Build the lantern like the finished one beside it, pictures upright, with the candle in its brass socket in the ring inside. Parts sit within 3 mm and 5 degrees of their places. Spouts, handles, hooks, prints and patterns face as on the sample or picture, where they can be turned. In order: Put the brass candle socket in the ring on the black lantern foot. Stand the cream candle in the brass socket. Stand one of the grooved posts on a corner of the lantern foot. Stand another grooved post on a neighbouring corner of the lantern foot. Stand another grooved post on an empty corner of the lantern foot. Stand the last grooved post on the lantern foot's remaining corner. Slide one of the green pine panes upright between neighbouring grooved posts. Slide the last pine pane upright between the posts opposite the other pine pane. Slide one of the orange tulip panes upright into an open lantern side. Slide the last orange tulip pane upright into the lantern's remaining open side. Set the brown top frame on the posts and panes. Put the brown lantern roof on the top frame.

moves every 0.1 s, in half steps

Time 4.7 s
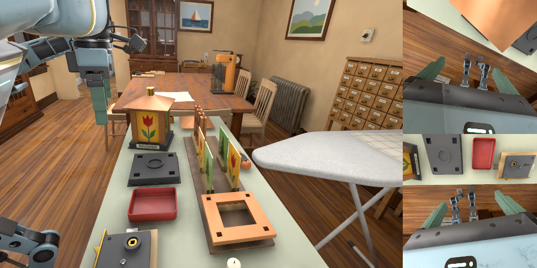C524 R448539354499600500540500408110e453497277 L419547428501600500539500408110e370504487

hold
B501498495
B504493484
B507487468
B510480453
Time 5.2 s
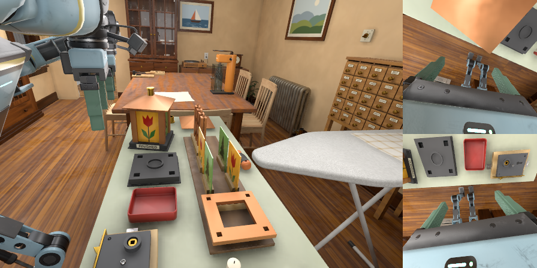C524 R451539344500600500533500406110e452497270 L427547420501600500533500406110e379505484

B513475441
B514472434
B515471431
B514472432
B513474437
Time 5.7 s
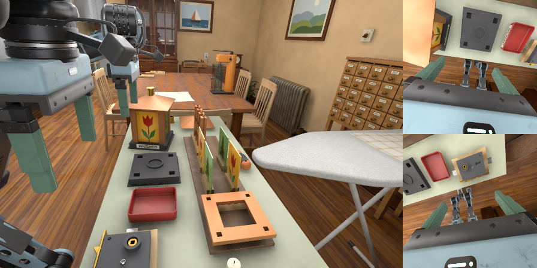C524 R458539305499600500509500400110e440497234 L453548384500600500509500400110e422505459

B511478446
B509483459
B506489474
B503496489
hold
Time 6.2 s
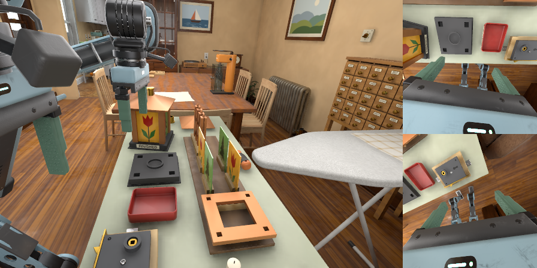C524 R457539287499600500498500400110e430497215 L462547366500600500497500400110e442504441

hold
hold
hold
hold
hold
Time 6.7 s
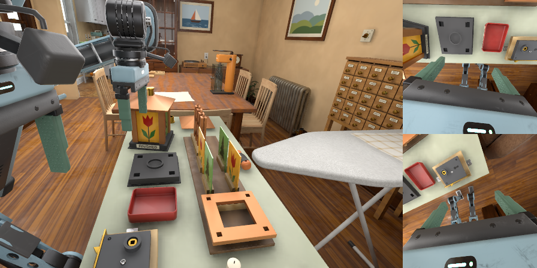C524 R457539287499600500498500400110e430497216 L462547367501600500498500400110e442505441

hold
E508500
E532500
E564501
E595501
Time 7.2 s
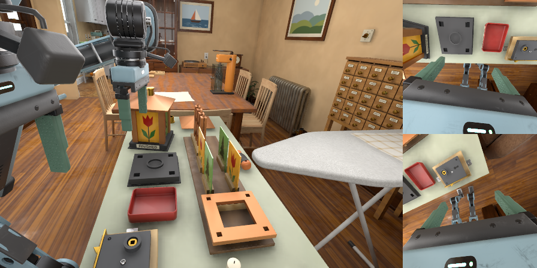C524 R457539287499600500498500400110e430497216 L462547367501600500498500400110e442505441

E614501
E615501
E597501
E563501
hold
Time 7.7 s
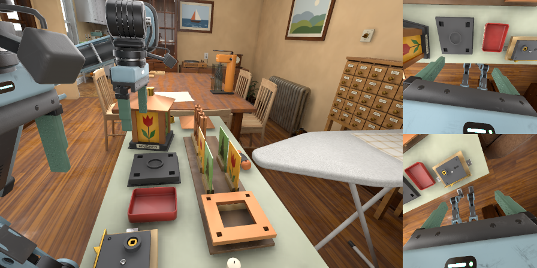C524 R457539287499600500498500400110e430497216 L461547367501600500498500400110e442505441

hold
hold
hold
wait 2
R486498497 L503500515500500500460
R467496494 L507498533499502502460
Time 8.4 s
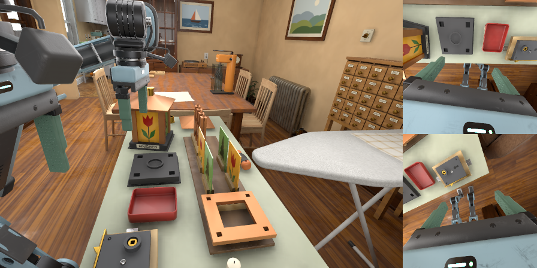C524 R456539287499600500498500400110e430497215 L462547368501600500498500400106e441505442

R446492491 L512498559500504504460
R433490489 L518496580500506504465
R439492490e472490480 L522496594500506504500
R458494493500500500500 L523496601500506504500
R480496496 L524496604502506505500e451516549
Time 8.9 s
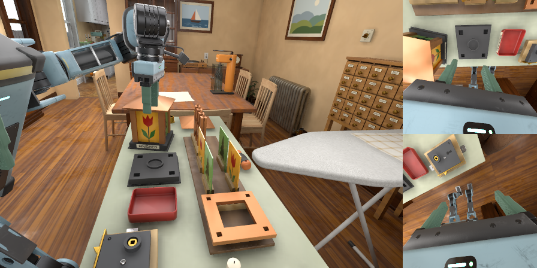C524 R442537285500600500498500400110e423495210 L467547390496600500493500400056e431511455

R495500497500500500500 L525496602502506505500e456514540
L524496599502506505500e462514532
L523498601502508505500e464514528
L524496604500508504500
L524496604500506504500
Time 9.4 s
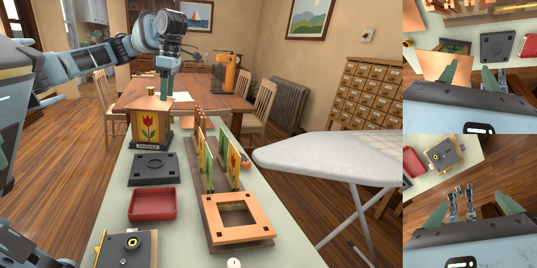C524 R441537284500600500498500400110e423495210 L473546419491600501486499401056e420515464

L523496601502506505500e475496514
L520498602503506504500e478492511
L515504603503506504500e480504512
L506512603503506504500e480506512
L495522602503508504500e475504514
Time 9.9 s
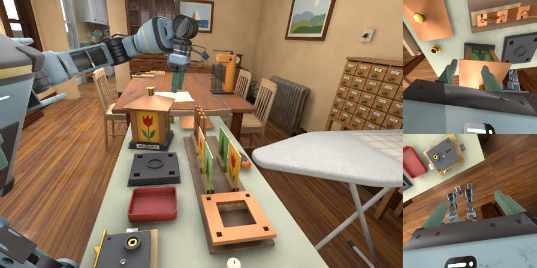C524 R441537284500600500498500400110e423495210 L477546447485599502481499402056e414515468

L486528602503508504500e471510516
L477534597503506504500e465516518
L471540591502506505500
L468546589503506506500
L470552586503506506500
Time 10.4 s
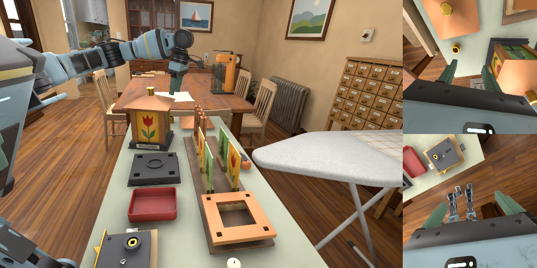C524 R441537284500600500498500400110e423495210 L470556474480598505475500403056e406520472

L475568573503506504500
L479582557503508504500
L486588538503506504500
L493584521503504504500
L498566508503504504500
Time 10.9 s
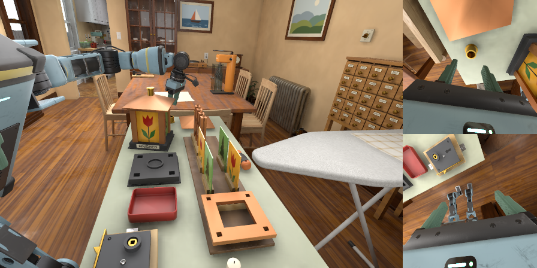C524 R441537284500600500498500400110e423495210 L465578487476597508469500405056e401526474

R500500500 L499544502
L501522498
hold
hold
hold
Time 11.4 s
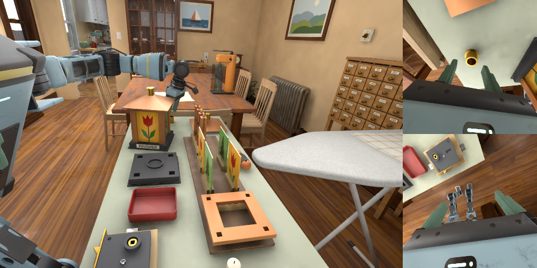C524 R441536284500600500498500400110e423495210 L465584488476597509468500405056e402527474

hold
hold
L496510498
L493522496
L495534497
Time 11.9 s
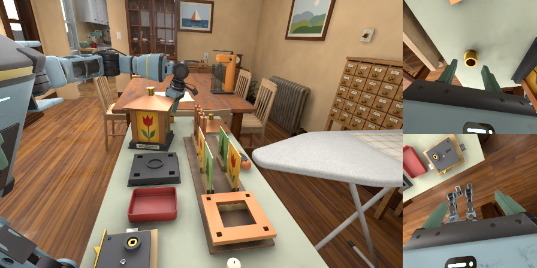C524 R441537284500600500498500400110e423495210 L464586487476597509468501405056e401528475

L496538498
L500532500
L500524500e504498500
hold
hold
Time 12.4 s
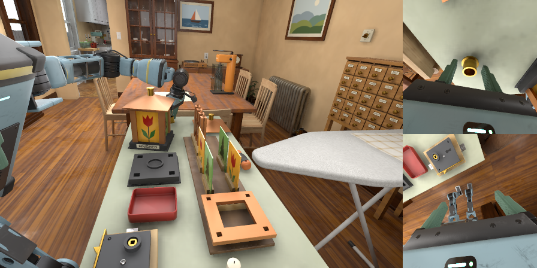C524 R441536284500600500498500400110e423495210 L464593487476597509468500405056e401528474

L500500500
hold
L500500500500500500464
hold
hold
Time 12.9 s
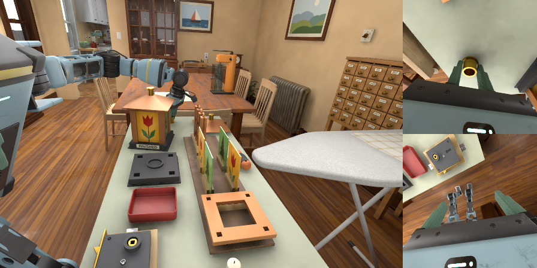C524 R441537284500600500498500400110e423495210 L464593487476597509468500405030e401528474

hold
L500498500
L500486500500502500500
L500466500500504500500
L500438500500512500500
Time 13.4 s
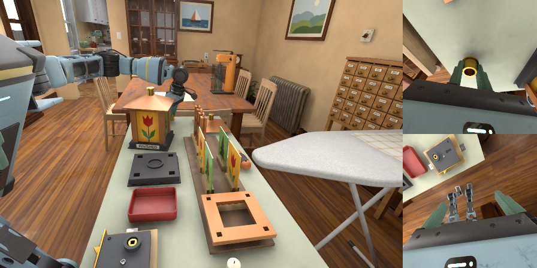C524 R441537284500600500498500400110e423495210 L464588487476597509466500406029e401528475

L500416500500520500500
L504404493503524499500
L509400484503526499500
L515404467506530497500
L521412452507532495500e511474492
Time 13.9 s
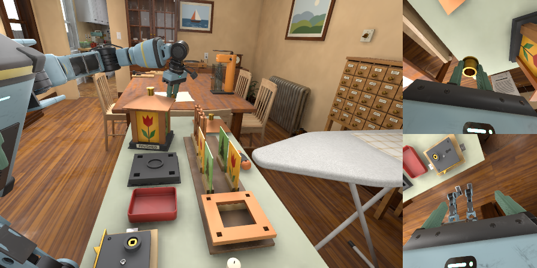C524 R441537284500600500498500400110e423495210 L467562482481597518444505418029e400524475

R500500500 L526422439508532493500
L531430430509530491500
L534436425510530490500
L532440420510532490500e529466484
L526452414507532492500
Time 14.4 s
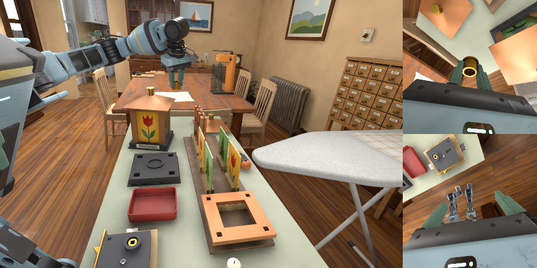C524 R441537284500600500498500400110e423495210 L475544462497595530423517439029e407516471

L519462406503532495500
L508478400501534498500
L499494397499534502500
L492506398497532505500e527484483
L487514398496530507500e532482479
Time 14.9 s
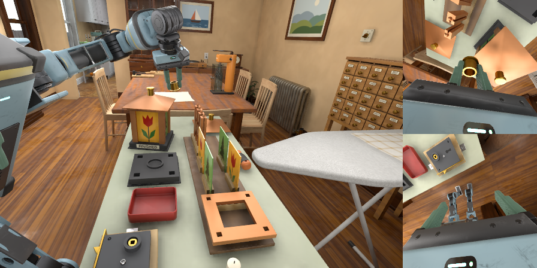C524 R441536284500600500498500400110e423495210 L476541434506595529407516466029e415511467

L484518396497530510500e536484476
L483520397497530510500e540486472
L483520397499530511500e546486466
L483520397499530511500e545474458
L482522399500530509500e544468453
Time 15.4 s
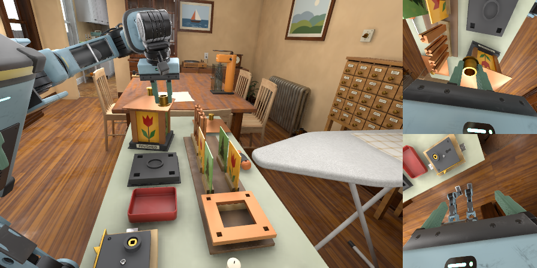C524 R441537284500600500498500400110e423495210 L471547406505596527400507494029e427506457

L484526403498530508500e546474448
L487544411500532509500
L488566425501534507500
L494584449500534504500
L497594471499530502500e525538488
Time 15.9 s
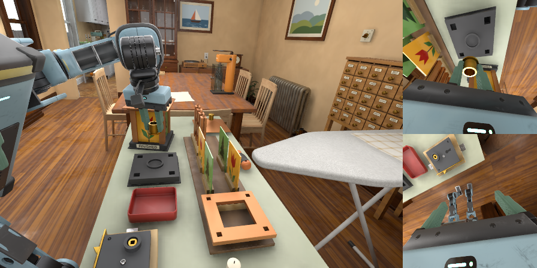C524 R441537284500600500498500400110e423495210 L468564386507597525403501525029e439506446

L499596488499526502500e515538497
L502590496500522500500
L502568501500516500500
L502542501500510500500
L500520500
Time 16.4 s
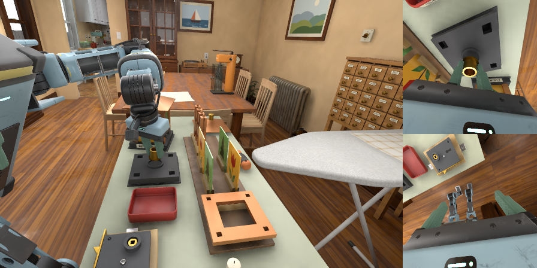C524 R441536284500600500498500400110e423495210 L468583385510597524408500540029e442515445

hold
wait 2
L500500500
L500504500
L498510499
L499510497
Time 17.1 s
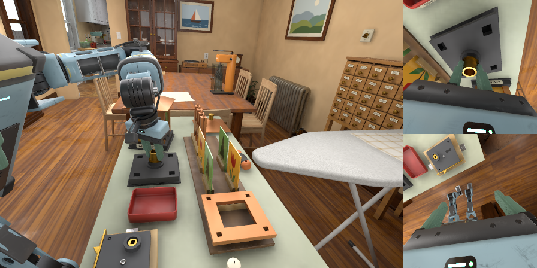C524 R441537284500600500498500400110e423495210 L468584384510597524408500539029e442516445

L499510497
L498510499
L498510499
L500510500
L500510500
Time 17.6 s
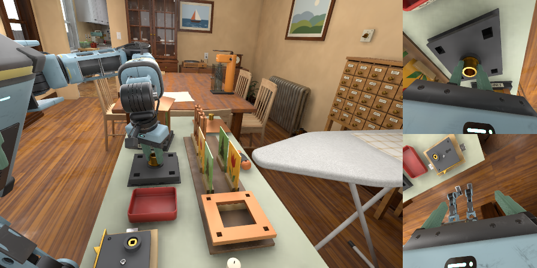C524 R441537284500600500498500400110e423495210 L468587384511597524408500539029e443518445

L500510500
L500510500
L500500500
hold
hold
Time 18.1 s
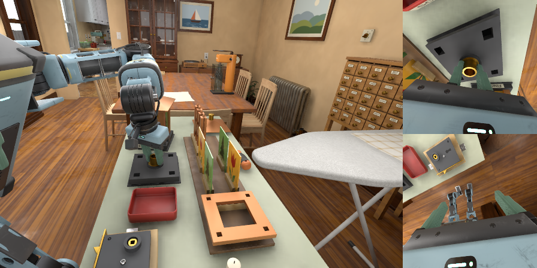C524 R441537284500600500498500400110e423495210 L468588384511597524408500539029e443518445

hold
hold
hold
L500500500500500500521
hold
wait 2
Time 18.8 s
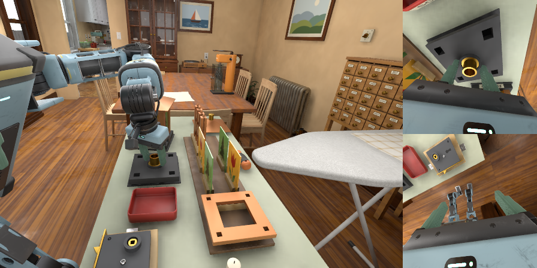C524 R441536284500600500498500400110e423495210 L468588384511597523408500539050e443518445

L500498500
L500484500
L500468500500502500500
L504456493500510500500
L512452482501518498500
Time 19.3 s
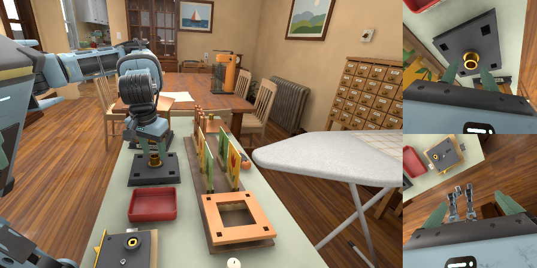C524 R441536285500600500498500400110e423495210 L469580383512597523410501544050e442516445

L525464461504526497500
L538478443505534498500
L544488431505536498500e537486436
L546492427505536496500e533484434
L548494428503536495500
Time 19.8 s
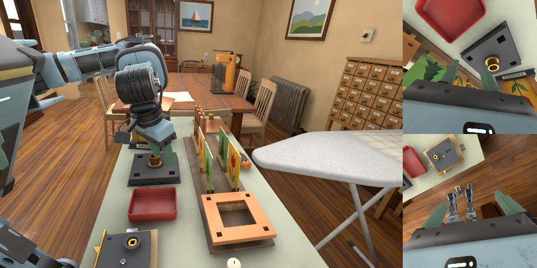C524 R441536284500600500498500400110e423495210 L479575366522595522428500570050e450511431

L548494428503536495500
L547496425503536495500
L548494424503536495500
L547494425503536495500e517498439
L547494425503538495500e514494437
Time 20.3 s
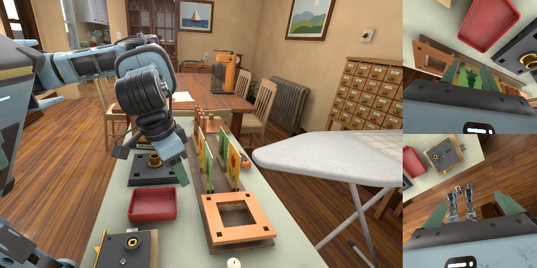C524 R441536284500600500498500400110e423495210 L492574346532593516456500590050e457511413

L547494425501538494500
L546496423501536494500
L546496423501536494500
L546494423499536493500
L545494424499536493500
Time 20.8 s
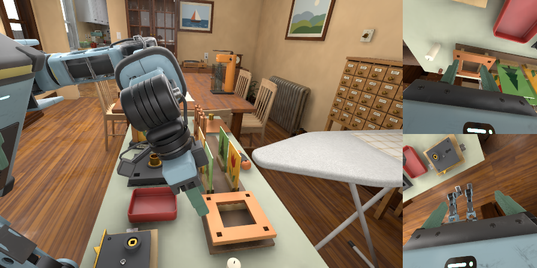C524 R441537284500600500498500400110e423495210 L504573325540591505489500599050e459513397

L545494424499536493500e501504444
L546494423499536493500
L545494424499536493500
L540500431499536493500
L534506441497532494500
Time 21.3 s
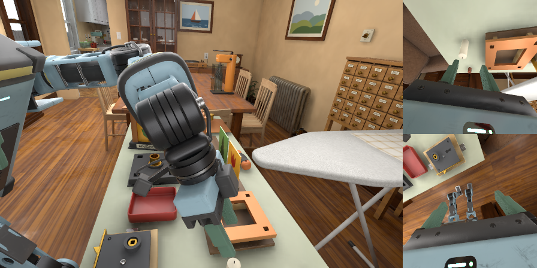C524 R441536284500600500498500400110e423495210 L516572305544589491523499597050e459516381

L524512460497524496500
L513514480497516496500
L507510492
hold
L500500500500500500500
hold
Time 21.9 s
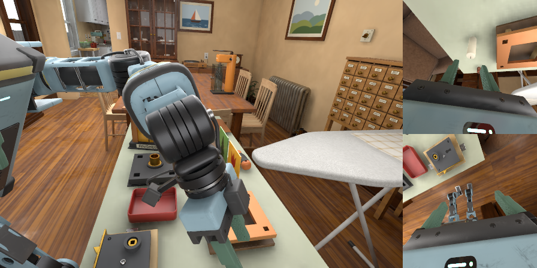C524 R441536284500600500498500400110e423495210 L518575300545588485533500595050e459520378

L500502500
L498514499
L496530498
L497544496502500501500
L501550498e498520495
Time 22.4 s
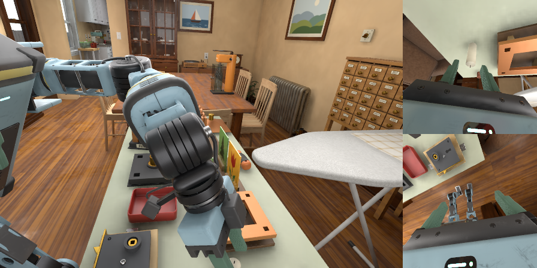C524 R441537284500600500498500400110e423495210 L518582300544588486533499595050e459523377

L500544500
L499530502
L500516500
hold
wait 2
L500500500500500500465
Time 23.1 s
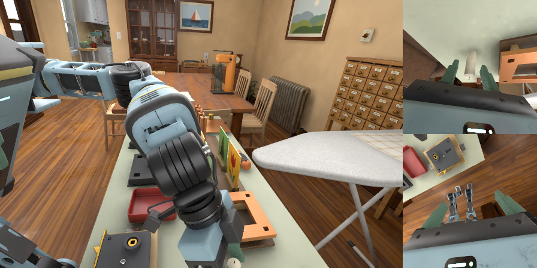C524 R441536284500600500498500400110e423495210 L518588300544588485533499595050e459526376

hold
hold
hold
hold
hold
L500490500500498500493
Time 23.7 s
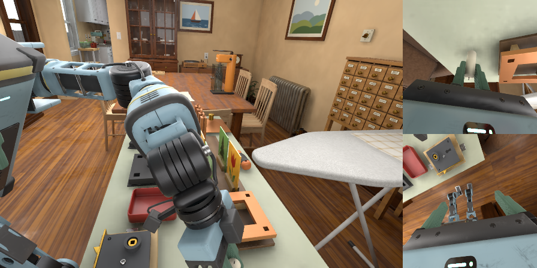C524 R441536284500600500498500400110e423495210 L518588300544588485533499595021e459526376

L500476500500496500504
L498456504500490500500
L496436507500478500500
L491434520500468500500
L480450537500466500500
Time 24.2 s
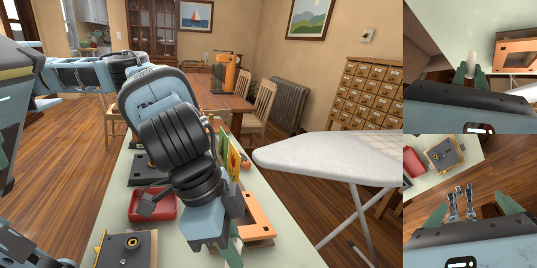C524 R441536284500600500498500400110e423495210 L517575302546588492517499598021e458519376

L473468554500464500500e501460537
L469480563499462502500
L463488569499462502500
L459496571502464501500
L457500575502464501500
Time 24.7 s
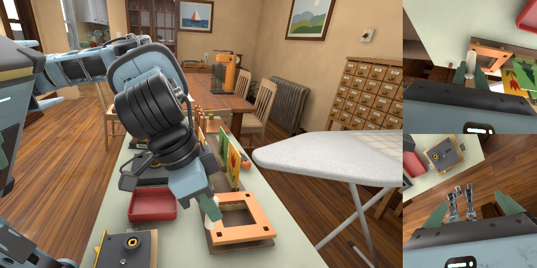C524 R441536284500600500498500400110e423495210 L508569319546588508483500599021e459511388

L457500575502462501500
L457500575502462501500
L457500575502462501500e495486547
L455500576499462502500e493484551
L456500574499462502500
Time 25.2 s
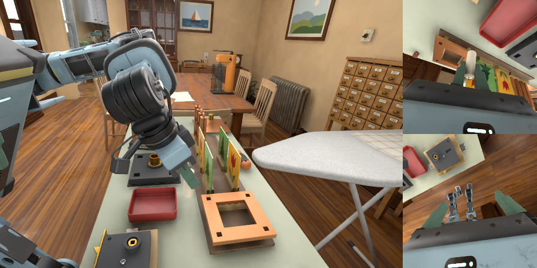C524 R441536284500600500498500400110e423495210 L496569339541588523450501587021e458508402

L456500574502464501500
L456502574502464501500
L456498574502462501500
L456498574502462501500
L455498571499462502500e482482547
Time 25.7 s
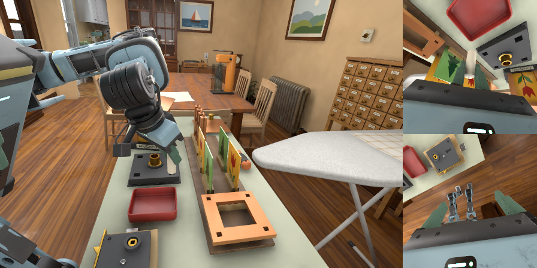C524 R441537284500600500498500400110e423495210 L485568359531588536423500564021e455507415

L455500571499462502500e475468546
L455500571502464501500e476476544
L456500569502464501500e476486548
L458504566500464500500e473480547
L462508559500464500500e475482539
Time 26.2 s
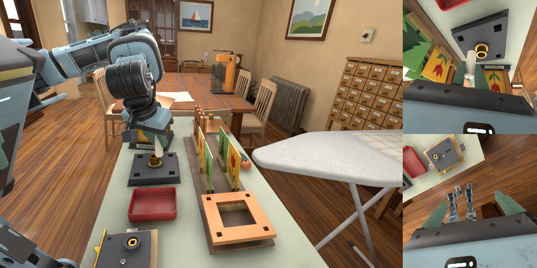C524 R441537284500600500498500400110e423495210 L473569379517588544406501534021e448501428

L469512545500470500500e484498530
L481516526501480503500e493504517
L492512511501490503500e500506504
L499504502500496500500
hold
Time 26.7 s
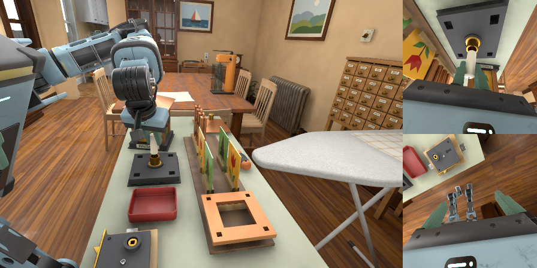C524 R441536284500600500498500400110e423495210 L468571385508588547402500518021e446501432

L500500500
hold
L500502500
L500506500
L500510500
L500512500
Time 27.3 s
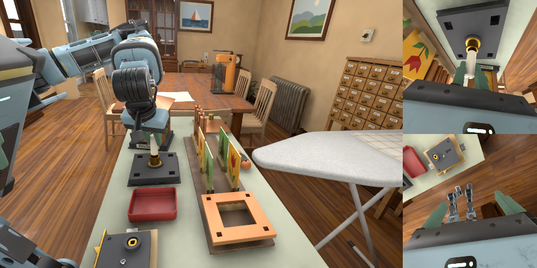C524 R441537284500600500498500400110e423495210 L468573385509588546402500518021e446502432

L500512500
L500510500
L500510500
L500510500
L500512500
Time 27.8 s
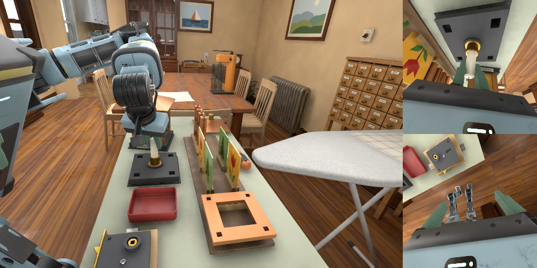C524 R441536284500600500498500400110e423495210 L468575385509588546402500518021e447503432

L500514500
L500516500500500500500
L500518500
L501518503
L501518503
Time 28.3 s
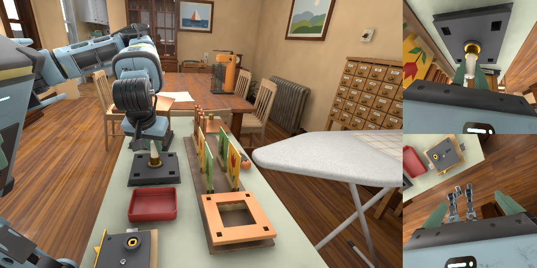C524 R441537284500600500498500400110e423495210 L468578385509588547402500518021e448504432

L501518503
L502518501
L502518501
L501518503
L501518503
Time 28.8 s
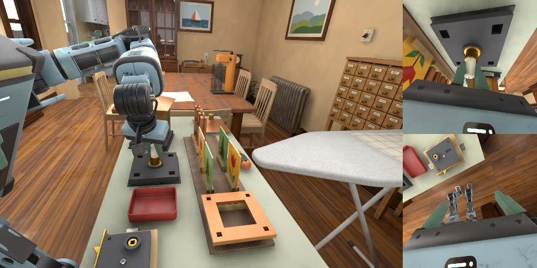C524 R441536284500600500498500400110e423495210 L468580385509588547402500518021e448506432

L501520503
L502502501
hold
hold
hold
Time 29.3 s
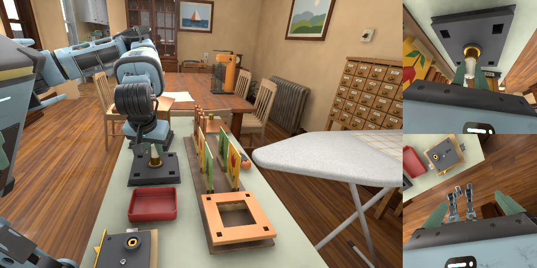C524 R441537284500600500498500400110e423495210 L468580385509588546402500518021e448506432

hold
hold
L499502502500500500525
hold
hold
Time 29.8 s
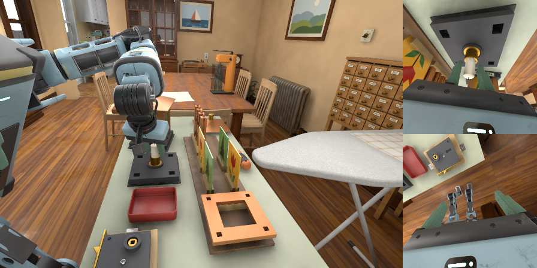C524 R441536284500600500498500400110e423495210 L468581386509588546402501518042e448506432

hold
hold
L498490499
L498476499
L500462500
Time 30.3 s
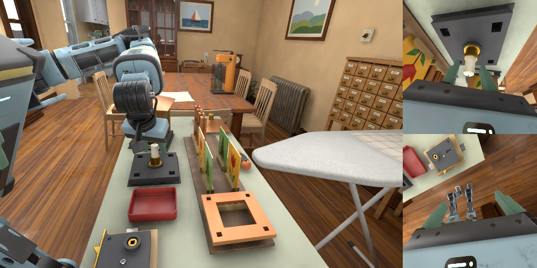C524 R441536284500600500498500400110e423495210 L468578385509588546402501518046e448505432

L500450500
L504438502495496502500
L510430507487492502500
L525436525483488502500e464478542
L544446544480484503500
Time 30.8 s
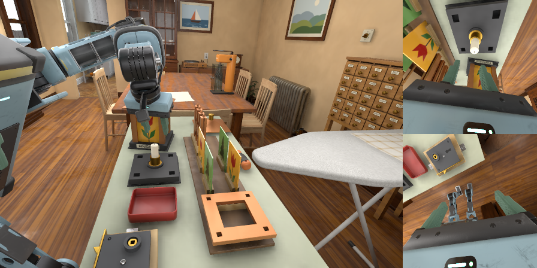C524 R441536284500600500498500400110e423495210 L471562388506592540401501513046e441499438

L556458555480484503500
L559466559479486500500
L562468563480486499500
L562468563480484499500
L563472561480484499500
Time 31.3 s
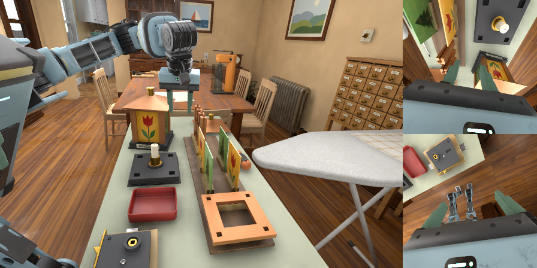C524 R441536284500600500498500400110e423495210 L487552405500598522400500498046e434502449

L565474560480484499500e493504510
L560488557479484498500e496506507
L553504549480484496500
L537520533484488496500
L519524515490492497500
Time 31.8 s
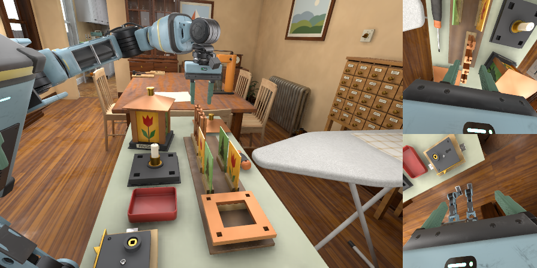C524 R441536285500600500498500400110e423495210 L501550418499600503401500483046e433505452

L505520503496496500500
L500508500498498499500
hold
L500500500
hold
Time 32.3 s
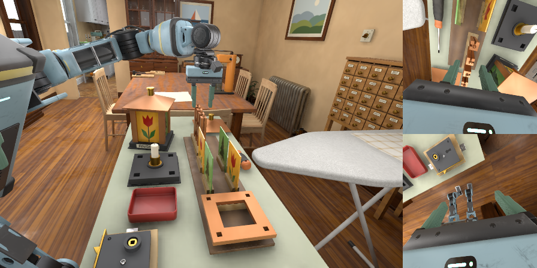C524 R441536284500600500498500400110e423495210 L502553419500600501402500481046e433507453

L499510497
L499522497
L498536499
L500548500500498500500
L500554500
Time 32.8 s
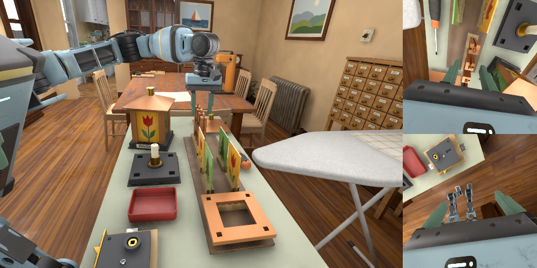C524 R441536284500600500498500400110e423495210 L502560419500600501402500481046e433510454

L500552500e500514504
L499542502
L500528500
L500516500
L500506500
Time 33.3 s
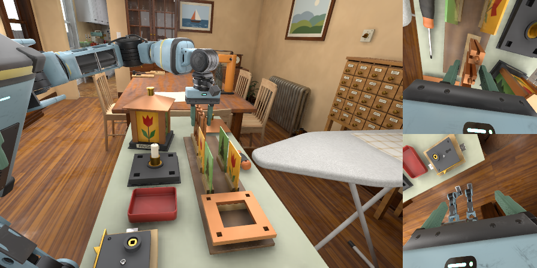C524 R441537284500600500498500400110e423495210 L502570419500600501402500481046e433513454

hold
L500500500
L500500500500500500460
L500500500500500500460
L500500500500500500460
L500500500500500500472
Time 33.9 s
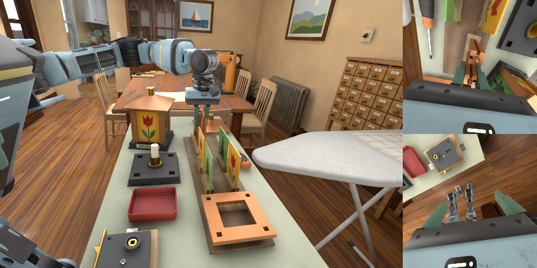C524 R441537284500600500498500400110e423495210 L502570419500600501402500481020e433513454

hold
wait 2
L500490500
L500474500
L501452498
L498434499
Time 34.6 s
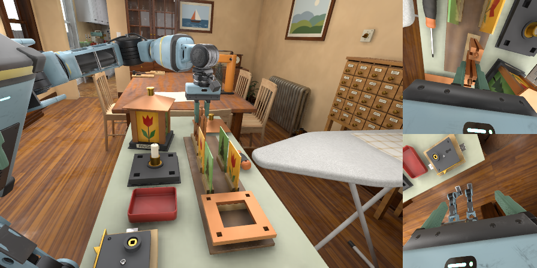C524 R441537284500600500498500400110e423495210 L502565419500600501402500481020e433512454

L498418499e499462488
L500404500
L500396500500502500500
L498396499
L488400489
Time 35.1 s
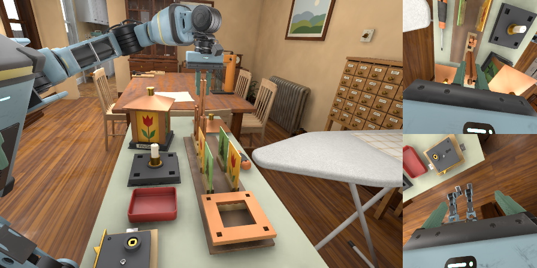C524 R441537284500600500498500400110e423495210 L502539419499600501402500481020e433502450

L474408477e493456483
L455434462e481464497
L434464446500502500500e476478510
L425502441
L428528441
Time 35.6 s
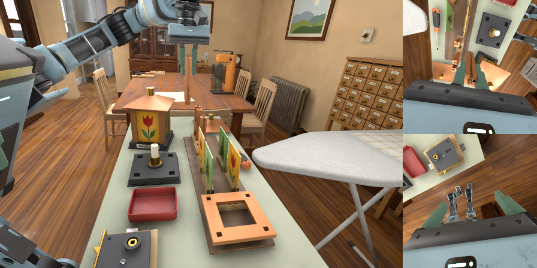C524 R441536284500600500498500400110e423495210 L488525407500600501402501482020e429495450

L441558450
L456582463
L476596478e496532520
L490602490e498532517
L496600498
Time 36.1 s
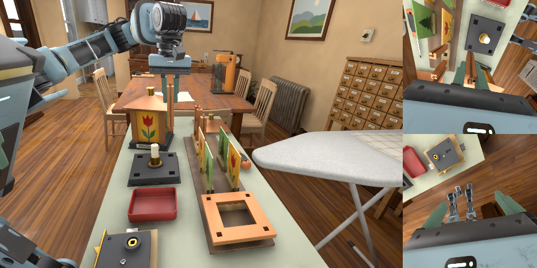C524 R441537284500600500498500400110e423495210 L478547399500600501402500482020e427502456

L499594502
L500572500
L500548500
L500524500
L500508500
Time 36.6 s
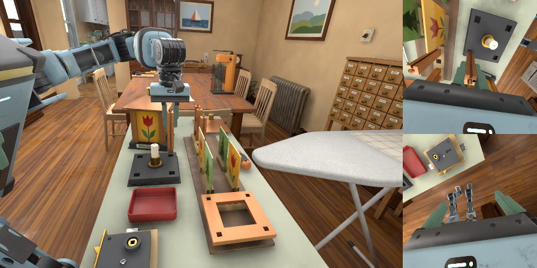C524 R441536284500600500498500400110e423495210 L478564399500600501402500482020e428509458

hold
hold
L500500500
L500504500
L500508500
L500510500
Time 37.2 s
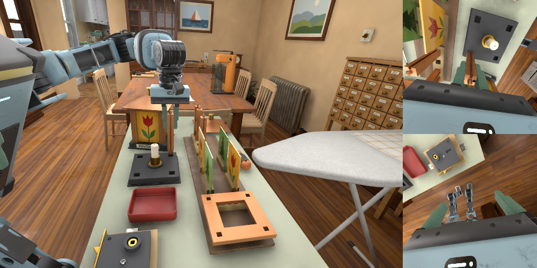C524 R441537284500600500498500400110e423495210 L478565399500600501402500482020e428510458

L500510500501502503500
L501510498
L501510498500500500500
L500510500e497494501
L497510501e496498503
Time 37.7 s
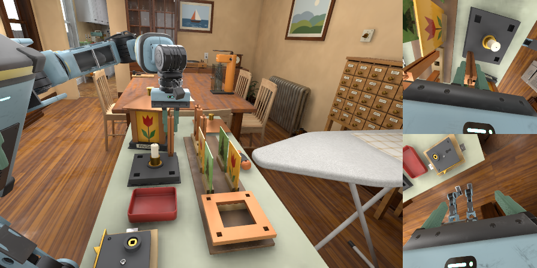C524 R441536284500600500498500400110e423495210 L478568399500600501401500483020e428510458

L498512499e499502502
L500516500
L500518500
L500520500
L499522502
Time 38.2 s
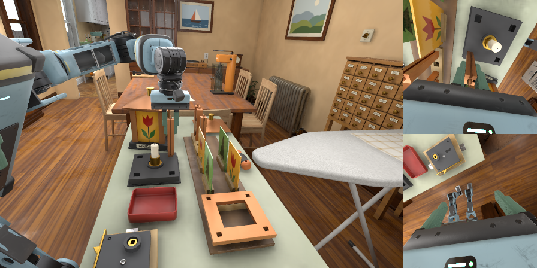C524 R441536284500600500498500400110e423495210 L478569398500600501401500483020e429511458

L499522502
L500524500
L500524500
L500524500
L499528502
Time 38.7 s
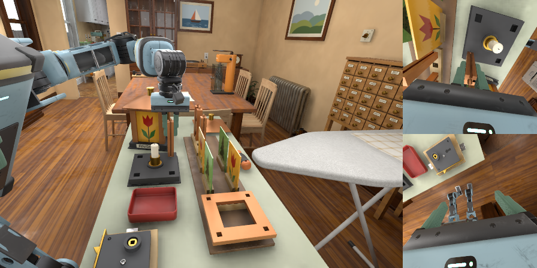C524 R441536284500600500498500400110e423495210 L478571399500600501401500483020e429511458

L502500501
hold
hold
hold
hold
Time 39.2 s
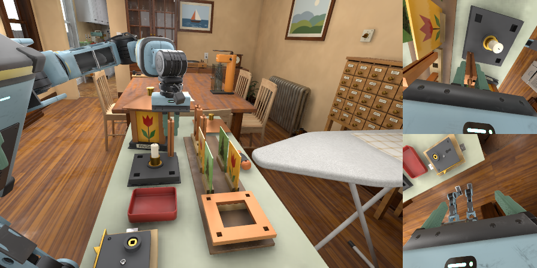C524 R441536284500600500498500400110e423495210 L478571399499600501401499483020e429512458

hold
L498502499500500500526
hold
hold
hold
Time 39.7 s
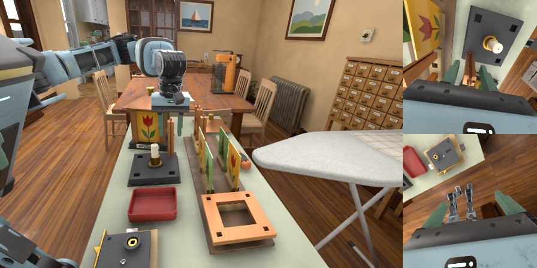C524 R441536284500600500498500400110e423495210 L478571398499600501401499483046e429512458

hold
hold
L500496500
L500482500
L500464500
L500450500
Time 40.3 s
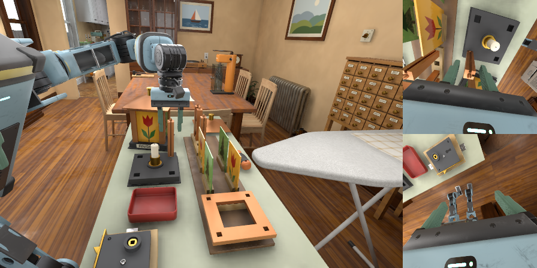C524 R441536284500600500498500400110e423495210 L478566399499600501401499483046e428510458

L502438501
L503424506e494470494
L514422521e491468495
L535440549e494484499
L552468571e496498503
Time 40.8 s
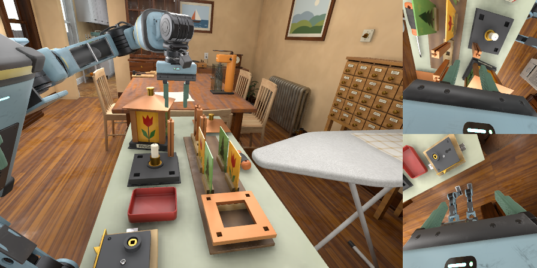C524 R441536284500600500498500400110e423495210 L483548406499600501401499483046e427504457

L562492583501498498500e497508505
L564506584e504510500
L559514580e508510498
L552518569
L536522547
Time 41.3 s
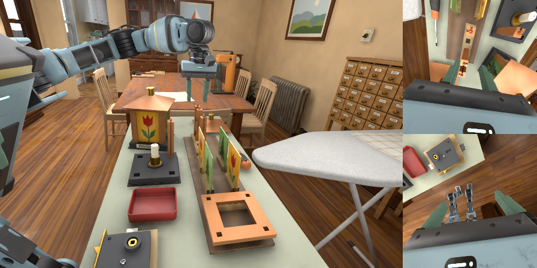C524 R441536284500600500498500400110e423495210 L498551427499600501402499482046e428507457

L520522527
L509512509
L502504501
hold
hold
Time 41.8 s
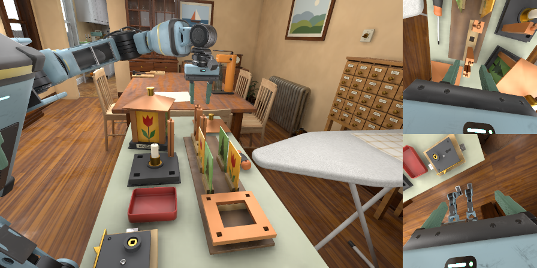C524 R441536284500600500498500400110e423495210 L500553428499600501402500482046e429508457

L500514500
L500528500500498500500
L500542500
L499548502
L499552502
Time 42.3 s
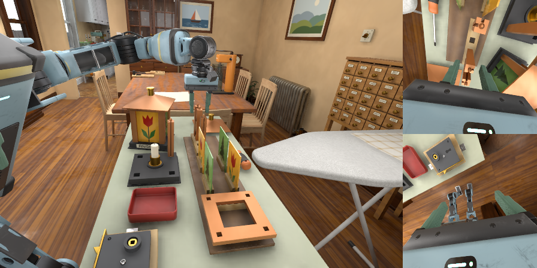C524 R441537284500600500498500400110e423495210 L500563429499600502402500481046e429512458

L500550500e494512506
L501538498
L501524498
L500514500
hold
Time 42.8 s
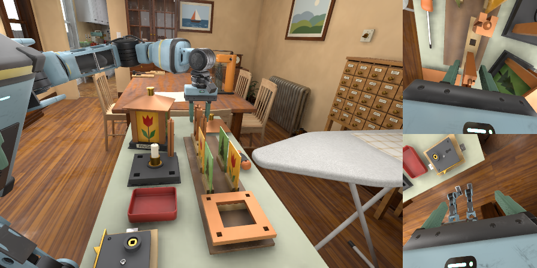C524 R441536284500600500498500400110e423495210 L500570429499600501402500481046e429514458

hold
hold
L500500500500500500460
L500500500500500500460
L500500500500500500463
hold
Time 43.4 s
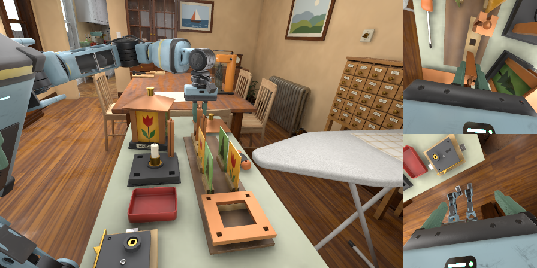C524 R441536284500600500498500400110e423495210 L500570429500600501402500481020e429514459

hold
hold
L500492500
L500478500
L498458499
L499438497
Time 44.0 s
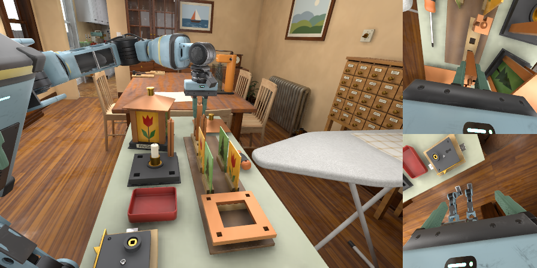C524 R441537284500600500498500400110e423495210 L500564429499600501402500481020e428513458

L501420498
L500406500e500462487
L500398496501500498500e502458483
L498398487e505454478
L497404471501502498500
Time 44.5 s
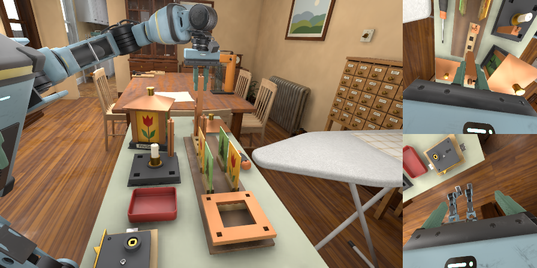C524 R441536284500600500498500400110e423495210 L500538427500600502402501481020e429503454

L497416451500502496500
L495434429501500494500
L492456414501500494500
L489480406500500496500e514476469
L484502403500500496500e514484474
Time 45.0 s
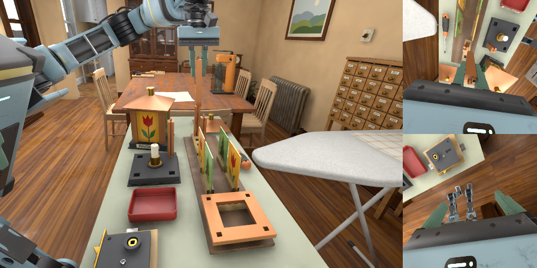C524 R441537284500600500498500400110e423495210 L498526405506600502402506482020e433494446

L479526409e513492480
L471550419499500502500
L467566430498500504500
L466576441499502506500
L468580446499502506500
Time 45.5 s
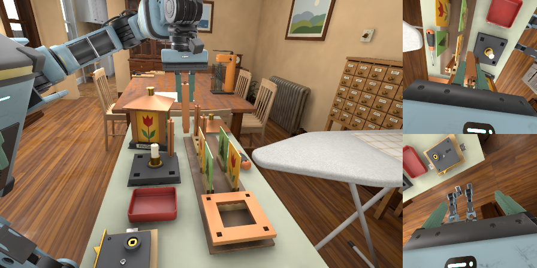C524 R441536284500600500498500400110e423495210 L489542385504600502402504483020e437497443

L467582448499500506500e519522490
L469580452500500504500e518518487
L474578459500500504500e517520489
L481568472
L490550485
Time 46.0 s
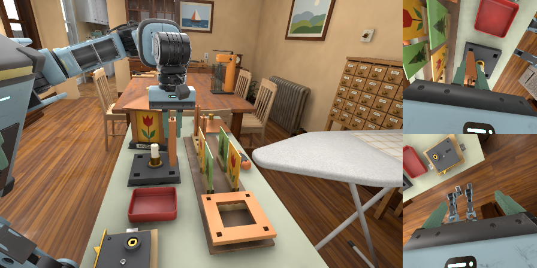C524 R441537284500600500498500400110e423495210 L482562374500600502402501483020e442503440

L497528494499500502500
L499510497
hold
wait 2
L499500502
L499504502
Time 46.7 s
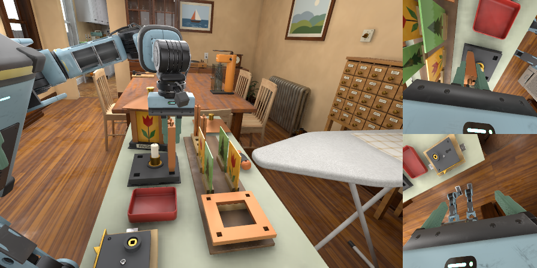C524 R441536284500600500498500400110e423495210 L482565373500600501401500483020e443505440

L500508500502500501500
L500510500
L500510500
L500510500
L500510500
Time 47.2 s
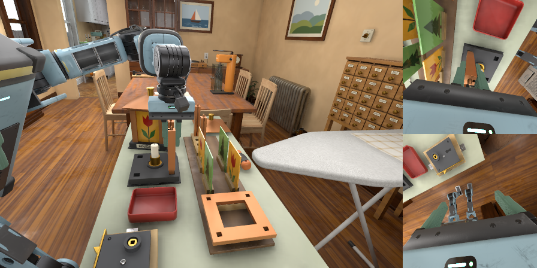C524 R441537284500600500498500400110e423495210 L482567373500600502401500483020e444506439

L500510500
L499512502
L499514502
L499516502
L499518502
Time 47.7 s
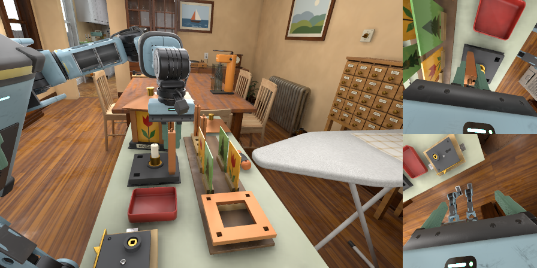C524 R441536284500600500498500400110e423495210 L482569373500600502401500483020e444507440

L499520502
L499522502
L499522502
L499522502
L499522502
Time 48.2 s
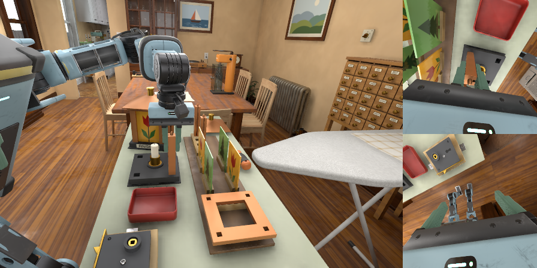C524 R441536284500600500498500400110e423495210 L482571373500600502402500483020e444508440

L499526502
L499530502e504506497
L502500501
hold
L500500500500500500500
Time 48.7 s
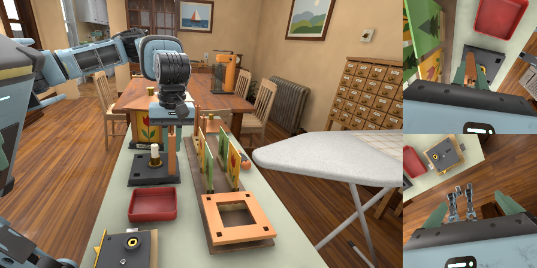C524 R441537284500600500498500400110e423495210 L482571373499600502401499483020e444507440

hold
hold
hold
L499502502500500500526
hold
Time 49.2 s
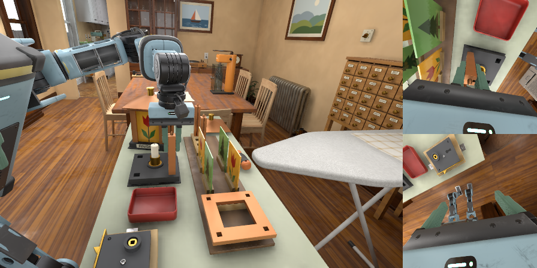C524 R441536284500600500498500400110e423495210 L482571374500600502402500483027e444507440

hold
hold
L500494500
L500480500
L500466500
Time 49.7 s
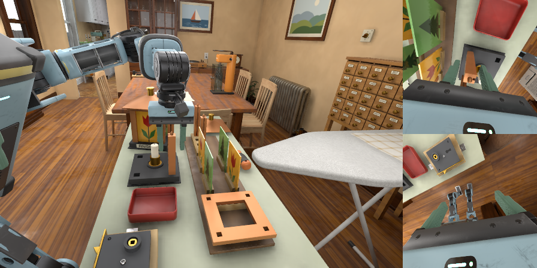C524 R441536284500600500498500400110e423495210 L482569374500600502402500483046e444507440

L499454497
L500442500
L500430500
L509428514
L524438540
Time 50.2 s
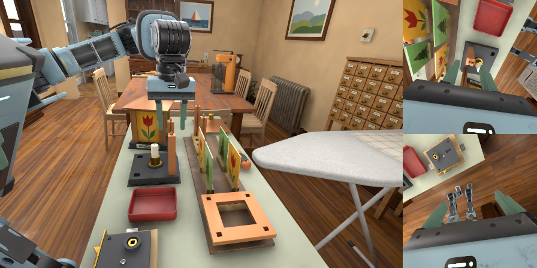C524 R441536284500600500498500400110e423495210 L483553375500600502402501483046e442501440

L539460567500498500500e482494520
L547482577e483502523
L551498582e485510524
L551506582e489514521
L549510581500498500500e490516519
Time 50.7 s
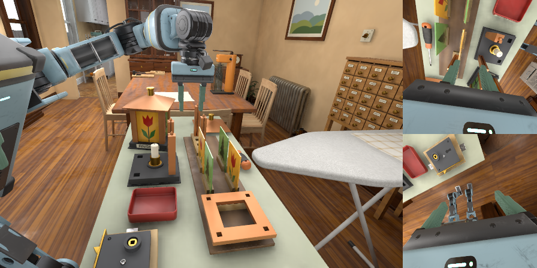C524 R441536284500600500498500400110e423495210 L495548395500600502402500482046e438502445

L544514574e495516513
L536518560e497516510
L524520536501500498500e499512506
L513518518
hold
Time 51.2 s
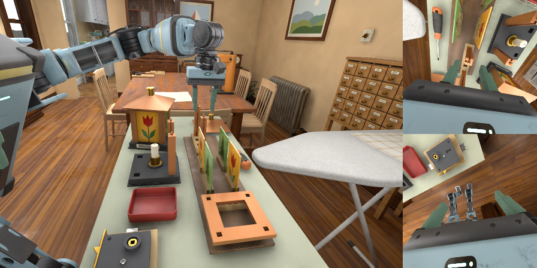C524 R441536284500600500498500400110e423495210 L503553409500600502402500481046e437506448

hold
hold
L501514498498500499500
L501528498
L500542500
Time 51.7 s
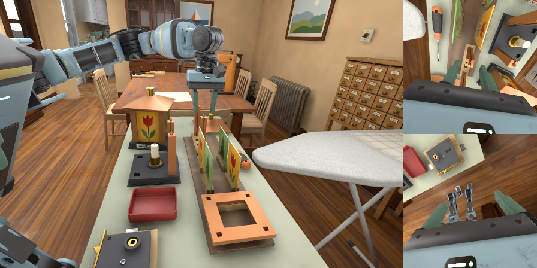C524 R441537284500600500498500400110e423495210 L504556409500600501402500481046e437507448

L500550500
L500554500
L500550500
L500538500e502508501
L500526500
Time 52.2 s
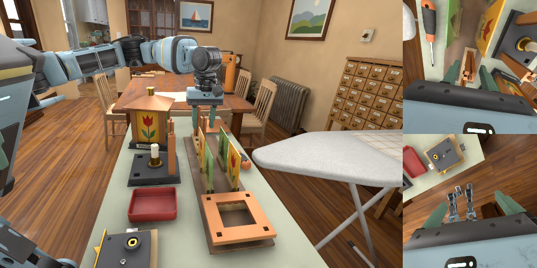C524 R441537284500600500498500400110e423495210 L504569409500600501402500481046e438512450

L500512500
L500504500500498500500
hold
hold
L500500500500500500460
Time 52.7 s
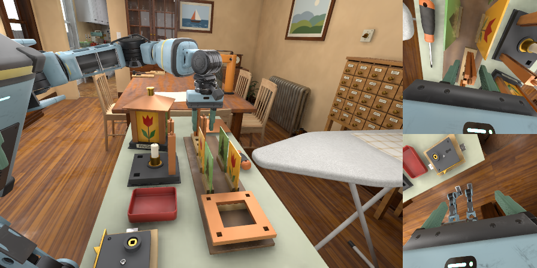C524 R441536284500600500498500400110e423495210 L504570409500600501402500480046e438513450

L500500500500500500460
L500500500500500500460
L500500500500500500473
hold
hold
L500498500
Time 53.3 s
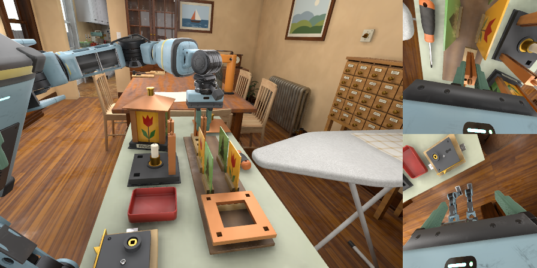C524 R441536284500600500498500400110e423495210 L504570409500600501402500480020e438513450

L500486500
L500470500
L500448500
L498430499500502500500
L496414498
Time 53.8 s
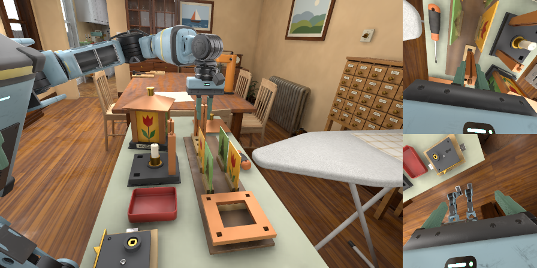C524 R441536284500600500498500400110e423495210 L503558409500600501402500481020e437509449

L492404498e495458488
L478402495e488456493
L463408493e478458502
L444420490
L431430485
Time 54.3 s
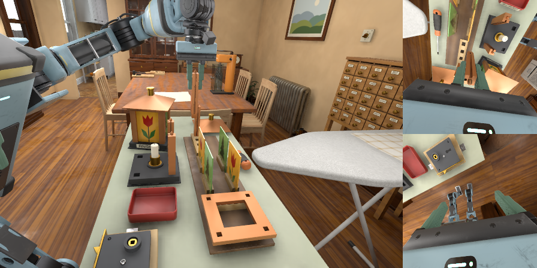C524 R441536284500600500498500400110e423495210 L494533407501600501402501480020e433499449

L419446481500502500500
L409458478
L404478476e460492528
L404496471e462496527
L408518469e468504526
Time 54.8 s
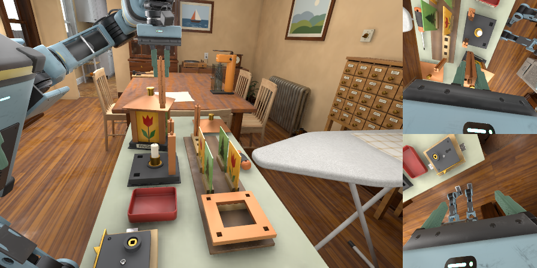C524 R441536284500600500498500400110e423495210 L469526400502600501402502481020e423496456

L413538467e473510524
L427562472e481520522
L444578477499502502500e489528521
L465594485e495534518
L480598491e499534515
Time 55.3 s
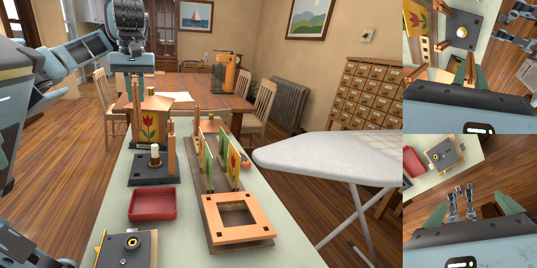C524 R441537284500600500498500400110e423495210 L454546394501600501402502482020e418502462

L491594495
L498586499
L500566500
L500540500
L500518500
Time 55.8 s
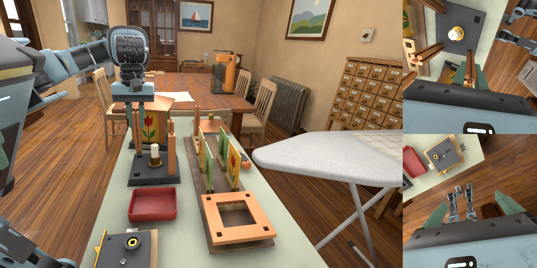C524 R441537284500600500498500400110e423495210 L453564394501600501402501483020e419510464

hold
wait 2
L500500500
L501504498
L501508498
L501510498
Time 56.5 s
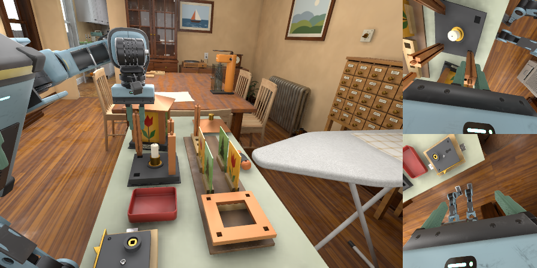C524 R441537284500600500498500400110e423495210 L453565394501600501402501483020e420510464

L500510500
L500510500
L500510500
L500510500
L500510500
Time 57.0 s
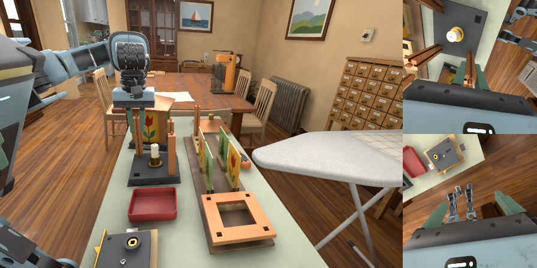C524 R441536284500600500498500400110e423495210 L453567394501600501402501483020e420511464

L500514500
L500516500
L500516500
L500518500
L500518500
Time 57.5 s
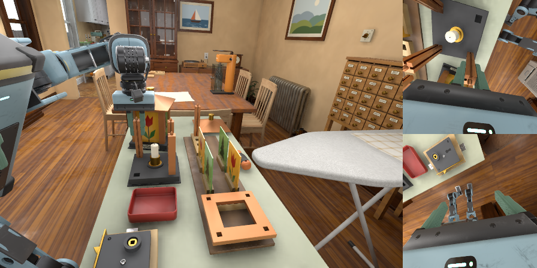C524 R441537284500600500498500400110e423495210 L453570394501600501402501483020e421512464

L500518500
L500518500
L500522500
L500526500e498502504
L502500501e500502500
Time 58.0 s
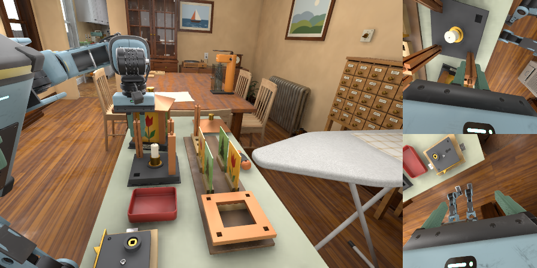C524 R441537284500600500498500400110e423495210 L453571394501600501402501483020e420512464

Le498504504
hold
hold
hold
hold
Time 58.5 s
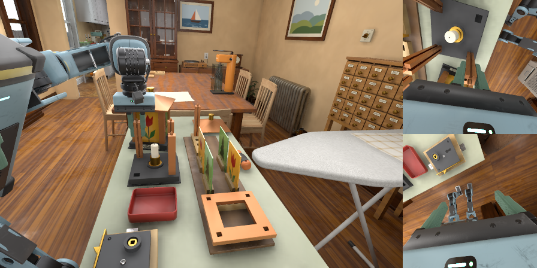C524 R441536284500600500498500400110e423495210 L453571394501600501402501483020e420513464

L500502500500500500526
hold
hold
hold
L498492499
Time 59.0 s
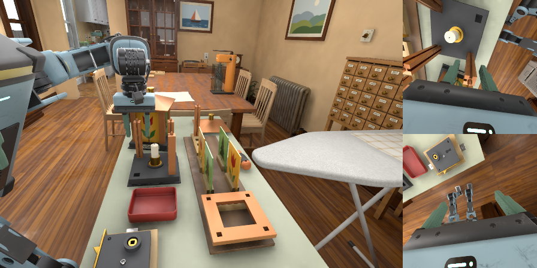C524 R441536284500600500498500400110e423495210 L453571394501600501402501483046e420513464

L498476499
L500460500
L500446500
L504432502
L509420509
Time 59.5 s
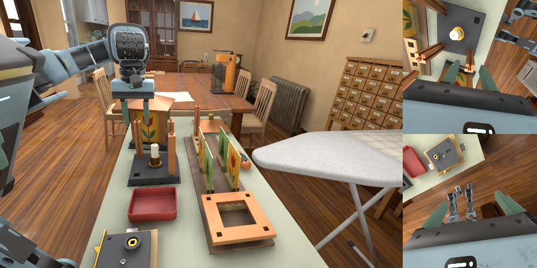C524 R441536284500600500498500400110e423495210 L454559394501600501402501482046e419509464

L525424525
L550448550e486488504
L569474569
L576494578
L579504577
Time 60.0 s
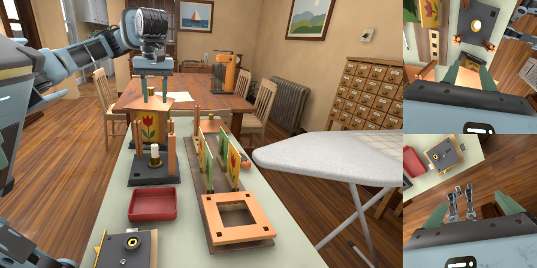C524 R441536284500600500498500400110e423495210 L467547408500600500402500482046e417508465

L579506577
L579506577
L578508578e516500491
L576510578501498498500e521496486
L575512572
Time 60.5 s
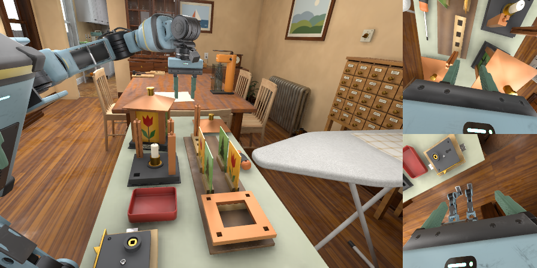C524 R441536284500600500498500400110e423495210 L488548429500600500402500482046e421509463

L561518560
L542522541503500499500
L523522521
hold
hold
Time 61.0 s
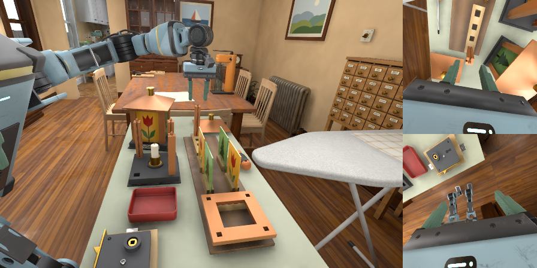C524 R441536284500600500498500400110e423495210 L498553439499600501402500481046e425511460

hold
hold
L503514499
L503528499
L500542500
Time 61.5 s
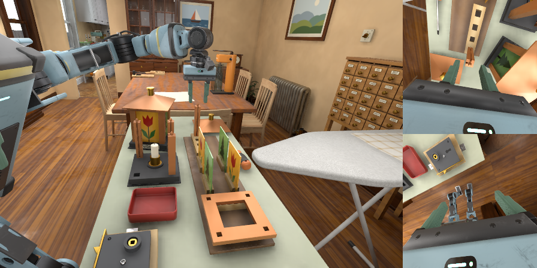C524 R441537284500600500498500400110e423495210 L498556439500600502402500482046e425512461

L500550500
L500552500
L500548500e501510503
L500538500
L500526500
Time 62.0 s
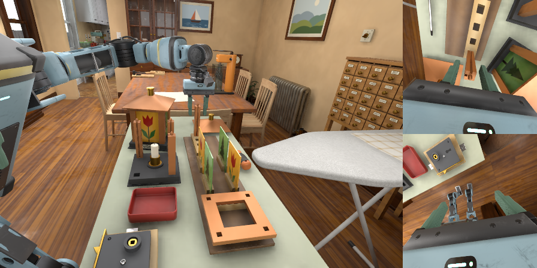C524 R441536284500600500498500400110e423495210 L498568439500600502402500482046e424516462

L500514500
L500504500
hold
hold
L500500500500500500460
L500500500500500500460
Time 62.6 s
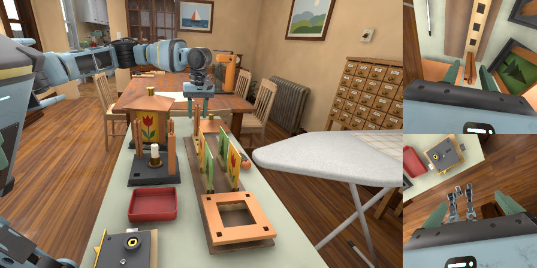C524 R441537284500600500498500400110e423495210 L498570439500600502402500482040e424516462

L500500500500500500460
hold
hold
hold
L500492500
L500478500
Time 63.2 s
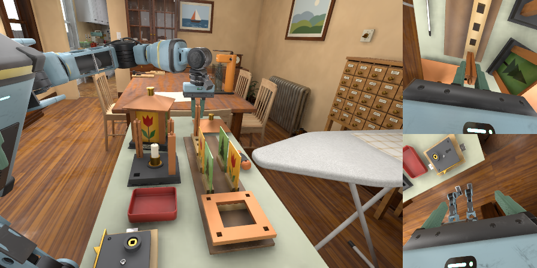C524 R441537284500600500498500400110e423495210 L498570439500600502402500482020e424516462

L501456498500496500500
L503436495500490500500
L507424483500480496500
L515414472500472491500e509462482
L513414459500468491500e511458479
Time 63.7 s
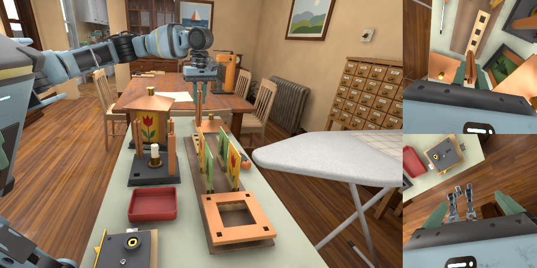C524 R441537285500600500498500400110e423495210 L500552435503600502405503468020e426510460

L502420449501466494500e510460478
L488432439500464496500
L475442432501464498500
L465448426499464502500
L455456423498464504500
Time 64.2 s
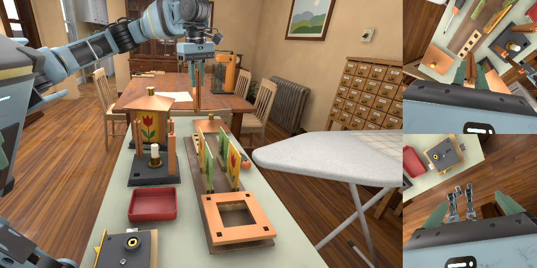C524 R441536284500600500498500400110e423495210 L496534418506600504422507438020e428501454

L450460421497464505500e503470481
L448464420497464505500e502466479
L448470420495464504500e502468479
L447480421495464504500e503474481
L446490423496464503500e502478483
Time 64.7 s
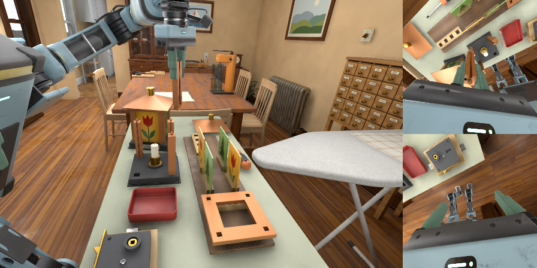C524 R441536284500600500498500400110e423495210 L482526396502600502446503416020e429493449

L447500426496464503500e505482482
L447516430498464504500e503484486
L448532436499464502500e502486488
L449550443499464502500e510506494
L451568451499464502500e520524497
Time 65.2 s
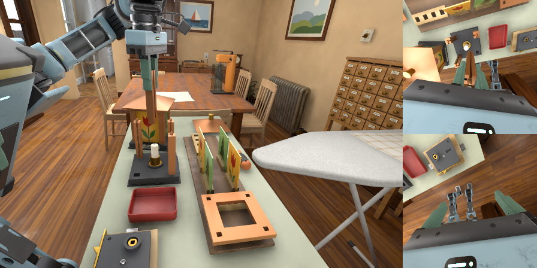C524 R441537284500600500498500400110e423495210 L467532378501600501477501403020e431489445

L458582459500464500500e520524497
L465590468500464500500e516518495
L473592474500466500500e517520498
L483592484500470500500e518522496
L491578491500476500500
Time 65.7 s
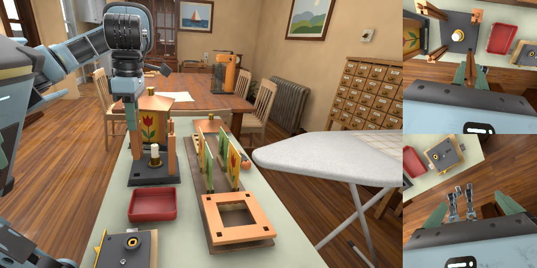C524 R441536284500600500498500400110e423495210 L458556370501600501509501400020e436495443

L497554496500482500500
L498528499498490499500
hold
L500502500500500500500
hold
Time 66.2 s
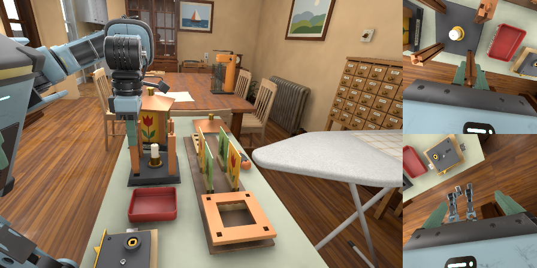C524 R441536284500600500498500400110e423495210 L458564369501600501517501402020e438498443

hold
L500500500
L499504502
L499508502
L500510500
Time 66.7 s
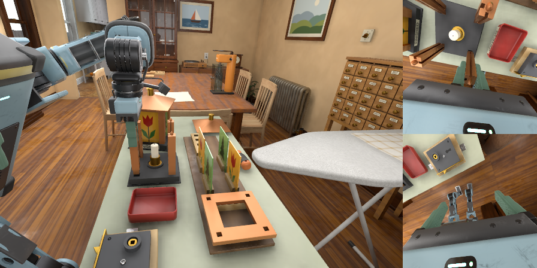C524 R441536284500600500498500400110e423495210 L458565369501600501517501401020e438499443

L500510500
L500510500
L500510500
L500510500
L500512500
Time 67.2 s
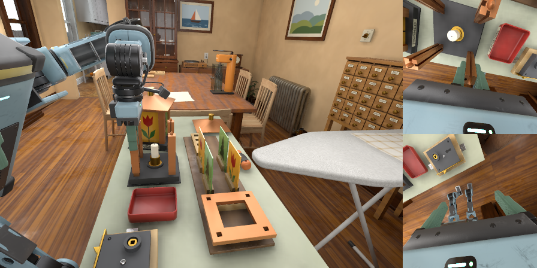C524 R441536284500600500498500400110e423495210 L458568369501600501517501401020e439500443

L500514500
L500516500
L500518500
L499520502
L499520502
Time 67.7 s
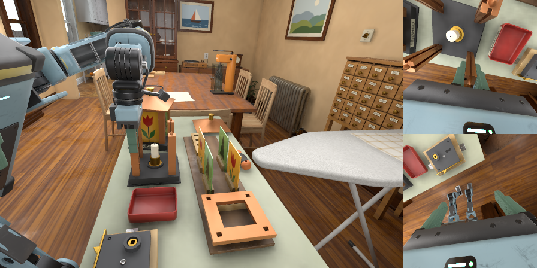C524 R441537284500600500498500400110e423495210 L458570369501600501517501401020e439501443

L502520501
L502522501
L502522501
L502500501
hold
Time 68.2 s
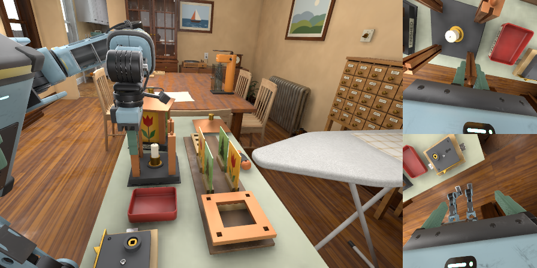C524 R441537284500600500498500400110e423495210 L458571369501600501517501401020e439502443

L500500500
hold
hold
hold
L500500500500500500510
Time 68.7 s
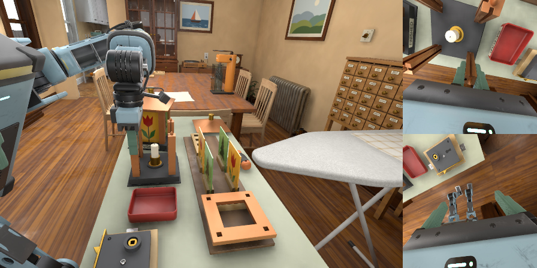C524 R441536284500600500498500400110e423495210 L458571369501600501517501401020e439502443

L500500500500500500508
hold
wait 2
L500492500
L500476500
L500458500500502500500
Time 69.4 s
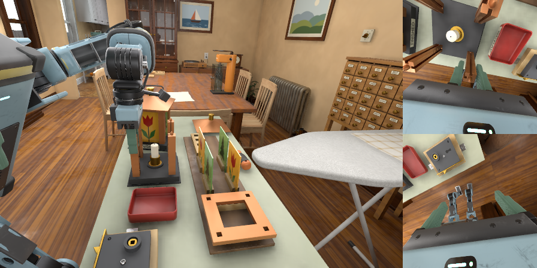C524 R441536284500600500498500400110e423495210 L458568369501600501517501401028e439501443

L498448499
L500444500500510500500
L504446500500524500500
L514456499500532500500e496484495
L527470496500536500500e503490490
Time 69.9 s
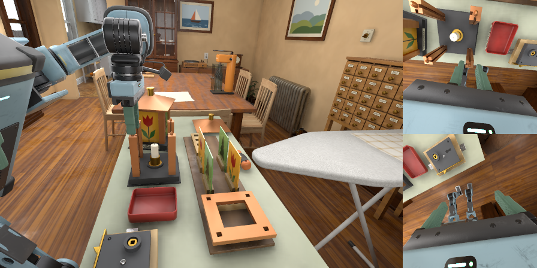C524 R441536284500600500498500400110e423495210 L459554369501600501502501400028e437496443

L537480495500536500500e508498489
L543488496499536502500
L548494496500536500500
L550496495500536500500
L551498494500538500500
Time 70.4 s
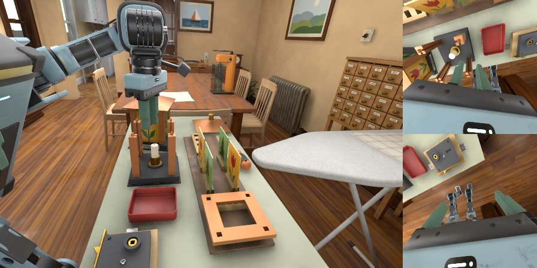C524 R441536284500600500498500400110e423495210 L471551368500600500468500405028e441498439

L552500492500538500500
L553500494500536500500
L553500494500536500500e517506477
L554500493499536497500e516502475
L553500494499536497500
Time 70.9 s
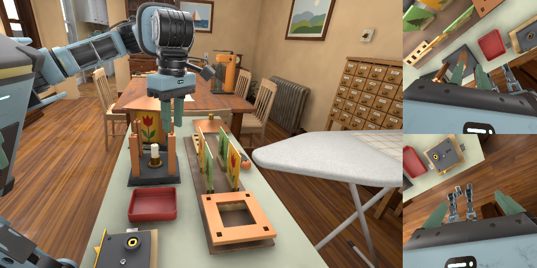C524 R441536284500600500498500400110e423495210 L485551366500600500437500422028e446500432

L553502494500538500500
L553502494500538500500
L551502494501536498500
L548506494501536498500
L546510495501536498500
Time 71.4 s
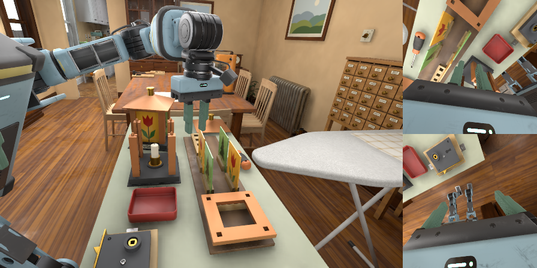C524 R441536284500600500498500400110e423495210 L499552364500600501414500448028e451504424

L540516497500536500500e512506473
L534522496500536500500e510508478
L529526497501534498500
L519526499501528498500
L510524499500518500500
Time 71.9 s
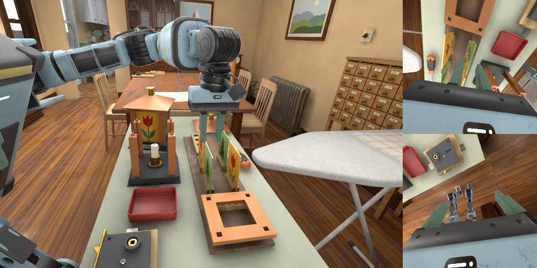C524 R441537284500600500498500400110e423495210 L508558364500600501403500478028e454508419

L503514499498510499500
L500506500
hold
hold
L500514500502500501500
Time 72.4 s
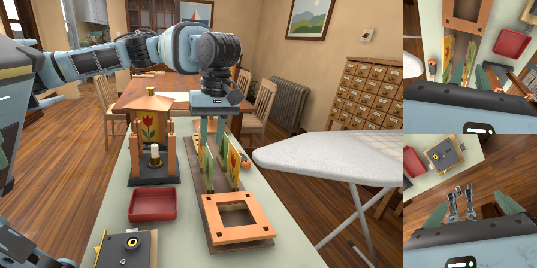C524 R441536284500600500498500400110e423495210 L508560364500600501402500482028e454509419

L499530502
L499544502
L500548500
L500542500
L500530500
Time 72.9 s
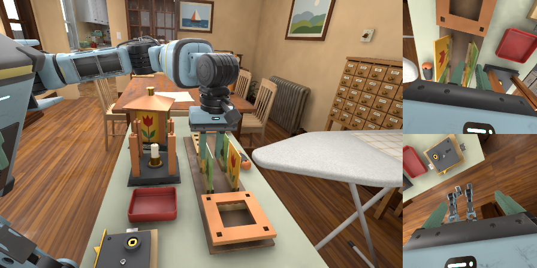C524 R441537284500600500498500400110e423495210 L508571364500600501402500482028e455514420

hold
L500504500
hold
hold
L500500500500500500472
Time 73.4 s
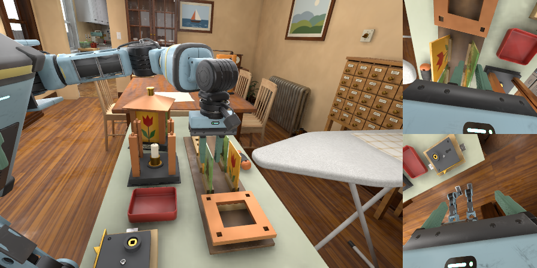C524 R441536284500600500498500400110e423495210 L508573364500600501402500482026e456515420

hold
hold
hold
L500492500
L500478500
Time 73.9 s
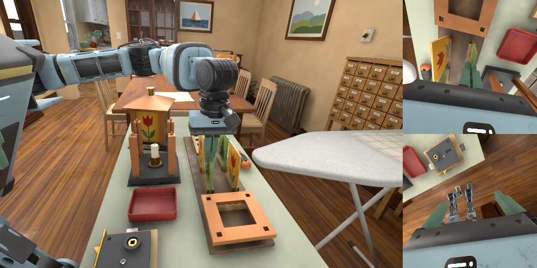C524 R441537284500600500498500400110e423495210 L508571364500600501402500482002e455515420

L500462500500496500500e496476498
L498450499500490500500e493468496
L498442499498482499500
L498438499497472501500
L500426500498466499500
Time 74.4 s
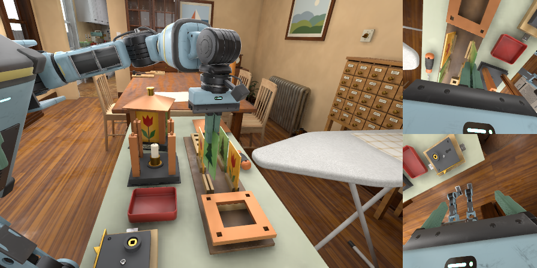C524 R441536284500600500498500400110e423495210 L508556364500600500406500465002e454508419

L496434498500466500500
L493440496498466499500
L487446495498466499500e489466499
L480452496498466499500
L474458493498464499500
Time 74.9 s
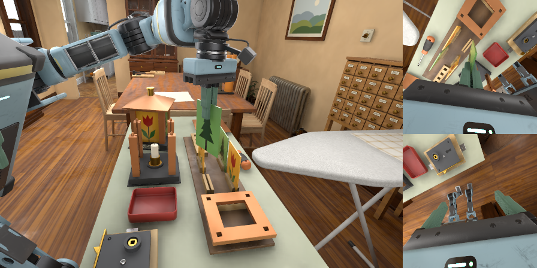C524 R441536284500600500498500400110e423495210 L504541363501600499422500437002e451499419

L469468490500464500500
L461472488500466500500
L454478489498466499500
L451486490498464499500
L451488494498464499500e481476519
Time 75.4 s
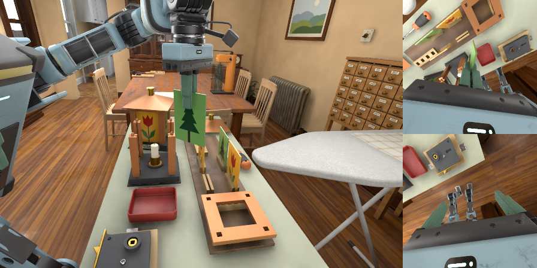C524 R441536284500600500498500400110e423495210 L493535360503600499448501415002e448494422

L451490498500464500500
L452488506500466500500
L452488513498466499500
L454488518498464499500
L455488524500464500500
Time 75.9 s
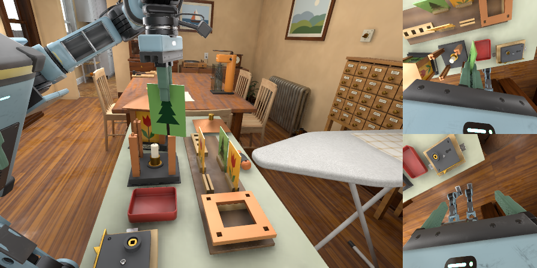C524 R441536284500600500498500400110e423495210 L480532363505600499479500402002e442490430

L458490527500464500500
L459492530500466500500
L462496529501466498500
L468500526501468498500e472488526
L476506519500474500500e481494519
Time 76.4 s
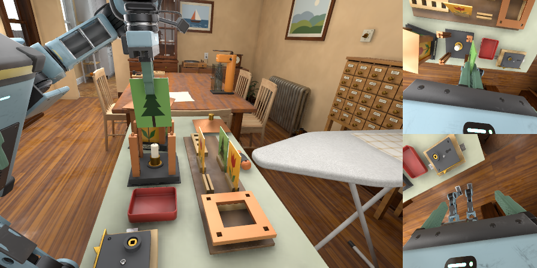C524 R441537284500600500498500400110e423495210 L470531370507600501510501401002e434487438

L485510510500482500500e495508513
L495510504500490500500e503510506
L499506502500496500500e504506502
hold
hold
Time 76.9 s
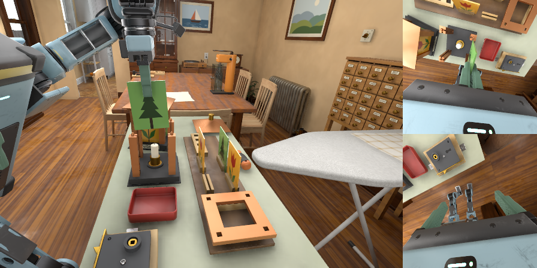C524 R441537284500600500498500400110e423495210 L469532371507600502517501401002e434488440

hold
L501502498
L501506498
L500510500
L500510500
L500510500
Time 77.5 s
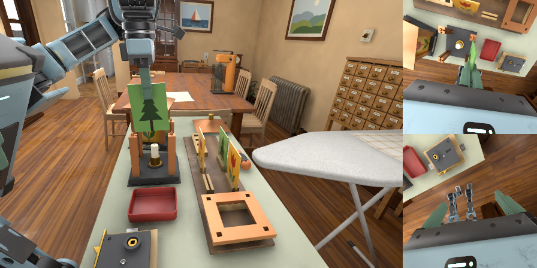C524 R441537284500600500498500400110e423495210 L469534371507600502517501401002e434489441

L500510500
L500512500
L500510500
L498508499
L498506499
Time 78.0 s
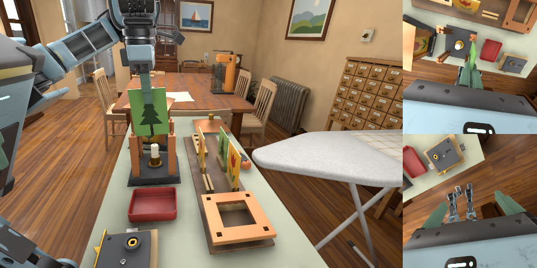C524 R441536284500600500498500400110e423495210 L469537371507600502517501401002e435490441

L497506501
L497508501
L500510500
L500510500
L500508500
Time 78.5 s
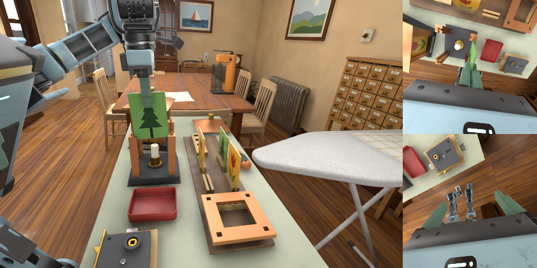C524 R441537284500600500498500400110e423495210 L469539371507600502517501401002e435491441

hold
hold
hold
L502506501500500504500
L504512500501500507500
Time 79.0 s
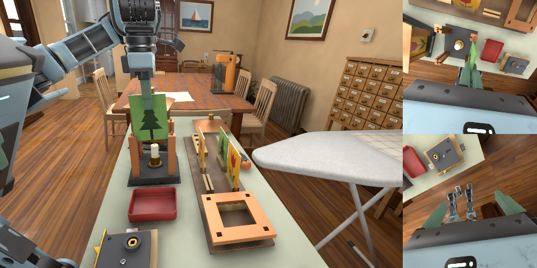C524 R441536284500600500498500400110e423495210 L469541371505600502517501401002e435492441

L506522501500500509500
L508530502500500509500
L506540501499500506500e507512499
L502550501
L500554500500498500500
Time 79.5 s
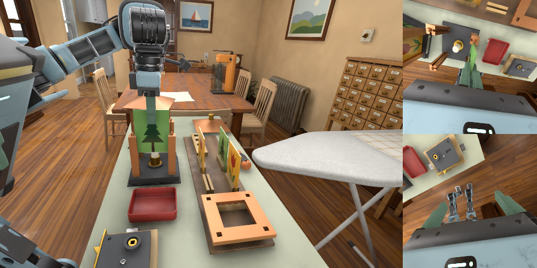C524 R441537284500600500498500400110e423495210 L470552371500600501517501401002e438496441

L502556501
L501556503
L499552502
L500542500
L500534500
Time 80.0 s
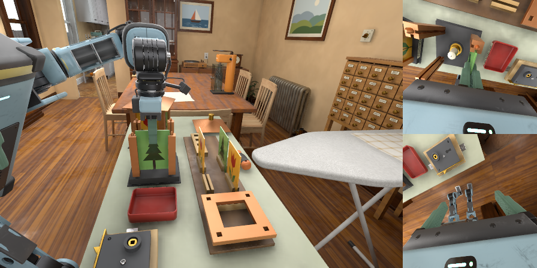C524 R441536284500600500498500400110e423495210 L470565371500600501517501402002e440503442

L500524500
L500518500
hold
L500502500
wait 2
L500502500500500500526
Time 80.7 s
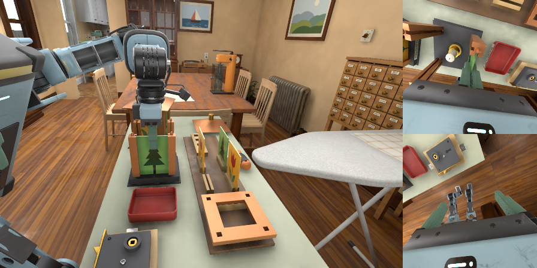C524 R441537284500600500498500400110e423495210 L470568371500600501517501402002e441505442

hold
hold
hold
hold
hold
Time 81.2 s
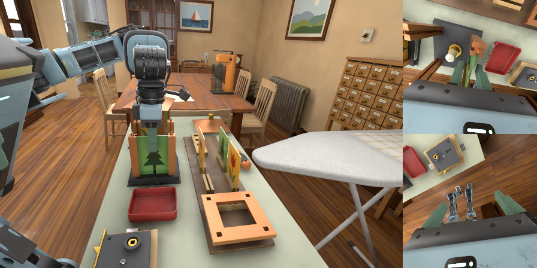C524 R441537284500600500498500400110e423495210 L470569371500600501517501402028e441505442

L500490500
L500476500e494482499
L500462500
L500450500500504500500
L500444500499512502500
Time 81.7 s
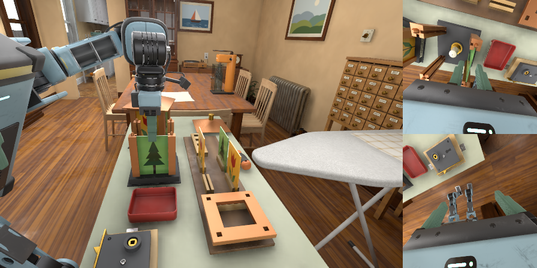C524 R441536284500600500498500400110e423495210 L470559371500600501515501401028e440501442

L502440501499524502500
L505446503500532500500
L515460506500536500500
L525474509500536500500e499494497
L532486513500536500500e503498495
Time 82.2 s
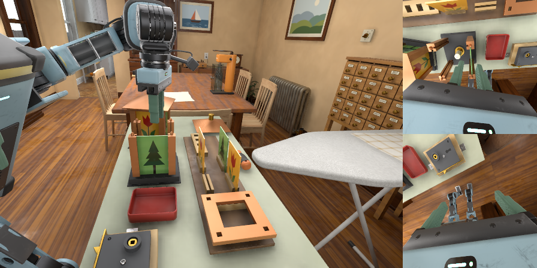C524 R441537284500600500498500400110e423495210 L474548373499600501484501401028e439498441

L537494515500536500500
L541502517500536500500
L544508519498536499500
L549510519498536499500
L549512519500536500500
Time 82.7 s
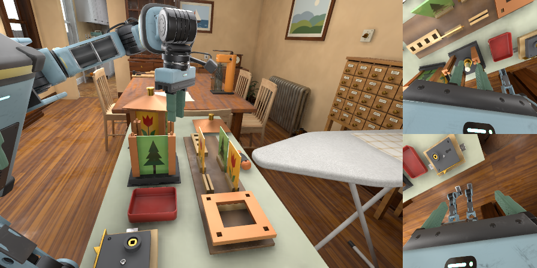C524 R441536284500600500498500400110e423495210 L486549378499600501452500412028e441502441

L549514519500536500500
L549516519501536498500e508510493
L550516520501536498500e511508488
L550514520500536500500e510512490
L548514521500536500500e515514485
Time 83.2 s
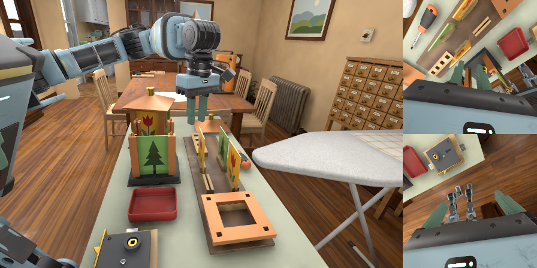C524 R441536284500600500498500400110e423495210 L499554384499600501425500433028e445505438

L549514519499536497500e515514485
L550514520499536497500e516516483
L550514520500538500500e517510477
L549514519500538500500
L549514519501536498500
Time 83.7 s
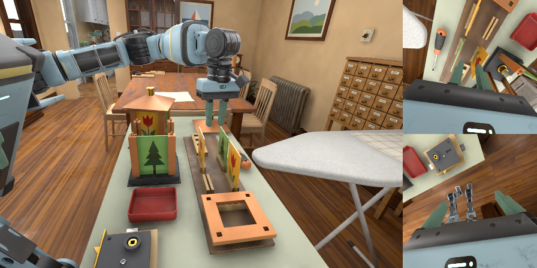C524 R441536284500600500498500400110e423495210 L513558389499600501407499463028e449509432

L546516520501532498500
L537510515501526498500
L527506510501520498500
L515502506500512500500
L505502503
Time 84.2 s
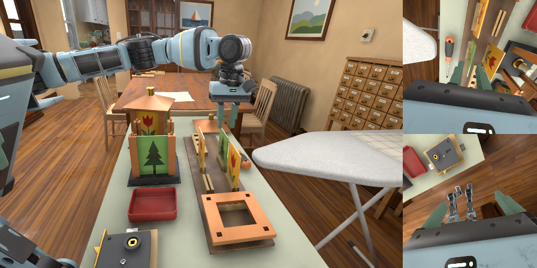C524 R441537284500600500498500400110e423495210 L520560393499600501402499481028e452512427

hold
hold
hold
L500514500499500497500
L500530500
L500544500
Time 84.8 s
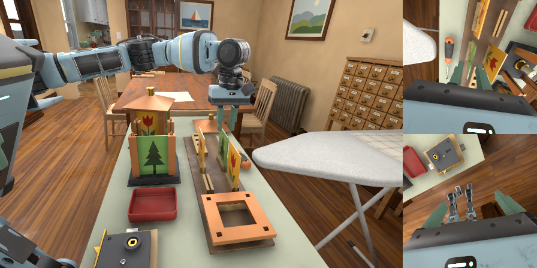C524 R441536284500600500498500400110e423495210 L520564392500600501402500481028e452513428

L502548501
L500542500
L500530500e502504501
L500516500e500500500
hold
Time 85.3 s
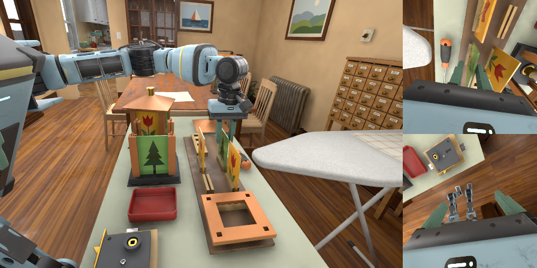C524 R441537284500600500498500400110e423495210 L520573392500600501402500481028e452517429

hold
hold
L500500500500500500472
hold
hold
hold
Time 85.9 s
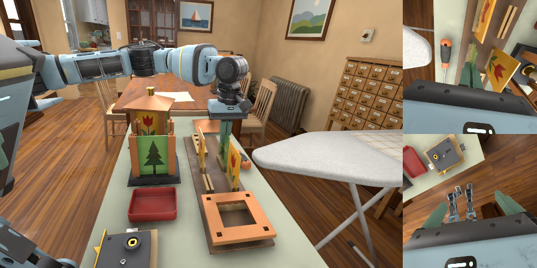C524 R441537284500600500498500400110e423495210 L520573392500600501402500481002e452517429

L500498500
L500484500
L500468500
L500452500498494499500
L500438500498486499500
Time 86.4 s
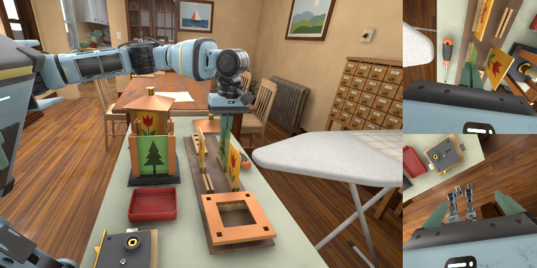C524 R441537284500600500498500400110e423495210 L520567392500600501402500479002e452515429

L498422499500476500500
L499412497500470500500e496456482
L499408497498466499500e494452481
L498410499498464499500e493454480
L496414500498466499500
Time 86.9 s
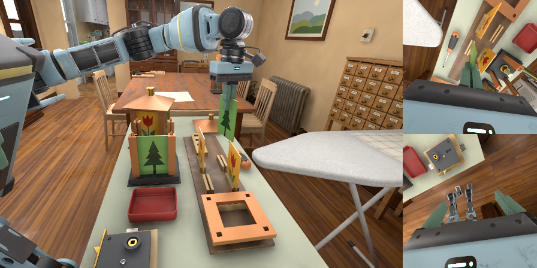C524 R441536284500600500498500400110e423495210 L520543392501600500412501453002e451503425

L490422501498466499500
L479436500498464499500
L470450502498464499500
L459464505498466499500
L450474505498466499500
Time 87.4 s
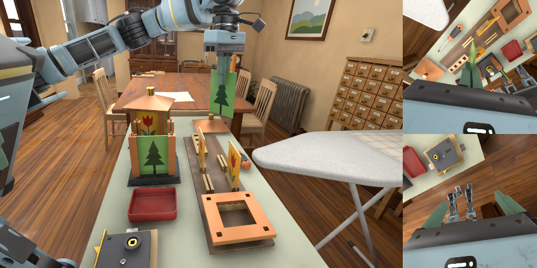C524 R441537284500600500498500400110e423495210 L514527393503600499432501427002e447496427

L444486504497464501500
L436494504497464501500e465490552
L431502506498466499500e461494556
L427506504500466500500e460498553
L427508504499464502500e461498547
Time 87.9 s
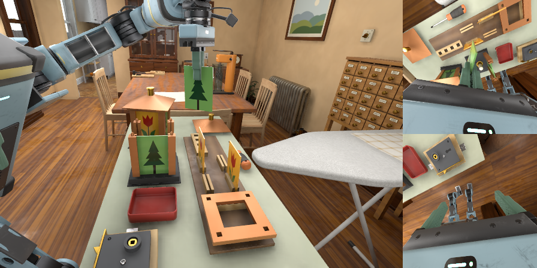C524 R441536284500600500498500400110e423495210 L496526394505600499460501408002e437494442

L427506504498464499500
L426506506498464499500
L428506507500464500500
L431508506500464500500
L432510504500466500500
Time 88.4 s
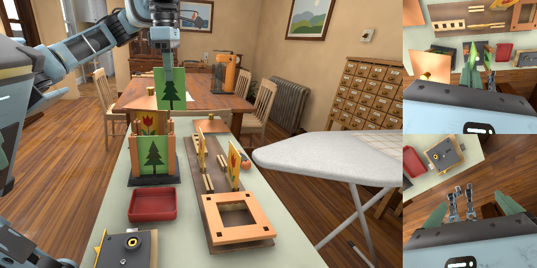C524 R441537284500600500498500400110e423495210 L477528395507600501493501400002e426495453

L439514503500468500500
L448516504500470500500
L464516503500476500500e478500515
L481516501500486500500
L493510501500494500500
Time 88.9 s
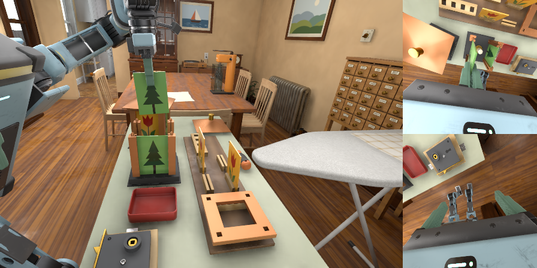C524 R441537284500600500498500400110e423495210 L465532396508600502517501401002e420496458

hold
hold
hold
L501504498
L501508498
L500510500
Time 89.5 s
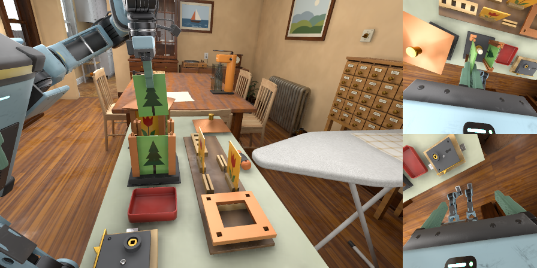C524 R441536284500600500498500400110e423495210 L465533396508600503517501402002e420497459

L502510501
L500512500
L500512500
L500510500
L500510500
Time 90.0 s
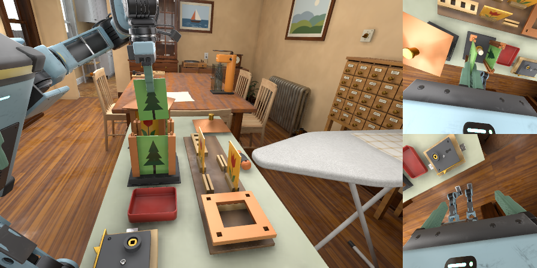C524 R441537284500600500498500400110e423495210 L465536396508600502517501402002e420498459

L498508499
L498506499
L500506500
L500508500
L500510500
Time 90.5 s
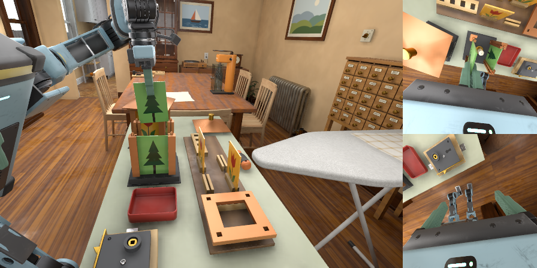C524 R441537284500600500498500400110e423495210 L465538396508600502517501402002e420499460

L500510500
hold
hold
hold
L502506501500498504500
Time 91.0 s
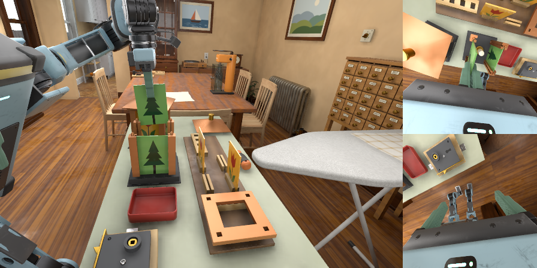C524 R441537284500600500498500400110e423495210 L465540396508600502517501402002e420500460

L504514502498498508500
L506524501498500508500
L508530502498500508500
L504540500499500506500
L503550499e503514504
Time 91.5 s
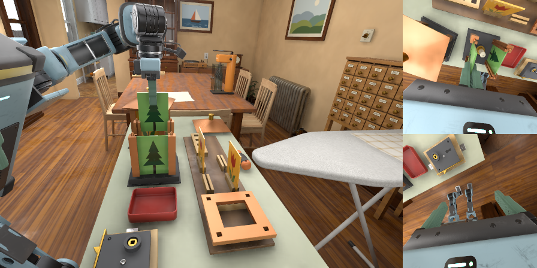C524 R441537284500600500498500400110e423495210 L466547396501600501518501402002e422503460

L500556500e500512504
L500554500e502518505
L500556500
L500554500
L500544500
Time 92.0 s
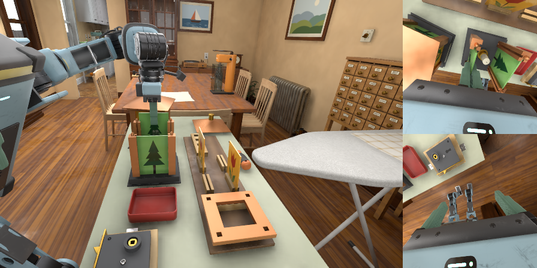C524 R441537284500600500498500400110e423495210 L466562396501600501518501402002e423508461

L500534500
L500524500
L500518500
hold
L500502500
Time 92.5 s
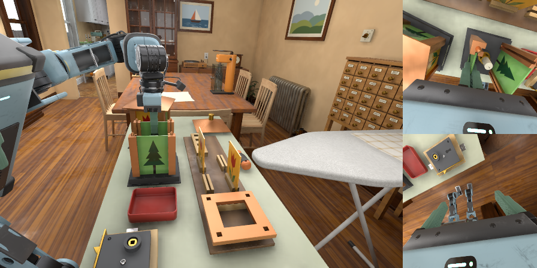C524 R441537284500600500498500400110e423495210 L466568396501600501518501402002e424511461

hold
hold
L500500500
hold
hold
hold
L500500500500500500526
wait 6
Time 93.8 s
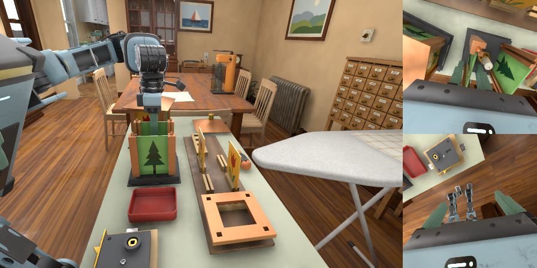C524 R441536284500600500498500400110e423495210 L466568396501600501518501402028e424511461

hold
L500494500
L500482500
L500466500
L500452500500502500500
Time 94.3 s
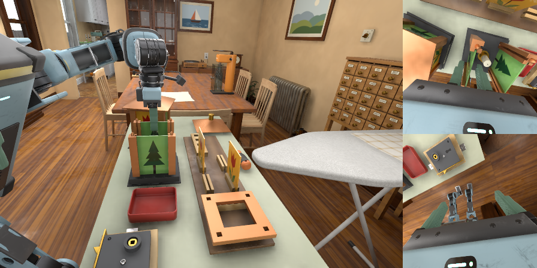C524 R441536284500600500498500400110e423495210 L466563396501600501518501402028e423510461

L503444499500510500500
L509444496500522500500
L519452490500532500500
L532468483500534500500e522478476
L544482478500536500500
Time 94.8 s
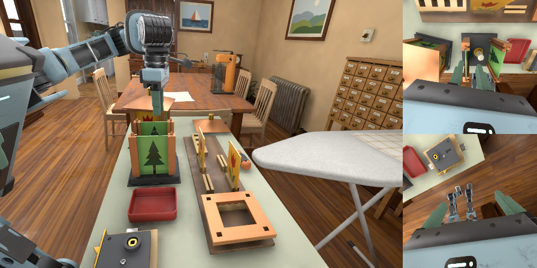C524 R441536284500600500498500400110e423495210 L471551394501600501493501400028e426504458

L552492476500536500500
L555496473500536500500
L558498472500536500500
L558500472500536500500
L558502472500536500500e537498456
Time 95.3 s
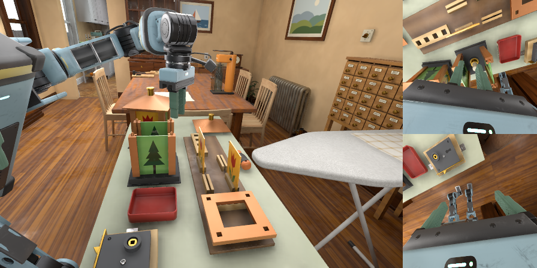C524 R441537284500600500498500400110e423495210 L486550386500600501460500409028e437503447

L559502470499536497500e534494455
L559502470499536497500
L558500472500536500500
L558500472500536500500
L559502470501536498500
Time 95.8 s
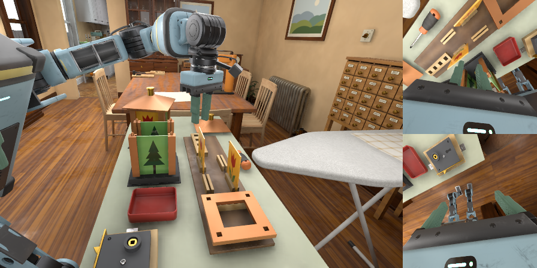C524 R441536284500600500498500400110e423495210 L502551378499600500431500428028e447504434

L561502471501536498500
L558502472500536500500
L555504473500536500500e524504438
L554508475501536498500e523506435
L552512476499536497500e523512437
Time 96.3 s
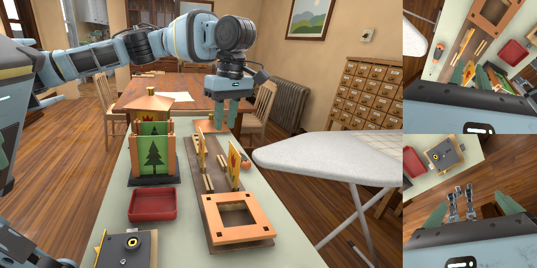C524 R441537284500600500498500400110e423495210 L518553371499600501411499455028e454506416

L546520477501536498500e519518440
L537526481501534498500e513516450
L525530486501530498500
L514528494501522498500
L507520499500514500500
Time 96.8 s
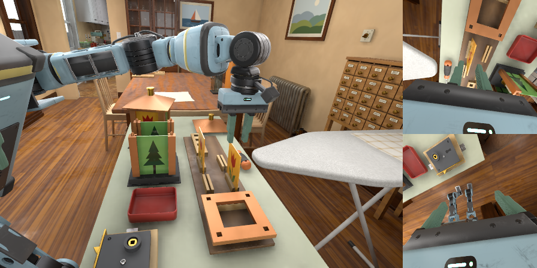C524 R441537284500600500498500400110e423495210 L525560367499600501402499480028e458511404

hold
L500502500
hold
hold
L500514500499500497500
L501530498
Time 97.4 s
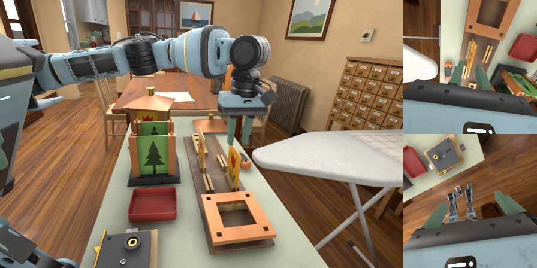C524 R441536284500600500498500400110e423495210 L525562367500600501402500482028e458512405

L500544500
L500550500
L500542500
L500528500
L500514500
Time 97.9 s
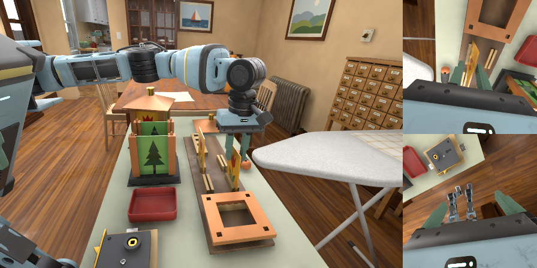C524 R441537284500600500498500400110e423495210 L525572367500600501402500482028e459518407

hold
hold
hold
L500500500500500500472
hold
hold
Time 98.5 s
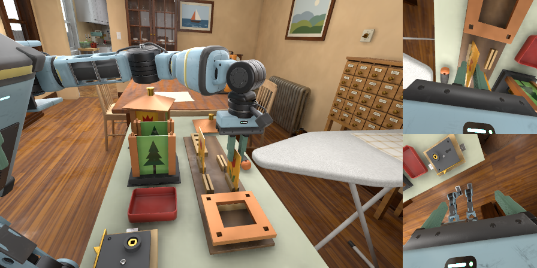C524 R441536284500600500498500400110e423495210 L525573367500600501402500482010e459518407

hold
hold
hold
L500492500
L500476500
L500456500
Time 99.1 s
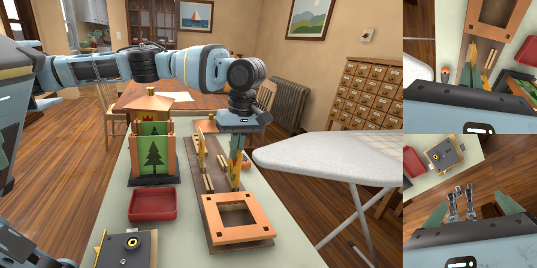C524 R441537284500600500498500400110e423495210 L525571367500600501402500482002e459517407

L498438499
L498420499498502499500e493456487
L496404500
L484398505
L466408513497500501500
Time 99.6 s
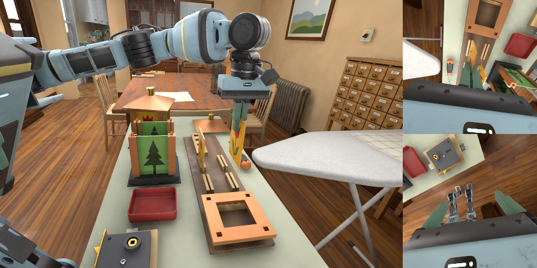C524 R441537284500600500498500400110e423494210 L524549367500600500402500483002e457506405

L446418525e471456562
L427436534497500501500e464462583
L415454540497500501500e460474595
L407462541497502501500e455482596
L405472542496502503500e453492591
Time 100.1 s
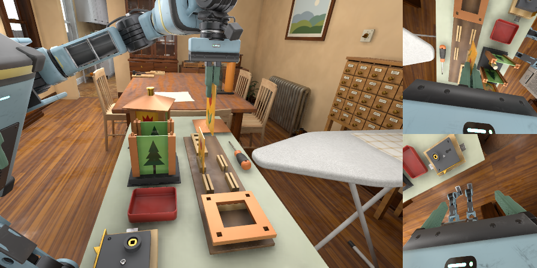C524 R441536284500600500498500400110e423495210 L504532376502600498401501483002e447497427

L407472543e452494581
L409482542496500503500e450500575
L413500539e450508571
L432516529497500501500
L463528514
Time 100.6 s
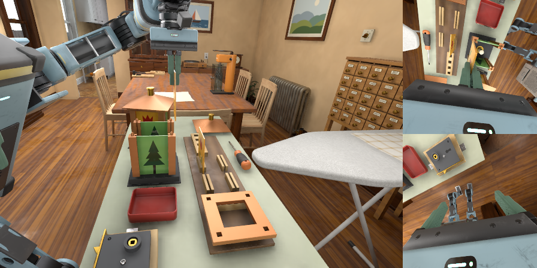C524 R441536285500600500498500400110e423495210 L482529387502600495401501483002e434498447

L488528505
hold
hold
hold
L498500499
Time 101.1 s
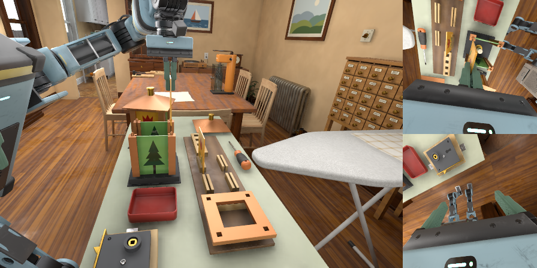C524 R441536284500600500498500400110e423495210 L480532388501600495401500483002e434500449

L500504500
L500508500
L500510500
L501510498500502500500
L501512498
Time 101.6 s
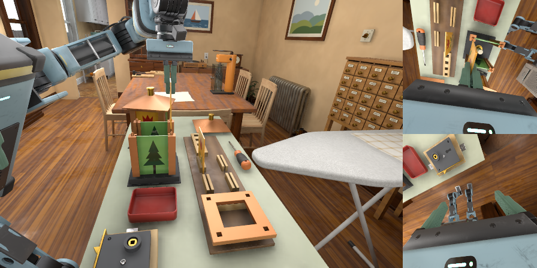C524 R441536284500600500498500400110e423495210 L480535387501600495401500484002e434501449

L498512499
L500510500
L500508500
L499508502
L499506502
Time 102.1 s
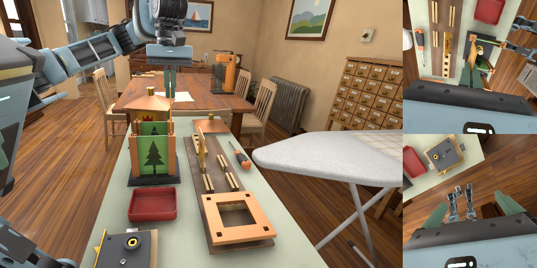C524 R441537284500600500498500400110e423495210 L480537387502600495401501484002e434502450

L501506503
L500508500
L500510500
L500500500
hold
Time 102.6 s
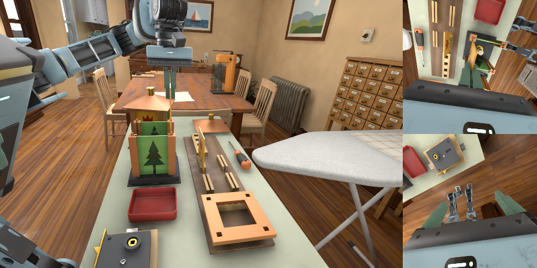C524 R441537284500600500498500400110e423495210 L480538388501600494401500484002e433503450

hold
hold
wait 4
L500500500500498500500
L500502500
hold
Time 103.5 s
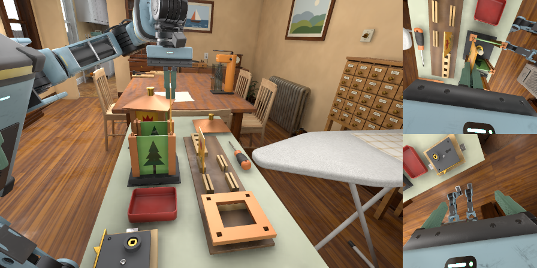C524 R441536284500600500498500400110e423495210 L480538388502600494401501483002e434503450

L500504500
L500508500
L500512500
L500500500
hold
hold
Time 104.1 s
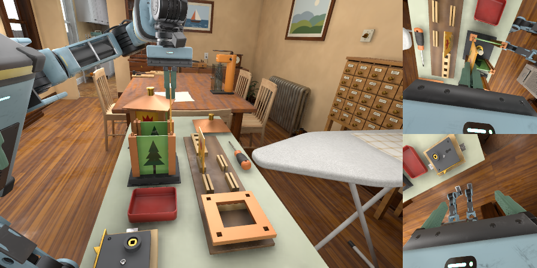C524 R441537284500600500498500400110e423495210 L480538388502600494401501483002e434503450

L500500500
hold
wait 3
L500500500500502500500
hold
hold
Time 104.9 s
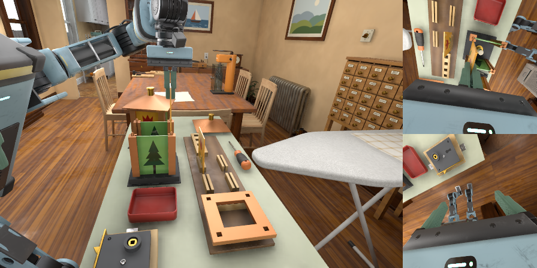C524 R441536284500600500498500400110e423495210 L480538388501600494401500484002e434503450

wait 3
L497500501500502500500
hold
L500502500
L500504500
L500508500
L500512500
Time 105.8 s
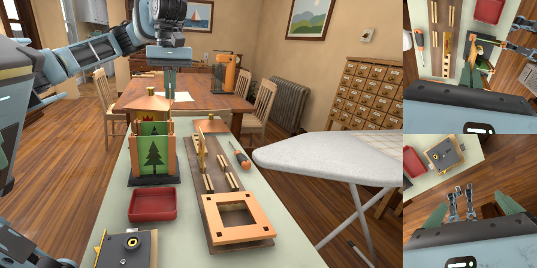C524 R441536284500600500498500400110e423495210 L480538388502600494401501485002e433504451

L500500500
hold
hold
hold
L500500500
hold
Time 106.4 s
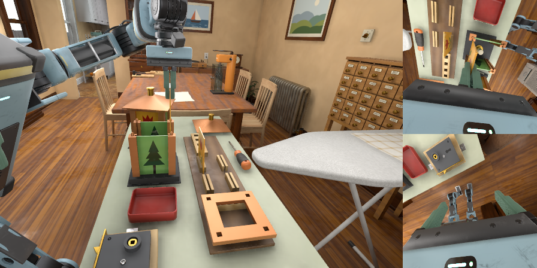C524 R441536284500600500498500400110e423495210 L480538388501600494401500485002e434504451

hold
hold
L500500500500498500500
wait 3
L500500500500498500500
hold
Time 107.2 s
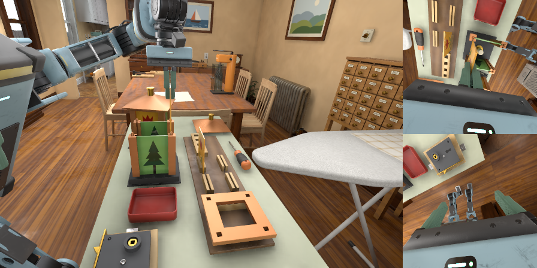C524 R441536284500600500498500400110e423495210 L480538388502600494401501483002e434504451

hold
hold
hold
L500500500500498500500
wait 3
L502500501
L502500501500498500500
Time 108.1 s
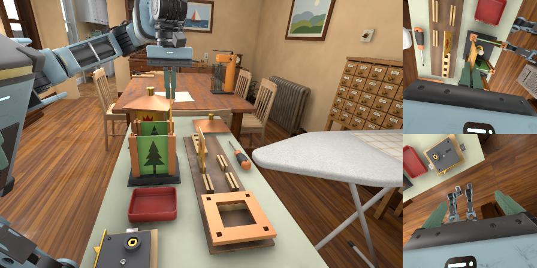C524 R441537284500600500498500400110e423495210 L480538388502600494402501482002e434504451

L500500500
hold
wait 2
L500500500500498500500
hold
L500502500
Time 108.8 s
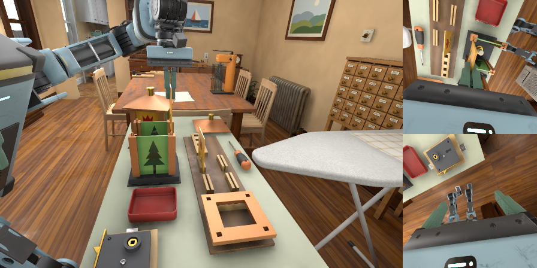C524 R441536284500600500498500400110e423495210 L480538388502600494402501481002e433504451

L500504500
L500508500500502500500
L500508500
hold
hold
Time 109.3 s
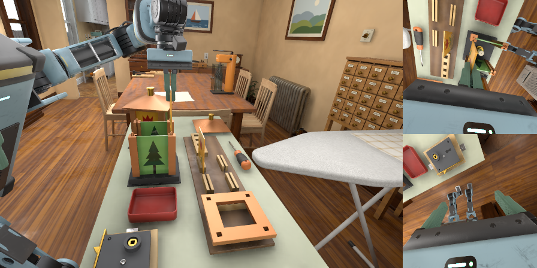C524 R441537284500600500498500400110e423495210 L480540388502600494402501482002e434504451

L499506497504500502500
L500514496508502502500
L501524494510502503500
L501530494510502503500
L500540496506500501500
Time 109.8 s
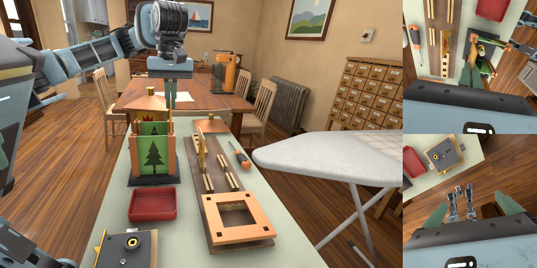C524 R441537284500600500498500400110e423495210 L480546386500600501401500483002e436505449

L499550497
L498556499e502518505
L500556500e502520505
L500556500e502520505
L500554500
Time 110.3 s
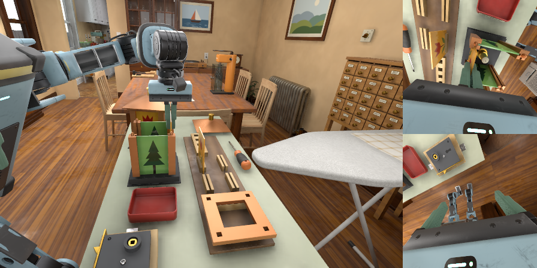C524 R441536284500600500498500400110e423495210 L480561386500600501402500483002e437511450

L500544500500498500500
L500536500
L500524500
L500518500
L500510500
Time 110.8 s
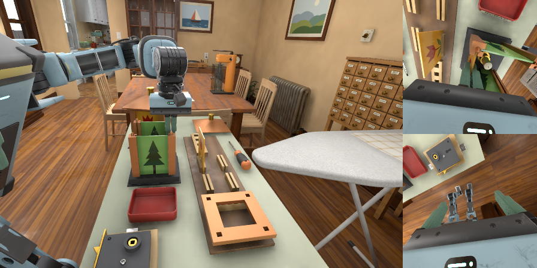C524 R441536284500600500498500400110e423495210 L480569386500600501402501482002e437515450

hold
hold
L500500500500500500500
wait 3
L500500500500500500526
hold
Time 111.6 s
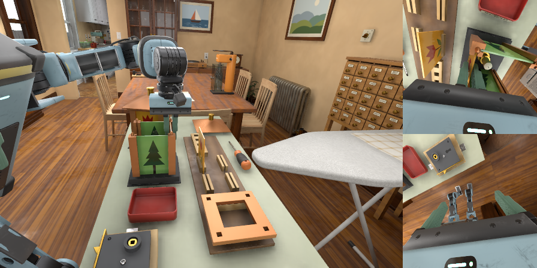C524 R441537284500600500498500400110e423495210 L480569386501600501402501482016e437515451

hold
hold
L500494500
L500482500
L500464500
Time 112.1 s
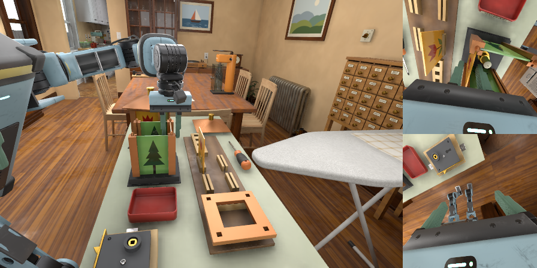C524 R441537284500600500498500400110e423495210 L480566386500600501402501482028e437514451

L500448500
L515446501
L552460505
L585480512e530488462
L595500513e532492458
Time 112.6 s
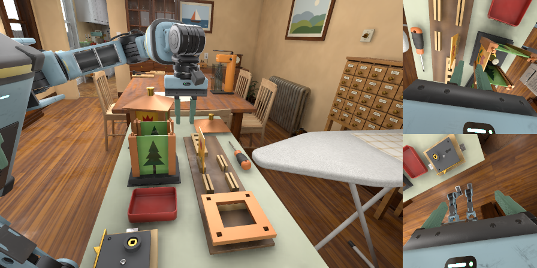C524 R441536284500600500498500400110e423495210 L493556388500600501402500482028e440510446

L585512512
L555522507500498500500
L529520504
L512512502501500498500
hold
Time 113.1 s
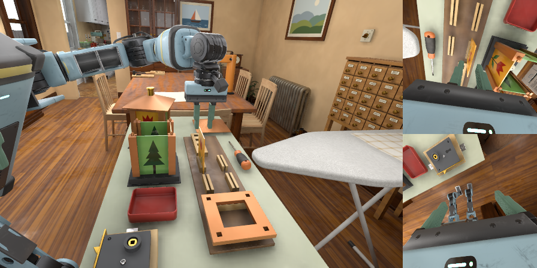C524 R441536284500600500498500400110e423495210 L503560389499600501402500481028e445511439

hold
hold
L500516500
L500530500
L500544500
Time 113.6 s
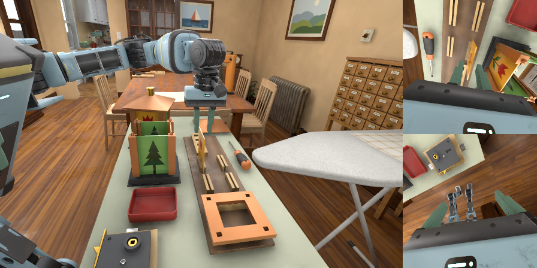C524 R441536284500600500498500400110e423495210 L503564389500600501402500481028e445513440

L500550500
L500542500
L500528500
L500514500
hold
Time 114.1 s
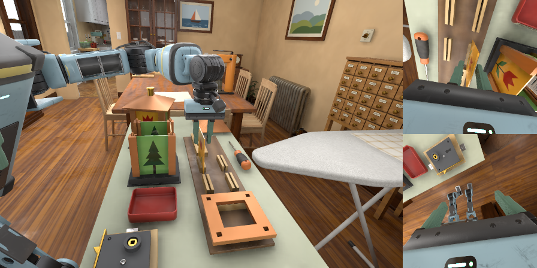C524 R441536284500600500498500400110e423495210 L503572389500600501402500481028e446517441

hold
L500500500
L500500500500500500472
hold
hold
hold
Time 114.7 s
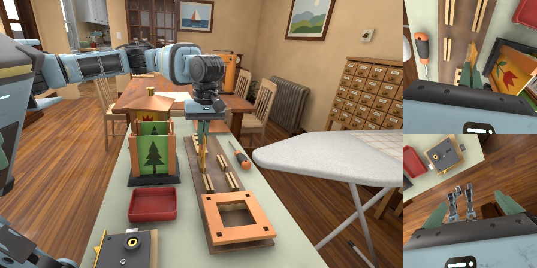C524 R441537284500600500498500400110e423495210 L503572389500600501402500481002e446518441

L500498500
L500486500
L500468500
Re498500499 L500448500e496472498
L498432499498500499500e496464495
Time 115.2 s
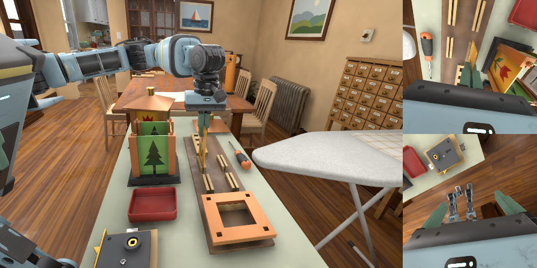C524 R441537284500600500498500400110e423495210 L503564389500600501402500481002e445514440

L494414499498502499500e493462496
L488402498498502499500e490460497
L475402496e487458500
L462406495498500499500e480460507
L446414494497500501500e477466513
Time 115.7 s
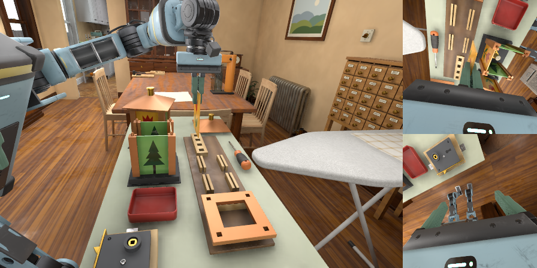C524 R441537284500600500498500400110e423494210 L497539388501600499402501482002e442503440

L434424492497502501500e473468517
L421444491497502501500
L408464489497500501500
L402490488497500501500
L400508487497502501500e463500539
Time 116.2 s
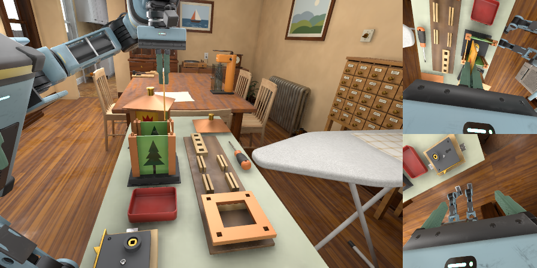C524 R441536284500600500498500400110e423495210 L473528385502600497402501483002e434499448

L405520487497502501500
L413522489497500501500
L434518492
L458512493
L480506496
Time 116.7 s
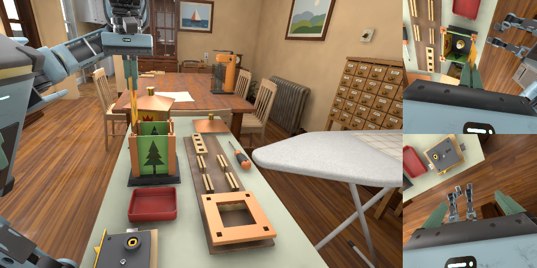C524 R441536284500600500498500400110e423495210 L455532383502600495401501483002e427500455

hold
hold
hold
L500502500
L501506498
L501510498
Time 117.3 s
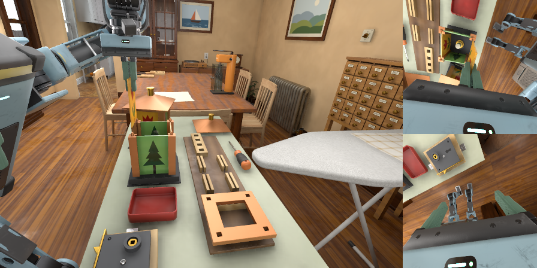C524 R441536284500600500498500400110e423495210 L455533383502600495401501483002e427500455

L501512498
L500510500
L500510500
L500510500
L500510500
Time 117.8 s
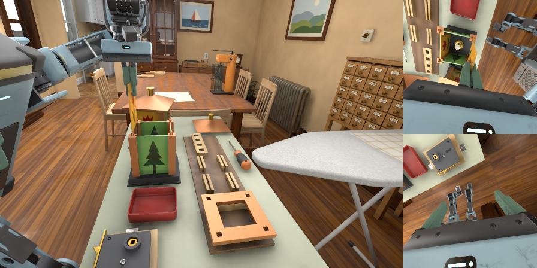C524 R441536284500600500498500400110e423495210 L455536383502600495401501483002e428502455

L499508502
L499506502
L499506502
L499508502
L500510500
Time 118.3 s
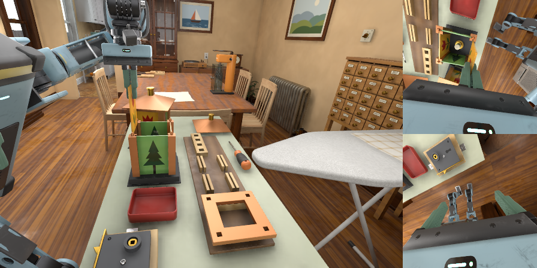C524 R441536284500600500498500400110e423495210 L455538383502600495401501483002e427503456

L500500500
hold
hold
hold
hold
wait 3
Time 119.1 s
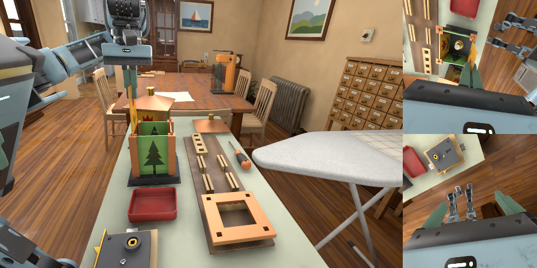C524 R441537284500600500498500400110e423495210 L455538383502600495401501483002e427503456

L500502500499502502500
hold
L499506502
L500510500500500500500
L500500500
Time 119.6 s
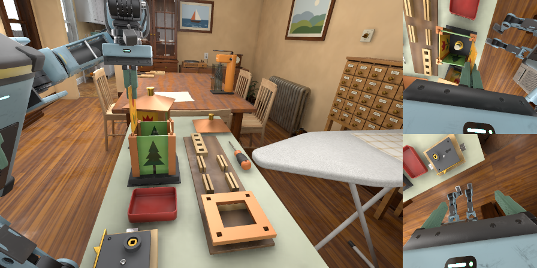C524 R441536284500600500498500400110e423495210 L455538383502600493401501484002e427503456

hold
hold
hold
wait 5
L500500500500498500500
hold
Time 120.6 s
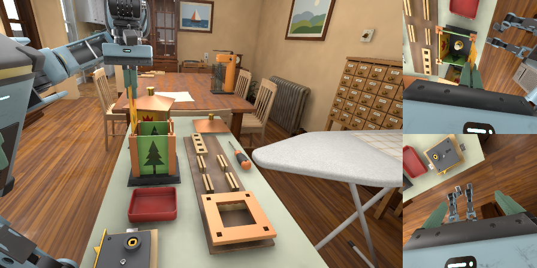C524 R441536284500600500498500400110e423495210 L455538383501600494401500483002e427503456

hold
hold
L502500501
L502500501500498500500
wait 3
L500500500
L500502500
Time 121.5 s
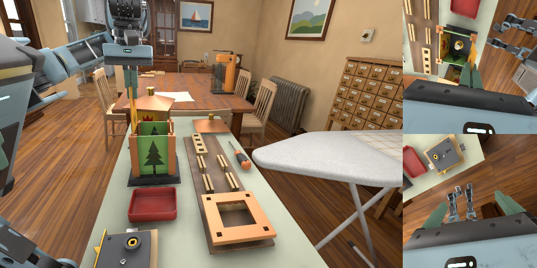C524 R441536284500600500498500400110e423495210 L455538383502600494402501482002e427503456

L500504500
L499506502
L499508502
hold
L500502500
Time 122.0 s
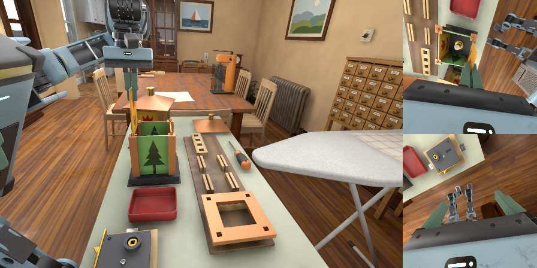C524 R441537284500600500498500400110e423495210 L455539384502600494402501482002e427504457

hold
hold
L501506498504500500500
L500514496509500500500
L501522494511500501500
L502530492511500501500
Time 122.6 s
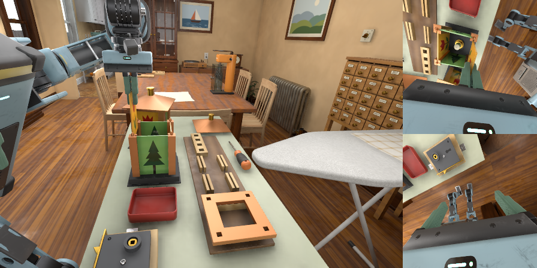C524 R441537284500600500498500400110e423495210 L455542383501600499402501482002e430504454

L501540494
L501550498
L500556500
L500556500e503520504
L500554500500498500500e501514503
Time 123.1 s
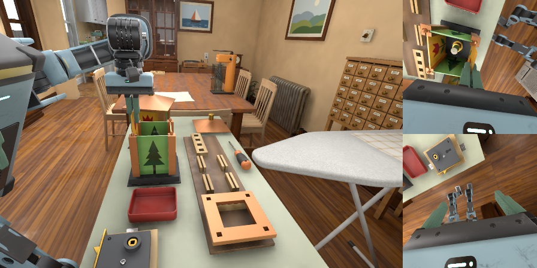C524 R441536285500600500498500400110e423495210 L456556382501600502402501482002e432509454

L500552500
L500544500
L502534501
L500524500
L500516500
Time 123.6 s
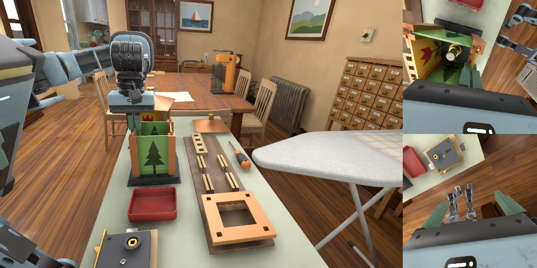C524 R441536284500600500498500400110e423495210 L456567382501600502402501482002e433513455

L500510500
hold
hold
hold
L500500500502500501540
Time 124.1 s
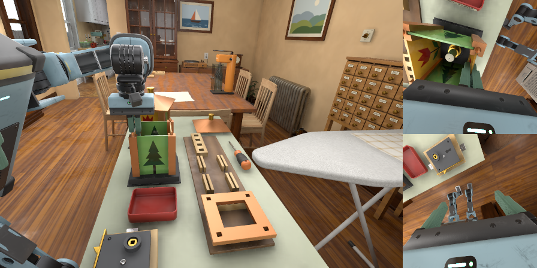C524 R441536284500600500498500400110e423495210 L456568382501600502402501482004e433514455

L500500500502500501540
L500500500500500500540
L500500500500500500529
hold
hold
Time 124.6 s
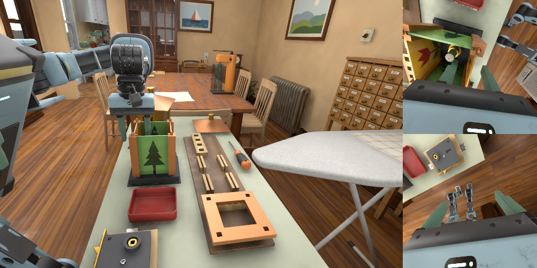C524 R441536284500600500498500400110e423495210 L456568382501600502402501482054e433514455

L500492500
L500478500
L500460500
L500446500
L505434496
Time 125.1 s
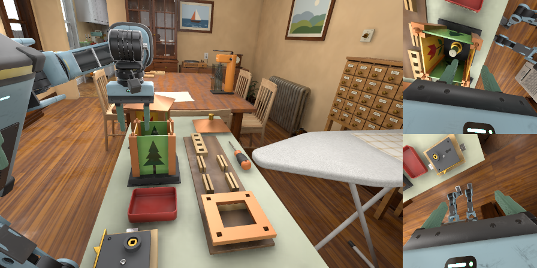C524 R441536284500600500498500400110e423495210 L456558382501600502402501482054e432511454

L515422485e506458480
L533438468
L558474447500500500500
L573506432
L576524430
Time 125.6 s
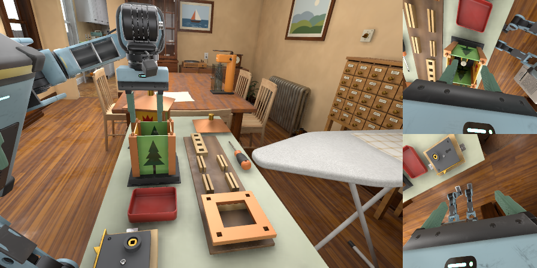C524 R441537284500600500498500400110e423495210 L469550369500600502402500482054e441504442

L576530430e551508427
L575532432498500499500e545508424
L578532431e541508420
L578532431
L576530430
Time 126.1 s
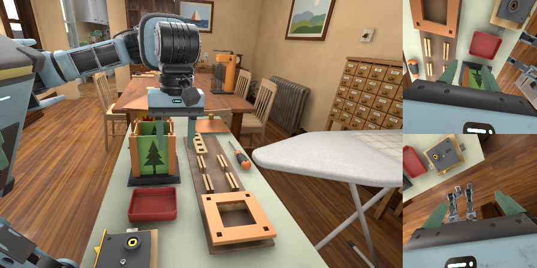C524 R441537284500600500498500400110e423495210 L489558350499600501402500482054e453506421

L575532432
L575538433
L573548437
L561562446e511538420
L546576461e505538439
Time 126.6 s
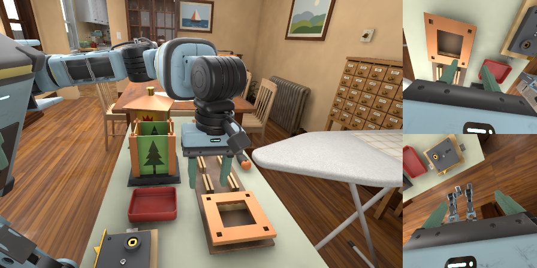C524 R441536284500600500498500400110e423494210 L507571334499600501402499482054e459515396

L528572477498500499500
L514558491
L505534498
L500514500
L500502500
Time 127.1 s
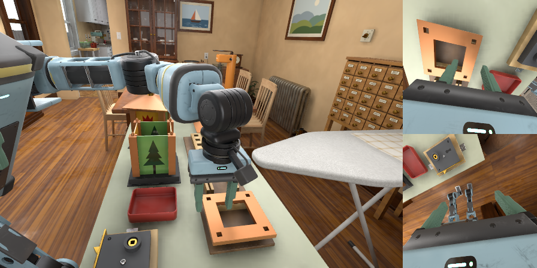C524 R441537284500600500498500400110e423494210 L510581332499600501402499482054e460522390

hold
hold
L500512500
L500524500499498497500
L500536500
L502538501
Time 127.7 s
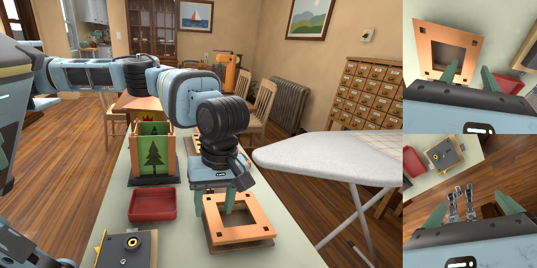C524 R441536284500600500498500400110e423494210 L510586332500600500402500481054e460524391

L502534501
L500524500
L500512500
hold
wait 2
L500500500500500500460
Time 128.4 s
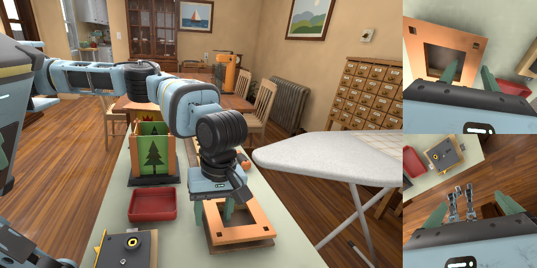C524 R441536284500600500498500400110e423494210 L510592332500600500402500481054e461527391

L500500500500500500460
L500500500500500500460
L500500500500500500460
hold
hold
L500492500
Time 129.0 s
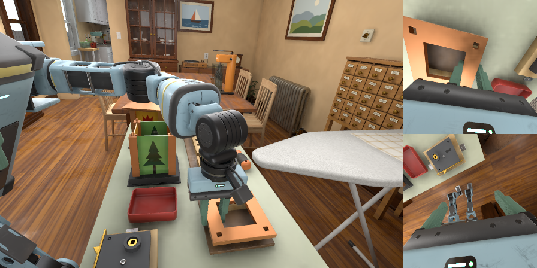C524 R441537284500600500498500400110e423494210 L510592332500600500402500481029e461527391

L500478500
L488456505500500500500e500470516
L469438515e499456540
L452428526e494454562
L438424535e490450569
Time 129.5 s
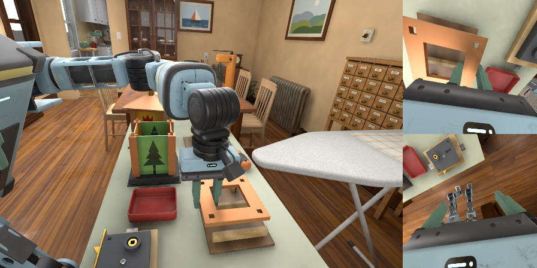C524 R441536284500600500498500400110e423495210 L504580335500600500402500481029e460519399

L429430539e486454572
L427434538e482458567
L427434538502502501500e479464564
L427430538e475458559
L425436542e473464558
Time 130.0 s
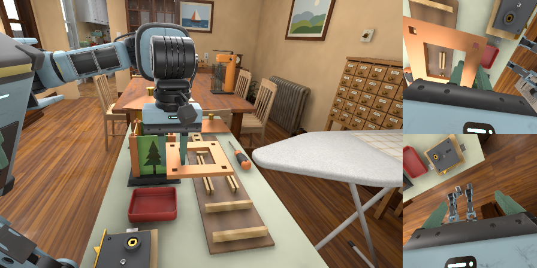C524 R441536284500600500498500400110e423494210 L485561345501600500402501482029e455508417

L426440544e471470557
L429446552e466472563
L429462564e461482572
L434482576e455496583
L443502585500502500500e450506584
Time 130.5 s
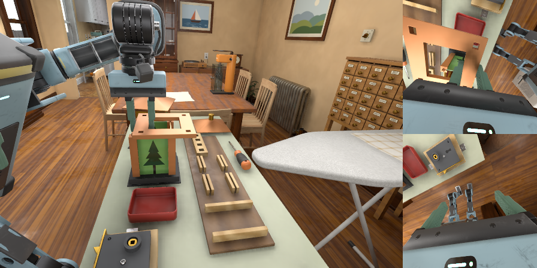C524 R441536284500600500498500400110e423494210 L466550361501600500402501482029e445503435

L451518587
L458524582
L467522569
L479516548
L488508526
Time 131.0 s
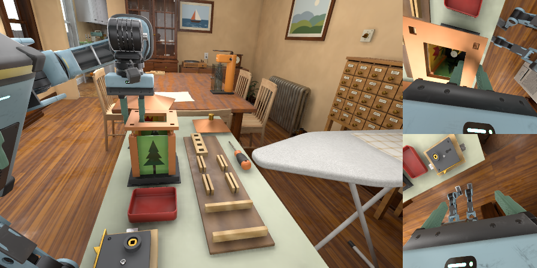C524 R441536285500600500498500400110e423495210 L456555381501600500402501482029e433509454

L494502511500500500500
hold
hold
hold
L501500498
L501504498
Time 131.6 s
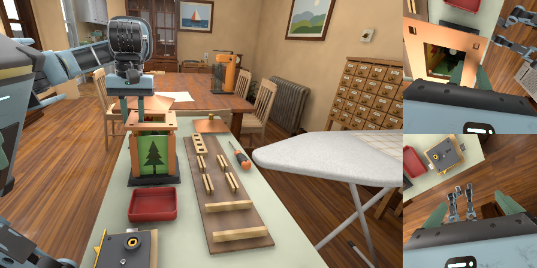C524 R441536284500600500498500400110e423495210 L455556382500600500402500482029e431510455

L501506498501500498500
L500508500
L500508500499498497500
L500508500
L500508500501500498500
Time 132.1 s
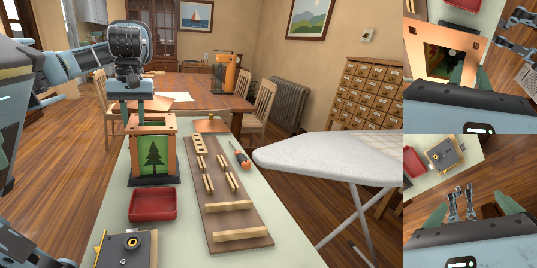C524 R441536284500600500498500400110e423495210 L455559382501600500402501482029e432511455

L500510500
L501508498
L500508500
L500512500
L500514500
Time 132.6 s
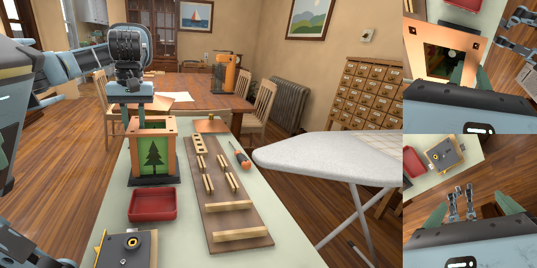C524 R441537284500600500498500400110e423495210 L455561382502600501402502482029e432512455

L500514500
L500516500
L500520500e499500502
L500498500
hold
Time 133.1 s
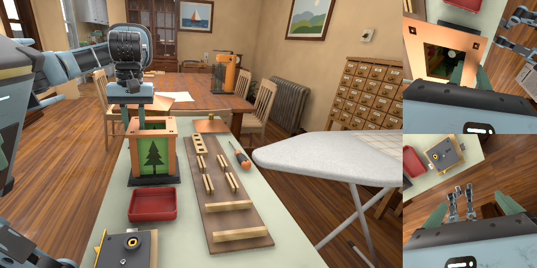C524 R441537284500600500498500400110e423495210 L455561381501600500402501482029e432511455

hold
hold
hold
hold
L500500500500500500523
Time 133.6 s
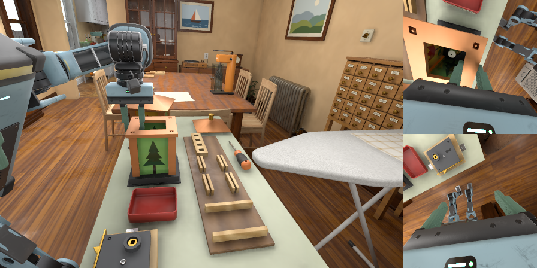C524 R441536284500600500498500400110e423495210 L455561381501600500402501482030e432511455

hold
hold
hold
L500494500
L498480499
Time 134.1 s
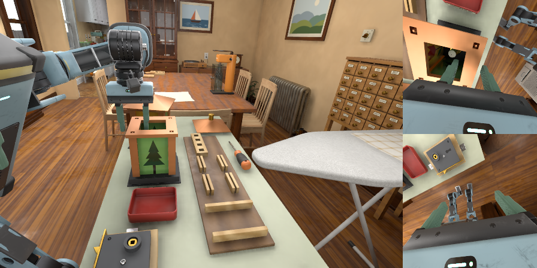C524 R441537284500600500498500400110e423495210 L455560381501600500402501482052e432511455

L499460502500502500500
L503434504502504501500
L511426517504508502500
L530444550506512501500
L547470578508514502500
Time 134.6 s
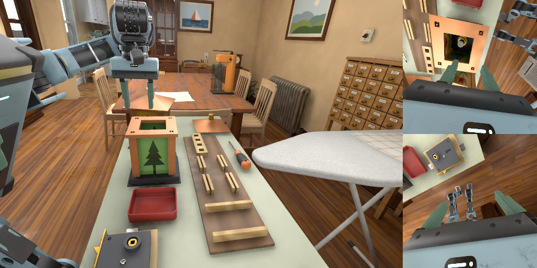C524 R441537284500600500498500400110e423495210 L460545389501600504401501489052e430507455

L554494590506514501500
L557510592506514501500
L557518592507512499500e476520523
L557518592507512499500e478516520
L557518592507512499500e483514516
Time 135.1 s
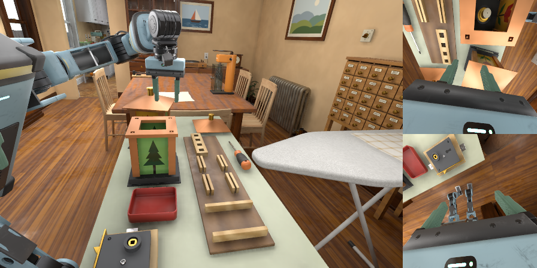C524 R441537284500600500498500400110e423495210 L475547414500600510400500501052e423512462

L559520593507512499500
L559520593508512498500
L559520593508512498500
L560518591505512498500
L562518592505512498500
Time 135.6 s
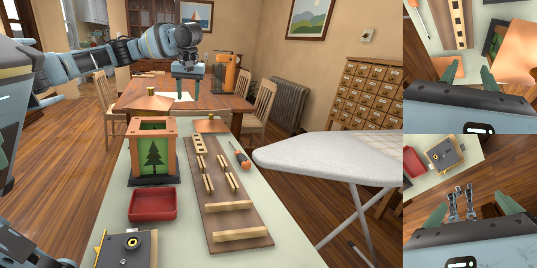C524 R441537284500600500498500400110e423495210 L490552440501599515401499512052e422516464

L561518594508512498500e511498492
L559518593509512496500
L560516591509512496500
L560522591508512498500
L561532590508512498500
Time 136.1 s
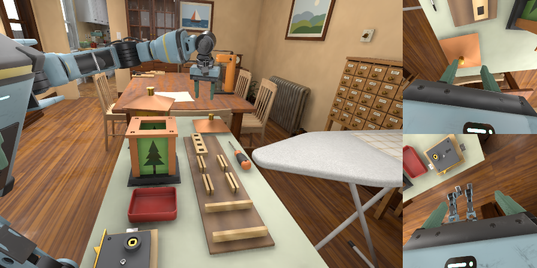C524 R441536284500600500498500400110e423495210 L506558465503598521403498523052e427517460

L555546580509512496500
L542562561509512496500
L530568541506512497500
L516558520506508497500e505516498
L508538507504504497500
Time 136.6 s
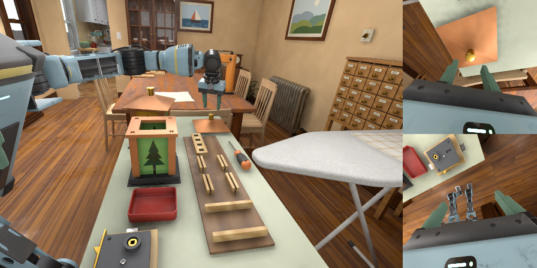C524 R441536285500600500498500400110e423494210 L514573477507596526405498532052e433522456

L502516501
L500506500
hold
hold
L500510500
L501524503500502500500
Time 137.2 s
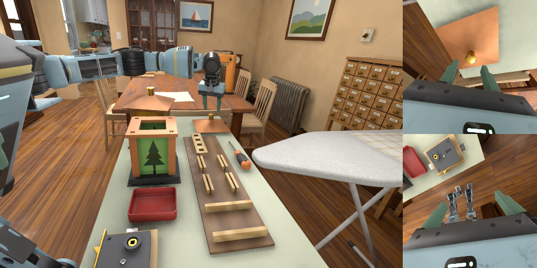C524 R441537284500600500498500400110e423494210 L514575477507596526405498532052e433523457

L501536503
L500540500
L500534500
L500524500
L500512500
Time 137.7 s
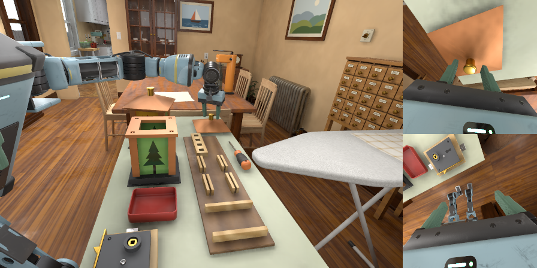C524 R441537284500600500498500400110e423494210 L514584477507596526406498533052e433527457

hold
hold
hold
L500500500500500500460
L500500500500500500460
L500500500500500500460
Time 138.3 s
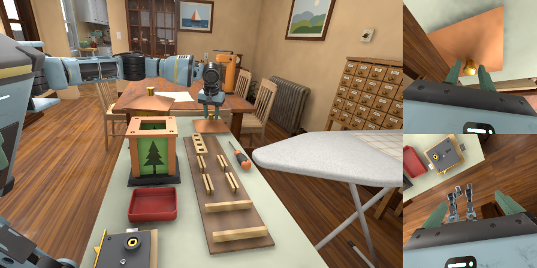C524 R441536284500600500498500400110e423494210 L514585477507596526406498533032e433527457

L500500500500500500468
hold
hold
L500492500
L500478500
L500452500
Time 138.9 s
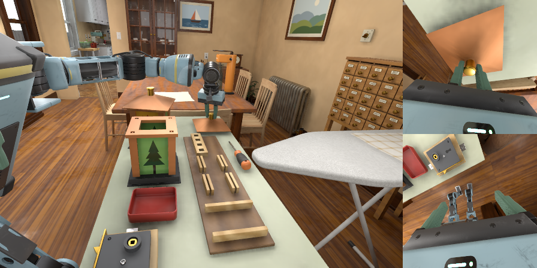C524 R441537285500600500498500400110e423494210 L514583477507596526406498533027e433526457

L500428500
L499408497
L499398497e501454494
L496398491
L488402475
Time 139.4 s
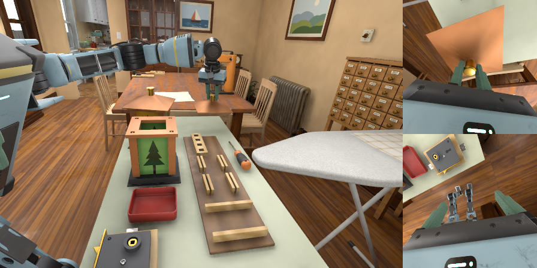C524 R441537284500600500498500400110e423494210 L514559476507596525406499533027e433516455

L481414456
L473432436501502498500
L468452421
L464468410e480486512
L463478405e487486507
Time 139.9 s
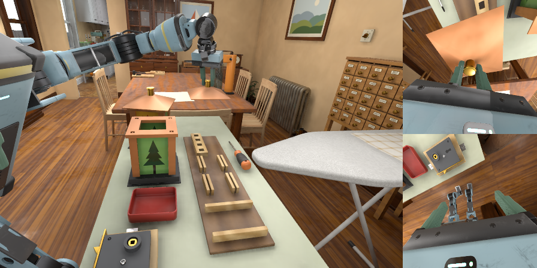C524 R441537285500600500498500400110e423495210 L506542459509596526406500534027e428510458

L461482404499500502500e492488502
L461480404e496488498
L461482404e499478493
L461480404e505472487
L461482404e509476484
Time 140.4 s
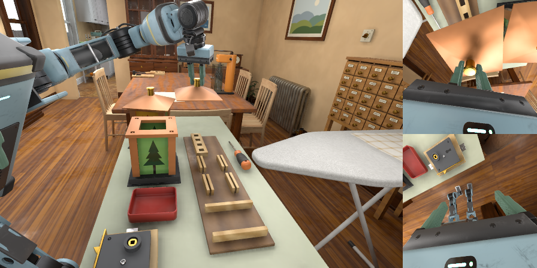C524 R441536284500600500498500400110e423495210 L496536433509596526406500534027e427505457

L461484404e510474481
L461484404e512464474
L457490407e511470476
L453498406e516478475
L448510411e518486475
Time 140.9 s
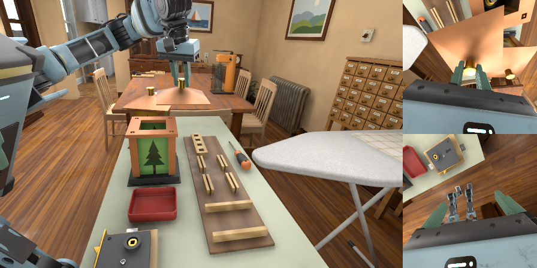C524 R441536284500600500498500400110e423494210 L485533407510596526406500534027e430498451

L446520414e519488474
L444530422
L445534429
L453532443
L467522460
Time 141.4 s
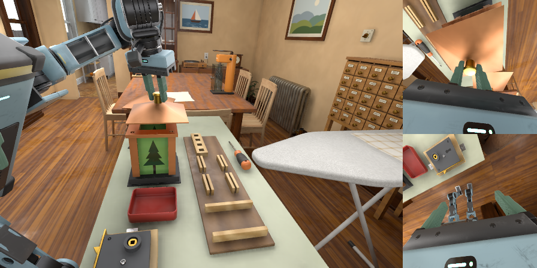C524 R441537284500600500498500400110e423495210 L471540388510596525406501534027e435496445

L480512478
hold
hold
hold
hold
L500500500
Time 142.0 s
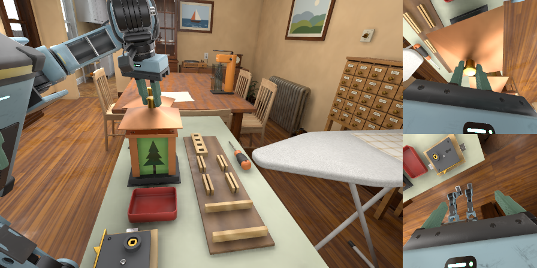C524 R441537284500600500498500400110e423495210 L468542385510596525406501534027e436496444

L501504498
L501508498
L500510500
L500510500
L500508500
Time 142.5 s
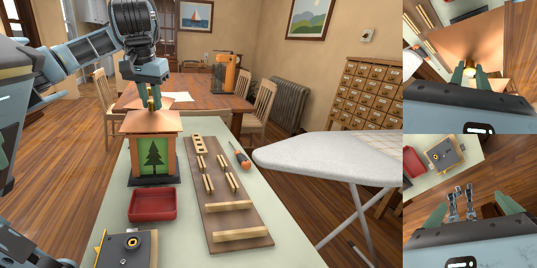C524 R441537284500600500498500400110e423495210 L468544385510596525406501534027e437498444

L500508500
L500510500
L500510500
L500510500
L498510499
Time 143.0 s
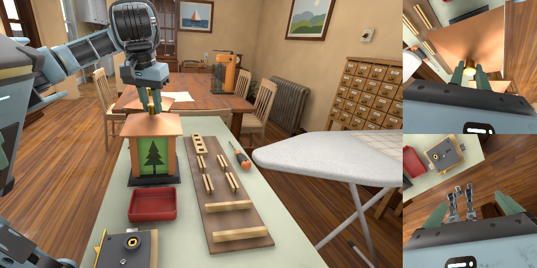C524 R441536284500600500498500400110e423495210 L468547385510596525406500534027e437499444

L500498500
hold
hold
hold
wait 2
L500500500500500500538
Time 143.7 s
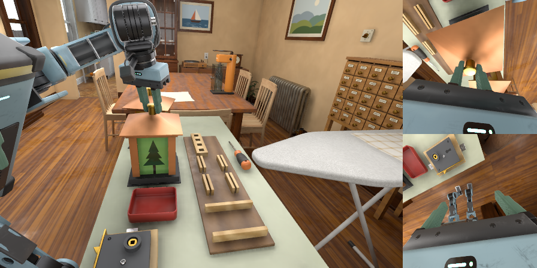C524 R441536284500600500498500400110e423495210 L468547385510596525406501534027e437499444

L498500499
hold
hold
hold
L500490500
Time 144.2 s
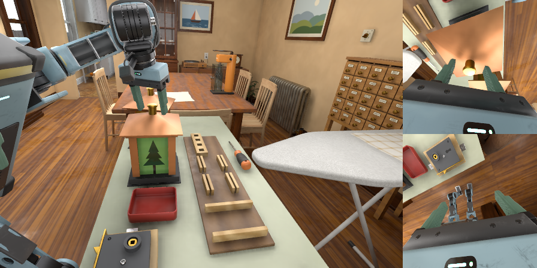C524 R441537284500600500498500400110e423495210 L468547385510596525406501534065e437499444

L500474500
L500454500
L498436499
L477434501
L446446507e472470510
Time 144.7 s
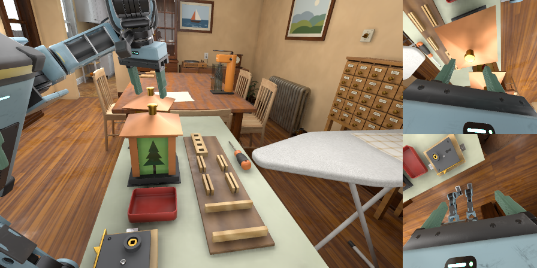C524 R441537284500600500498500400110e423495210 L466534385510596525406501534065e435494443

L421466512e465476522
L409486512e465486527
L407498511501498503500e466488525
L410502511
L426502510
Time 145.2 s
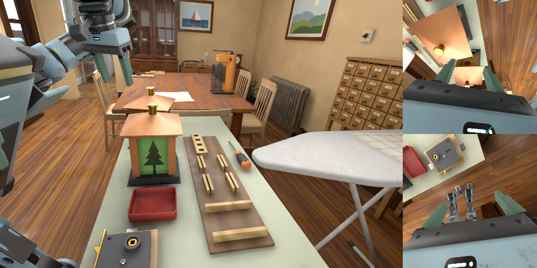C524 R441537284500600500498500400110e423495210 L443529388509596525406500534065e426489449

L449502506
L473502504
hold
hold
L500500500
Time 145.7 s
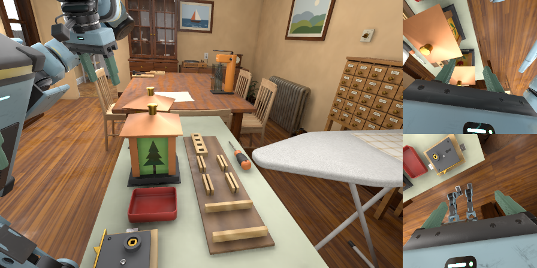C524 R441537284500600500498500400110e423495210 L436529389509596525406500534065e424489451

hold
hold
hold
hold
hold
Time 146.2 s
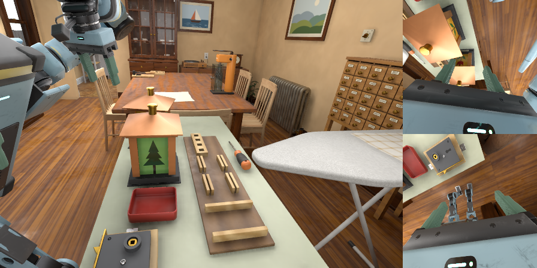C524 R441537284500600500498500400110e423495210 L436529389509596525406500534065e424489451

hold
hold
hold
hold
hold
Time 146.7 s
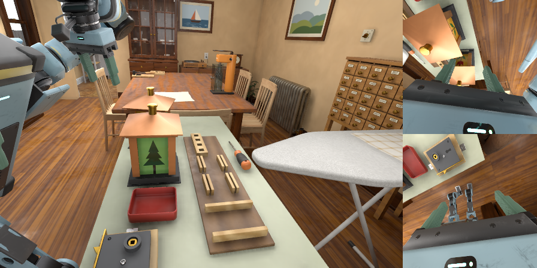C524 R441536284500600500498500400110e423495210 L436529389509596525406500534065e424489451

done
